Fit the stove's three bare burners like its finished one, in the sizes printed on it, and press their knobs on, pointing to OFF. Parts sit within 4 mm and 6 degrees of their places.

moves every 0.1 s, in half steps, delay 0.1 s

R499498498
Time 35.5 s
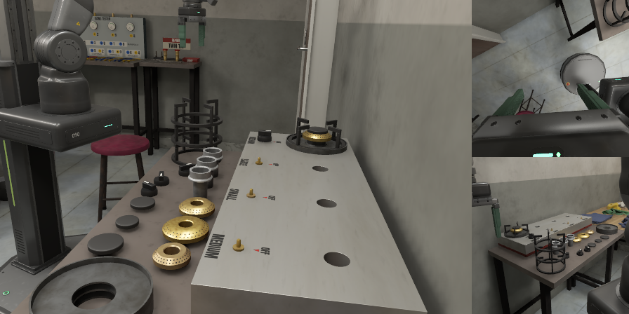C519 R462526620500600500454500411110e393424575

B501498501
B504492504
B508483508
B512474513
B516467517
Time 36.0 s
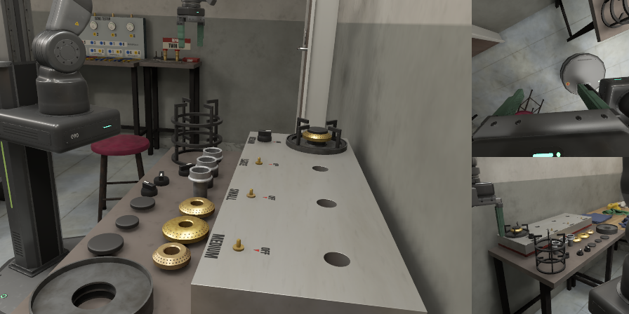C519 R461526616500600500456500410110e392424572

R500500497 B519460520
B523454523
B525448525
B528444528
B530440530
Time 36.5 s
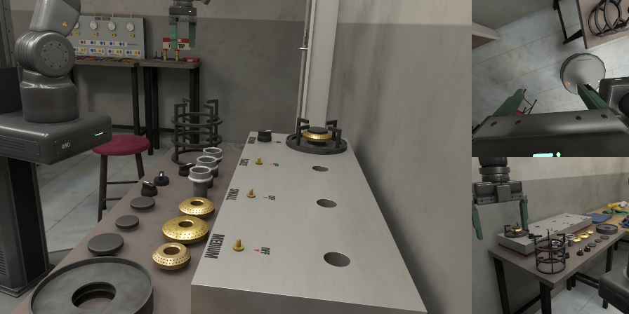C519 R456526598500600500463500407110e391424550

B531438531
B531437532
B532437532
B531438532
B530440530
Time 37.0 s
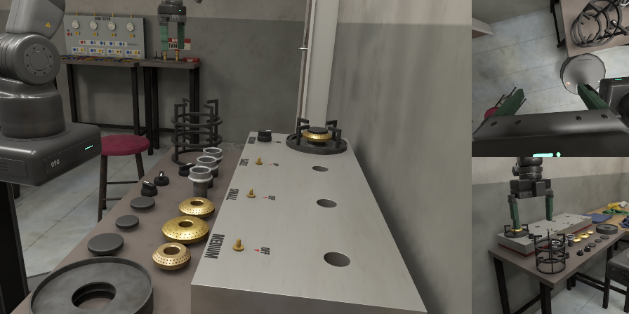C519 R451526572500600500474500403110e393424517

B528443529
B526447526
B524452524
B521458521
B517465518
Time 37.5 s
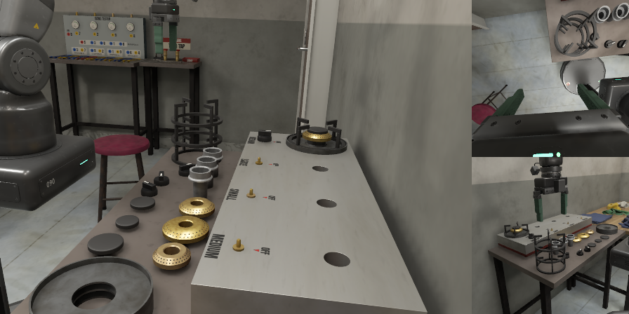C519 R450526548500600500485500401110e399424484

B513472514
B509480510
B505489505
hold
hold
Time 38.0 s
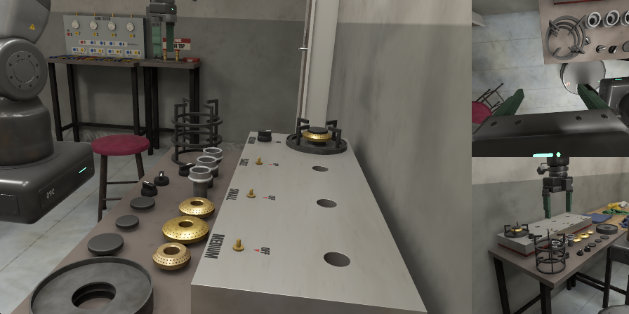C519 R450526540500600500488500401110e401424475

hold
hold
hold
R506496471
R512494442
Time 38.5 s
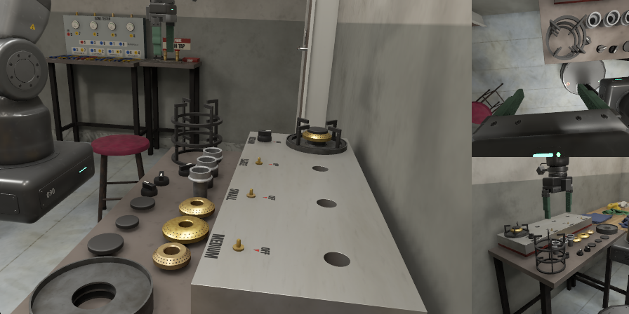C519 R450526540500600500488500401110e401424475

R518492413
R520492398499500498500
R520492392499500496500
R520490392
R522490389499500496500
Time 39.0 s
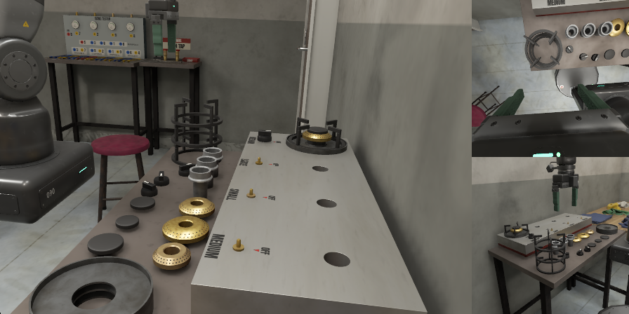C519 R455524516501600500488500401110e397421461

R522490389
R522490389499500496500
R522492389
R522492389499500496500
R522492391
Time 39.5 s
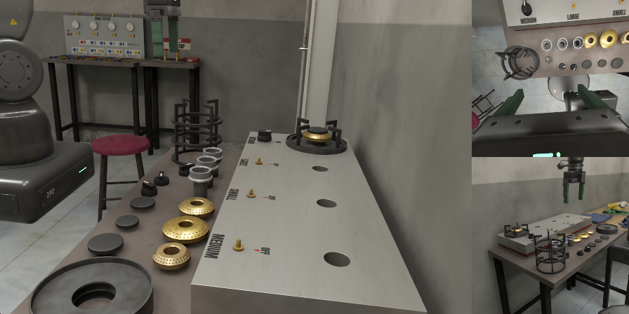C519 R461522487504600500488501401110e388419448

R522490391497500497500
R522490391497502497500
R520490390
R520492390499500496500
R522492391
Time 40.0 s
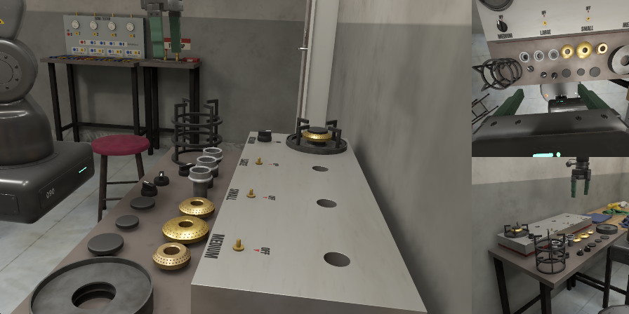C519 R467519455506600500487501401110e381420445

R521492394
R518492407498500499500
R515494429
R509496460
hold
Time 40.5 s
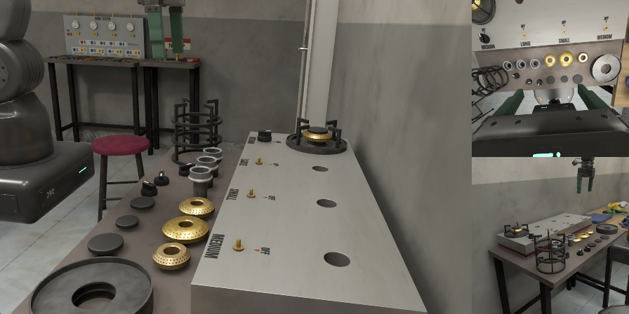C519 R471518435508600500488501401110e383419447

hold
hold
hold
R505522509500494500460
R511546517500488500460
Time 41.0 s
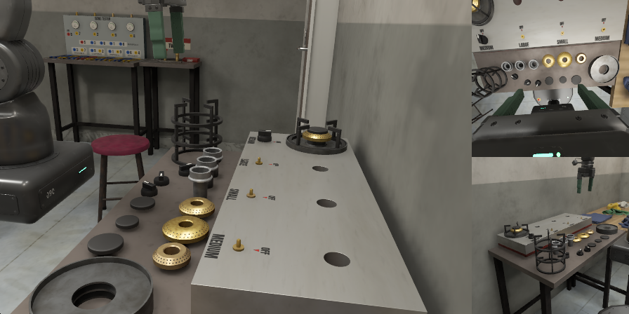C519 R471518434508600499488500401110e384419447

R517560524498480501460
R519564528499474502464
R516562527501470502500
R514558525501468502500
R513554521499468502500
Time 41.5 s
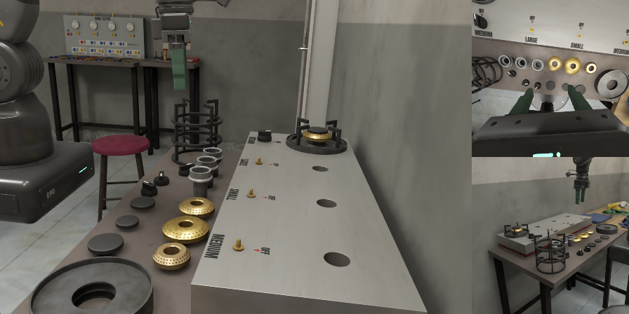C519 R475534441506600500510500401070e397420448

R514552521499468502500
R513550521501470502500
R513552521501470502500
R513554523499470502500
R513558523499468504500
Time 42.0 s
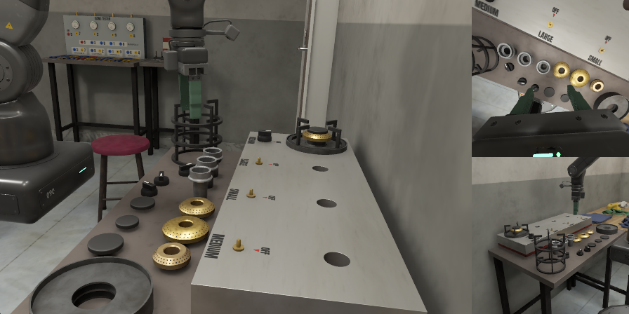C519 R479548447503600501538500408068e412422451

R514564525499468504500
R516570525499472502500
R514566521498480501500
R509556516500490500500
R503532510500496500500
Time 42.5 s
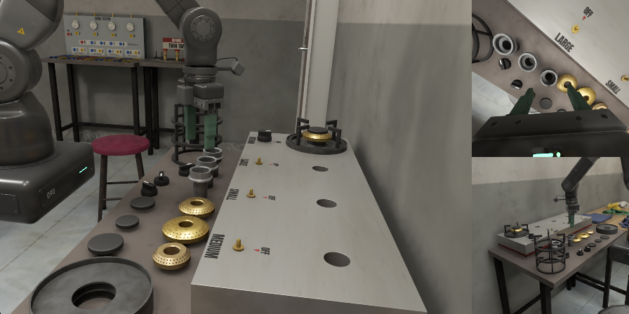C519 R483566453500600500559500419068e431429457

hold
hold
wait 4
R498498499
hold
hold
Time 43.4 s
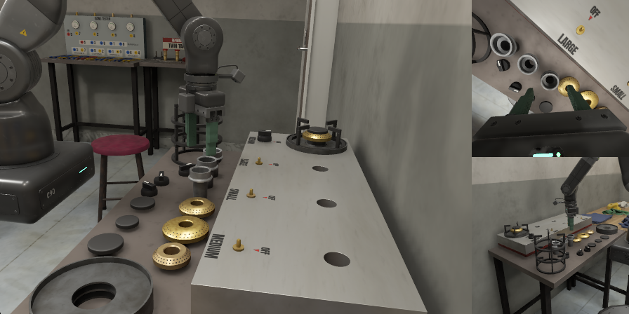C519 R483568454500600500560500420068e435431459

hold
R498518501
R498538501
R498552501
R498556501
R498548501
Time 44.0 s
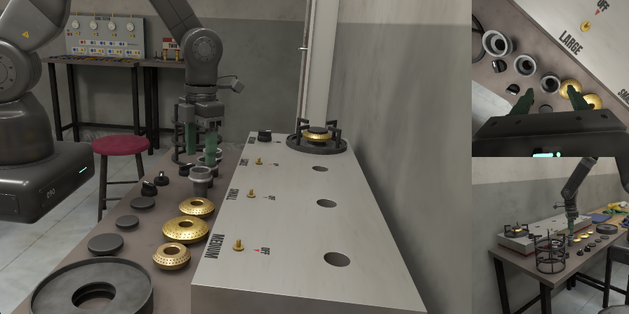C519 R483575454500600500560500420068e441435461

R498534501
R498516499
hold
hold
R498498501500500500470
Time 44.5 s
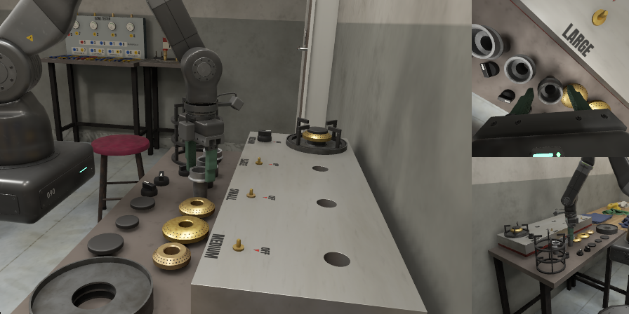C519 R483583454500600500560500420068e448439462

hold
hold
hold
hold
hold
hold
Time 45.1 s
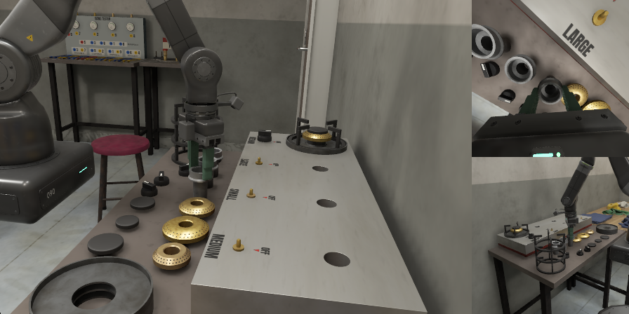C519 R483583454500600500560500420046e448439462

hold
R499496498
R499474498500502500490
R501446496
R510420491499506498500
R523408481500510500500
R540412467500514500500
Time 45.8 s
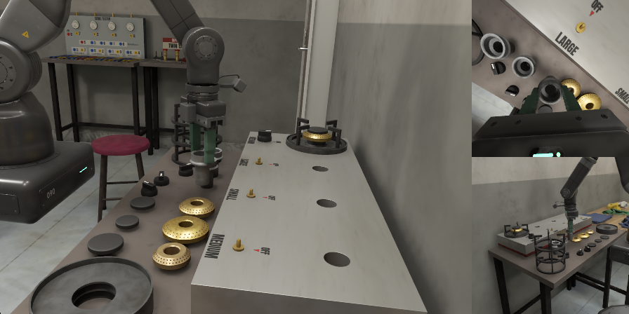C519 R485571453500600500557499418046e440434460

R555428455500516500500
R569450444500516500500
R578466439500516500500
R581482436500518500500
R581492436499520498500
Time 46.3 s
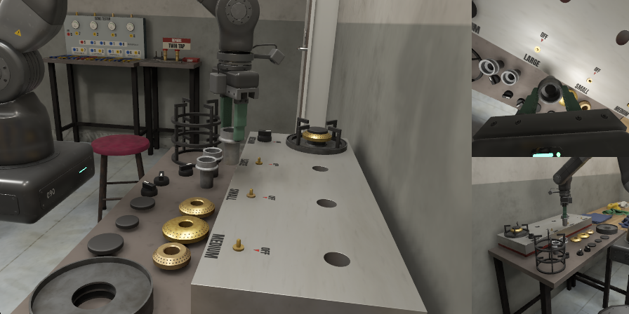C519 R502556439500600500544500410046e436431452

R583496434499520498500
R583496434499518498500
R581498436500516500500
R581498436500516500500
R581500436499514498500
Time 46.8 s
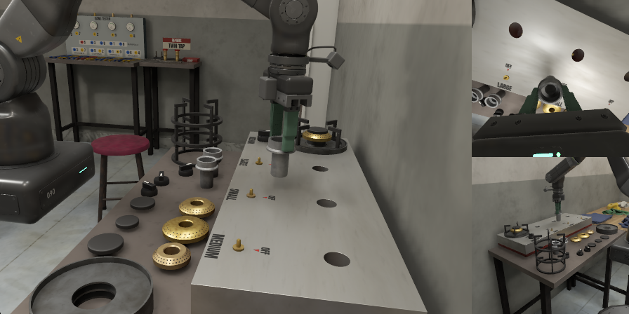C519 R525555422499600500529501404046e452441444

R579504437499512498500
R564512448
R548518463499504498500
R524512483
hold
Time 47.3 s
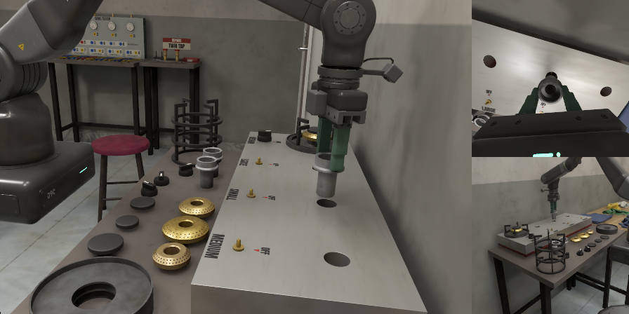C519 R542558409500600500521500402046e465453436

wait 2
R498498501
hold
R498508501
R499524502
R499538502
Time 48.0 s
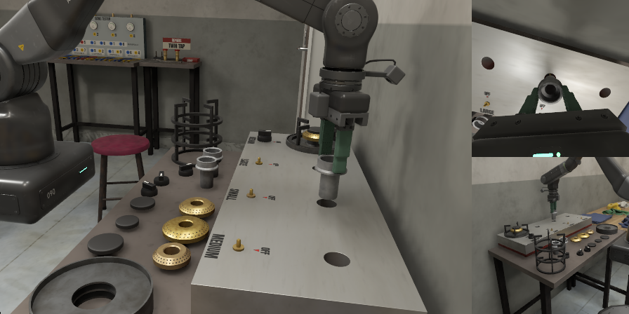C519 R542559409500600500521500402046e466454436

R501546502498500501500
R498546501
R498538501500500500500
R498530501
R498524501
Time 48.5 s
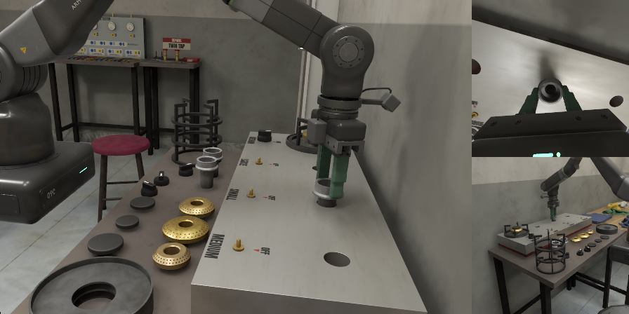C519 R543571409500600500521500402046e471459436

R498516501
hold
hold
R498500501500500500516
hold
hold
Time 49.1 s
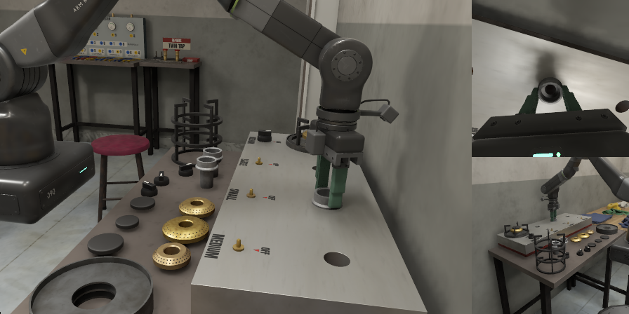C519 R543574409500600500521500402046e472461435

hold
R498494501
R497472503
R491452511500502500506
R472452540500512500500
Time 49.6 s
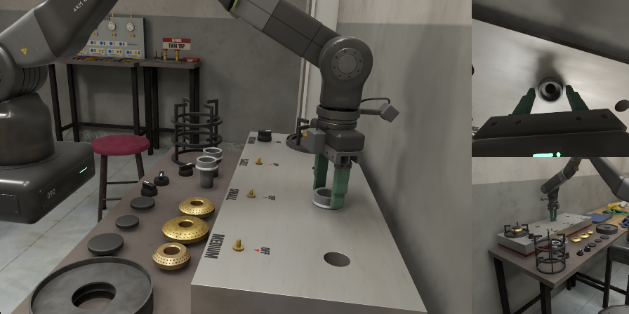C519 R543573409500600500521500402062e471460436

R451462569500522500500
R442476586500528500500
R440488586500532500500
R440496586500538500500
R438498587500540500500
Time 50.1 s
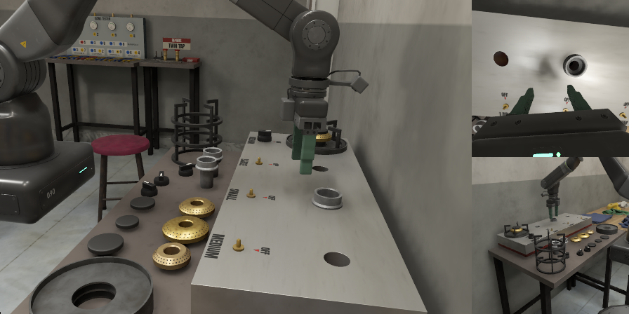C519 R531564426500600500501500400068e461448445

R439500589500542500500
R439500589500544500500
R440500586502546499500
R440500586502546499500
R438500587501544502500
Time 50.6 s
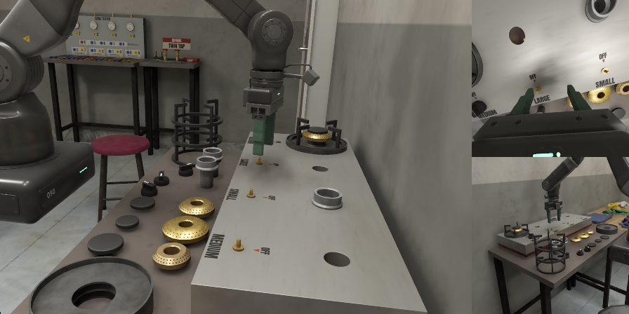C519 R515565449501600499462500407068e450440457

R438500587501542502500
R440500586502540499500
R440502586502536499500
R438504587500532500500
R441508584500528500500
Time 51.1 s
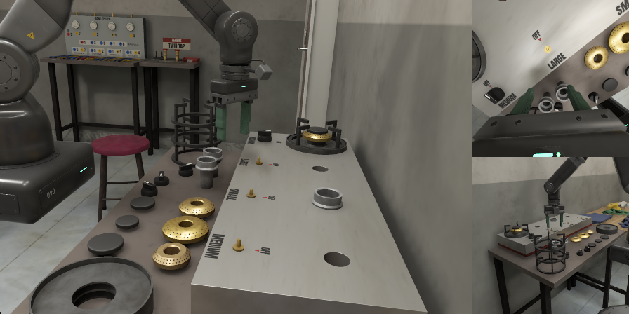C519 R499565473500600500431500428068e440435468

R451514569502518499500
R464520548502510501500
R480514525
hold
hold
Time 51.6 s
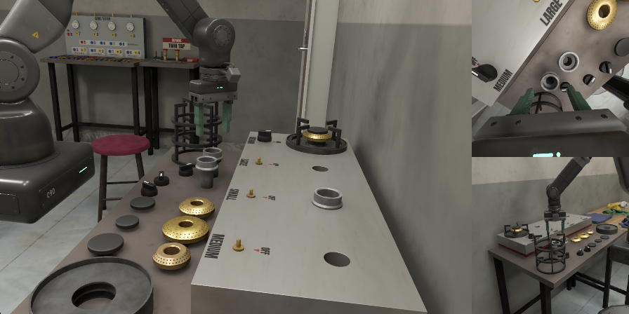C519 R488569489500600499421500439068e435435476

hold
R499516498
R499536498
R499552498
R500554500
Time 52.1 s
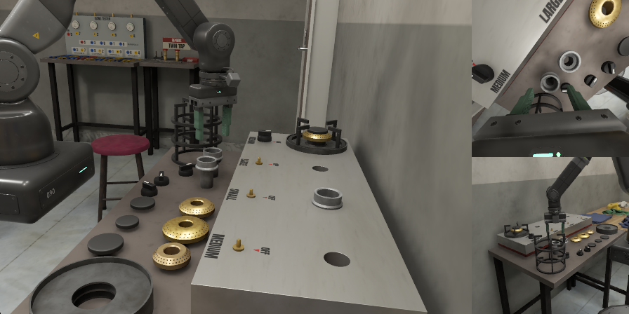C519 R488573489500600500421500439068e438437478

R499546498
R498532499
R498516499
hold
hold
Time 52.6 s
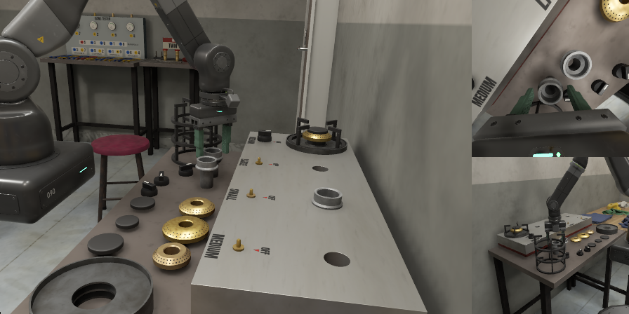C519 R488583489500600500421500439068e445443482

R499498498500500500470
hold
hold
R498498499
hold
hold
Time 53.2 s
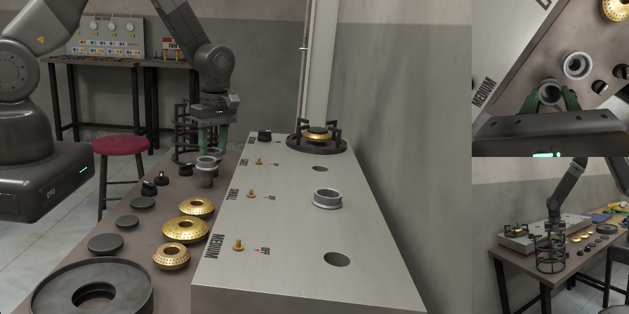C519 R488583489499600500421499439046e445443482

R498494499
R499474498
R501450498500498500500
R510424491500494500500
R522410483499490498500
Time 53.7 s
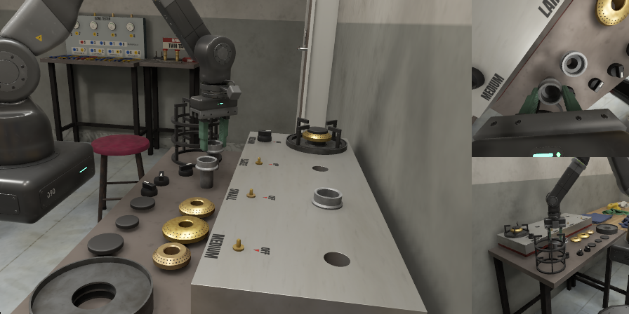C519 R489576488499600500421499438046e442440480

R538414474500486500500
R554426463500484500500
R570446454500484500500
R579464450500482500500
R583480449500482500500
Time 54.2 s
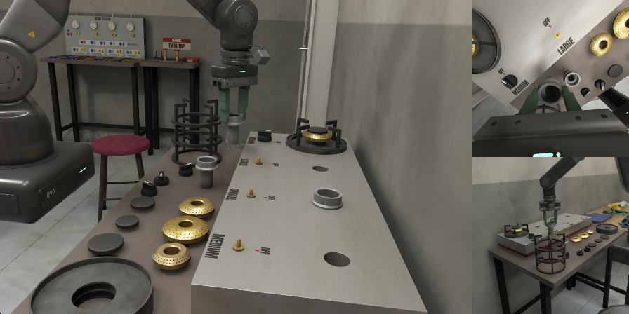C519 R503557480500600500431500428046e436434470

R584488446500482500500
R584494446499482498500
R586496445499482498500
R584498446499482498500
R584498446499484498500
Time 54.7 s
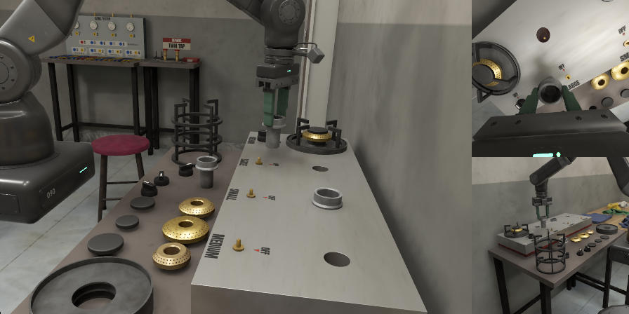C519 R526555466500600500444500417046e450441464

R584500446500486500500
R581504449500488500500
R567512457
R547516469499496498500
R522510483
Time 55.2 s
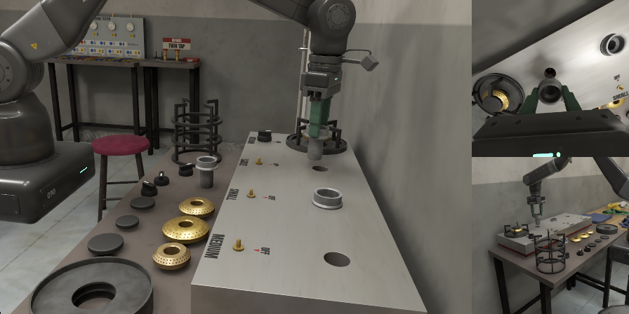C519 R547557453499600500452500412046e465453459

R507502494
hold
hold
R498518501
R498536501
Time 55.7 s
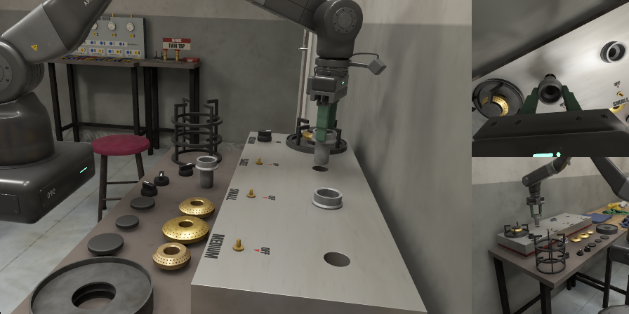C519 R549559452500600500453500412046e467455458

R498546501
R498544501
R496542501
R498534499
R498526499
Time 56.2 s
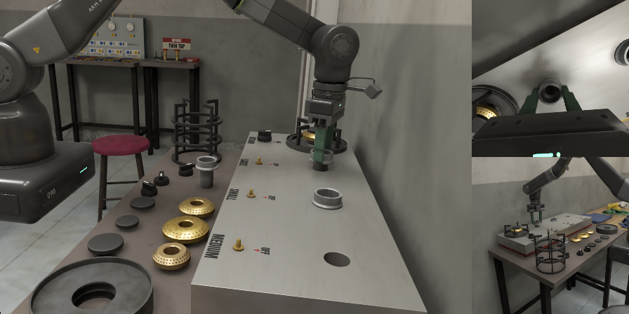C519 R549571452500600500453500412046e471460458

R498520499
R498512501
hold
hold
R498500499500500500516
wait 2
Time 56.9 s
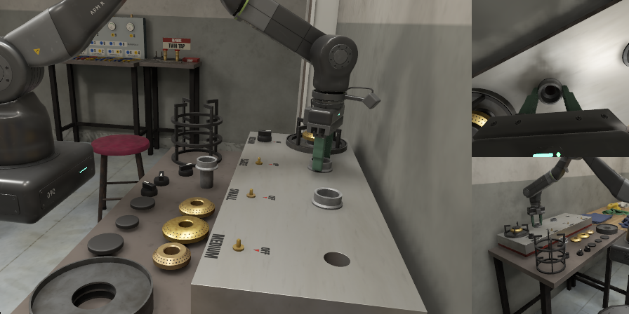C519 R549575452500600500453500412046e473462459

hold
hold
hold
R498492501
R494472502
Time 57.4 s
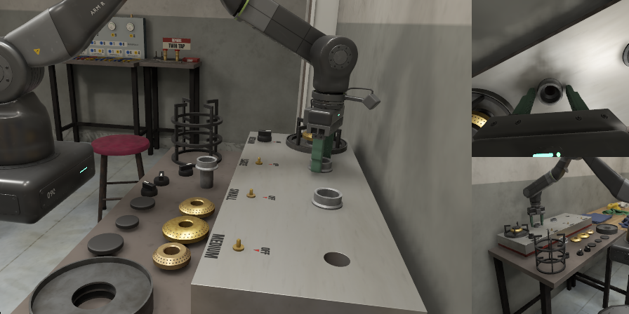C519 R549575452500600500453500412062e473463459

R485450505500500500506
R450450515
R416464525
R396478530
R393490532
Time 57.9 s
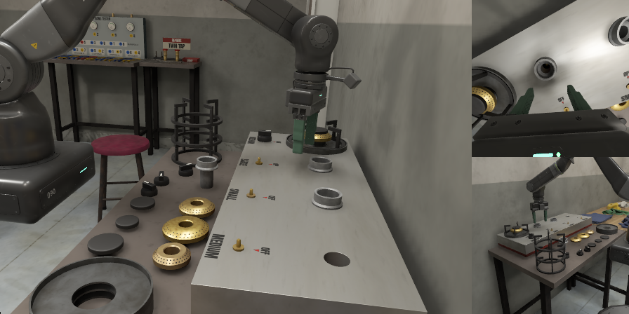C519 R536565456500600500453500412068e464452460

R393498532500498500500
R393500534
R393500534
R393500532
R393504532
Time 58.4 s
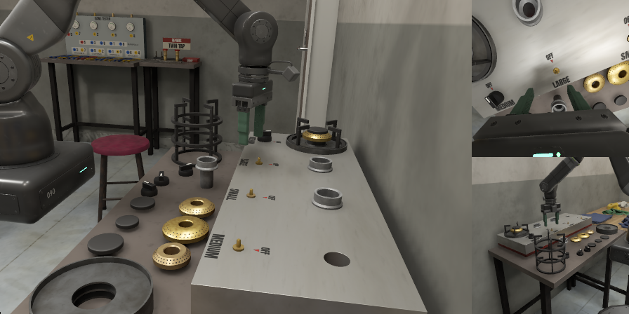C519 R508565465500600500454500411068e447439464

R396508530
R414516525
R437520519
R467514510
hold
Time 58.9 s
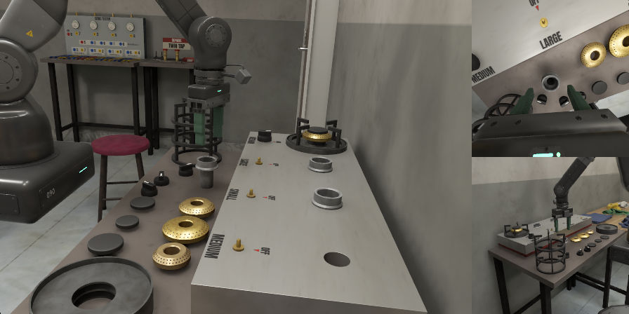C519 R486569471500600499454500411068e435433467

R498500499
hold
R499502498
R499518498502498499500
R499536498
R500548500
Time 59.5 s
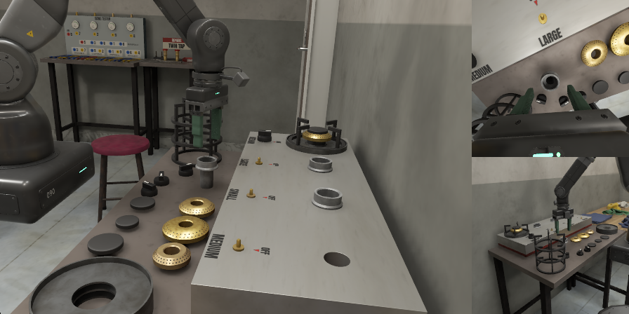C519 R486570471500600500455500411068e436433468

R498554501
R498546499
R498534499
R498516499
hold
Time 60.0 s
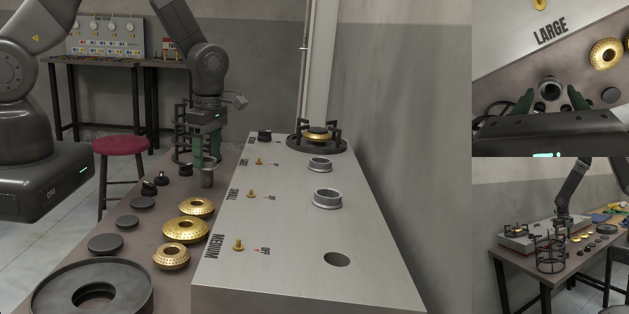C519 R486583471500600500455500411068e446440472

hold
R499498498500500500470
hold
hold
hold
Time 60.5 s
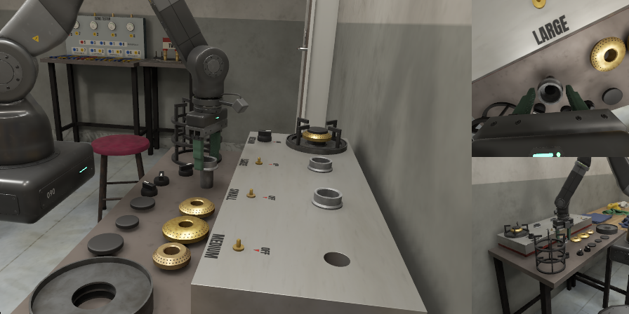C519 R486583471500600500455500411051e447441472

hold
hold
R498494499
R499470498
R502442493
R509418474
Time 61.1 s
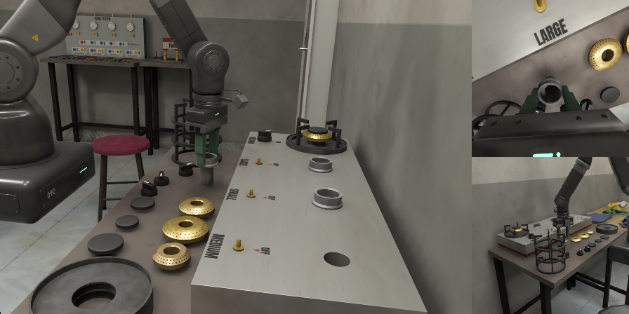C519 R486579471500600500455500411046e445439472

R519410453
R530420431
R538440416
R545460405
R548474400
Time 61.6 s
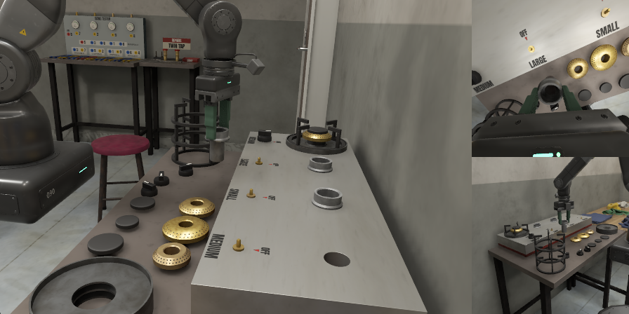C519 R493560455500600501455501411046e434431459

R547482397
R547484397
R547486397
R547486399
R547486399
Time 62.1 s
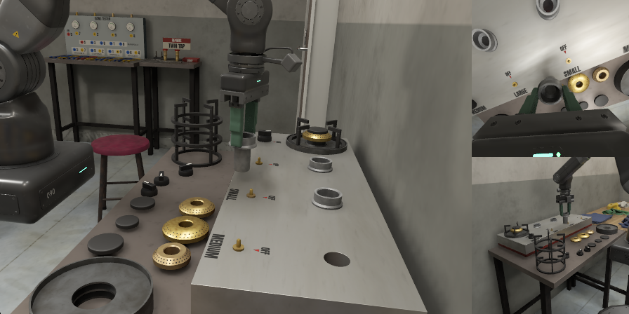C519 R507556428500600501455501411046e440433447

R547486399
R547486399
R547484399
R547484399
R547486399
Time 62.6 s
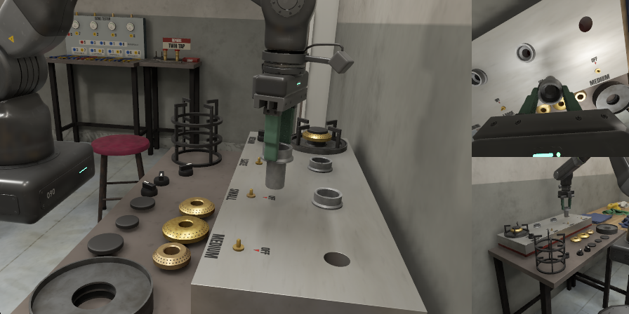C519 R520552400500600501455501411046e450440434

R547488399
R547492399
R546504401
R544520408
R532536432
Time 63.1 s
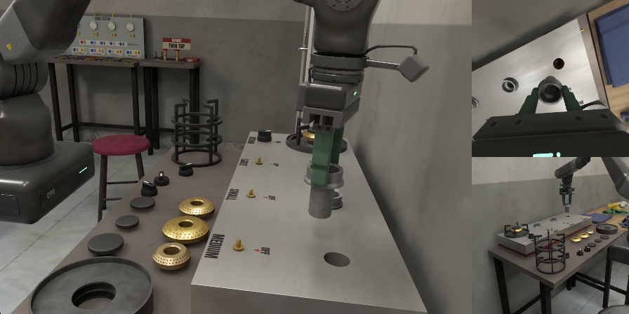C519 R533551373500600501455501411046e460453420

R517544459
R506530484
R501510498
hold
hold
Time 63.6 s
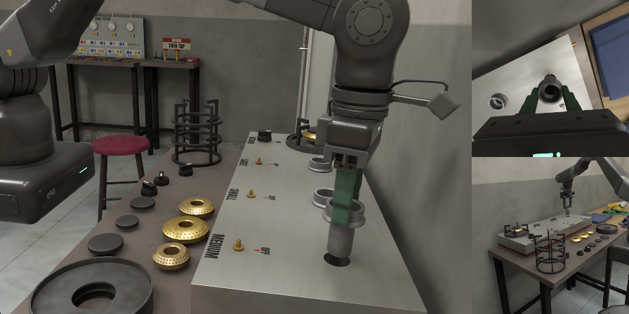C519 R537559365500600501455500411046e467463413

hold
hold
R497496505
hold
hold
R499498502
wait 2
R499514502
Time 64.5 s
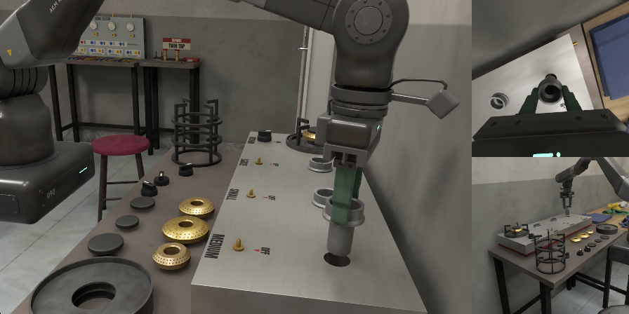C519 R537559366500600501455500411046e467462413

R496534501
R496546501
R498546501
R501540502
R499534502
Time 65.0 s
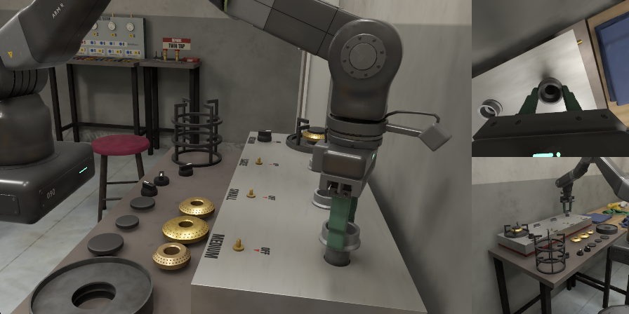C519 R537569366500600501455500411046e469466412

R499526502
R498518501
R498510501
hold
hold
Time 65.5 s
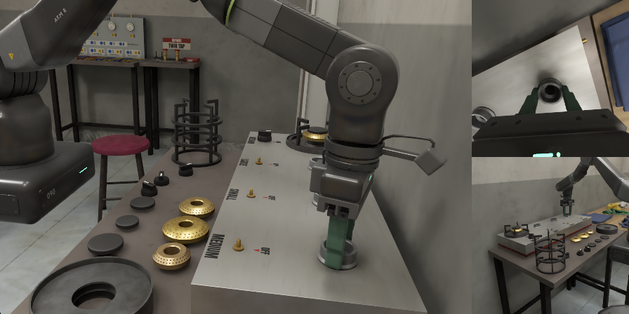C519 R537575366500600500455500411046e471469411

R499498502498500501516
hold
hold
hold
R496494501
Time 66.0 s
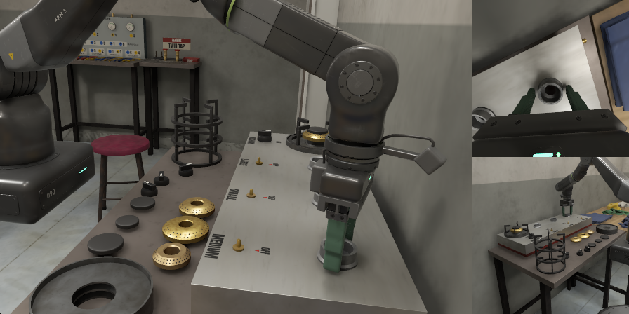C519 R537575366500600500455500411062e471469412

R492474502
R483452505500498500460
R451454510500492500500
R415472517500484500500
R395490520500480500500
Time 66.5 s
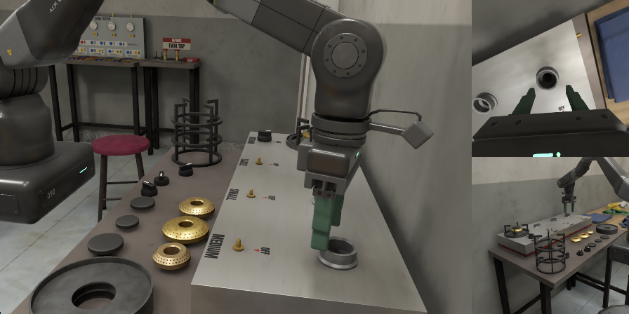C519 R530567367500600500458500409062e467462413

R393500519500476500500
R393506519500474500500
R394510521500472500500
R392510521501470502500
R393510519501470502500
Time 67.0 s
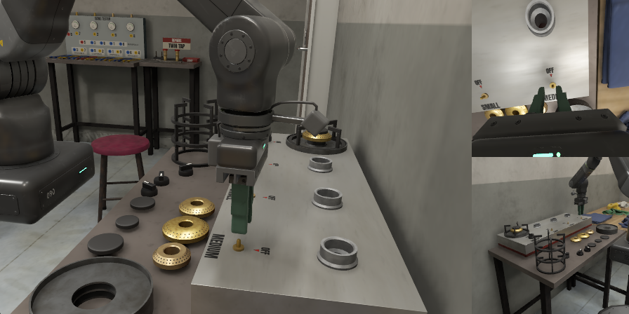C519 R501569372501600500481500402022e452447416

R394510521500470500500
R394512521500470500500
R394512521501472502500
R393514519501474502500
R393516519500476500500
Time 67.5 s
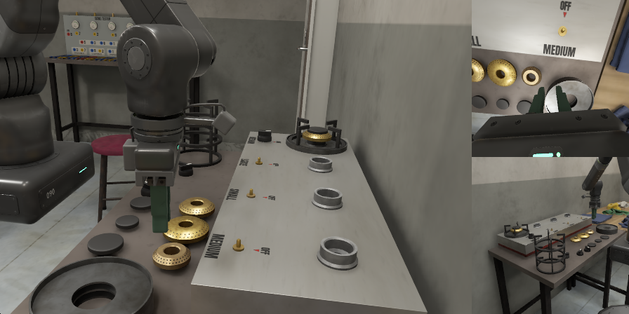C519 R473572377500600500508500400022e439438417

R399518519500480500500
R417524516498488501500
R441526511499494502500
R469516507501498502500
R488504503
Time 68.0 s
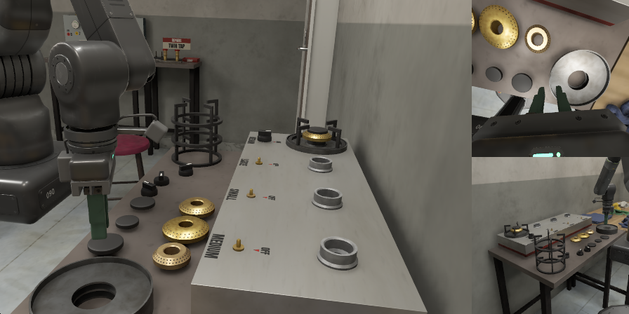C519 R452578380500600500521500402022e433435415

hold
hold
R501500502
hold
R501500502
R500500500
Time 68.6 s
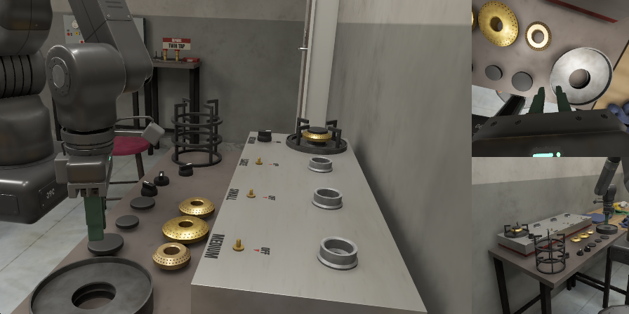C519 R451578380500600500521500402022e433435414

R500500500
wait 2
R499516502
R499532502
R500542500
R500542500
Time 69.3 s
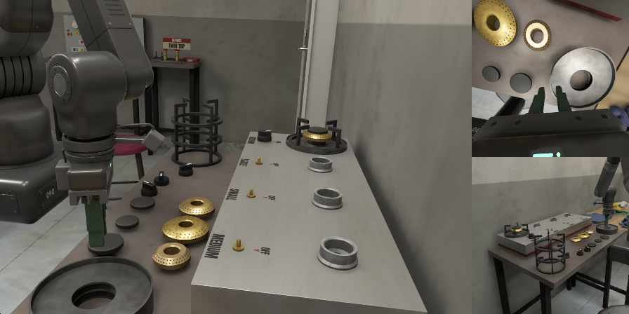C519 R451582380500600500521500402022e436438412

R498536501
R499526502
R499514502
hold
hold
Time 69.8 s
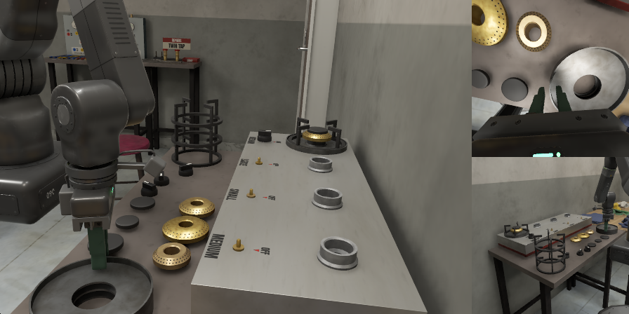C519 R452590380500600500521500402022e442444407

R498498501500500500478
hold
hold
hold
hold
hold
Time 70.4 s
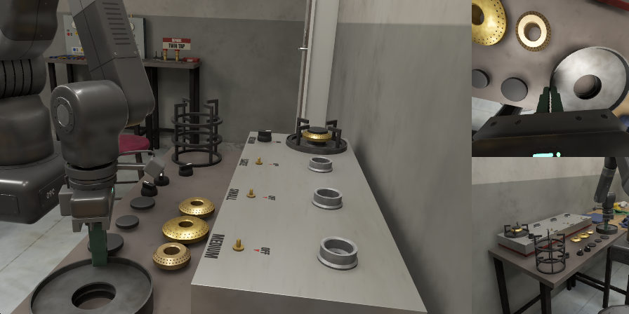C519 R451590380500600500521500402003e442444407

R499496502
R501474504
R506448505
R520424511
R535414521
R555424532
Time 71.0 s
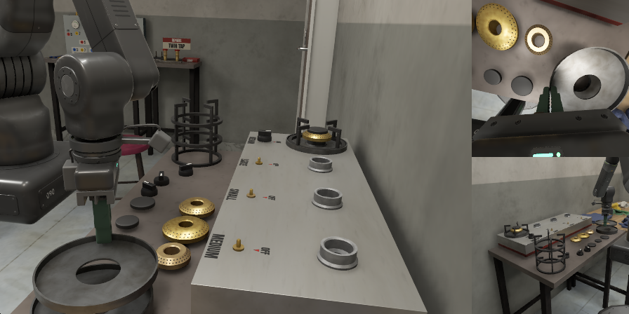C519 R456576382500600501521501402003e433435417

R573442541
R584462546
R589478549
R590488551
R590492551499500498500
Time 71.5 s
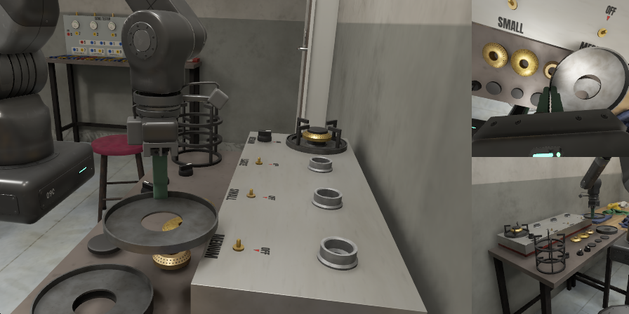C519 R475567393499600500521501402003e434432427

R590492551
R592492550
R589494549
R589494549
R589492549
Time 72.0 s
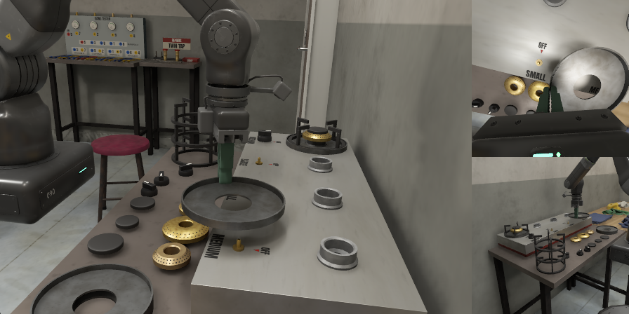C519 R500566406499600500521500402003e445437434

R592492550
R590494551
R590496551
R589498549
R587500547
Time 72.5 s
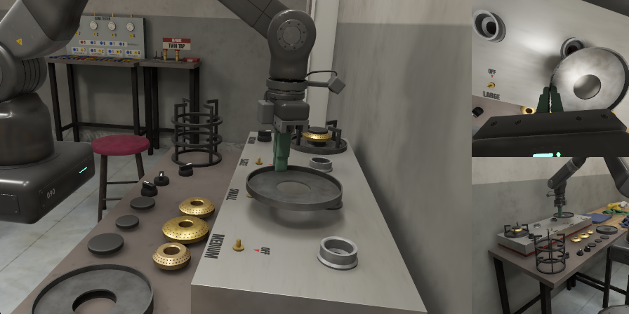C519 R527565421499600500521500402003e459447442

R571508537
R550514527
R525510514
hold
R498498501
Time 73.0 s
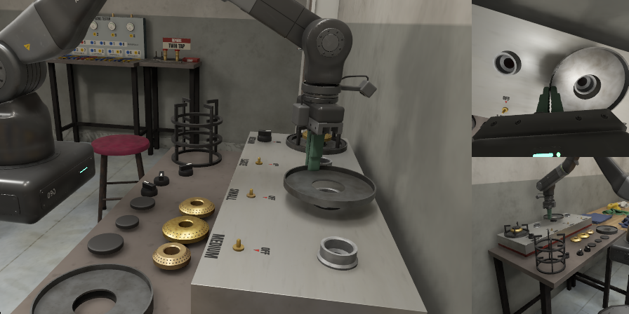C519 R539567428500600500521500402003e466453445

hold
hold
hold
R497496497
hold
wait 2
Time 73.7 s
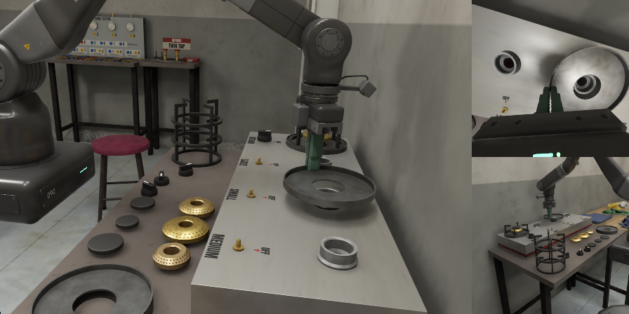C519 R539567427500600500521500402003e466453445

R498516499
R499534498498500499500
R499536498
R498526501
R498514501
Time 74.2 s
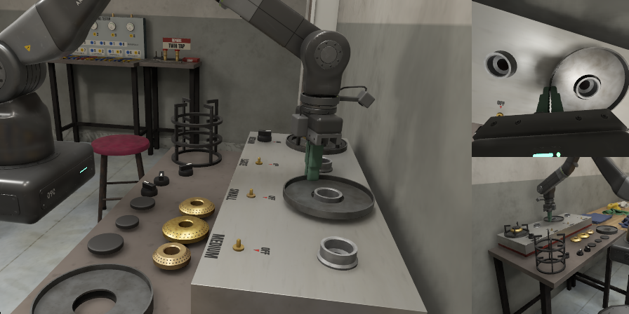C519 R539573427500600500521500402003e468456445

hold
hold
hold
R498498499500500500513
hold
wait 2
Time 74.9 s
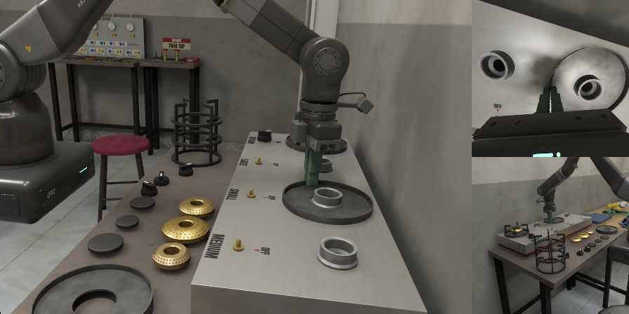C519 R539575427500600500521500402003e469457445

R498498501
hold
R496484499
R491460497
R470448484500500500506
R438456466
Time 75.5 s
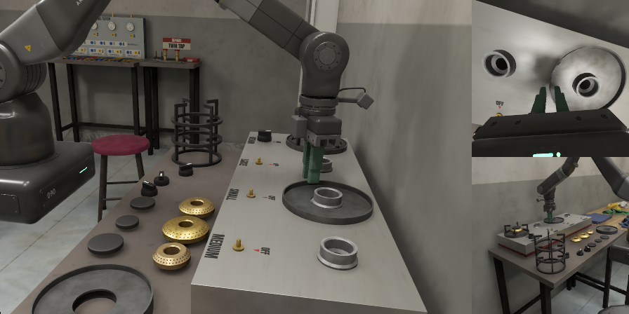C519 R538571427500600499521499402016e467455445

R414474455
R404492449
R402506450
R402512450
R404514449
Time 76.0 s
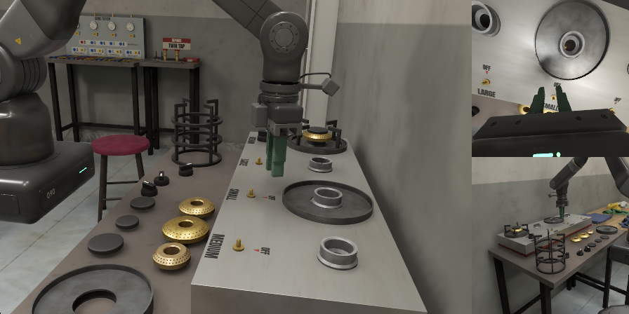C519 R517566415500600500521500402022e454443439

R404516449
R404516449
R402516450
R402514450
R404514449
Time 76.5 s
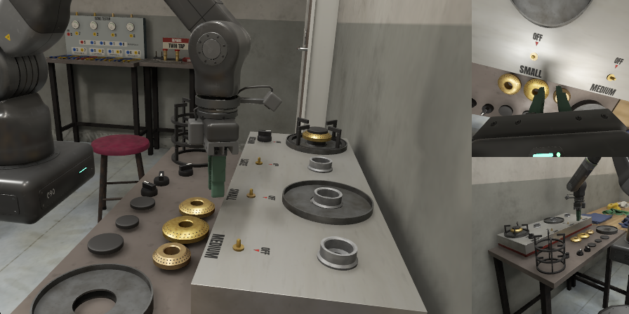C519 R491570402500600500521500402022e445437431

R404514449
R402516450
R404518451
R406522450
R416526456
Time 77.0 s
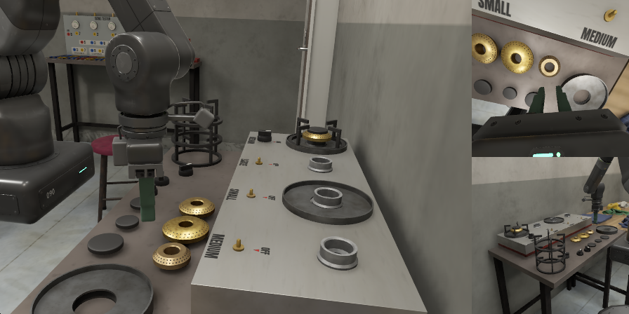C519 R466575388500600500521500402022e437435421

R434528465
R459522481
R481512493
hold
hold
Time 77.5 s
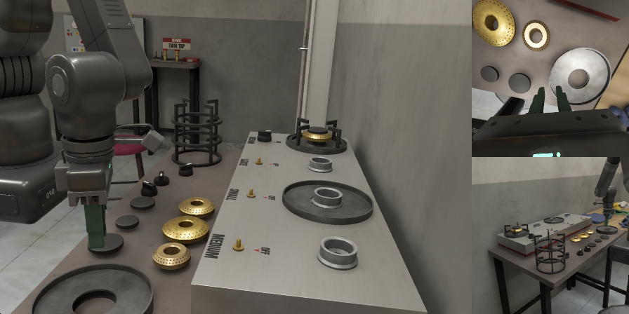C519 R451581380500600500521500402022e435437412

hold
hold
hold
R501498502
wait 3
R499516502
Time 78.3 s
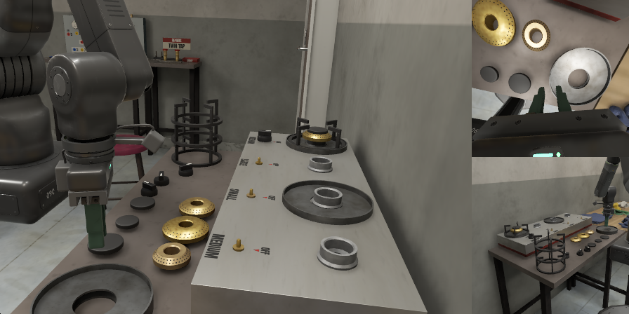C519 R451581380500600500521500402022e435437412

R499532502
R499542502
R499542502
R499538502
R498530501
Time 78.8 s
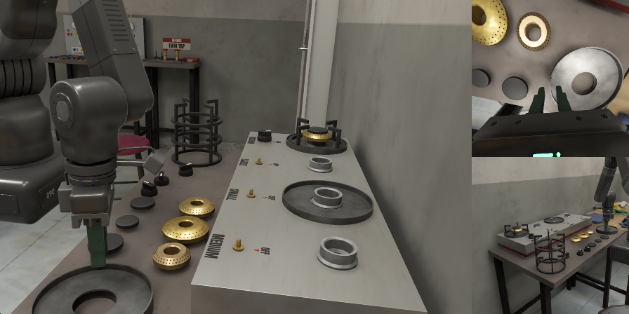C519 R451590380500600500521500402022e441443408

R498516501
hold
hold
R499498502502500499478
hold
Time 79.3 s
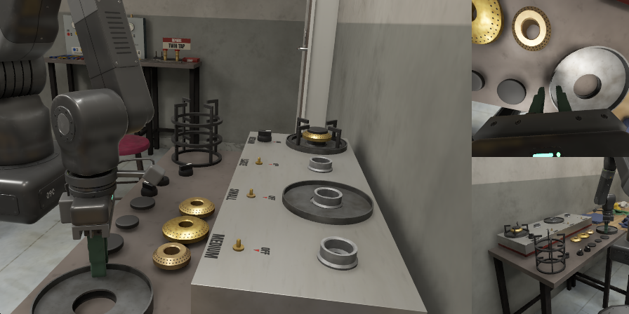C519 R451593380500600500521500402022e445446406

R500498500500500500500
hold
hold
hold
R499494502
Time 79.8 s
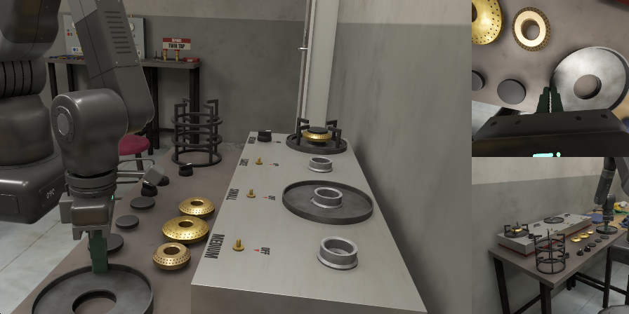C519 R451593380500600500521500402003e444446405

R501470502
R507442502
R526418503
R545410503
R570418504
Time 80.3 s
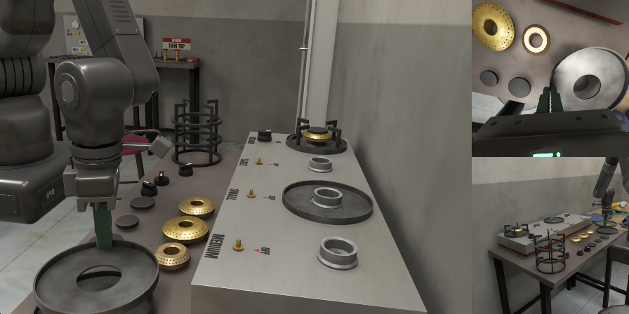C519 R455580380500600500521500402003e438439412

R589436505
R602456506
R608470506
R610478505
R610480505
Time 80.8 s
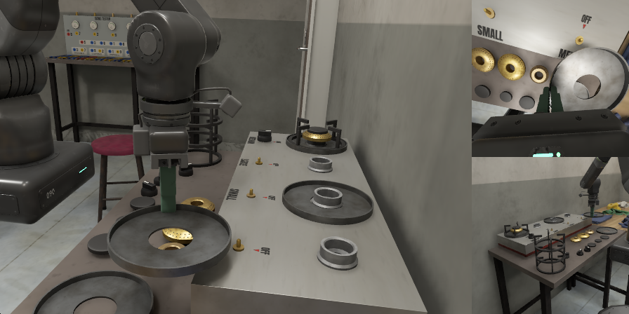C519 R481567382499600500521501402003e438435421

R609482508
R610484507
R610484505
R610486505
R609492508
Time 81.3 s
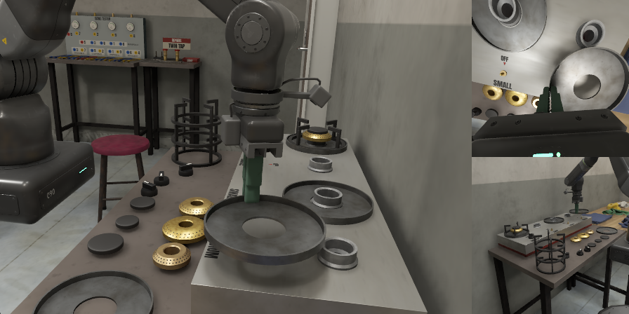C519 R510563383499600501521501402003e451443423

R606500506
R583516505
R555528503
R526520503
R507506502
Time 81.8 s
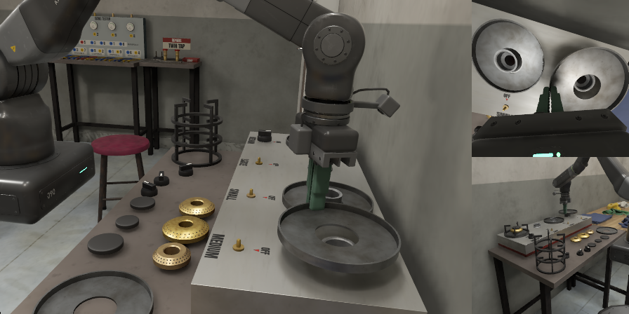C519 R532567384499600501521501402003e465456423

hold
hold
hold
hold
R499516498
R499534498498500499500
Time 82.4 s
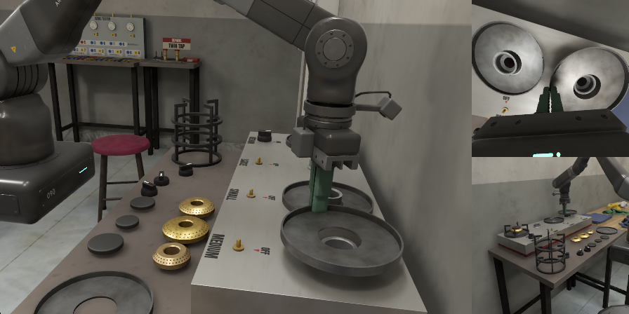C519 R533567384500600501521501402003e466457423

R498538501
R499526502
R498512501
hold
hold
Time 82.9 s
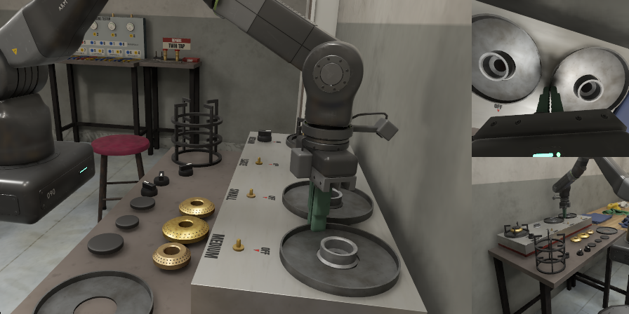C519 R533575384500600499521499402003e468461422

hold
R498498501500500500513
hold
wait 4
R494488502
R486468502
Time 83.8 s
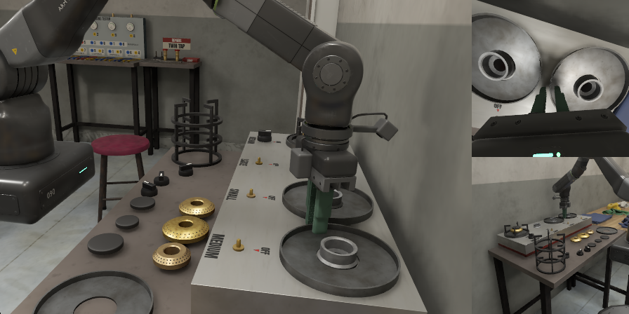C519 R533575384500600500521500402016e468461422

R463460501500500500506
R429470498
R403488497
R394498496
R394506496
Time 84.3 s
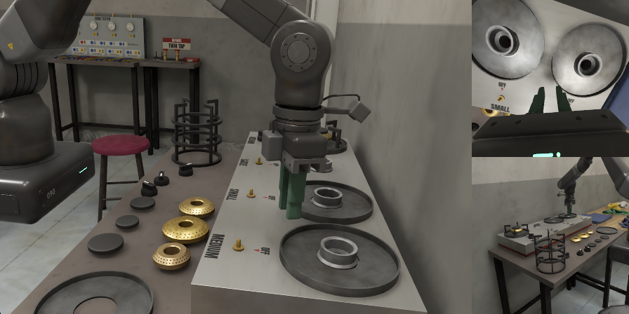C519 R519569383500600500521499402022e459451422

R397510497
R397512497
R397512497
R396512495
R396512495
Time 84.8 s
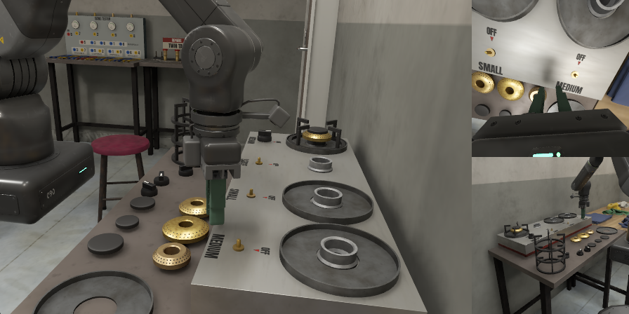C519 R492571382501600500521500402022e447441420

R397512497
R397516497
R399520496
R401528498
R416534498
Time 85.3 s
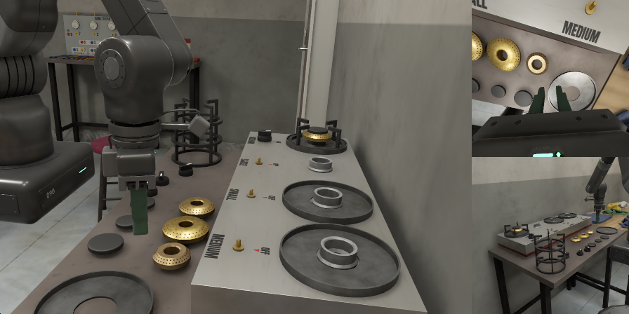C519 R465576380500600500521500402022e437436417

R441540499
R469534501
R488518501
hold
hold
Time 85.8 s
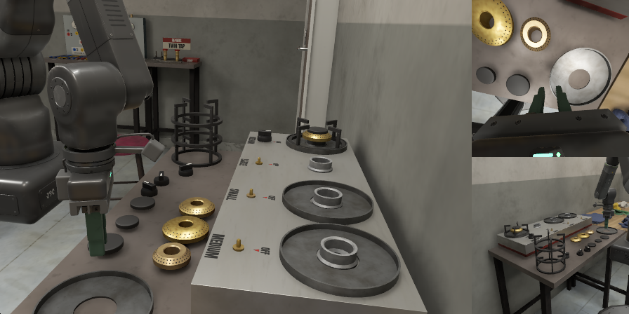C519 R451584380500600500521500402022e438439410

R498514501
R498530501
R499540502
R501542502
R499538502
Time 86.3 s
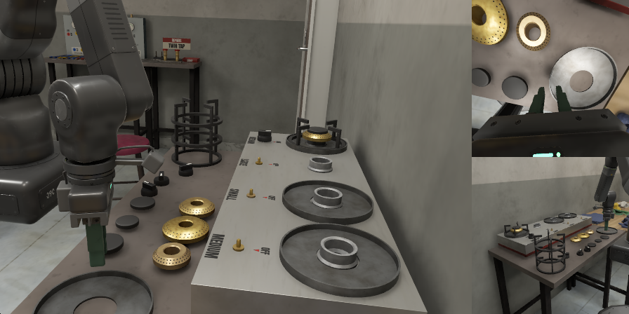C519 R451590380500600500521500402022e442443407

R498528501
R498514501
hold
hold
R499498502500500500478
hold
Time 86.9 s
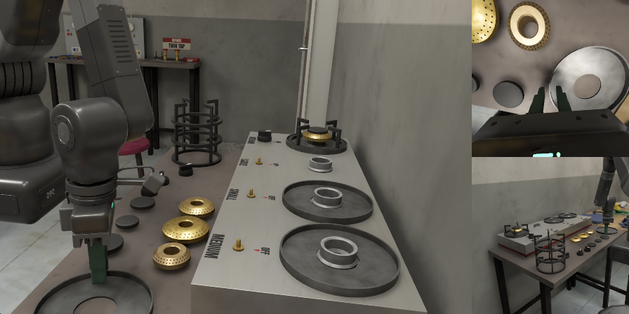C519 R451596380500600500521500402022e446448404

hold
hold
hold
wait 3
R501494502
R501470502
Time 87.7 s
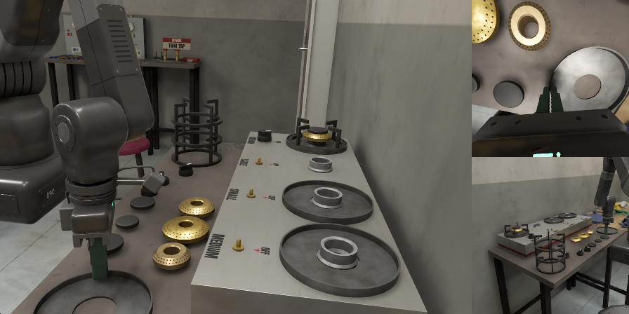C519 R451596380500600500521500402003e446448404

R504442505
R513414515
R524400526
R542408544
R557428558
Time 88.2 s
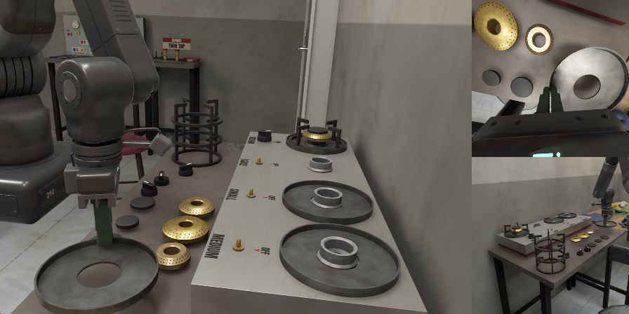C519 R454580383500600500521500402003e436436415

R570450569
R576468576
R579484579
R582492580
R582494580
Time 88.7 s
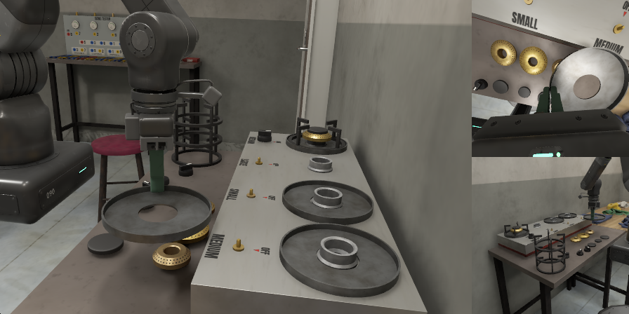C519 R472568401500600500521500402003e433431432

R582494580
R581494578
R583496578
R582496580
R580494581
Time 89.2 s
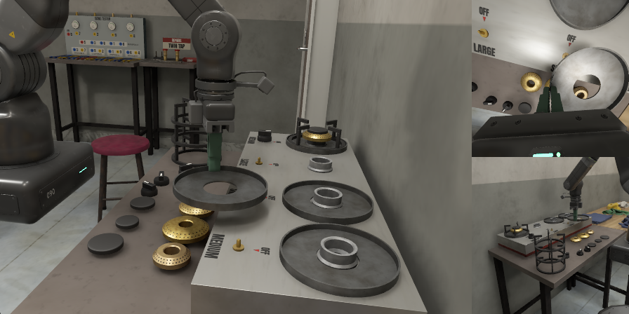C519 R494566422500600500521500402003e442434443

R581492578
R581494578
R579494579
R579494579
R579492577
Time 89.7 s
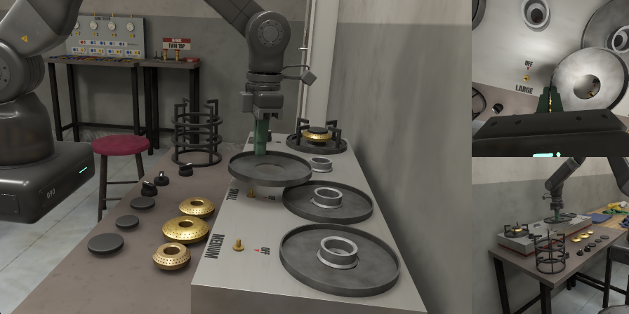C519 R516565443499600500521500402003e452441454

R579494577
R579498577
R578502575
R564508562
R547514547
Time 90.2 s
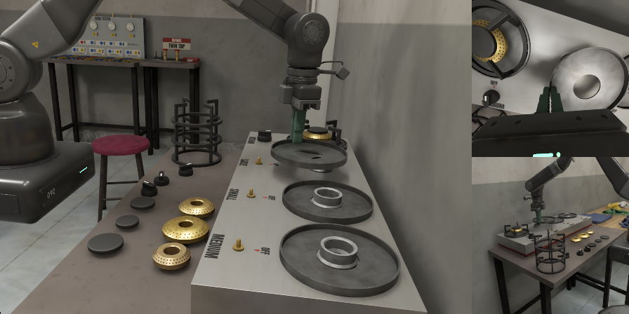C519 R540565466499600500521500402003e465454466

R524510524
hold
hold
R497498497
hold
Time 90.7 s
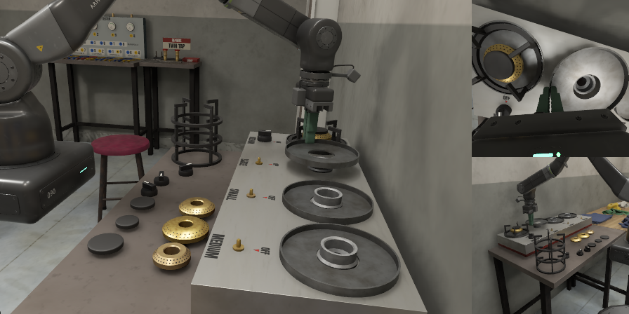C519 R544567471500600500521500402003e467457468

hold
hold
R497496497
hold
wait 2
R499516498
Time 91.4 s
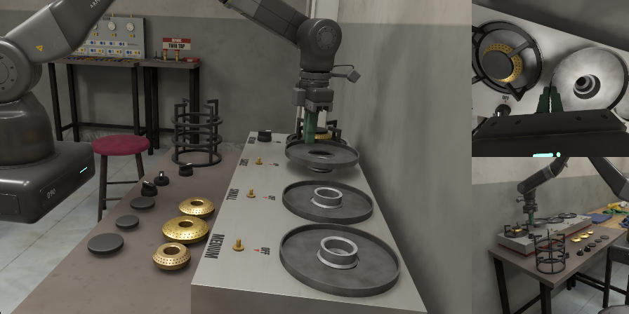C519 R544567471500600500521500402003e467457468

R499534498
R499540498
R499528498
R498512499
R498502499
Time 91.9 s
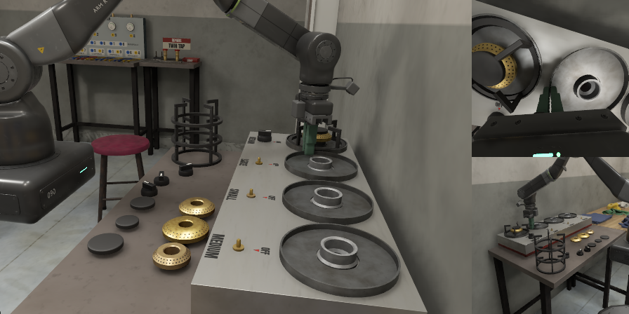C519 R545574471500600500521500402003e470461468

hold
hold
R498500499500500500513
hold
hold
hold
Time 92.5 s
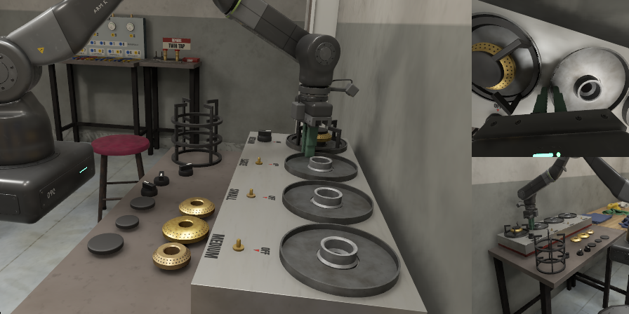C519 R545575471500600500521500402016e470461468

R495486497
R488464493
R465456481502496499500
R435464463502490499500
R414478450500486500540
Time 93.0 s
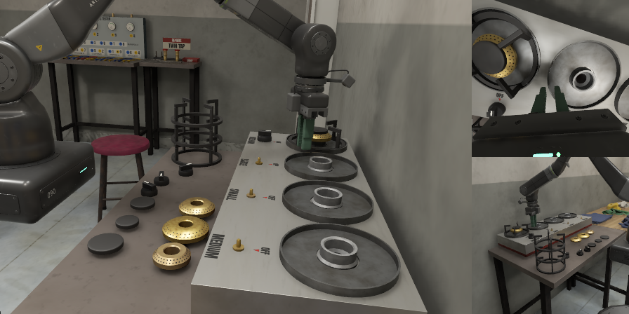C519 R538568467500600500525500403016e464453465

R407490446500484500540
R407498446500480500540
R407502446500478500540
R407502446498478501540
R405504447498478501536
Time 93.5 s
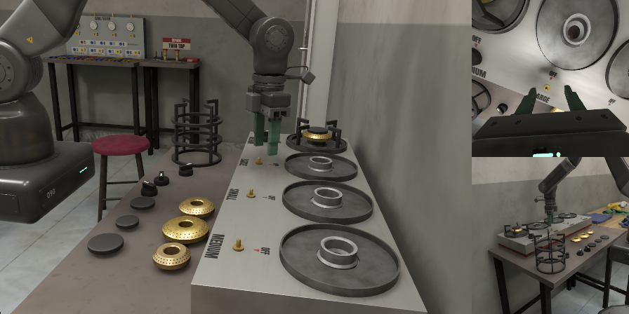C519 R516568454501600500540500408056e453442459

R405506447500480500500
R408510448500480500500
R410518449499482502500
R413532451499484502500
R430542460500488500500
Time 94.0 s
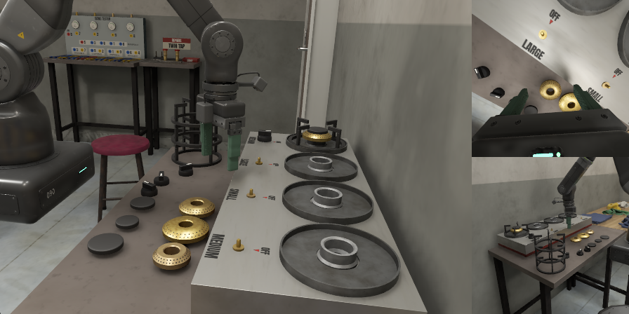C519 R491571440500600500556500417092e443435453

R455550476
R478542488500498500500
hold
R498502499
hold
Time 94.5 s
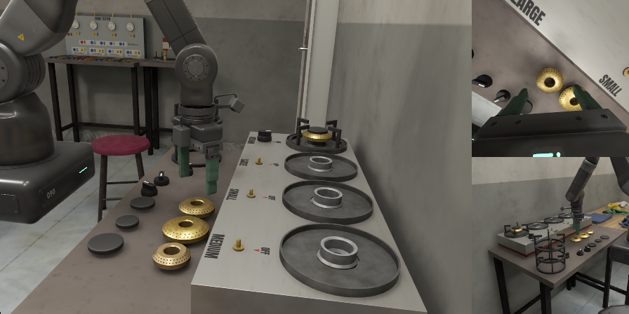C519 R483580435500600500560500420092e447437450

hold
hold
hold
R499500502
hold
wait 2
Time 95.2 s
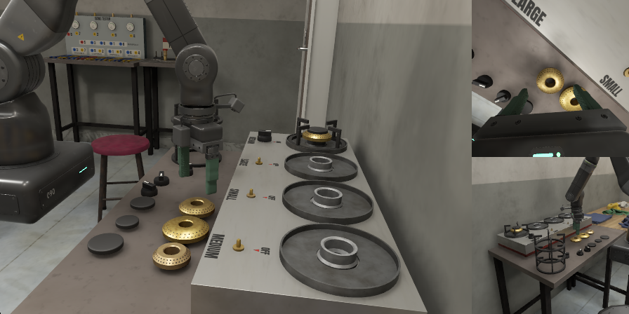C519 R483580435500600500560500420092e447438450

R498518501
R498538501
R500554500
R500558500
R500550500
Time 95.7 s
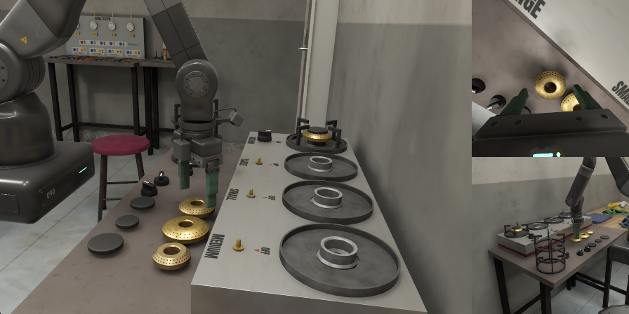C519 R483589435500600500560500420092e454442450

R498534501
R498516501
R498504501
hold
R498500499500500500472
hold
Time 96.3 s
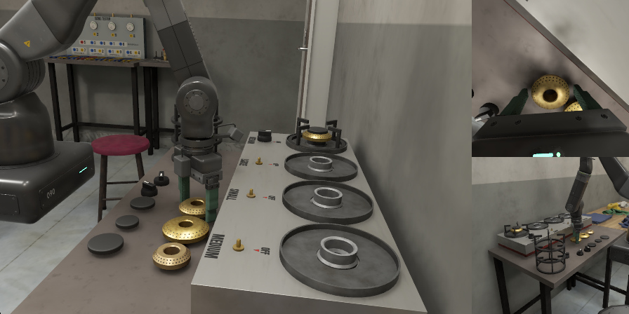C519 R483596435500600500560500420092e461448451

hold
R498498501
hold
hold
R498494501500500500492
R499470498
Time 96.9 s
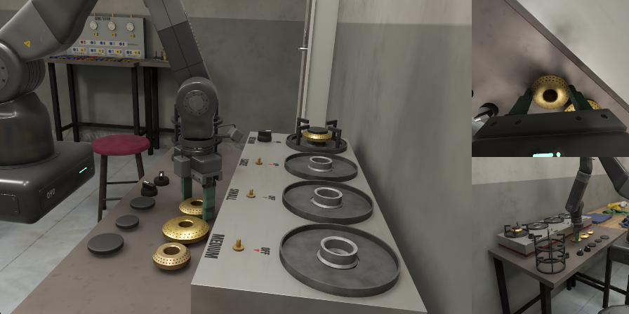C519 R483596435500600500560500420071e461449450

R501442496500502500500
R509416487500506500500
R518402476500508500500
R533406457500510500500
R543420441500514500500
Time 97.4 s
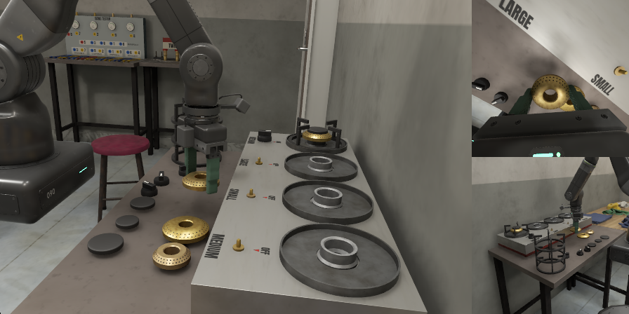C519 R487575430500600500555500417071e445436447

R554442428500516500500
R560458420498516501500
R564472414498516501500
R564480412499516498500
R564486412499516498500
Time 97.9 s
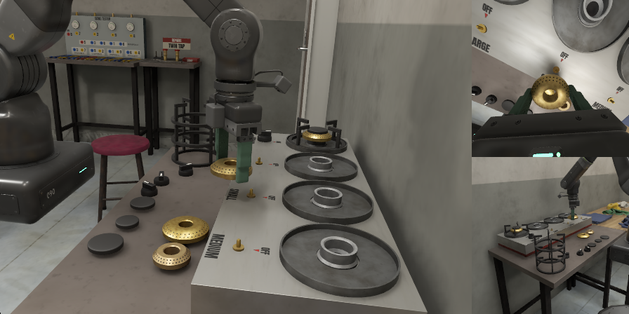C519 R502565411499600500543500410071e445437438

R564486414499516498500
R566484414498516501500
R564484412498514501500
R564486412499514498500
R564488414499514498500
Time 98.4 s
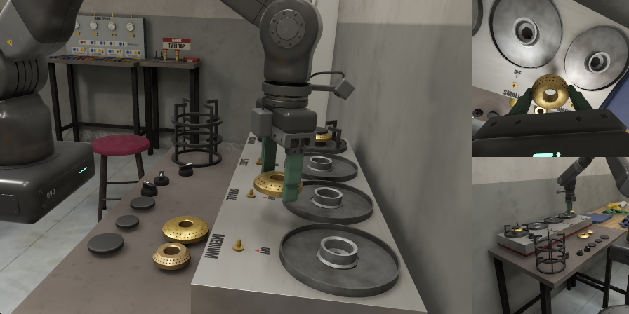C519 R520562387499600500530500405071e455446426

R566494414499512498500
R564504419499510498500
R548518436
R531528457498504501500
R515520479
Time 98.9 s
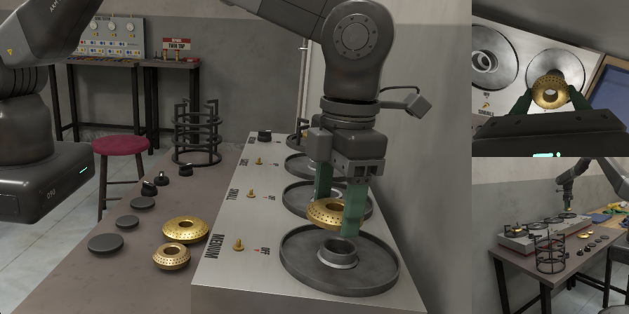C519 R535564367500600500522500402071e466461414

R505506496499500498500
R499496502
hold
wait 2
R499496504
hold
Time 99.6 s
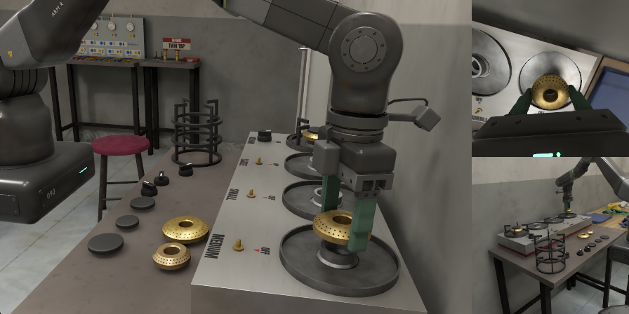C519 R537566365500600500521500402071e468465412

hold
hold
R497508503
R497522503
R497528503
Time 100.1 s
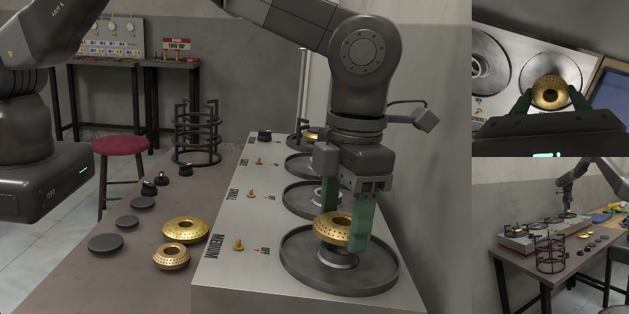C519 R537568366500600500521500402071e469465413

R498522501
R498510501
hold
hold
R499498502500500500516
hold
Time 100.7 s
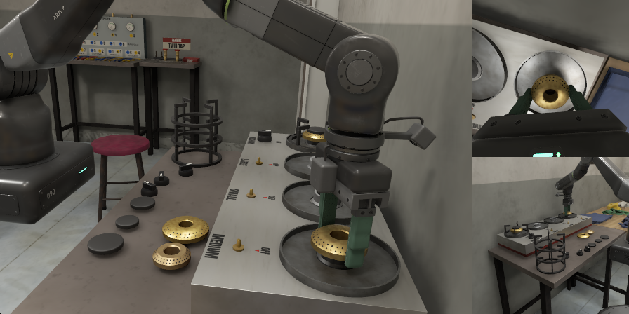C519 R537572366500600500521500402071e470467412

hold
hold
R497494503
R497474503
R493454504500500500493
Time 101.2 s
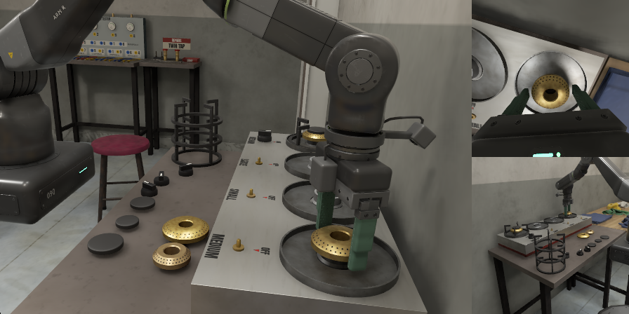C519 R536571366500600500521500402087e470467412

R465450515500496500500
R432464530500492500500
R411480539500490500500
R406496542500488500500
R404508541500484500500
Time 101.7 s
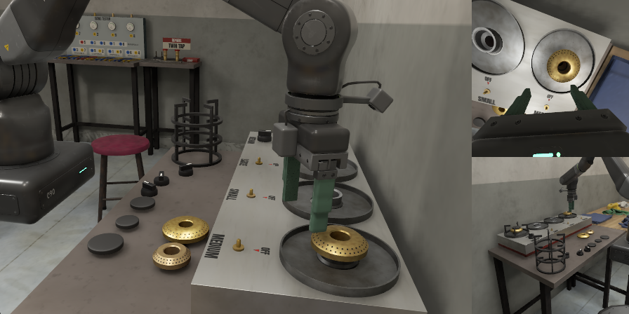C519 R522562372501600500527500404080e460454416

R404510543499484502500
R404512541499484502500
R406514542500482500500
R406518540500484500500
R407524540501484502500
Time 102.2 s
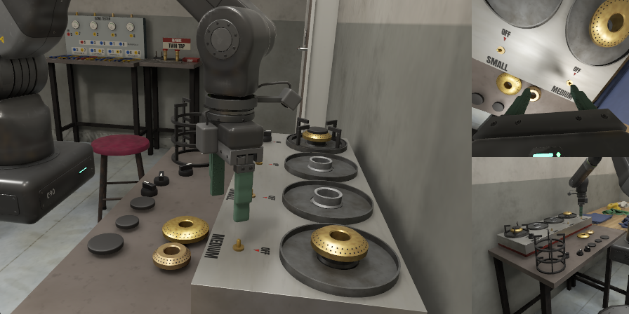C519 R497566383501600500542499409080e447441422

R413536538501486502500
R422546533500490500500
R445552525500494500500
R467548514500496500500
R485530506
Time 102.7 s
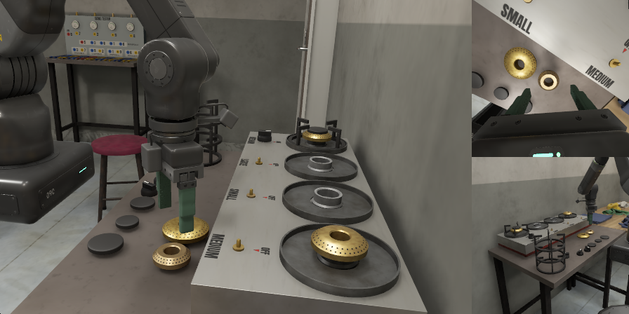C519 R478578391500600500550500413080e443438423

hold
hold
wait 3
R500500500
hold
hold
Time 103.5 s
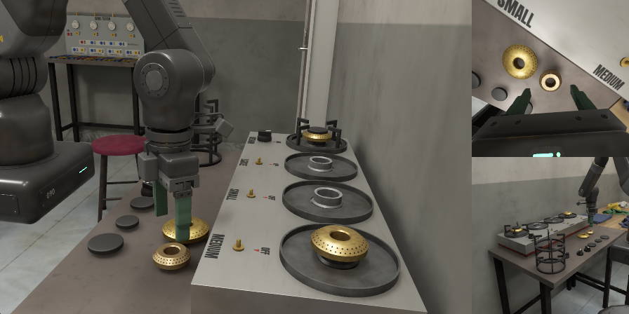C519 R477580391500600500550500414080e446440422

hold
R498518501
R496540501
R498556501
R498558501
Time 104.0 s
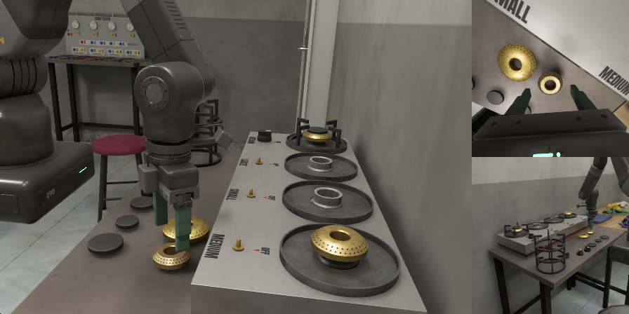C519 R477586391500600500550500414080e449443421

R498550501
R498534501500500500500
R498516501
R498504501
hold
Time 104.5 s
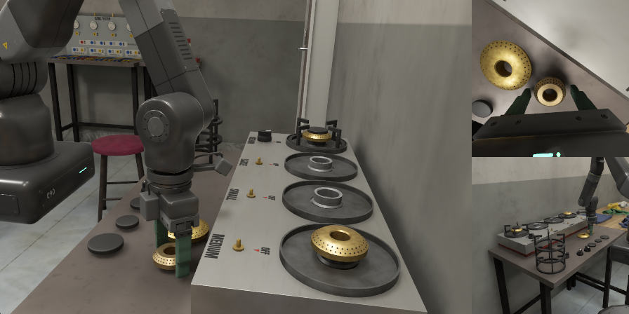C519 R477596390500600500550500414080e457450417

R499500502500500500472
hold
hold
hold
hold
hold
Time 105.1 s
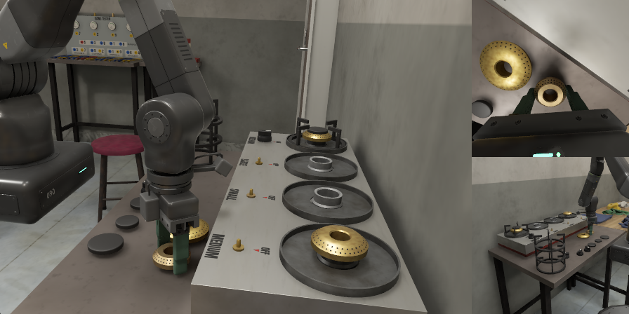C519 R477596391500600500550500414061e457451417

R498492501
R501470502
R503442503500502500500
R516414506500506500500
R532400509500510500500
R555406517500512500500
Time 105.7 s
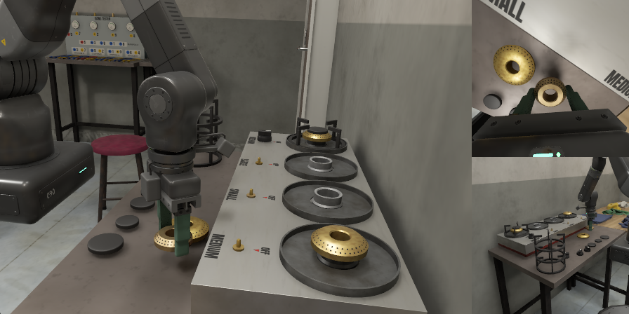C519 R478585391500600500549500413061e450443421

R575424522500514500500
R591446525500514500500
R600462527500514500500
R605476530500516500500
R607482531501516498500
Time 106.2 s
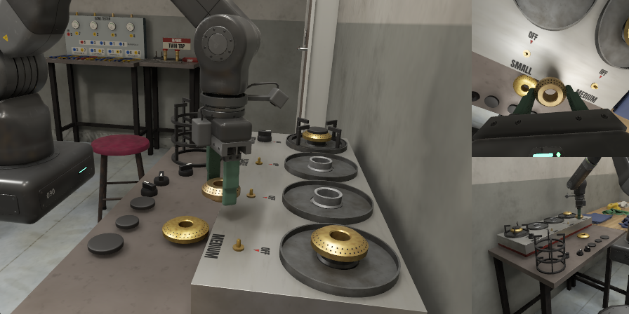C519 R499567397499600500538500407061e447439430

R607488531501516498500
R605488530499514498500
R607492529500512500500
R603496530500510500500
R586506525499506498500
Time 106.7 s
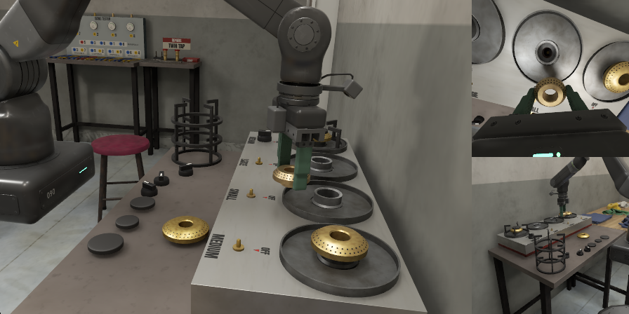C519 R528564405499600500524500403061e461449434

R564512519499504498500
R534508509
R509502503
hold
hold
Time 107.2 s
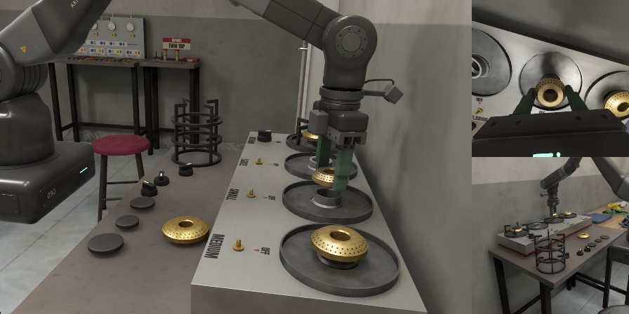C519 R543566409499600500521500402061e469458436

hold
hold
R498510499
R498524499
R498528499
R498522501
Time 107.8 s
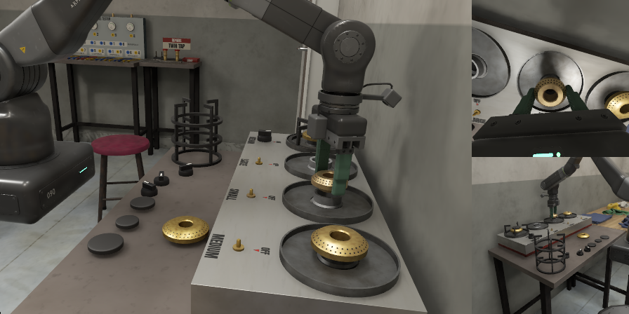C519 R543569409500600500521500402061e470459436

R498510501
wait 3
R498498501
R498498501500500500514
hold
R498498501
hold
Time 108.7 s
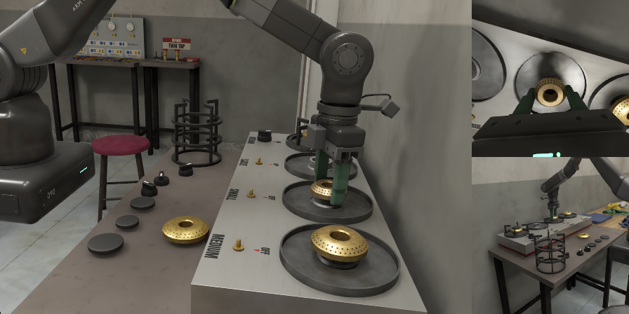C519 R543572409500600500521500402061e471460435

hold
hold
R498484501
R496458501
R471448502500502500529
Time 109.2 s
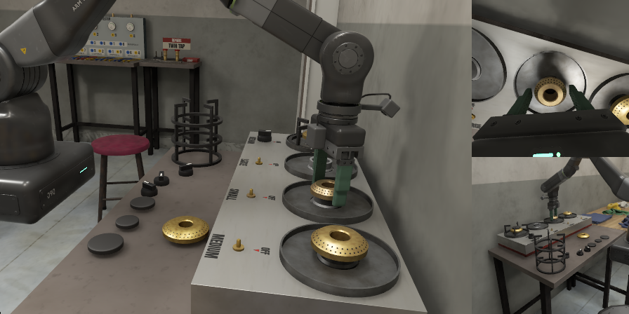C519 R543571409499600500521500402075e471460435

R429460506500508500500
R398484507500514500500
R388502508500518500500
R388514508500520500500
R390518507500520500500
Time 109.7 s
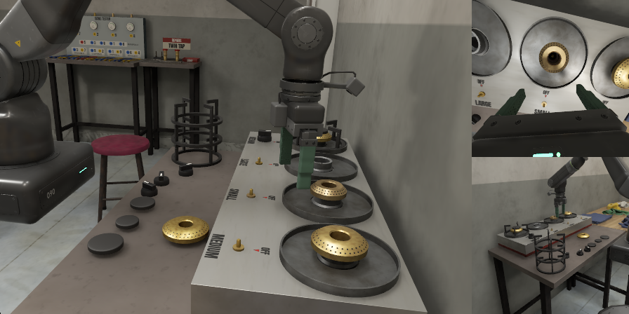C519 R524564410500600500512500401104e458446437

R390522509500520500500
R388524510500520500500
R390528509500520500500
R393534506501518502500
R410542506501514502500
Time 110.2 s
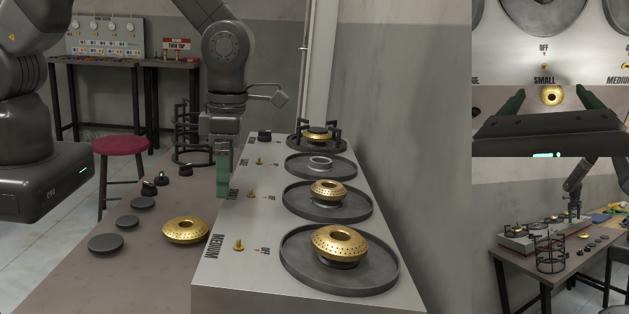C519 R495570412501600500493500400104e446437437

R435548505500508500500
R461538503
R484518503
hold
hold
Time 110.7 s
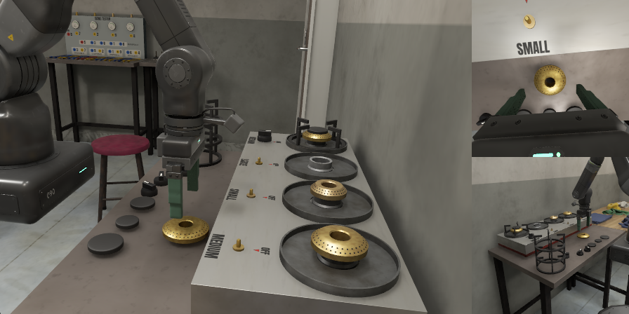C519 R480580413500600500486500401104e447438436

hold
R500518500
R500540500
R500556500
R500558500
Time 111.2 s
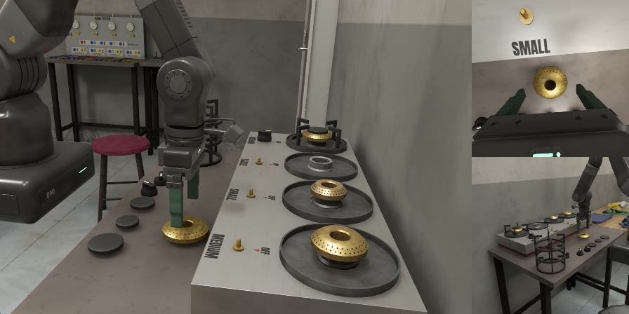C519 R480586413500600500486500401104e451441435

R500550500
R500534500
R498518501
hold
hold
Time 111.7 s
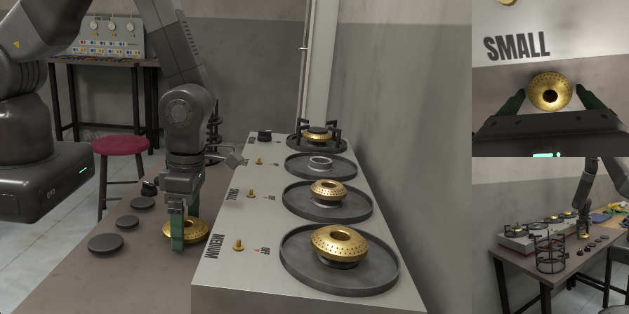C519 R480596413500600500487500401104e460449433

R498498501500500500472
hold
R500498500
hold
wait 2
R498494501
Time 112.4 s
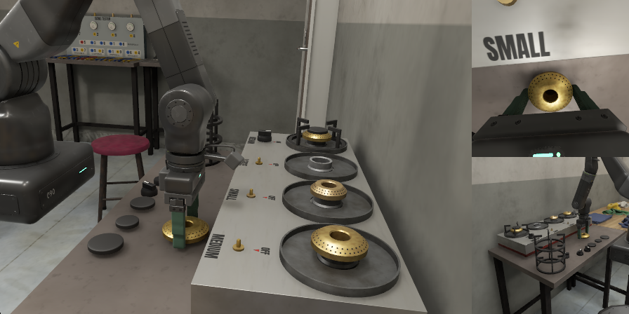C519 R480596413500600500486500401086e460449433

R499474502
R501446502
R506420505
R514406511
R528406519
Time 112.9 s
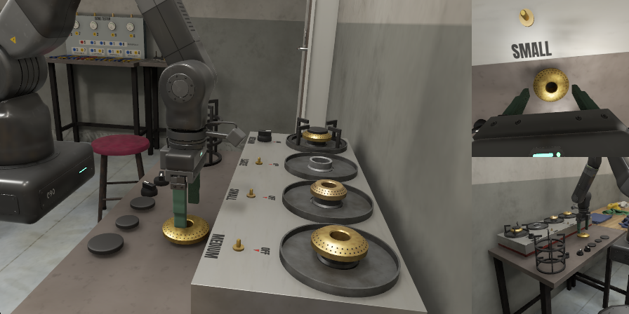C519 R481583413500600500487500401086e452442435

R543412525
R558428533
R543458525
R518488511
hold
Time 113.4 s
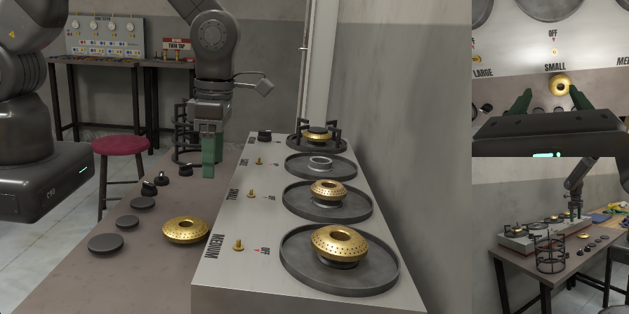C519 R492566420500600500487500401076e440433442

hold
R496498499500500500528
R486492494
R471492486
R455524476
R448564472
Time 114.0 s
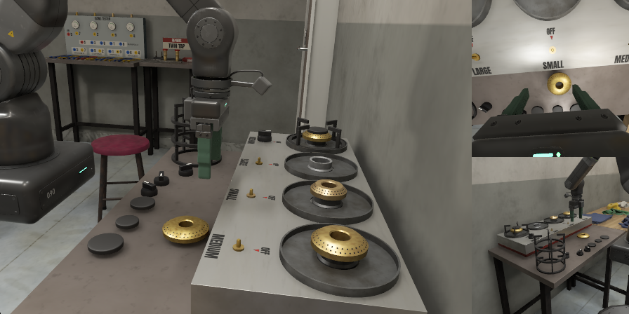C519 R489565418500600500487500401099e439432441

R456576478
R471564486499500498500
R483536492
hold
hold
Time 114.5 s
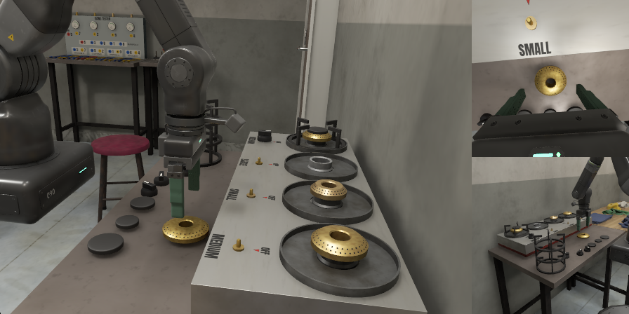C519 R480580413500600500486500401104e447438436

hold
R501518502
R501540502
R500554500
R498558501
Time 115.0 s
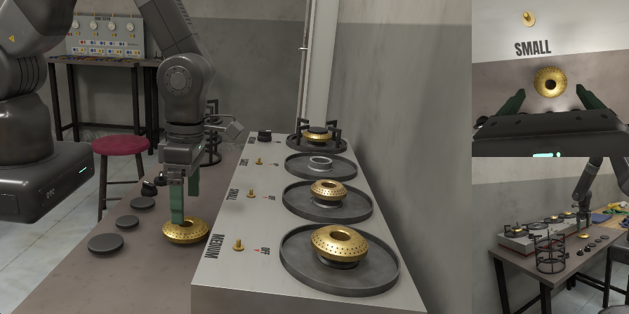C519 R480585413500600500486500401104e451441435

R498550501
R498534501
R498516501500500500500
hold
hold
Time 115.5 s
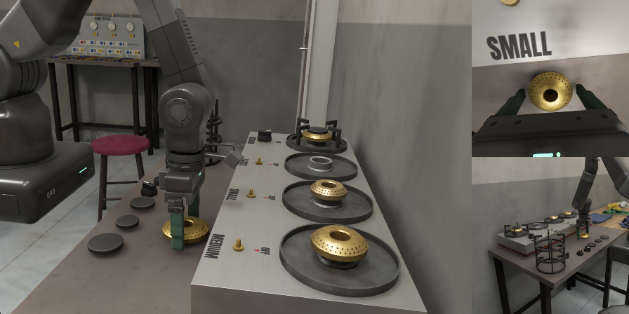C519 R480596413500600500486500401104e460449434

R500498500500500500472
hold
R498500501
hold
hold
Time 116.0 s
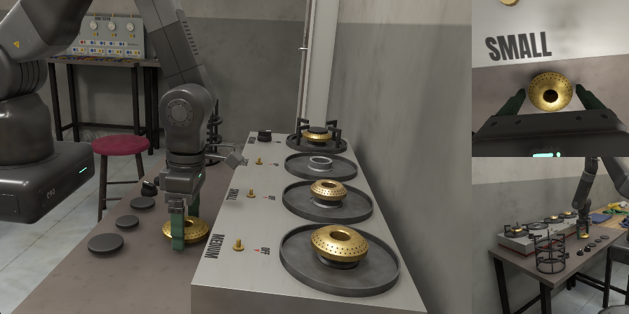C519 R480596413500600500486500401091e460449434

hold
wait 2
R500474500
R501446502
R506418507
R514402511
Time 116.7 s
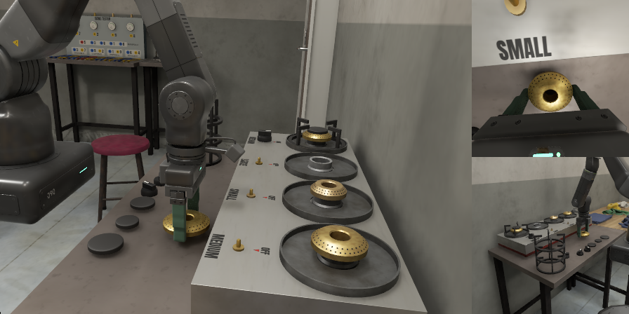C519 R481591413500600500486500401086e456445434

R528400517
R542410523
R560426534
R571442542
R581464547
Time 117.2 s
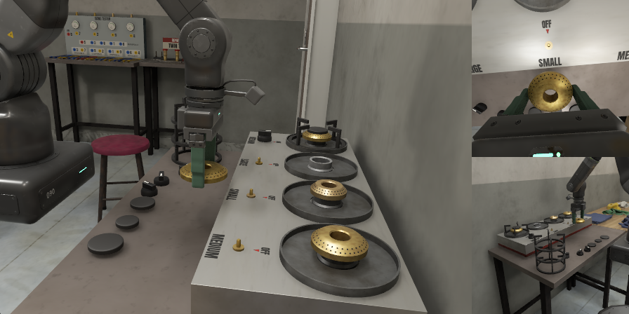C519 R490567419500600500486500401086e441434441

R586480550
R590490551
R590494551
R588496551
R588498551
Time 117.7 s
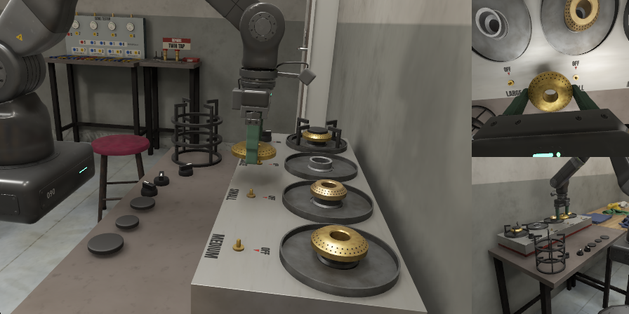C519 R513562432499600500486500401086e449439448

R588498551
R588498551
R588500551
R585506548
R568512540
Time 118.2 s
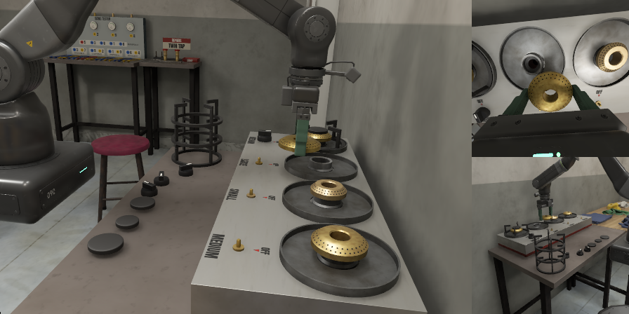C519 R537563446499600500486500401086e462450455

R548516528
R525510514
R507502504
hold
hold
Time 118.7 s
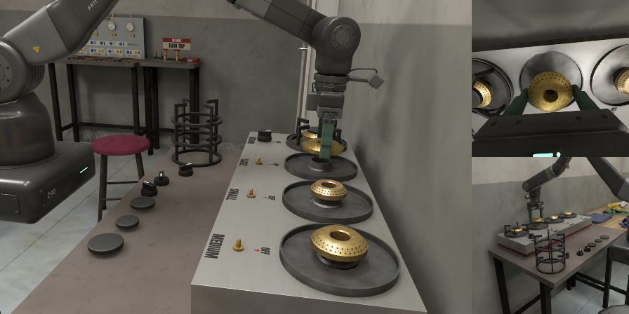C519 R549566452500600500486500401086e470458458

hold
hold
R497496497
hold
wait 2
R498510499
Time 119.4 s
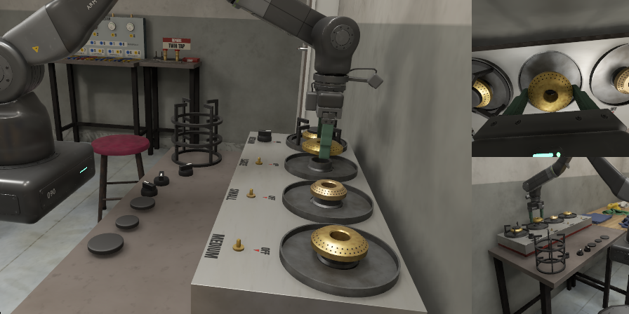C519 R549566452500600500486500401086e470458458

R498524499
R498528501
R498520501
hold
R498500499
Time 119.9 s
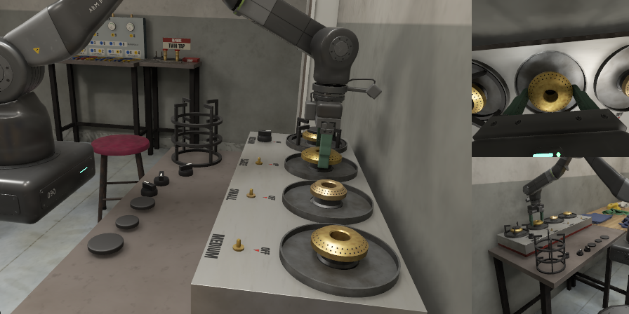C519 R549572452500600500486500401086e472461458

hold
hold
R499498498500500500514
hold
R498498501
hold
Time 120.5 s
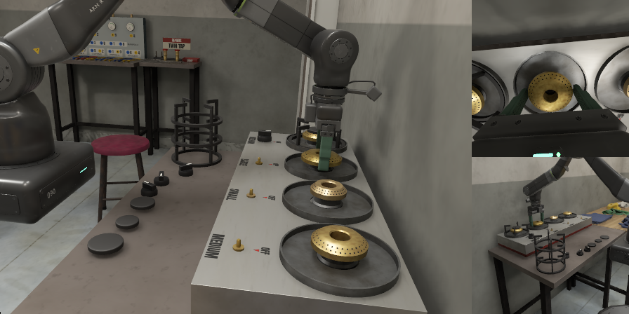C519 R549572452500600500486500401100e472461458

hold
hold
R498484499
R498460499
R474448495499502498470
R435460492500506500500
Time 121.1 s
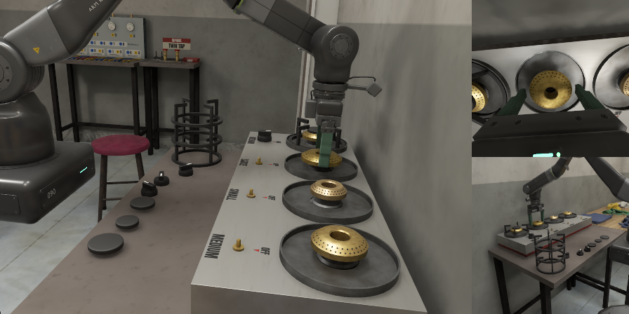C519 R549568452500600500486500401100e471459458

R405480488500510500500
R396498487500512500500
R392510488500514500500
R392518488500516500500
R394520487501516502500
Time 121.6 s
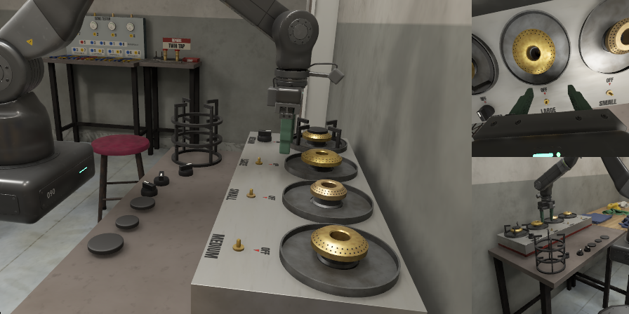C519 R526565449501600500477500403070e456445457

R394520487501518502500
R394518487500518500500
R392518488500518500500
R392520488500518500500
R394520487501518502500
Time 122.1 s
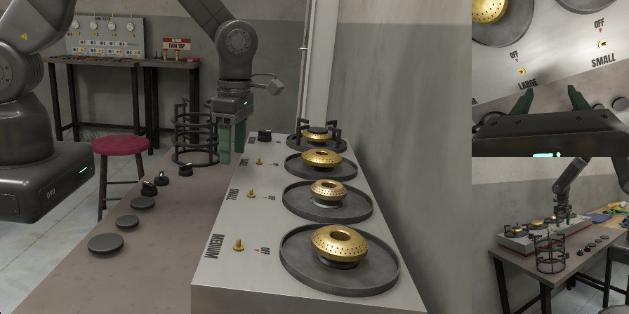C519 R498570446501600500462500408070e444436455

R394520487501516502500
R394520487500514500500
R394522487500514500500
R397526489500512500500
R409528489500510500500
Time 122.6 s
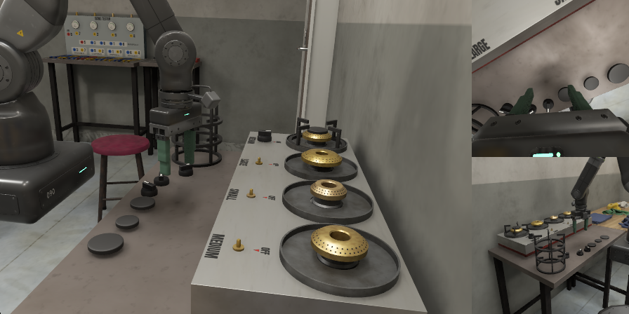C519 R470576443501600500449500414070e437432454

R429532492
R455526495
R480512497
hold
hold
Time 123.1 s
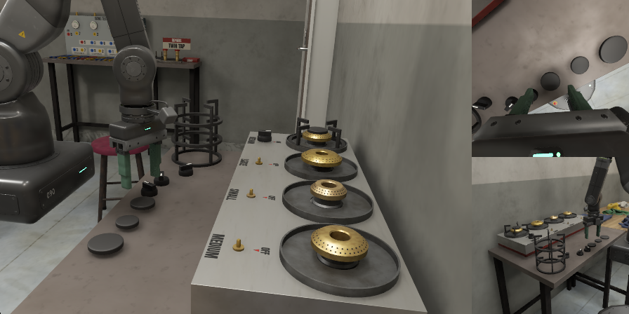C519 R454583441501600500445500416070e440433455

hold
hold
R501500502
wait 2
R500500500
hold
R500502500
R499516498
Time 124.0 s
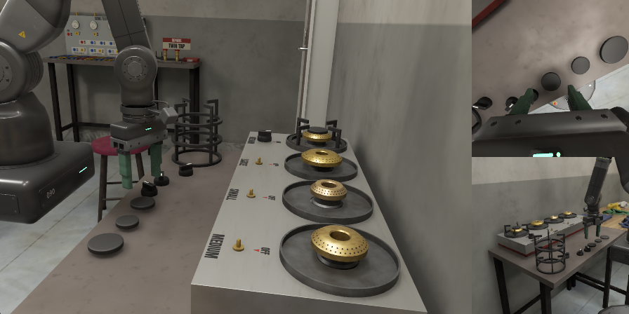C519 R454583441500600500445500416070e440434455

R498532499
R498544499
R500548500
R500542500
R498530499
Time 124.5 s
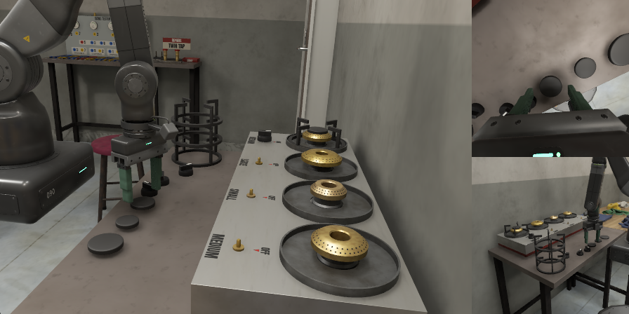C519 R454591441500600500445500416070e452442457

R498516499
hold
hold
R498498501500500500473
hold
hold
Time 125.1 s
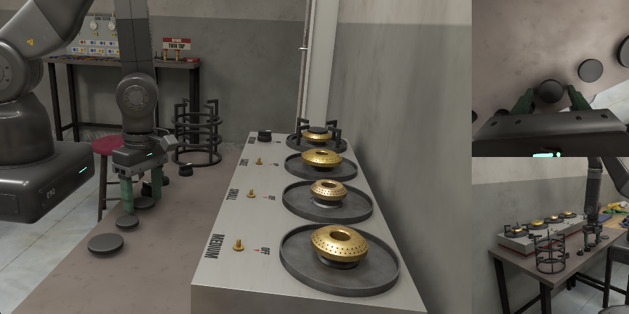C519 R454596441500600500445500416070e458446458

hold
hold
hold
R499494498
R505472494
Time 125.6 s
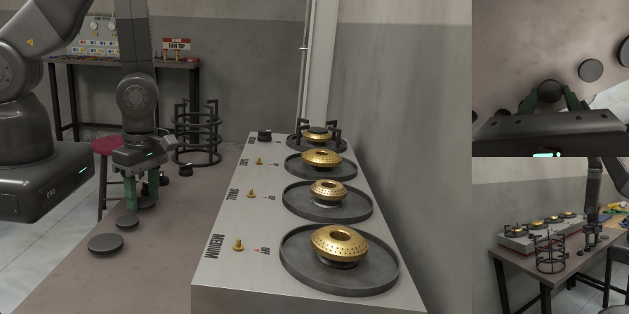C519 R454596441500600500445500416051e458446458

R513446486
R534432467500500500500
R555434446
R570446434500498500500
R577458427
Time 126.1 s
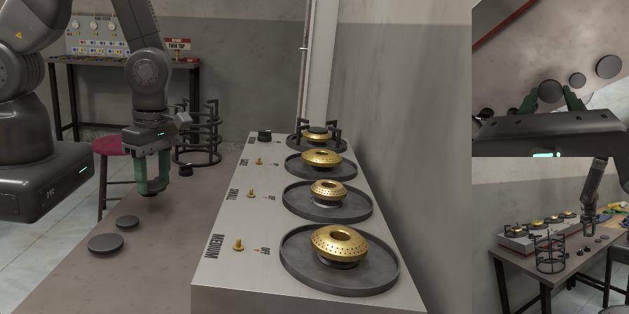C519 R463581432500600501445501416051e443435449

R580464426498496501500
R580468426
R579470427
R579470427500496500500
R580470426
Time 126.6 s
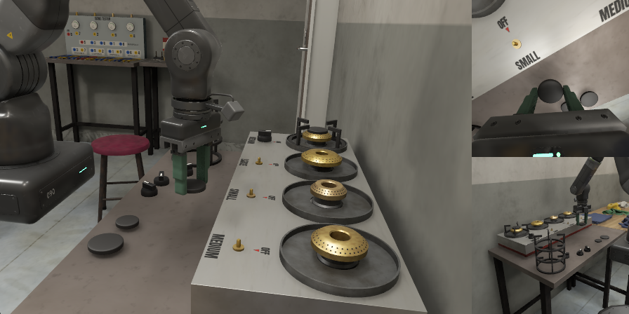C519 R487572411499600500448500415051e443436436

R580470424499496498500
R580470424
R579470427499498498500
R579470427498496501500
R579470427
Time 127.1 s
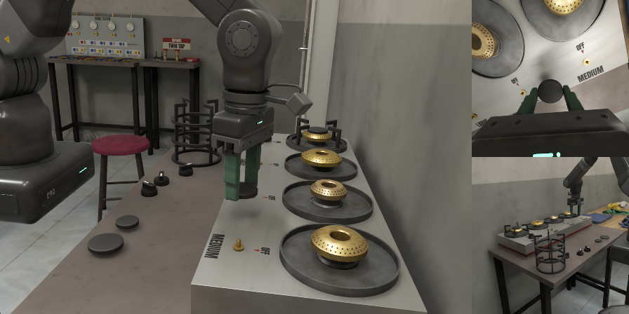C519 R507565393500600501450500413051e449441428

R580470426499498498500
R580472426499498498500
R580478426
R577488429500498500500
R562506442
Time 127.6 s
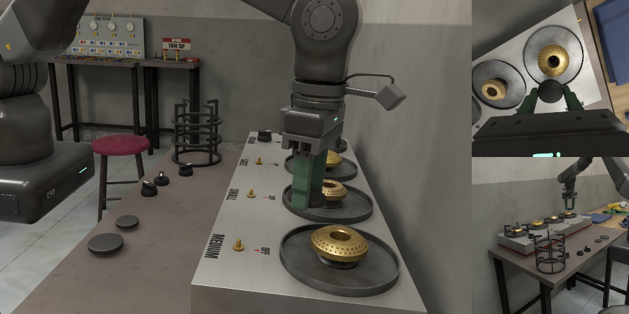C519 R531559371499600500452500412051e463456416

R543522460
R522518481
hold
hold
hold
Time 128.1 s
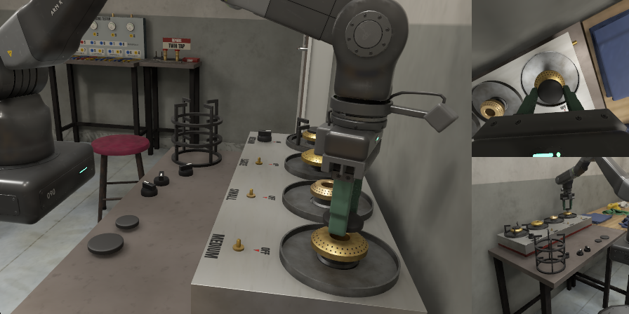C519 R537562365500600500453500412051e468464413

hold
hold
hold
R497496503
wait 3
R499508502
R499520502499498498500
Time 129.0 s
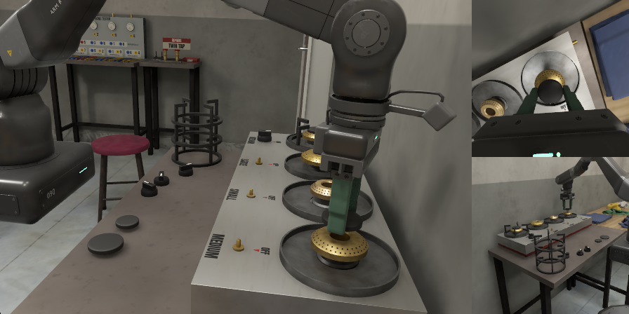C519 R536562365500600500453500412051e468464413

R499524502
R499516502
R499508502
hold
hold
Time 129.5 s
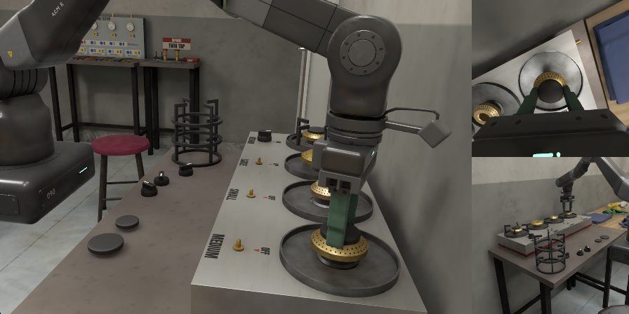C519 R537567366500600500453500412051e469465412

R498498501500500500514
hold
hold
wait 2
R499498502
R497494503
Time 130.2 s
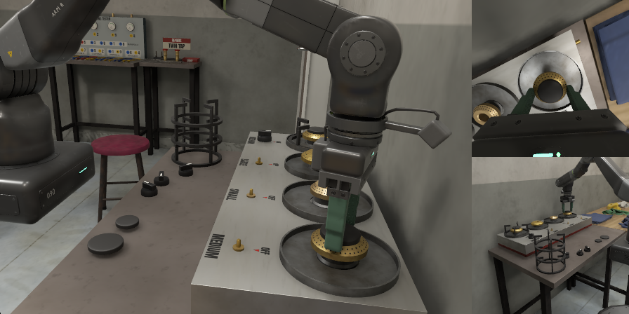C519 R537567365500600500453500412065e469465412

R488476510
R476460517500500500497
R448468534500498500500
R419488551500494500500
R407504561500494500500
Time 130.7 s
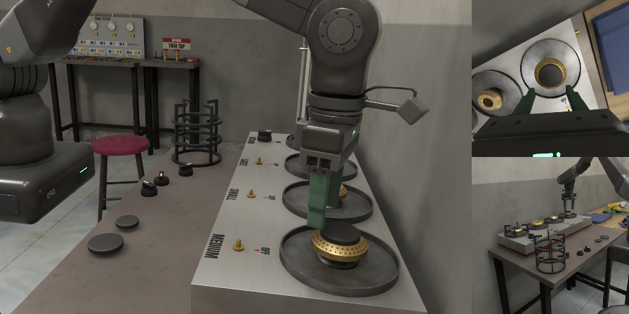C519 R529562370500600500454500411062e464458415

R405512561500494500500
R407520561500492500500
R407520561501490502500
R409520560501490502500
R409520558500492500500
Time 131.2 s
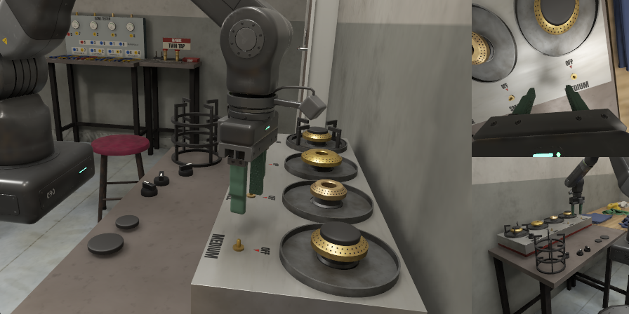C519 R504566386500600500461500408062e451443423

R407522559500492500500
R407520559500490500500
R407520559501490502500
R407520561501492502500
R409522560500492500500
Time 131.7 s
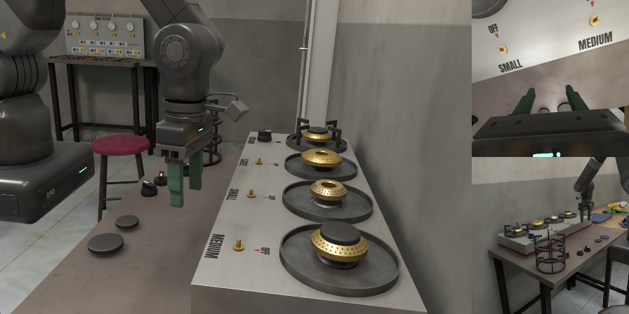C519 R479572402500600500469500405062e441435430

R409524558500492500500
R409526558500494500500
R413528557500496500500
R428530546500496500500
R447530532
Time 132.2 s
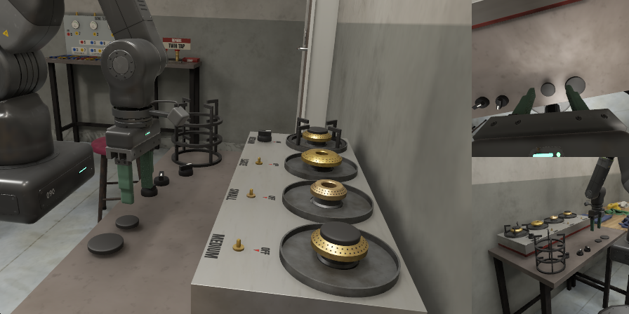C519 R456579417501600499475500403062e437432437

R472520517
hold
hold
R500500500
R500502500
R500516500
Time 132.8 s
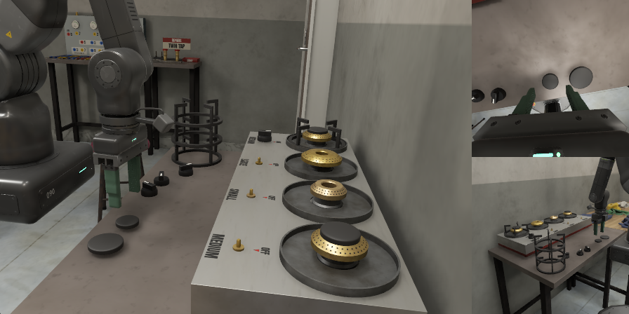C519 R451583420501600500475500403062e440434438

R500532500
R500546500501500502500
R500548500
R500542500
R500530500
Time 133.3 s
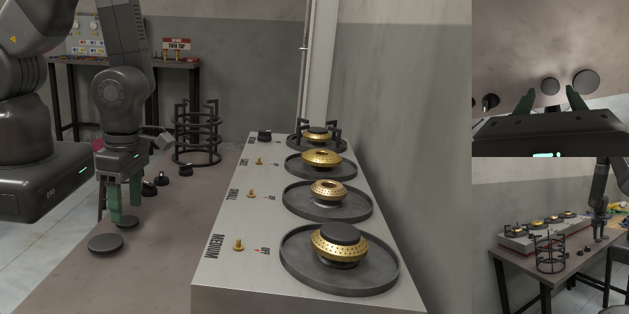C519 R451591420499600500475500403062e452442436

R498516501
hold
hold
R498498501500500500472
hold
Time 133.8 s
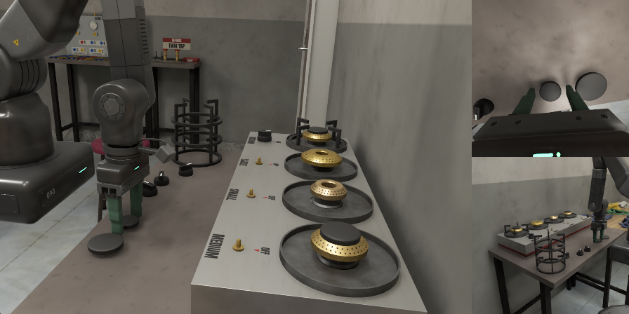C519 R451596420500600500475500403062e458446435

hold
hold
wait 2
R500496500
R506474500
R514450498
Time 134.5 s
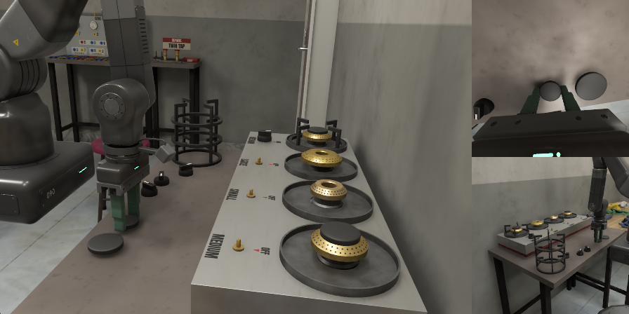C519 R451595420499600500475500403043e457446435

R538434495
R567432493
R587440491
R595452489
R599460488
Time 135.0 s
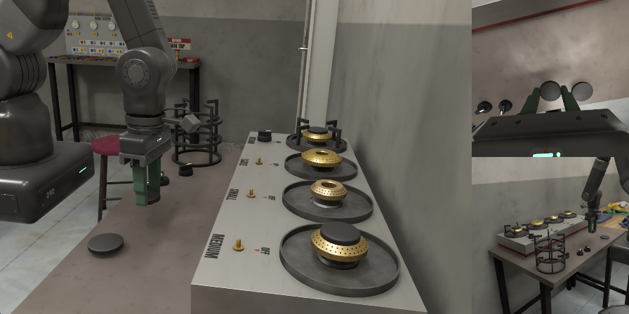C519 R464580418499600500475500403043e442434439

R600464487
R600468487
R600468487
R601466489
R601466489
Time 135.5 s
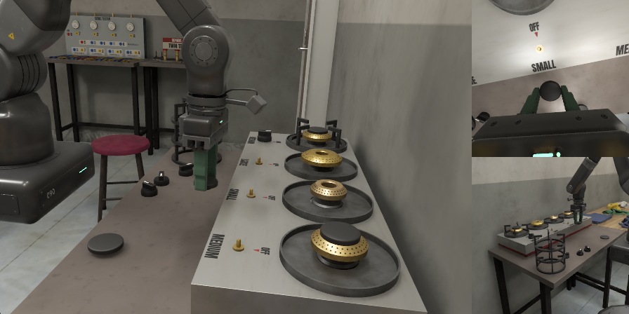C519 R492571415499600500475500403043e445436439

R600466487
R599468488
R599468488
R600470487
R602476487
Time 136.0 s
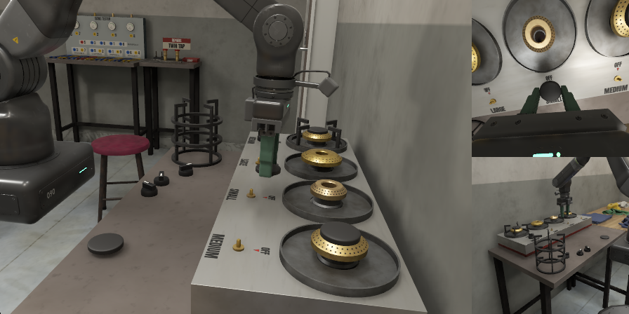C519 R519562412499600500475500403043e454443438

R599484488
R579504491
R553518495
R524516497
R508504498
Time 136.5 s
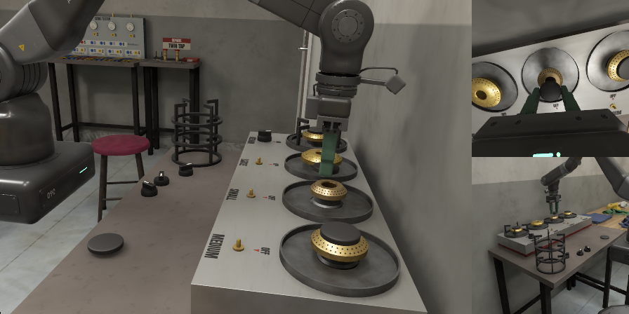C519 R542561409499600500475500403043e467455436

hold
hold
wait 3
R496498499
hold
hold
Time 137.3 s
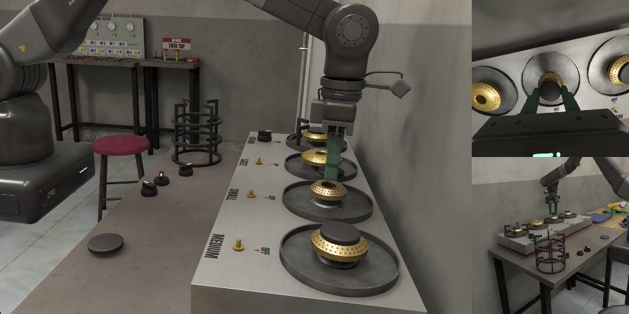C519 R543562409499600500475500403043e468456436

hold
R498508501
R498520501
R498522501
R498516501
R498508501
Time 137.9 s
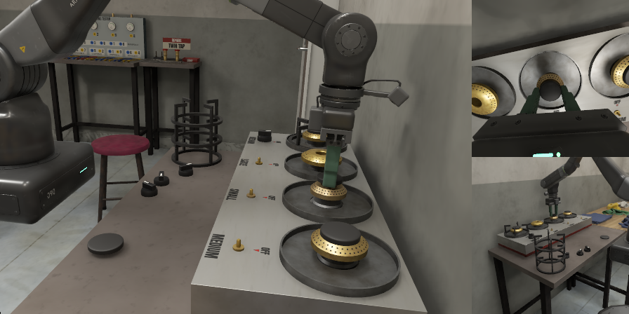C519 R543566409499600500475500403043e469457436

hold
hold
R498500501499500498514
hold
hold
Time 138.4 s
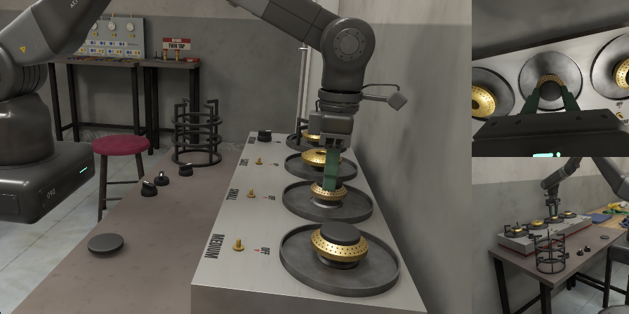C519 R543567409500600500475500403043e469458436

hold
hold
hold
R498494501
R490476501
R475460499500500500521
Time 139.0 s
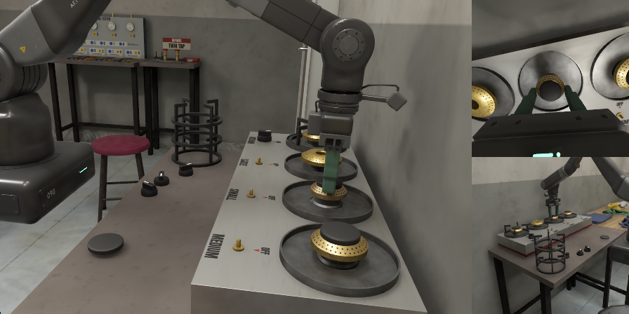C519 R542567409500600500475500403057e469458436

R440468495
R410488491
R395504491
R396512493
R396518493
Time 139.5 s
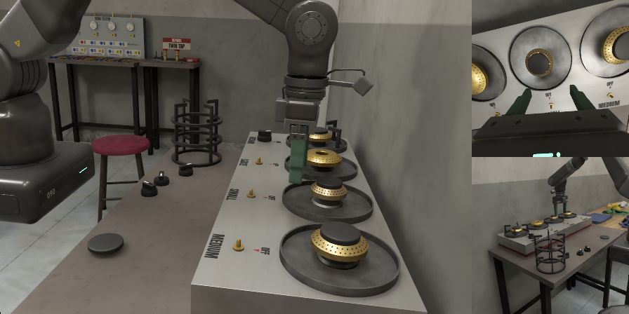C519 R526562407501600500475500403078e458446435

R395520491
R395520491
R395520491
R395522491
R398522493
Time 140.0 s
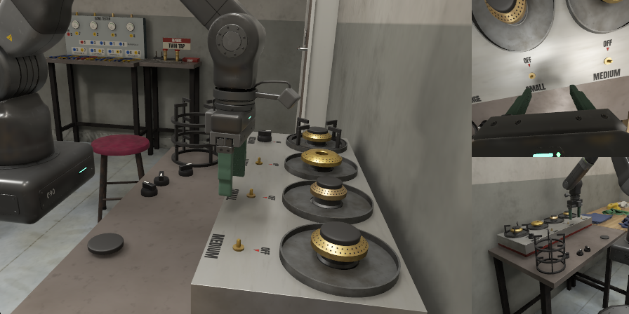C519 R498568405501600500475500403078e446438434

R398520493
R396520493
R395522491
R395524491
R398526493
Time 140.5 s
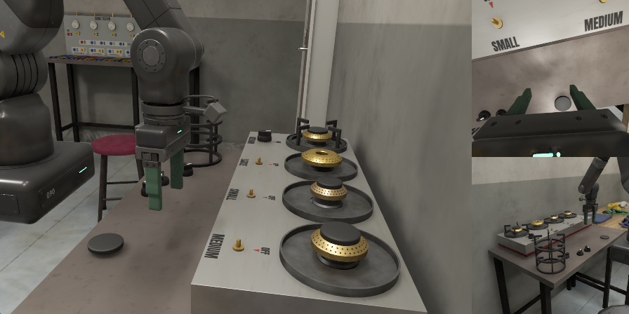C519 R471574402501600500475500403078e438433430

R402528493
R421530494
R444530495
R470520498
hold
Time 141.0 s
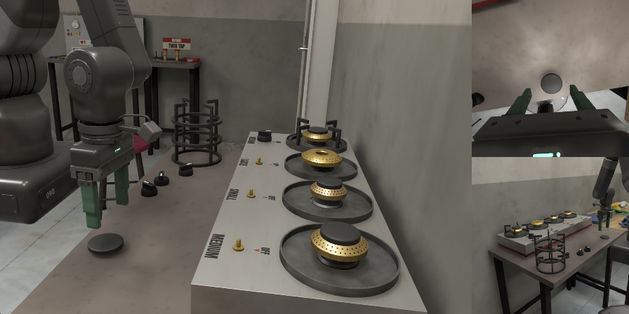C519 R448582400501600500475500403078e437434424

hold
R498498501
R498502501500498500500
R498516501500492500500
R501532502500486500500
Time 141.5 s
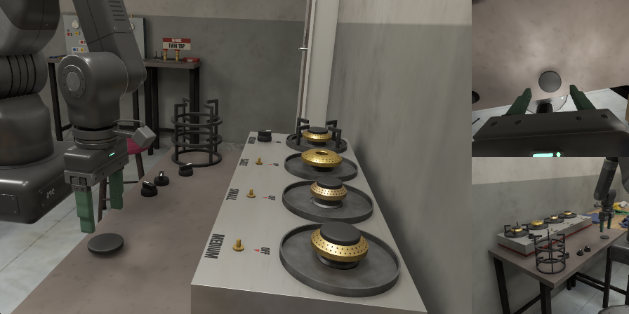C519 R447584400500600500478500402078e439436422

R501544502500486500500
R500546500500488500500
R498540501500492500500
R498530501
R499516502
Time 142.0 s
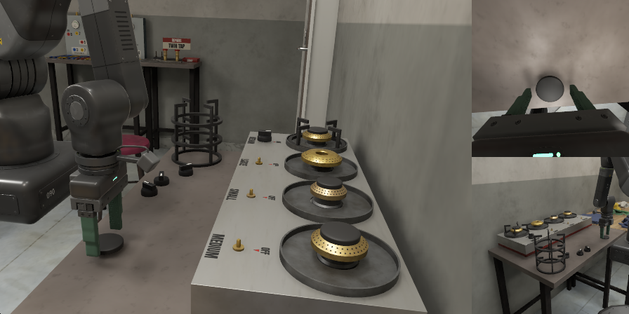C519 R447595400500600500487500401078e450445417

hold
hold
R498500501500500500472
hold
hold
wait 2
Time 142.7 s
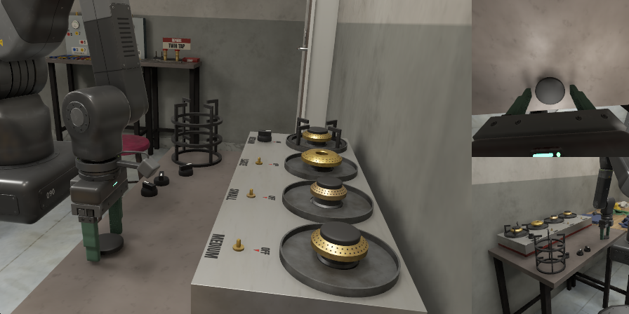C519 R447596400500600500487500401061e451446416

hold
R501494502
R503474503
R512450507
R535436521
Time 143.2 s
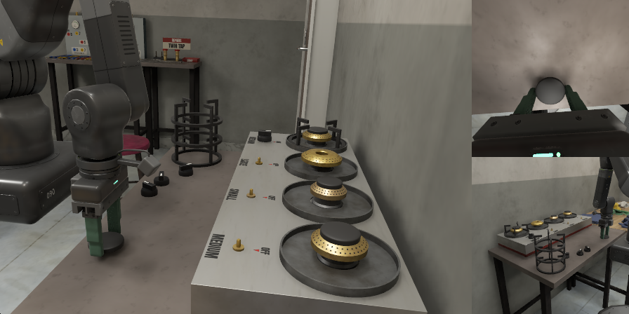C519 R447594400500600500487500401059e449444417

R562436534
R579444541
R586456544
R589466547
R589470547
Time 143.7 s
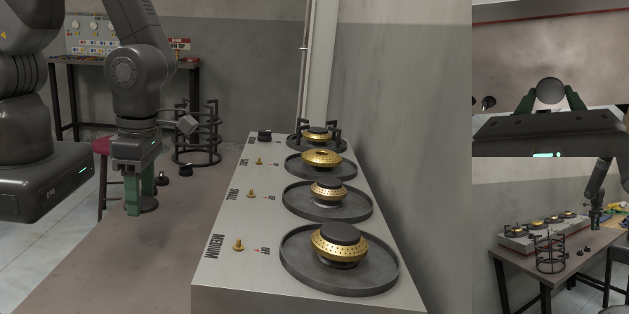C519 R464579409500600500487500401059e440434433

R591472546
R591472546
R591472546
R591472546
R589472547
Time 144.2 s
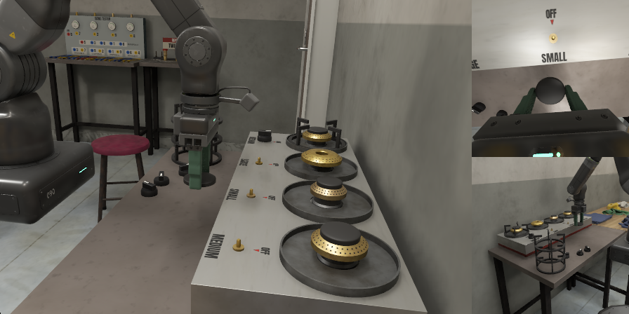C519 R488572421499600500487500401059e443435442

R589472547
R589472547
R591472546
R589472547
R591472546
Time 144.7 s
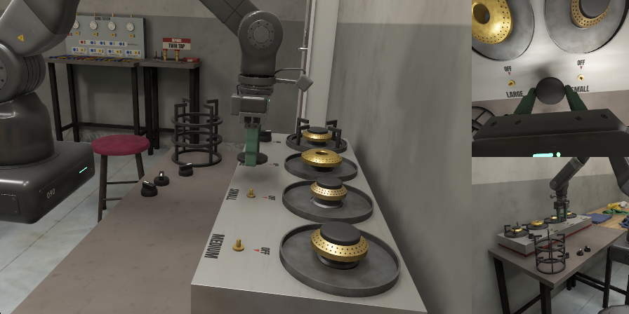C519 R513565434499600500487500401059e450439449

R591474546
R591476546
R591482546
R586490545
R569510536
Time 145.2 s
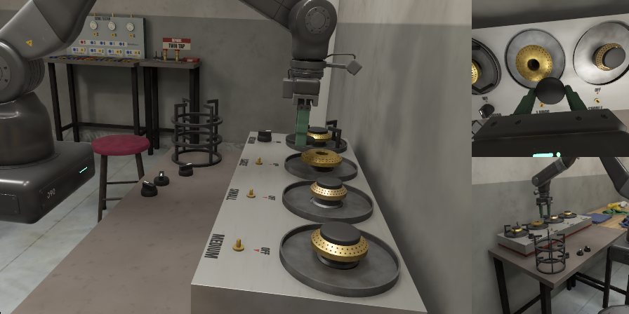C519 R537559447499600500487500401059e461448455

R547522524
R522518510
hold
hold
hold
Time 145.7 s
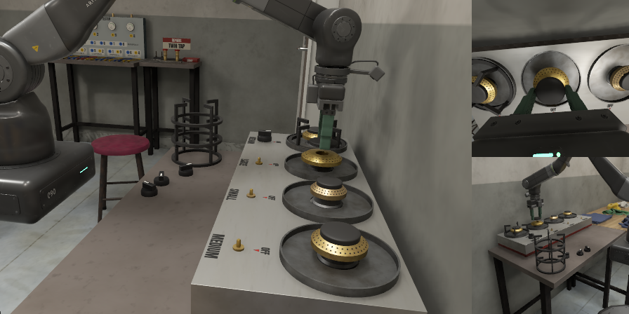C519 R549562452500600500487500401059e468457458

hold
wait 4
R498508499
R498518499
R498522499
R498518499
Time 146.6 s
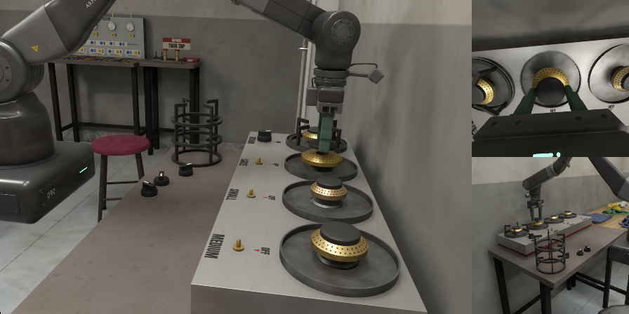C519 R549564452500600500487500401059e469458458

R498510499
hold
hold
R498498499500500500514
hold
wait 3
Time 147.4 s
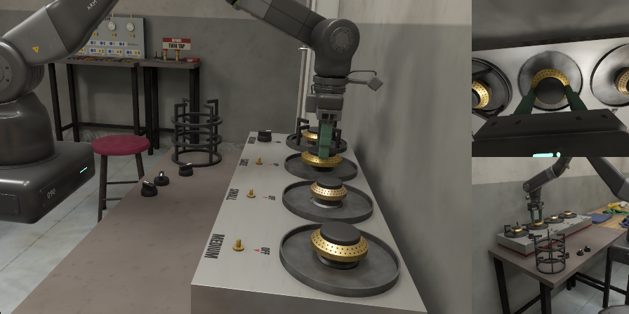C519 R548567452500600500487500401059e470459458

hold
R496494501
R493476506
R486454517500498500460
R466448541500490500460
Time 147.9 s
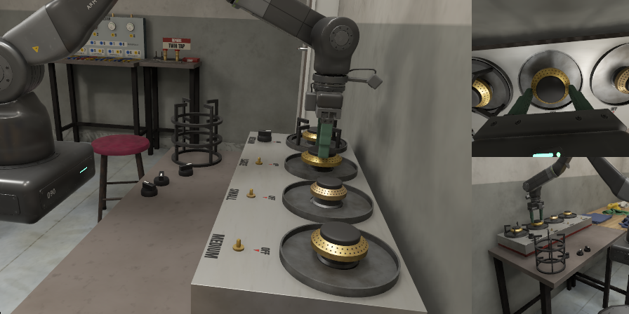C519 R548565453500600500487500401073e469458458

R446454566500484500460
R436466581500480500466
R433474584500476500500
R433478584500474500500
R433480584500472500500
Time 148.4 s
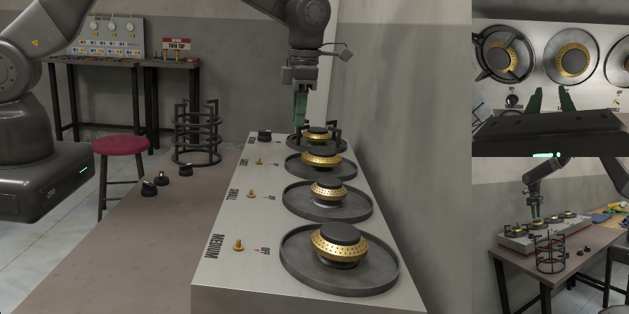C519 R535555470500600500502500400033e457446466

R433482584500472500500
R433482582501470502500
R433482582502470501500
R433482582502470499500
R433482584500470500500
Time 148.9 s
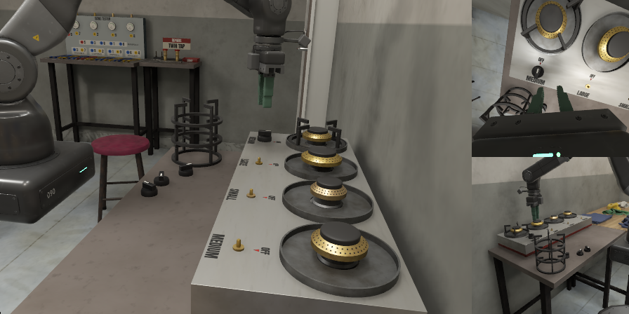C519 R517550492500600500528500404026e443439474

R433482584500472500500
R435482584501474502500
R433482582501474502500
R433486582502478499500
R434490580502482499500
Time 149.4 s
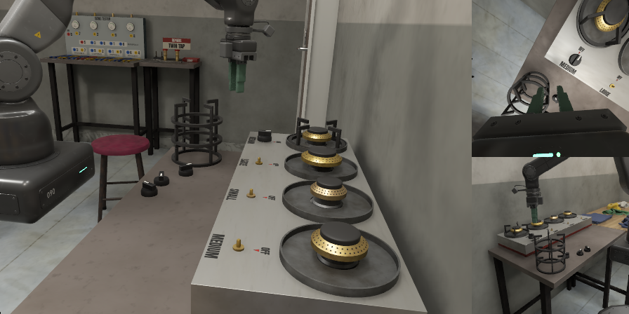C519 R500546515500600499552499414026e431435482

R444500566501488502500
R460510549501494502500
R479508527
hold
hold
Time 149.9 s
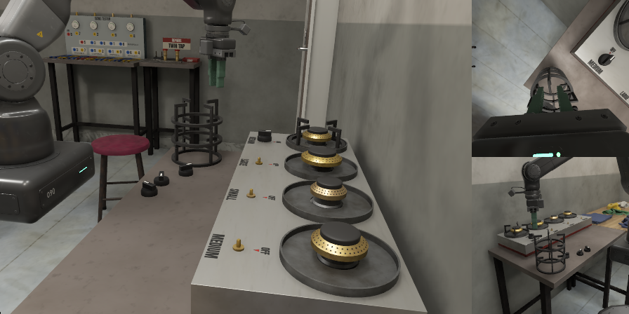C519 R488546531500600500560500420026e425434488

hold
R498522499500494500500
R496548499500488500500
R498568499500490500500
R498572499
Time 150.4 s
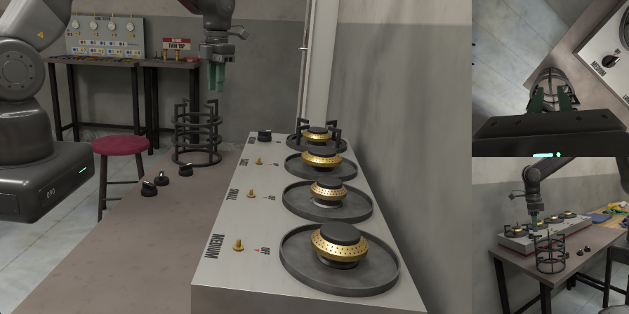C519 R487551531500600500563500422026e427436490

R499560498
R499542498
R499522498
R498506499
hold
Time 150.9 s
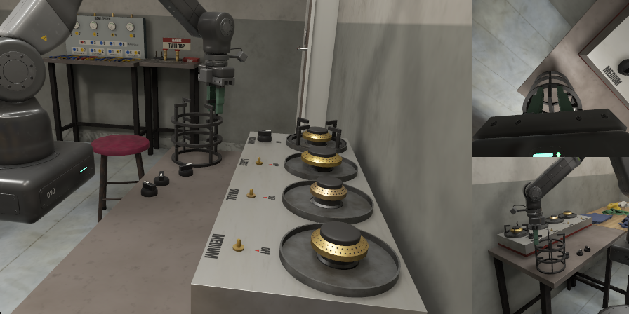C519 R487565531499600500564500423026e432441495

R498498499502500499474
R499498498
hold
hold
hold
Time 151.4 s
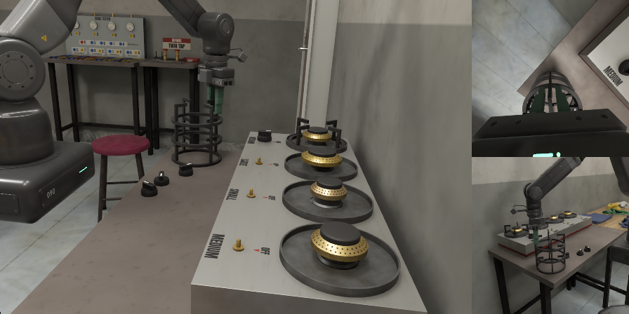C519 R487565531500600500564501423009e432441495

hold
R499494498
R503476489
R512458476500500500500
R528458448
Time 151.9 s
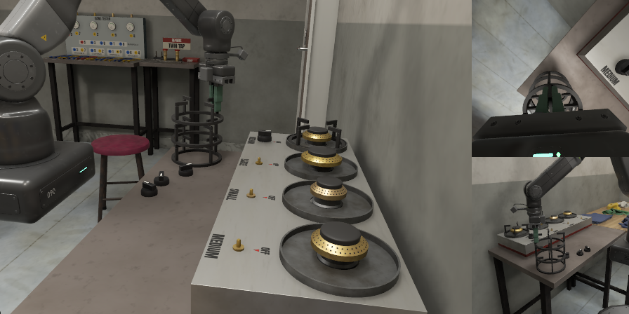C519 R488562530500600501564500423006e431440494

R544468422
R553478409
R552486408
R552492408498502501500
R552494408
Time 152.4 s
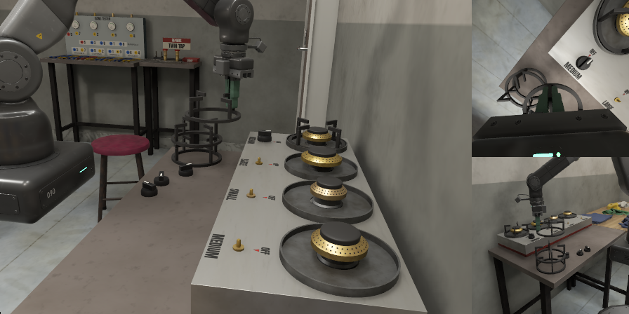C519 R502556506500600501564501423006e436437481

R552496408498502501500
R552496408
R551496406498502501500
R551496406
R552496408500502500500
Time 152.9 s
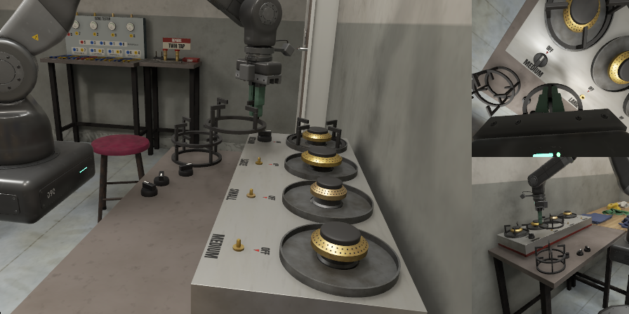C519 R515556484500600500563500422006e443439473

R552496408
R552496408498502501500
R552494408
R552496408498502501500
R552496408
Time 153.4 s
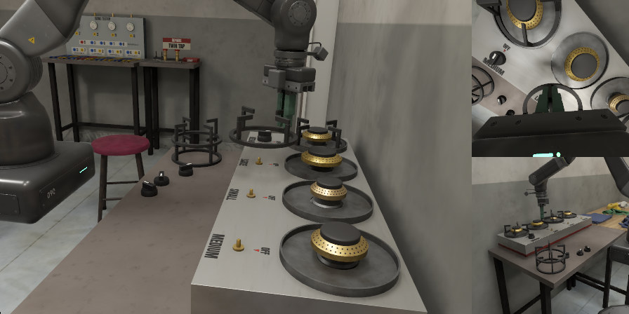C519 R530556460500600500562500422006e453443462

R552496408500502500500
R552494408
R550498408498502501500
R551500410
R551508410
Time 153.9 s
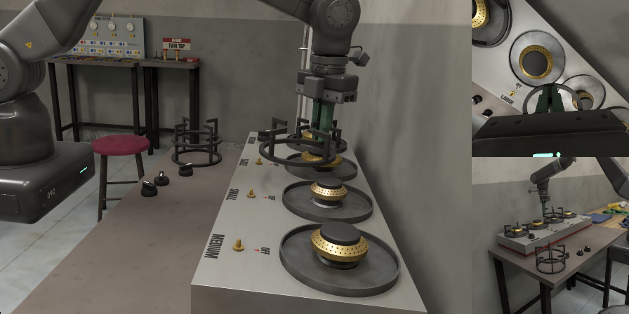C519 R545556435500600501561501421006e464451450

R550514414499502498500
R537526435
R523532458
R509522481498500501500
hold
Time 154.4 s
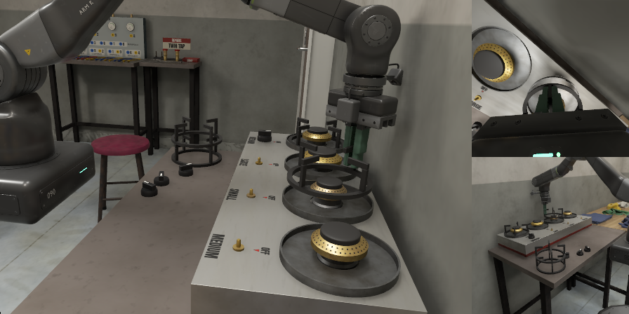C519 R555563418501600501561500420006e474463441

hold
hold
R498496501499500502500
hold
R498504501
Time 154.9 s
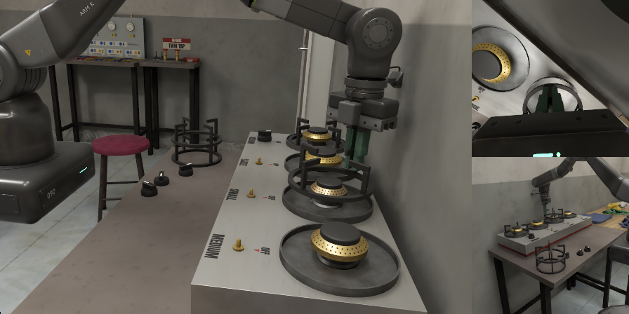C519 R555563418500600500561500420006e474464441

R498518501
R496528501
R496524501
R498518501
R498516501
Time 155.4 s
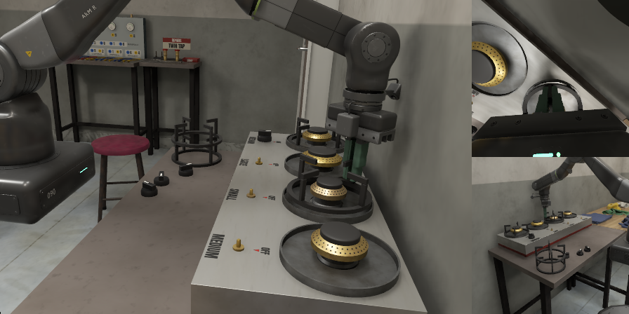C519 R555569418500600500561500420006e476466441

R498512501
hold
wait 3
R498498499500500500514
hold
hold
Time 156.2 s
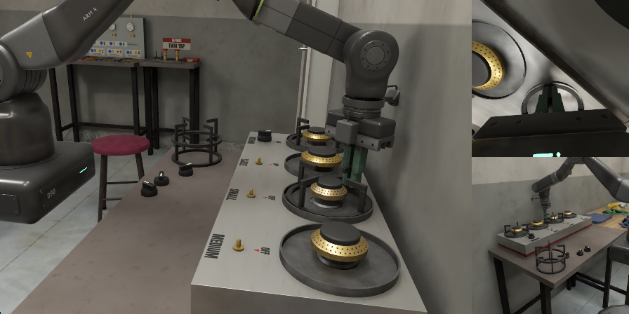C519 R555571418500600500561500420006e477467440

hold
hold
R498500501
R498496501
R498472501
R497444503500500500506
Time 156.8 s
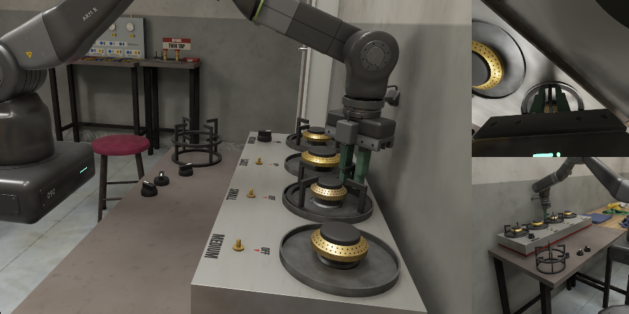C519 R555571418500600500561500420020e477467440

R494420508
R489408518
R473418543
R458442569
R448468584
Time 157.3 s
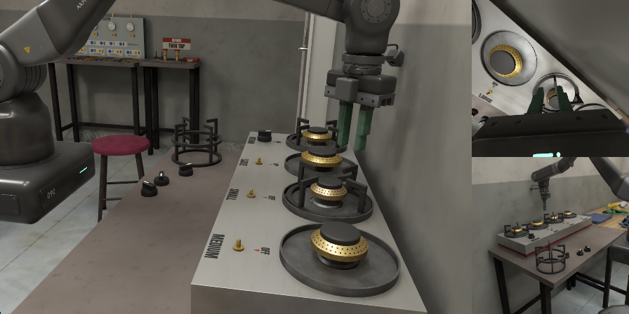C519 R551551425500600500561500420026e467454445

R445484589500498500500
R444498592
R444504592
R444508592
R444508592500498500500
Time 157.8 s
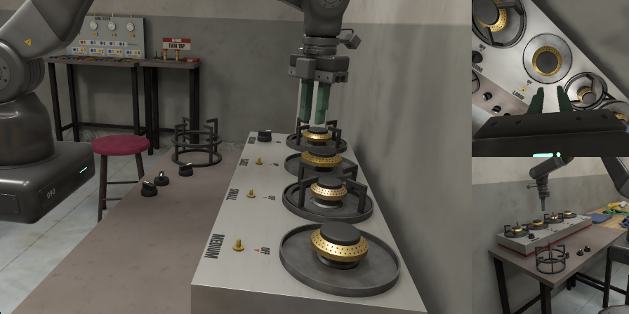C519 R538548446500600500561500421026e457445454

R444506592
R444506592501498502500
R443508590
R445508589
R443506590502498499500
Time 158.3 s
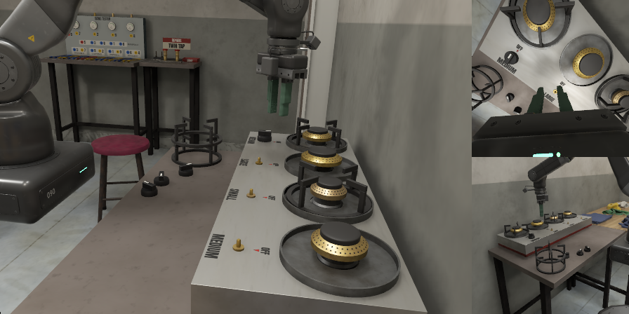C519 R524551471500600499562500422026e448439465

R443506590
R443508590500498500500
R444508592
R444506592
R443506590
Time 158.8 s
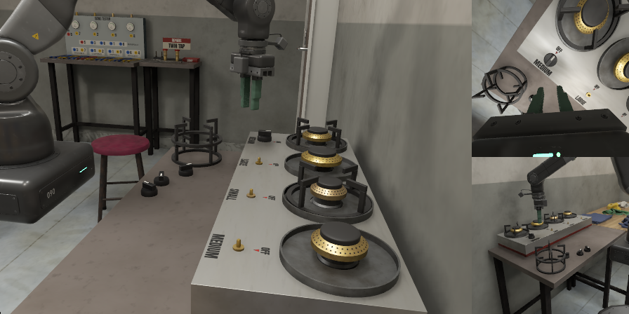C519 R509553495500600499563499423026e439437476

R445508589502498499500
R444510587
R444512587
R446514585
R456520569
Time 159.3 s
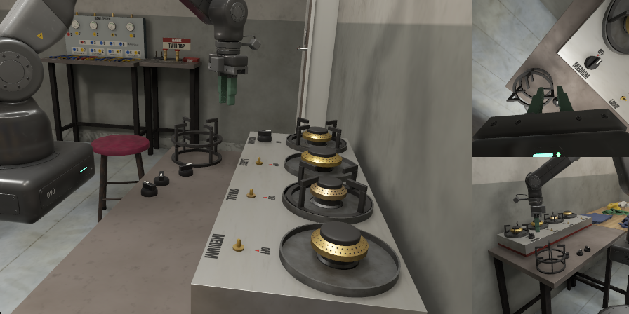C519 R494556519500600499564499423026e432437487

R469524549501498502500
R483516526
hold
R498498499502500499500
hold
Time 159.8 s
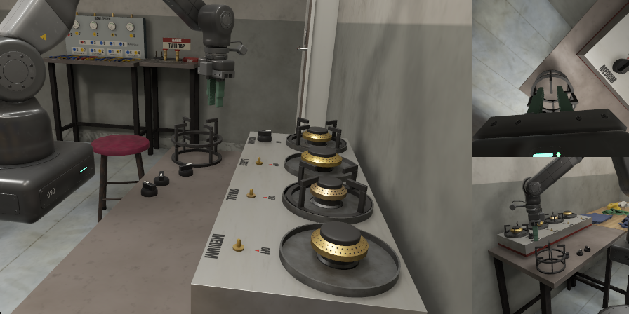C519 R487560531500600499565500424026e430439493

hold
R499522496
R499546496
R499568498
R499572498
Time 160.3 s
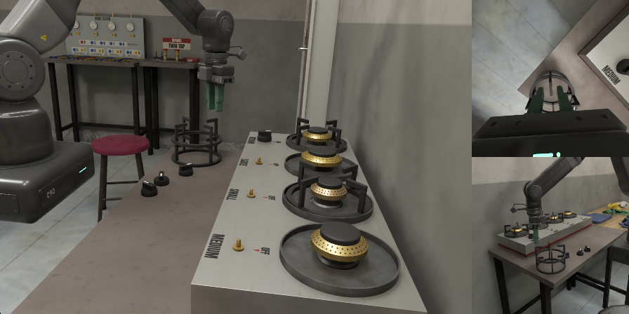C519 R487567531500600500565500424026e433443497

R499562498
R499542498
R498520499
hold
hold
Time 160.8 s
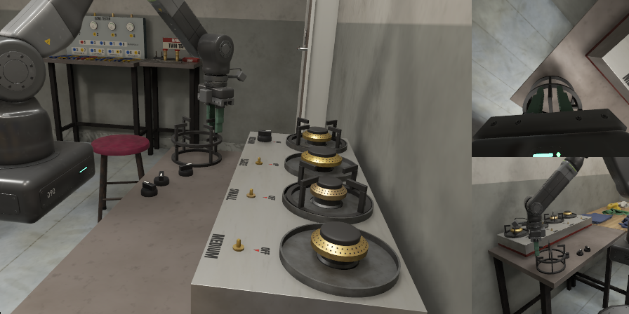C519 R487579531500600500565500424026e437448501

R499498498500502500474
hold
hold
hold
hold
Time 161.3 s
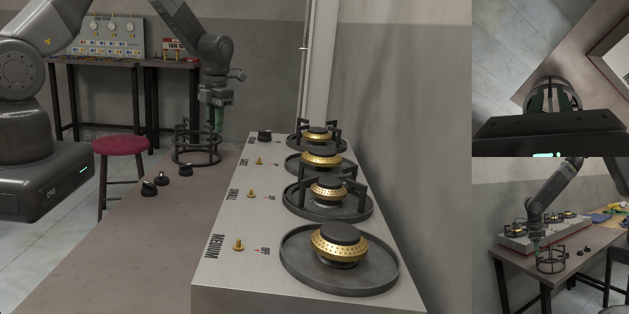C519 R487579531500600500564500423026e437448501

hold
R498494499
R501472496
R506444492
R524426474
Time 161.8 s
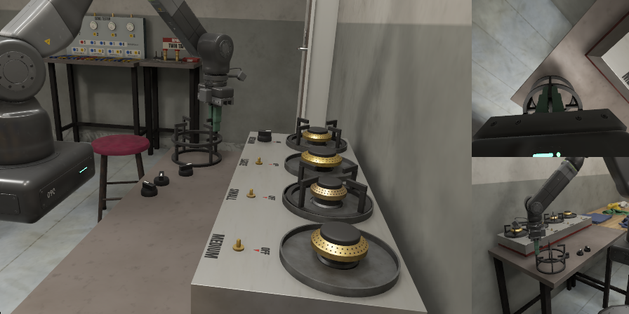C519 R488576531500600500564500423006e436445498

R543422456
R560434441
R570450432500502500500
R574466426
R575474424
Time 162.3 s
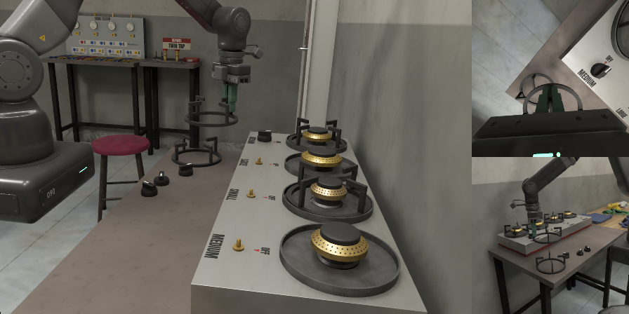C519 R500561519500600501564501423006e437441488

R576480425498502501500
R576482426
R576482424498502501500
R576482424
R576482424500502500500
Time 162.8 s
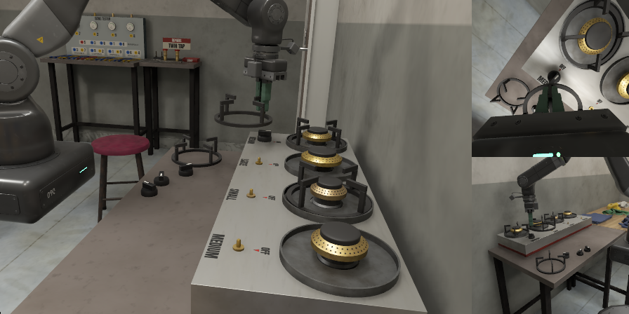C519 R521556499500600500563500422006e448444479

R575482424
R577482423499502498500
R575484424
R576488424498502501500
R576496426
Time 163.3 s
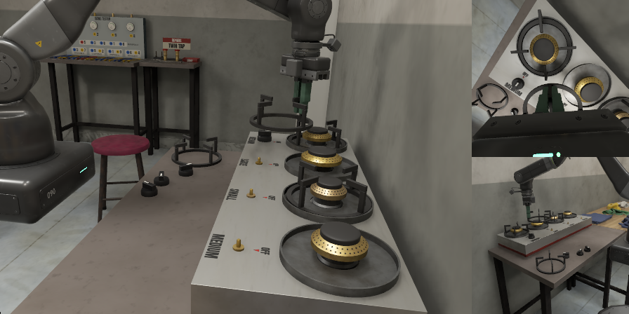C519 R542552479500600501562500421006e460450470

R573516429500502500500
R564534435500502500500
R543548454
R520552477
R504532493
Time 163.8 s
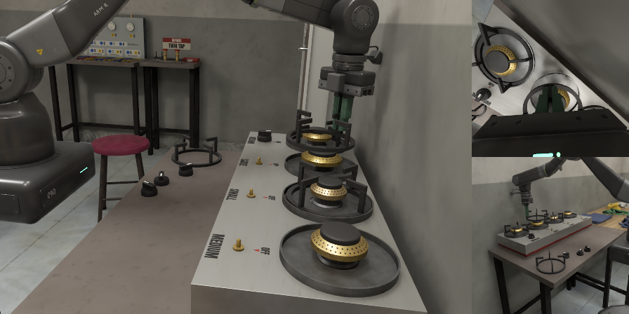C519 R560558462500600501561501421006e474465463

hold
hold
hold
R498512501
R496526501498502501500
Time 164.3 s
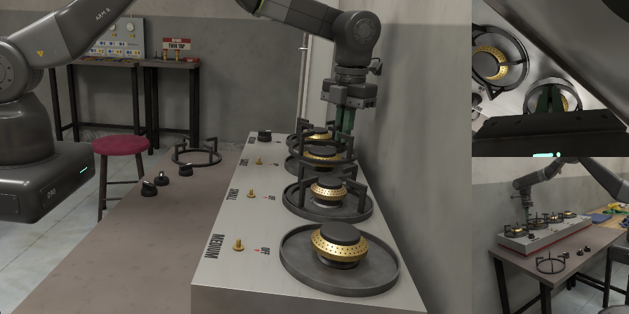C519 R561563461500600500561500420006e476467463

R496528501
R498520501
R498518499499500502500
R498516499
R498506499
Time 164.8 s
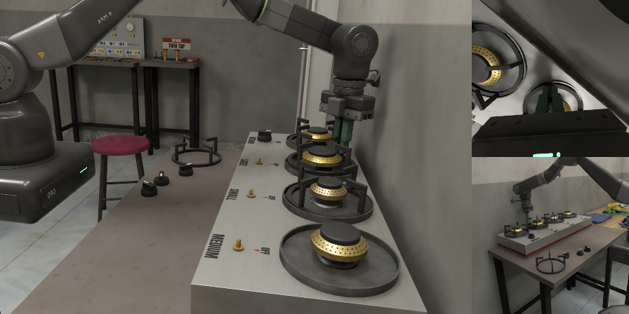C519 R561570462500600500560500420006e478470463

R498498499
hold
hold
R498500499500500500514
hold
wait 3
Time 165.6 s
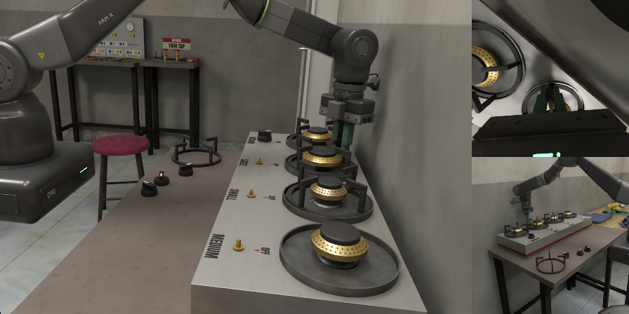C519 R561571462499600500560500420020e478471463

hold
R498482499
R498454499
R493426504500498500506
R485408513
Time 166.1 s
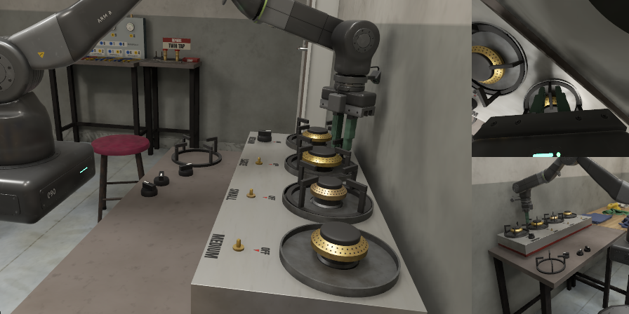C519 R561565462500600500560500420020e477469463

R465414531
R441440555
R423472571
R418498576500498500500
R418512576
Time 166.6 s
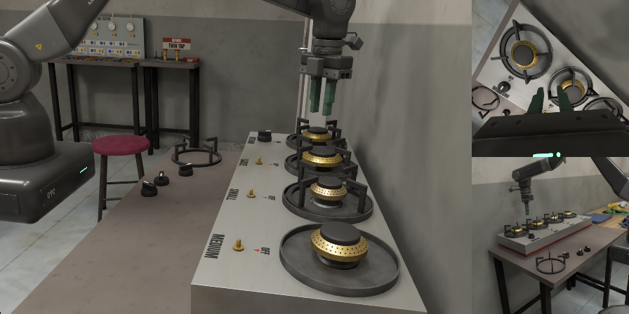C519 R548550474500600499561500421026e465455467

R418518576
R418520574502498499500
R418522574
R418522574500498500500
R418522574
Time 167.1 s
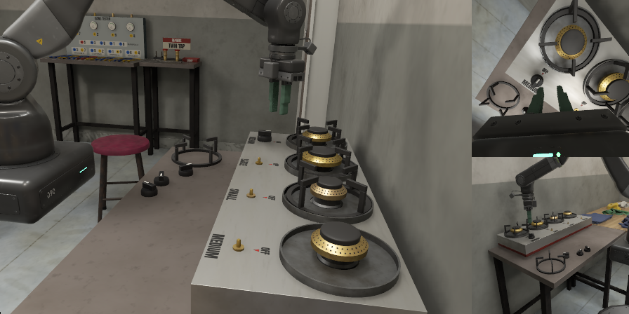C519 R526556495500600500562500421026e452446476

R418520574501498502500
R418520574
R418522576502498499500
R418524574
R419528572500498500500
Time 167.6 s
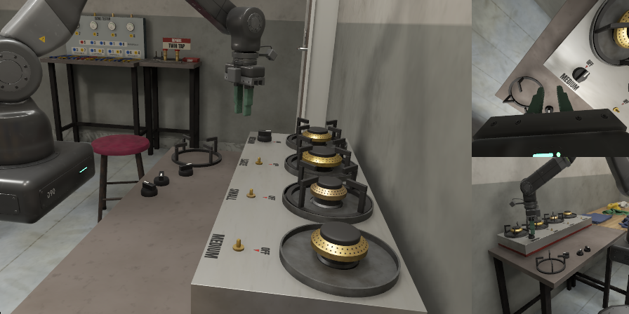C519 R504562515500600500563500423026e441442486

R421536571
R433544562
R452546543
R473538522
R490518507
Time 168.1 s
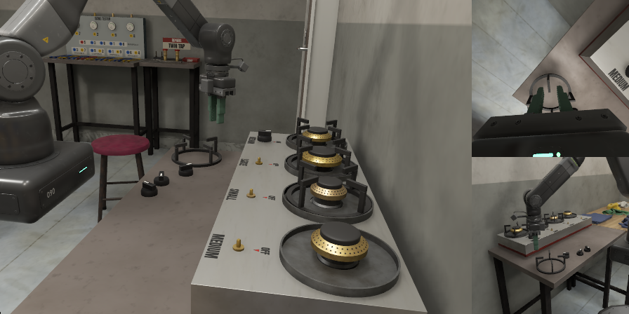C519 R488573531500600499564499423026e435445498

hold
hold
hold
R499522496
R498548494
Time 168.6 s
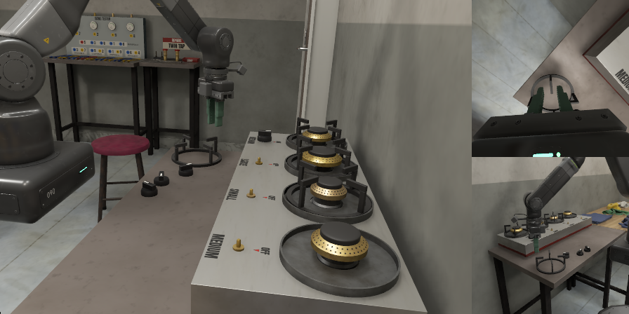C519 R487575531500600500564500423026e435446499

R497568497
R498570499
R498560499502498499500
R499542498
R499520498
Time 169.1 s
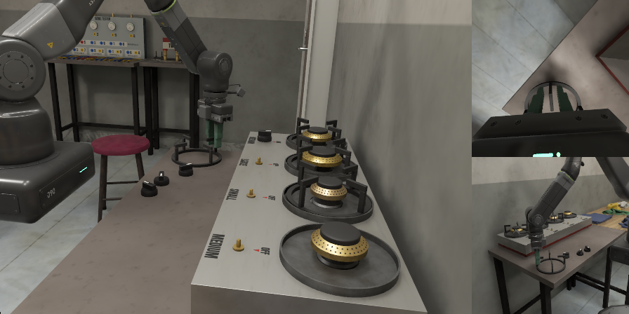C519 R487591531500600500564500423026e442455506

hold
hold
R498498499500500500474
hold
hold
hold
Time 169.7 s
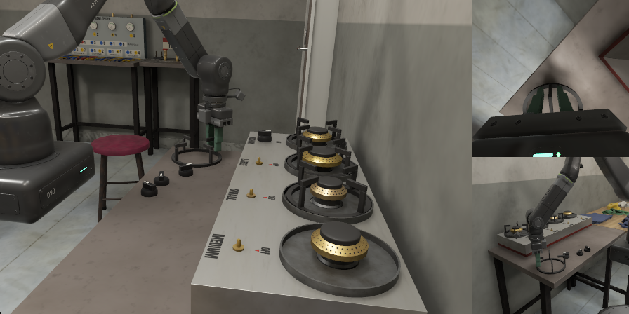C519 R487593531500600500564500423018e443456507

hold
hold
R499492498
R501470496
R502442487
R511422466
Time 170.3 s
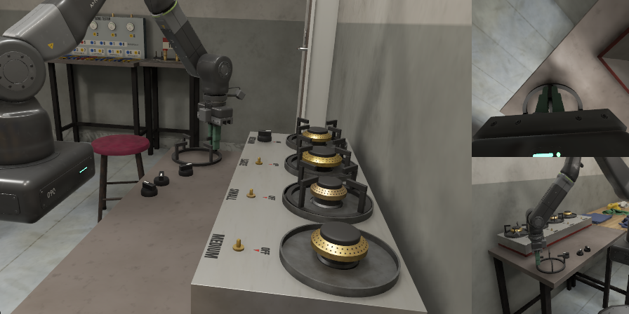C519 R487591531500600500564500423006e442455506

R520416442
R531428420498502501500
R533444407
R538458401
R538466397
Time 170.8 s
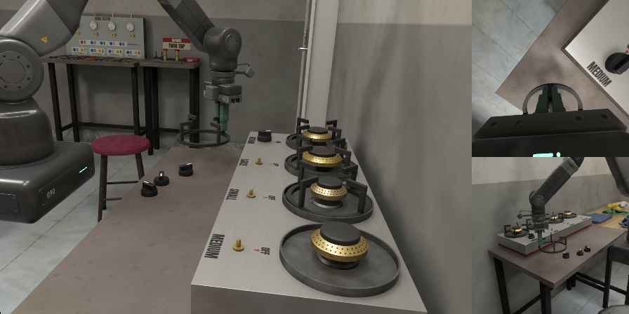C519 R494573515500600500564500423006e439443490

R538470397
R538472397500502500500
R538472397
R538472395
R538470397498502501500
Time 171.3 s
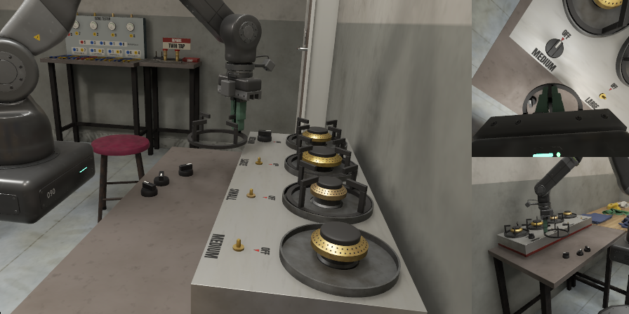C519 R504565488500600501563500423006e443439475

R538472395
R538472397
R538472397
R538472397
R538472397498502501500
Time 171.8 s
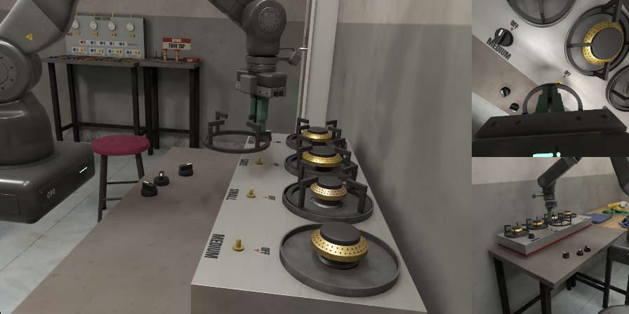C519 R515558460500600501563500422006e446438461

R538472397
R538472397
R538472397
R537472398498502501500
R537472398
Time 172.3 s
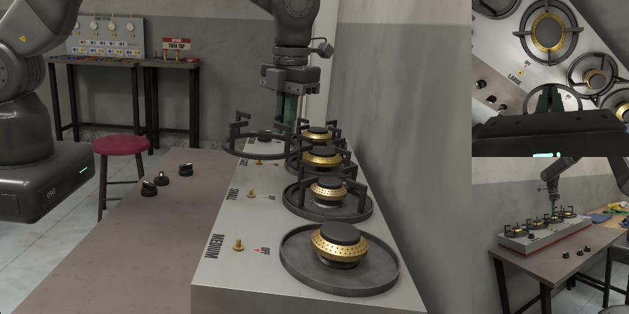C519 R526552433500600500562500422006e451440448

R538472397
R539472399
R539472399500502500500
R537474399
R537480398
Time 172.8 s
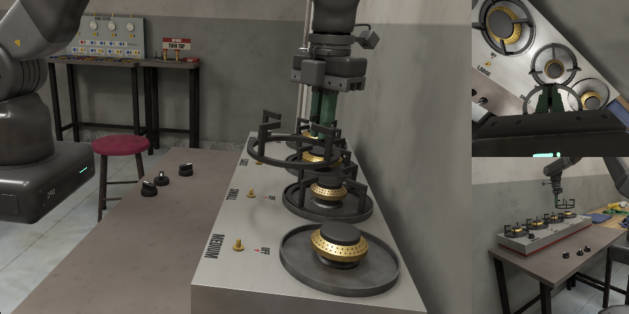C519 R537545405500600501561500421006e459447435

R539496399
R538518403
R531552420498502501500
R520576442
R509580468
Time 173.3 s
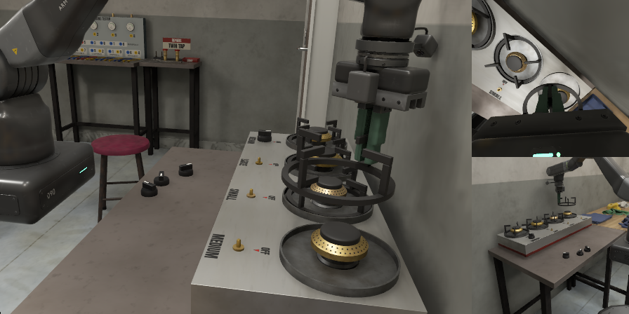C519 R548548379500600501561501421006e469462421

R502564487
R498536499
hold
R499496502
hold
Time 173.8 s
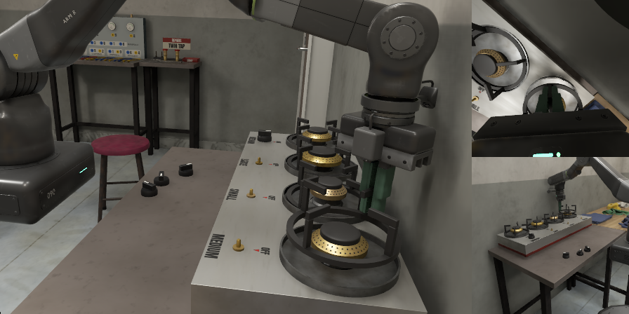C519 R549563375500600500560500420006e474470418

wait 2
R497496503
R497496505
hold
R499496502499500502500
hold
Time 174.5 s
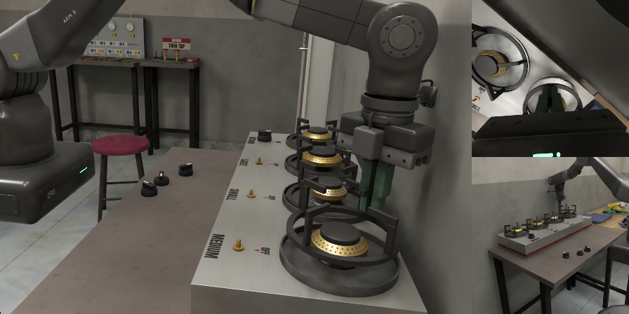C519 R549563375500600500560500420006e474470418

hold
R496510501
R496522501
R498528501498500501500
R498522501
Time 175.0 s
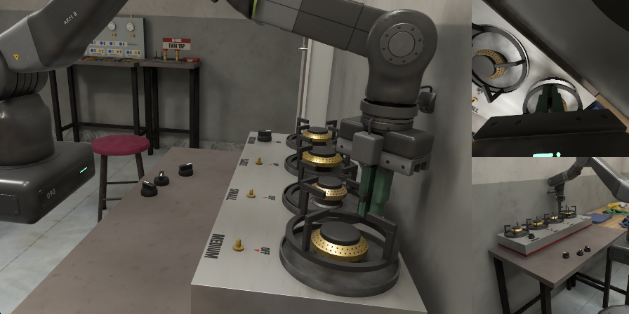C519 R549566375500600500560500420006e475471418

R496518501
R496514501
R496508501
R499500502
hold
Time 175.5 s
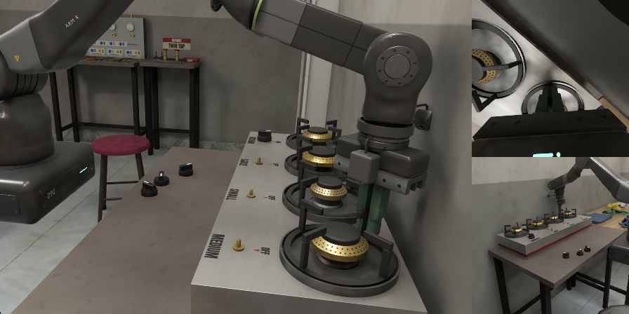C519 R549571375500600500560500420006e476473417

hold
R498498501500500500514
hold
hold
hold
R499494502
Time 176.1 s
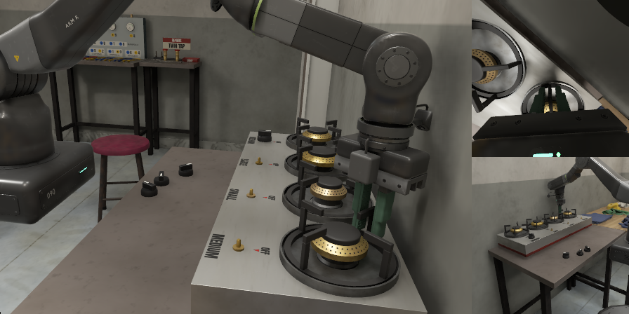C519 R549571375500600500560500420020e476473417

R499470502
R497440503500500500510
R489414512
R481406527
R464426554
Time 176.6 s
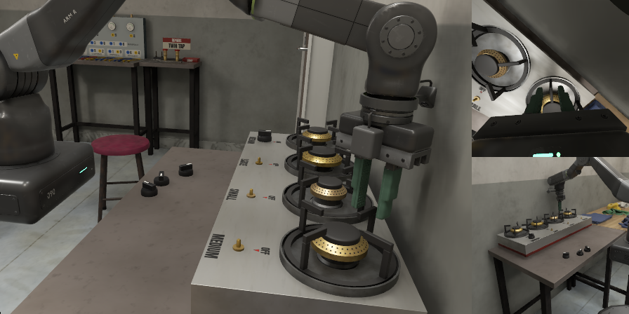C519 R549560376500600500560500420030e473468419

R447460580
R438490593
R436508594
R436518594500502500500
R436522594
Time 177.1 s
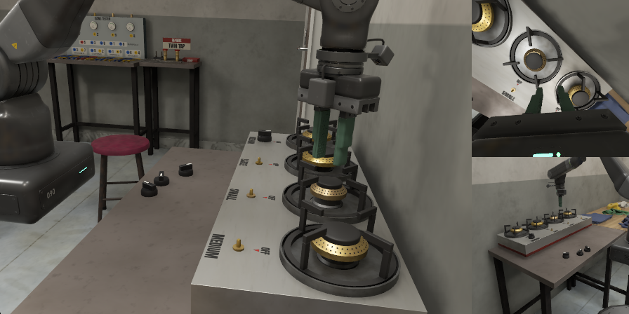C519 R535551395500600500560500420030e461450430

R436524594
R435524592
R437524591
R437524591
R438524593500502500500
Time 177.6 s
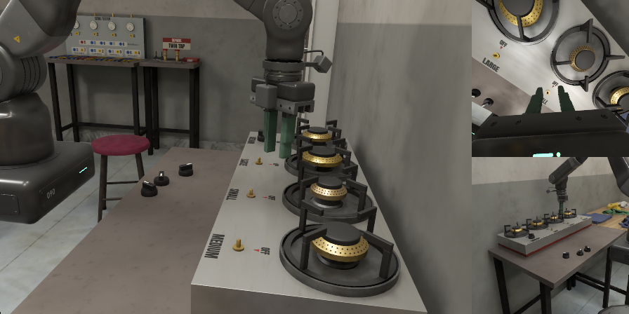C519 R519558420500600499560499420030e451440442

R435524592
R435524592
R437524591
R437524591502502501500
R437524591
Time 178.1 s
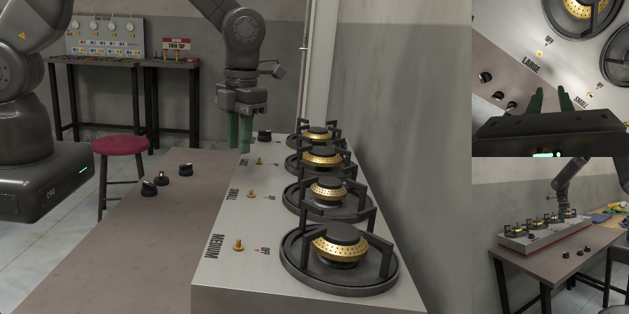C519 R502565445500600499559499419030e443435454

R435524592
R435524592
R437524591
R437524591
R437528590
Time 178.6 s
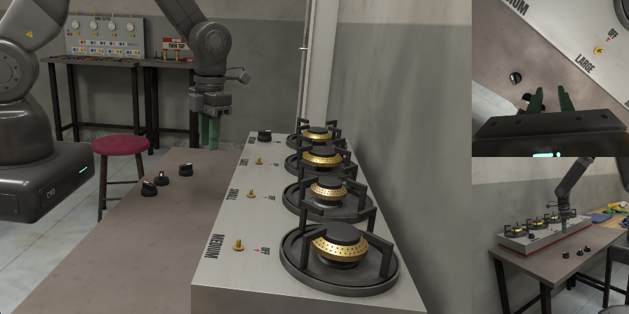C519 R485572469500600499558500419030e437434468

R440532586
R452534570
R465532552
R481522527
hold
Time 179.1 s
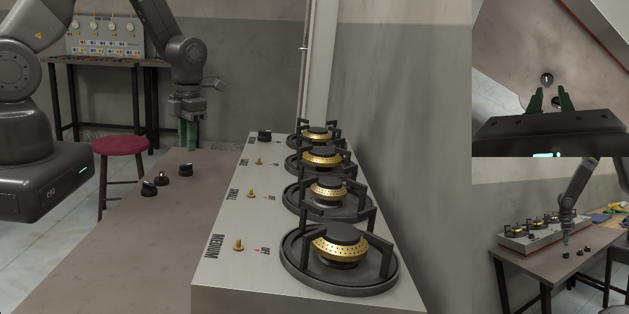C519 R471580490500600499558500419030e435437483

hold
R499498498500502500500
hold
hold
hold
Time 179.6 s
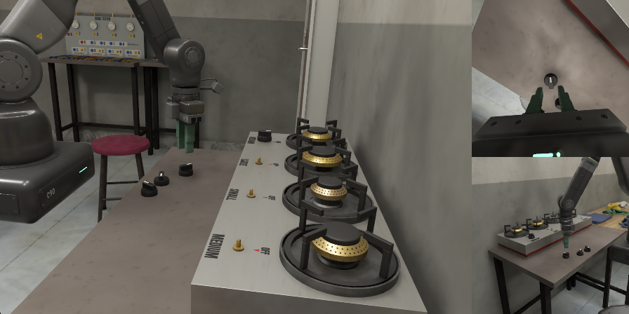C519 R471581491500600500557500418030e435437484

hold
R499500496
R501500496
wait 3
R498516499
R498532499
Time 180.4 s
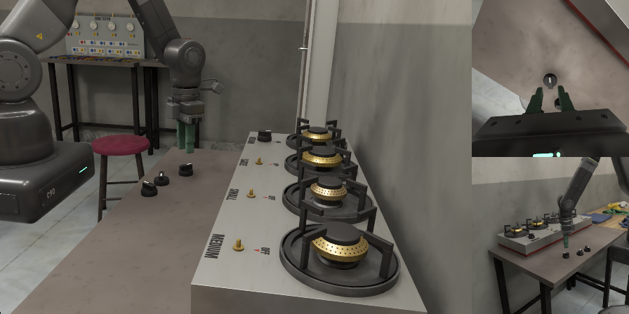C519 R471581490500600500557500418030e435438484

R499542498500502500500
R499544498
R499540498
R498530499502500499470
R498514499
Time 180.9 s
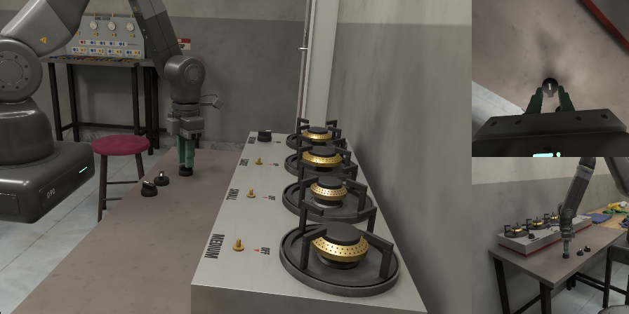C519 R471592490500600499557500418030e443445490

hold
hold
hold
hold
R499496498
R503476495500502500500
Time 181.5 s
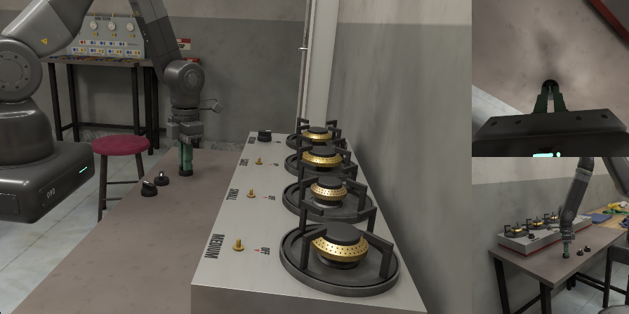C519 R471594490500600500557500418011e444446491

R510452491500506500500
R529436477500516500500
R547432461500528500500
R563440450500536500500
R570448446499538498500
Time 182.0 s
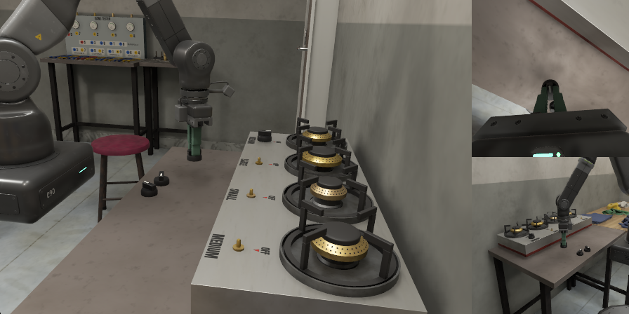C519 R478580485500600501544501410011e439439481

R572456441498542499500
R574460441498544501500
R576464440500542500500
R576466440499540498500
R576468440499536498500
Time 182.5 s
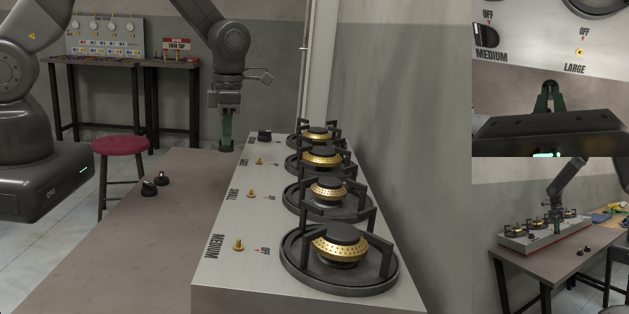C519 R499569469500600500507500400011e442437468

R573472443500530500500
R561486451500520500500
R545498462499510498500
R525502480499504498500
R507500494
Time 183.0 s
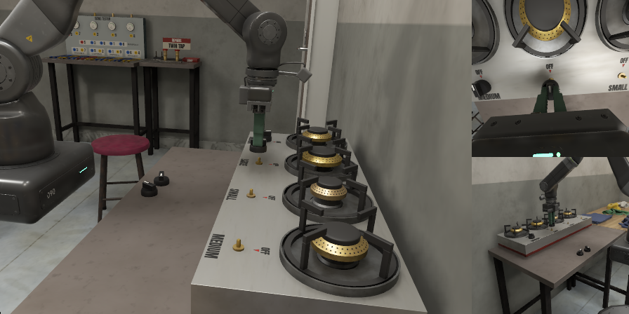C519 R515565457500600500487500401011e449440460

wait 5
R498498501
hold
hold
hold
R498510501
R496520499
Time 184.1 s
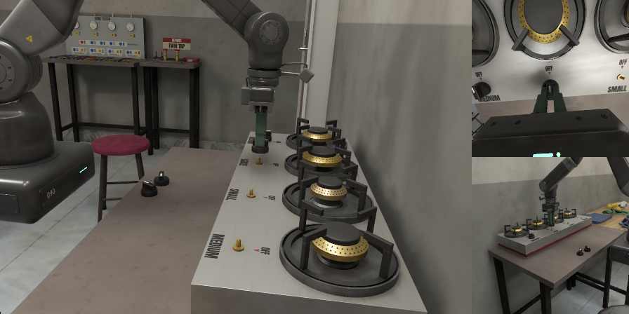C519 R515565457500600500486500401011e450440460

R496522499
R498516499
R498516501
R498516501
R498518501
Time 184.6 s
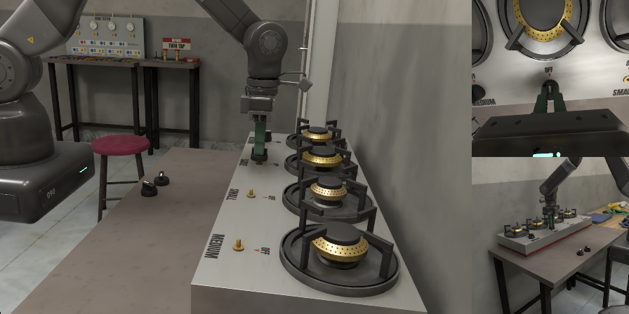C519 R515570457500600500486500401011e453443461

R498520501
R498528499
R498534501
R498536501
R498534501
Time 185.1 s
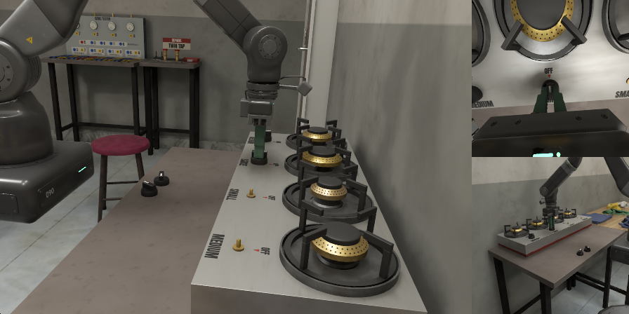C519 R515572457500600500487500401011e455444461

R498524501
R498512501
R498502501
R498496501
R498494501
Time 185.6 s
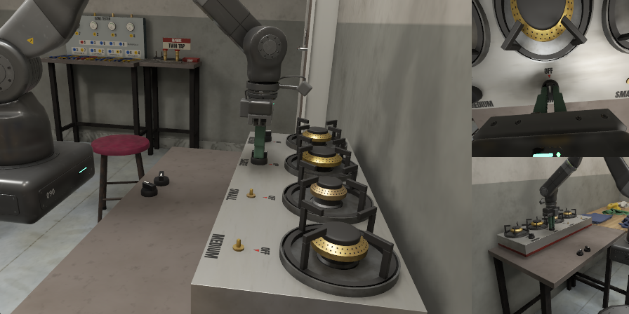C519 R515572457500600500487500401011e454444461

hold
hold
R498496501501500502510
R498498501501500502515
hold
hold
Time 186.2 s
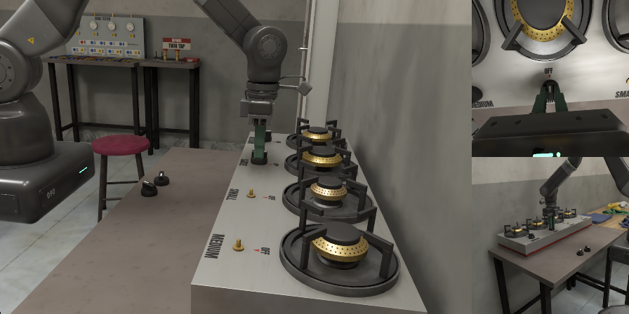C519 R515572457500600500487500401025e454443461

hold
R496496499
R490476501500502500500
R479458506500508500504
R446466516499528498500
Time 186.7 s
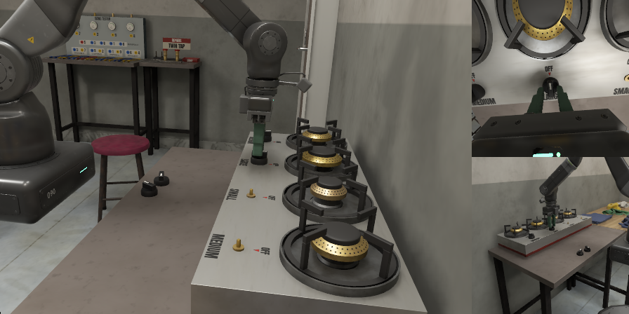C519 R514568457500600500485500401026e453442461

R414490525500546500500
R402508529500560500500
R404516528500568500500
R408520527500572500500
R409522525500572500500
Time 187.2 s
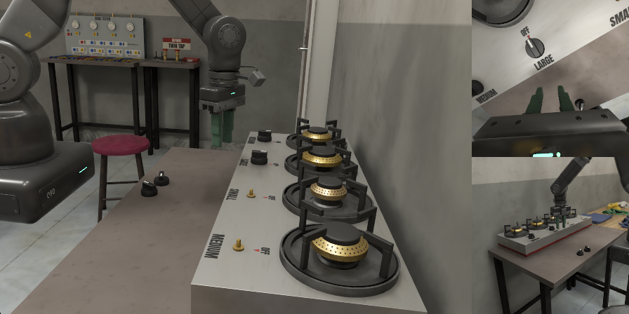C519 R492568464500600500440500420030e440434463

R409524525500572500500
R410526527500572500500
R406528528502568501500
R406532528502558501500
R421536523500540500500
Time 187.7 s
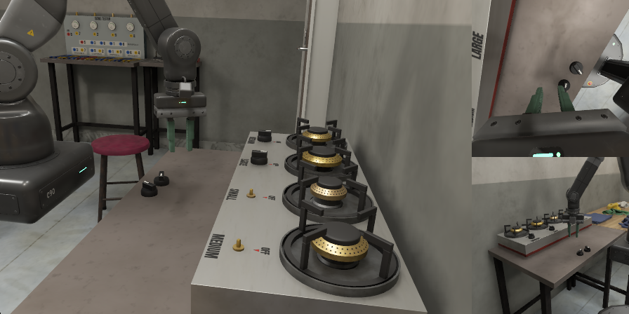C519 R468575471500600500404500471030e432432470

R444534516500522500500
R471520507
R490506501
hold
hold
hold
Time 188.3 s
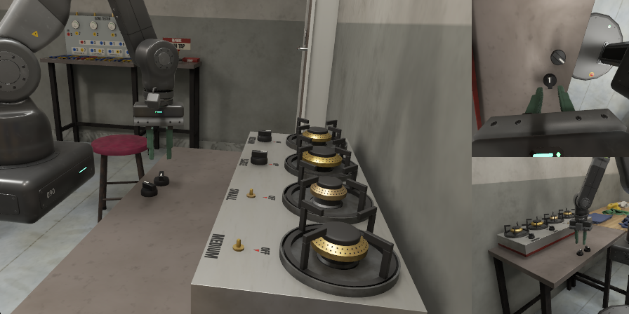C519 R458581474500600500401500485030e432434477

hold
R499500498
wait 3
R499516498
R499534498500502500500
R499544498
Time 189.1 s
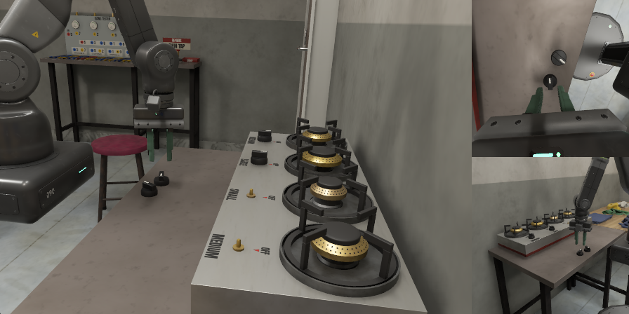C519 R458583474500600500401500485030e434434477

R500546500
R500540500
R499530498500500500470
R499514498
R498504499
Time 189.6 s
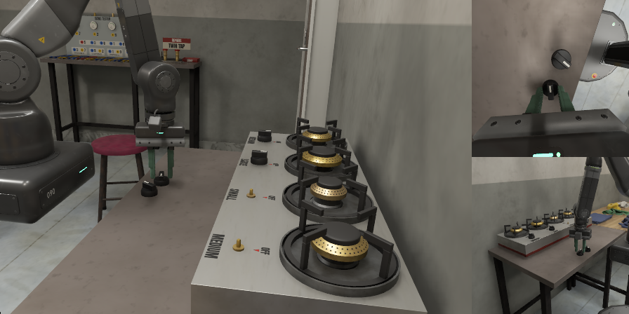C519 R458594474500600500401499486030e445444485

R498500499
hold
hold
R499496498
R507474490500496500500
R517452478500490500500
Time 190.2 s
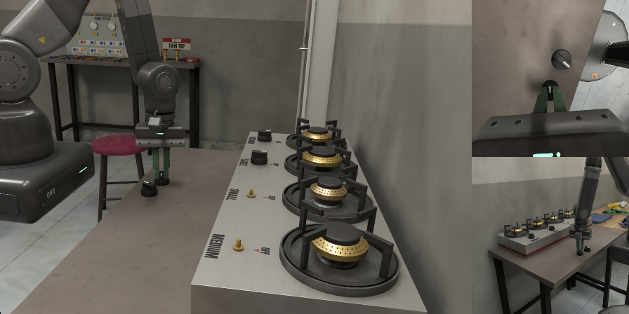C519 R458593474500600500401499486011e445444485

R536444454502476499500
R555446432500462500500
R566452418500452500500
R567460418499446498500
R569464417499440498500
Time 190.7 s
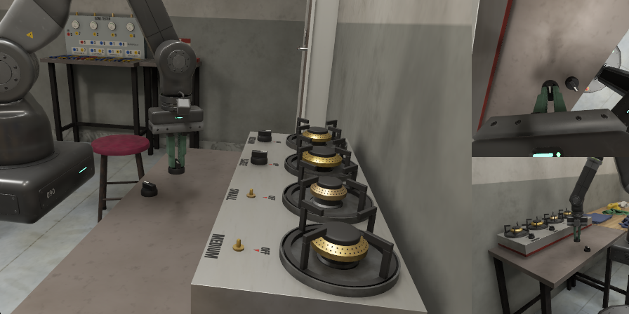C519 R471580458500600501410500456011e439435466

R571466415498436499500
R571466415498434499500
R569466415498436501500
R569466415498438501500
R569468415498442501500
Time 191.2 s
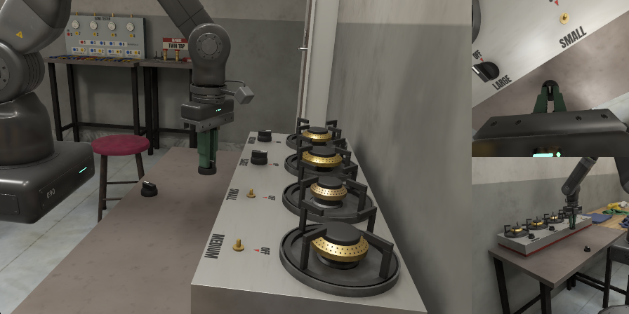C519 R490570436500600500448500414011e441434451

R571472416499448498500
R570474419499456498500
R556486429500470500500
R542498446498484501500
R523504470
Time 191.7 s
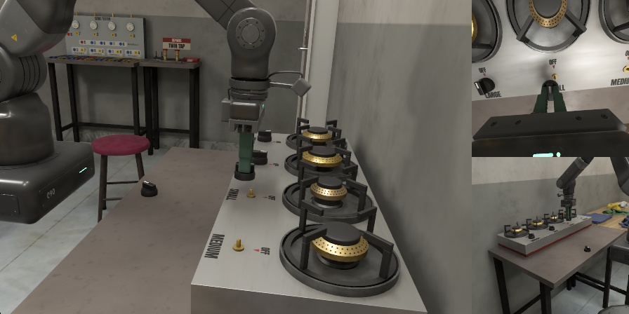C519 R507565415499600501485501401011e448438440

R508500491499498498500
hold
hold
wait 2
R497500503
hold
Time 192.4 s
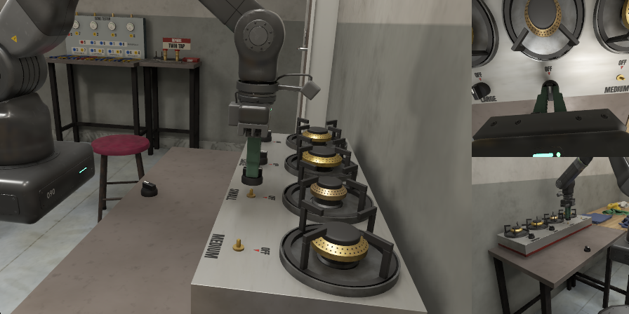C519 R510565413500600500486500401011e450440438

R497498503
hold
R498498501
hold
R498504501
R498514501
R500520500
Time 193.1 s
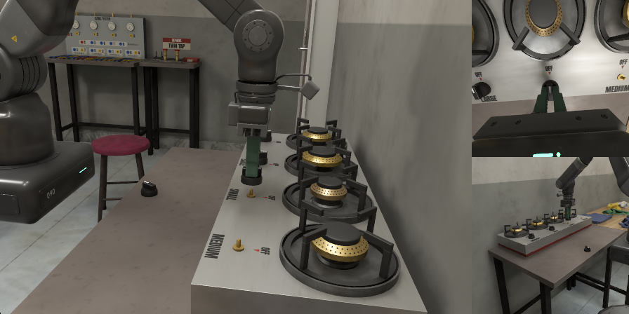C519 R509566413500600500486500401011e450440438

R500518500
R498516501
R498516501
R498518501
R498520501
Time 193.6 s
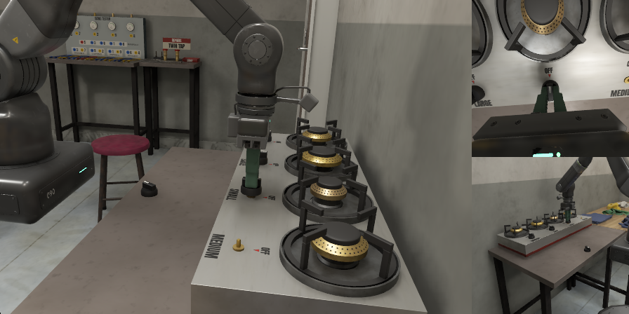C519 R509571413500600500486500401011e453442438

R498524501
R498532501
R498536501
hold
R498530501
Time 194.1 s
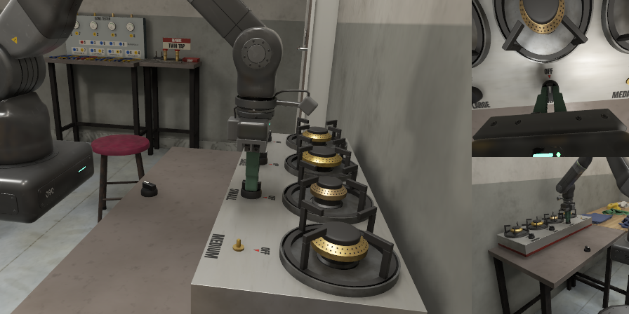C519 R509572413500600500486500401011e455443438

R498518501
R498508501
R498500501
R498496501
hold
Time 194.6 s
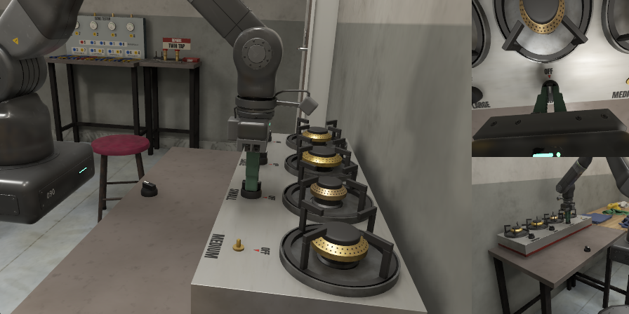C519 R509572413500600500486500401011e454443438

R498494501
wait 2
R498496501500500500510
R498498501500500500515
hold
R498500501
hold
R496496501
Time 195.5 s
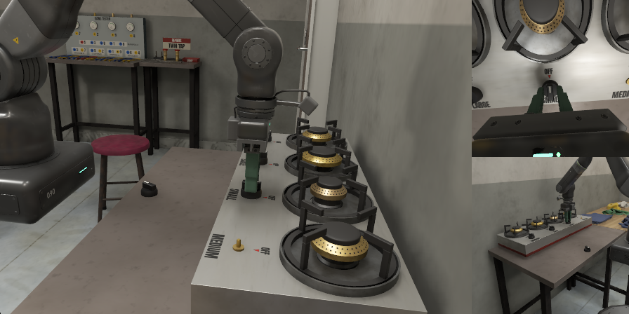C519 R509572413500600500486500401026e454443438

R492474507500496500500
R483456513500486500504
R459464531500462500500
R441486547500440500500
R436500552500428500500
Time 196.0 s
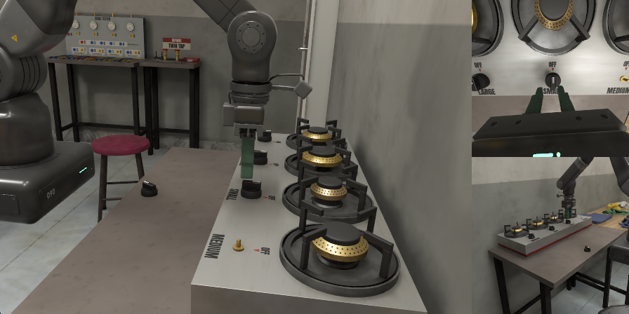C519 R504565418500600500506500400030e445436441

R443506548500426500500
R448510542500426500500
R451512539501426502500
R452510537501426502500
R454510536500426500500
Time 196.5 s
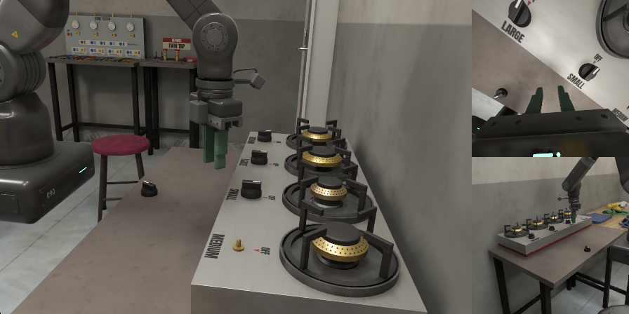C519 R491567429500600500562500422030e440433446

R454512534500426500500
R456512534500428500500
R456510536500428500500
R456510536500426500500
R454512536500426500500
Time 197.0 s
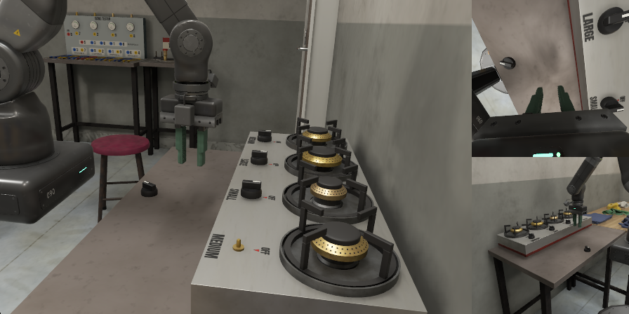C519 R479570438500600500598500478030e436431451

R452512537502426499500
R451514537502426499500
R449516540500426500500
R443520546500426500500
R439524549500430500500
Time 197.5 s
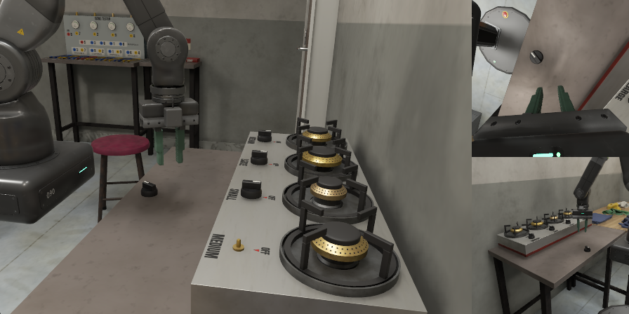C519 R466574448500600500589500546030e433430458

R444528544500450500500
R454530534501472502500
R475520520502488501500
R492508507
R498500499500500500500
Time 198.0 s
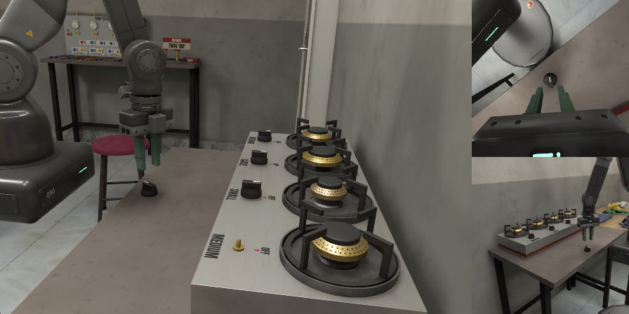C519 R454581458500600500564500577030e435432468

hold
hold
R500500500
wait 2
R501500498
hold
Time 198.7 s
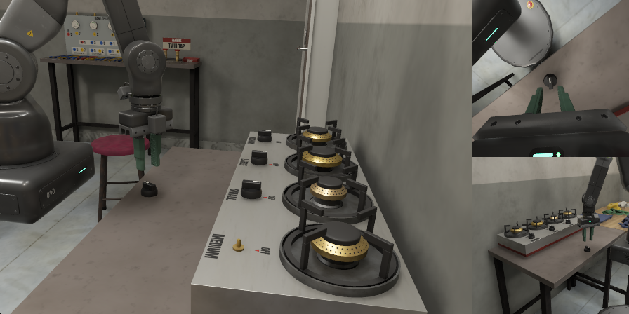C519 R454581458500600500564500577030e435433468

hold
R498500501
hold
R498508499500498500500
R498524499500496500500
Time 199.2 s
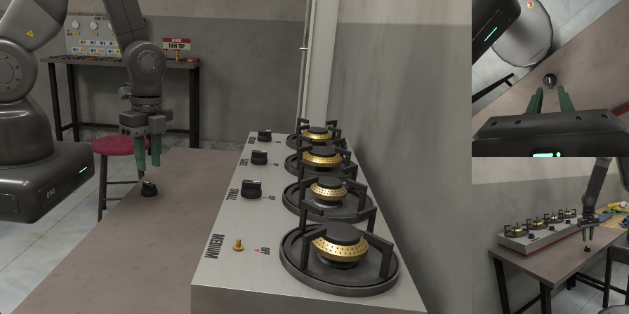C519 R454582458500600500564500577030e435433468

R498538501500494500500
R498544501502494499500
R498542501502496499500
R499536498500498500500
R499522498500498500470
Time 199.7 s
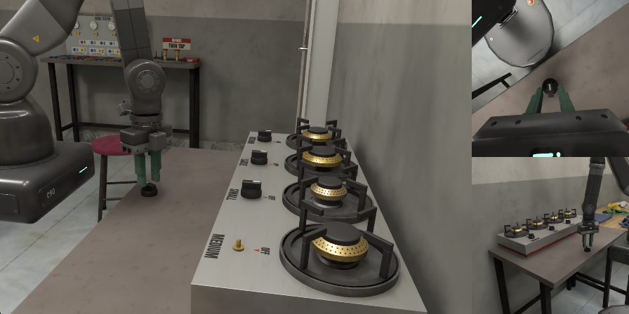C519 R454592458500600500561500579030e447441473

R498508499
hold
hold
hold
R500500500
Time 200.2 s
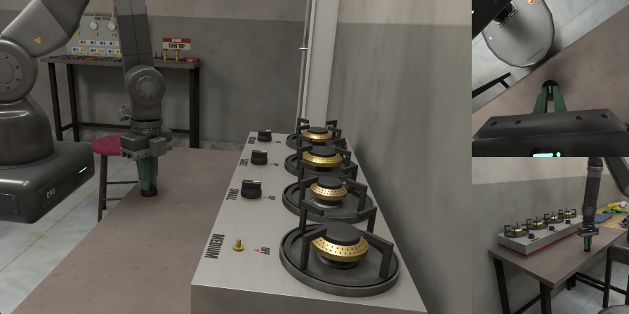C519 R454594458500600500560500580011e451444474

R503488495500504500500
R506466486500510500500
R517452466500522500500
R532450438500540500500
R543456421500558500500
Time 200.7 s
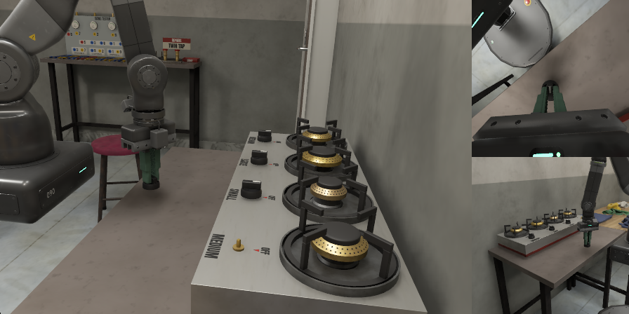C519 R456587453500600500569500572011e445438468

R545464414498566501500
R545472418498570501500
R542478423498572499500
R539480428498572499500
R538480430498570501500
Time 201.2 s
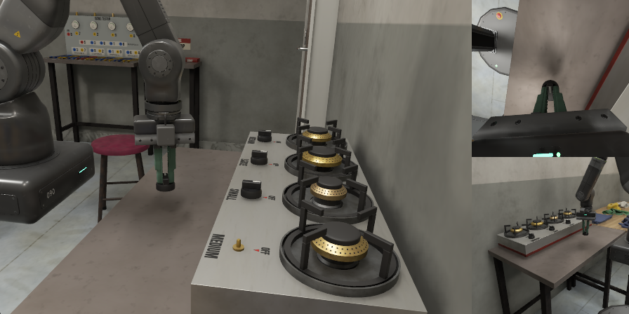C519 R468578432500600500598500518011e440433449

R538480432500570500500
R537482433500570500500
R535482434500570500500
R533482436498570501500
R535482435498570501500
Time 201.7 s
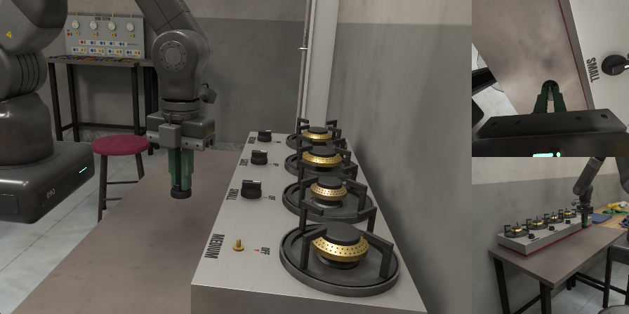C519 R480573412500600500586500448011e441434437

R535482435498570501500
R537480433500570500500
R538480430499570498500
R541478426499570498500
R543478421500570500500
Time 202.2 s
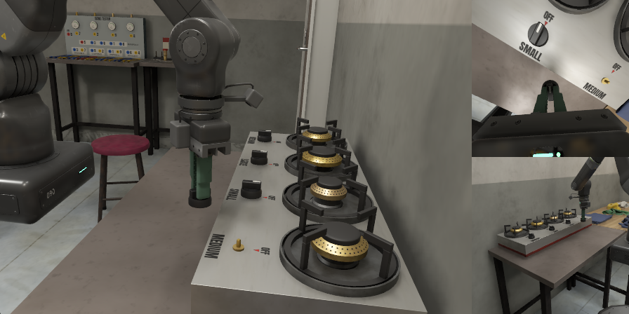C519 R489569396500600500543500409011e442436429

R546478416500568500500
R547482411498564501500
R543488419498550501500
R535498435500528500500
R522504460499512498500
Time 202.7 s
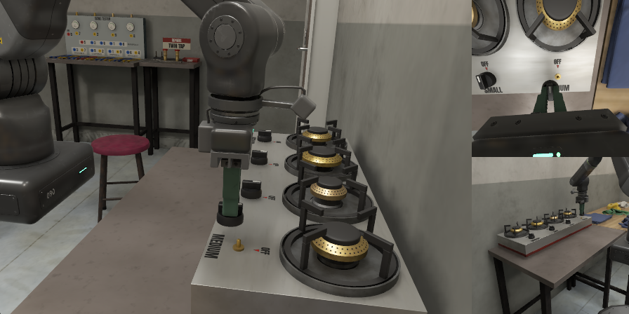C519 R501565374499600500489500401011e448443418

R508504483
hold
hold
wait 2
R499496504
hold
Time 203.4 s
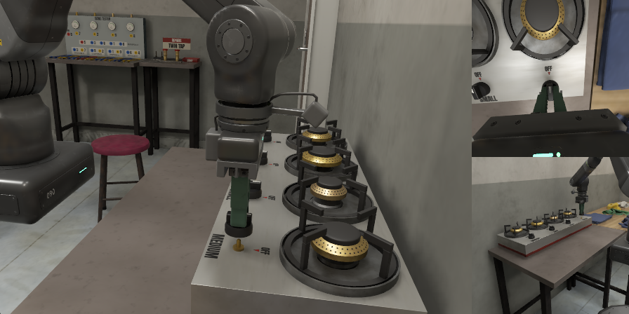C519 R503565370500600500487500401011e450446415

hold
hold
R499508502
R499518502
R498522501
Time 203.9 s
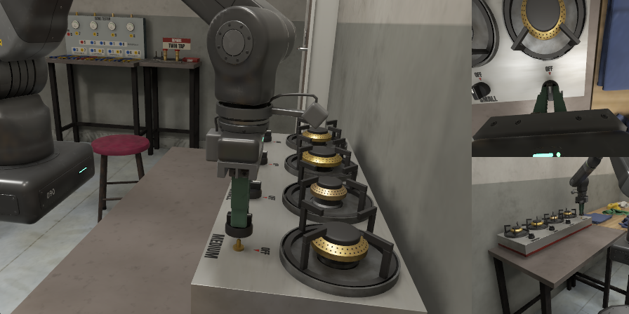C519 R503566370500600500487500401011e450446415

R498518501
R498516501
R499516502
R499518502
R499520502
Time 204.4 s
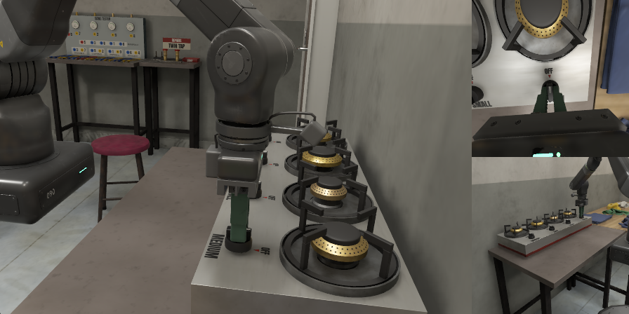C519 R503571370500600500487500401011e453448414

R499528502
R499536502
R497536503
R497534503
R497522503
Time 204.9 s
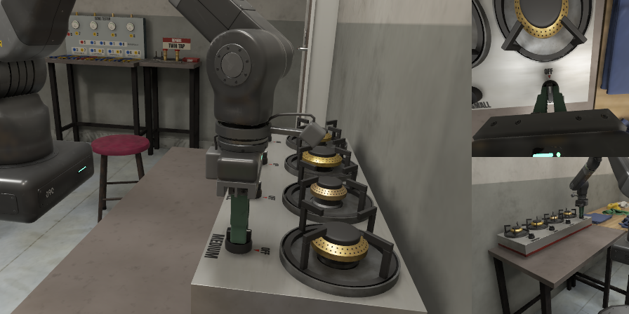C519 R504572370501600500487500401011e454449414

R497510503
R497502503
R497496503
R497494503
hold
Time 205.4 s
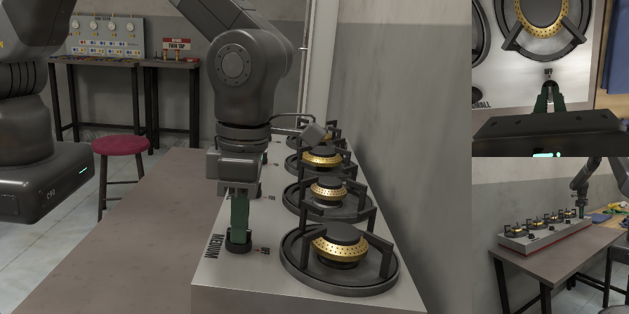C519 R504572370501600500487500401011e453448414

hold
R497496503501500502510
R497498503501500502515
hold
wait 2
R501494502
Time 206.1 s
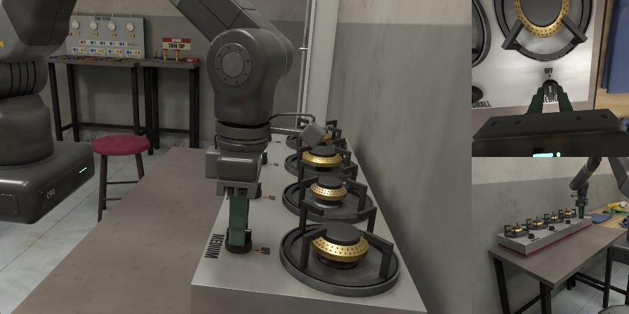C519 R503572370500600500487500401026e453448414

R501472502
R497444505499500498540
R489420518500500492540
R480410537498500486540
R469416559495500476540
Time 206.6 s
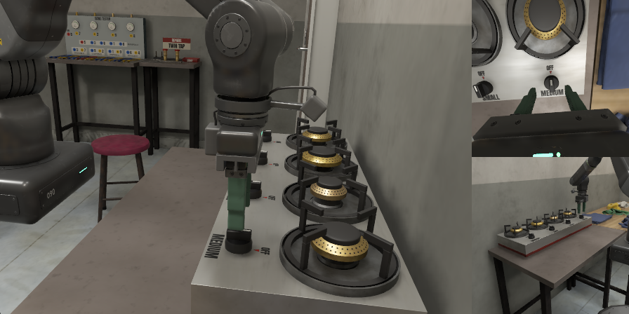C519 R503562372502600500487500401066e447443417

R464428575495500470524
R456442586497500468500
R457452588497500468500
R462462576497500476500
R469470559497500484500
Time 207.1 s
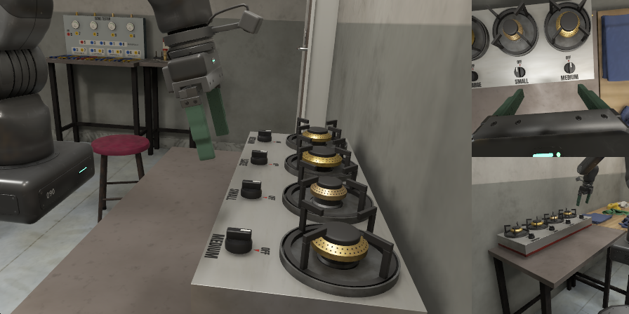C519 R493544391528596496486500401110e421426434

R484484532
hold
R500500500
hold
hold
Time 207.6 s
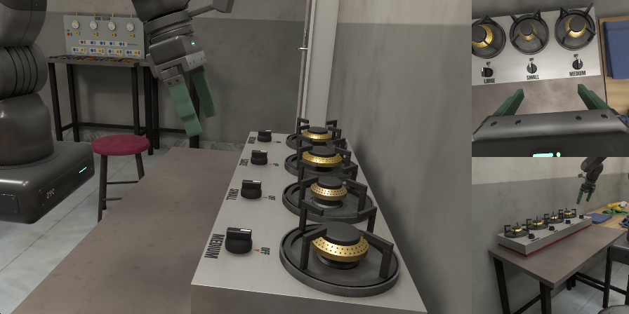C519 R489540399535594495486500401110e411422439

hold
R500500500
hold
hold
hold
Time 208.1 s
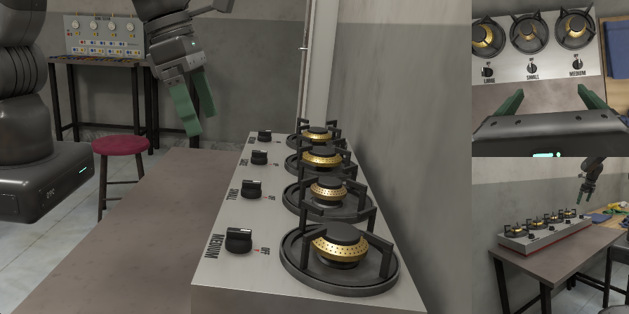C519 R489540399535594495486500401110e411422439

hold
hold
hold
hold
hold
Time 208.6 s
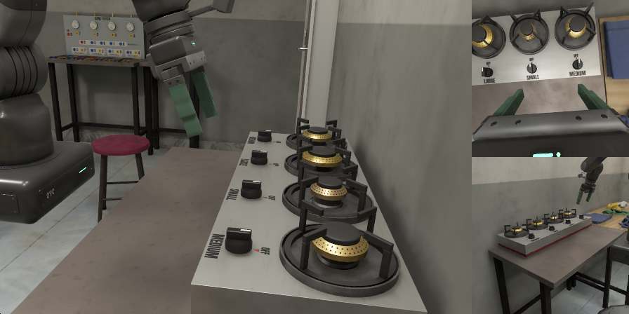C519 R489540399535594495486500401110e411422439

done
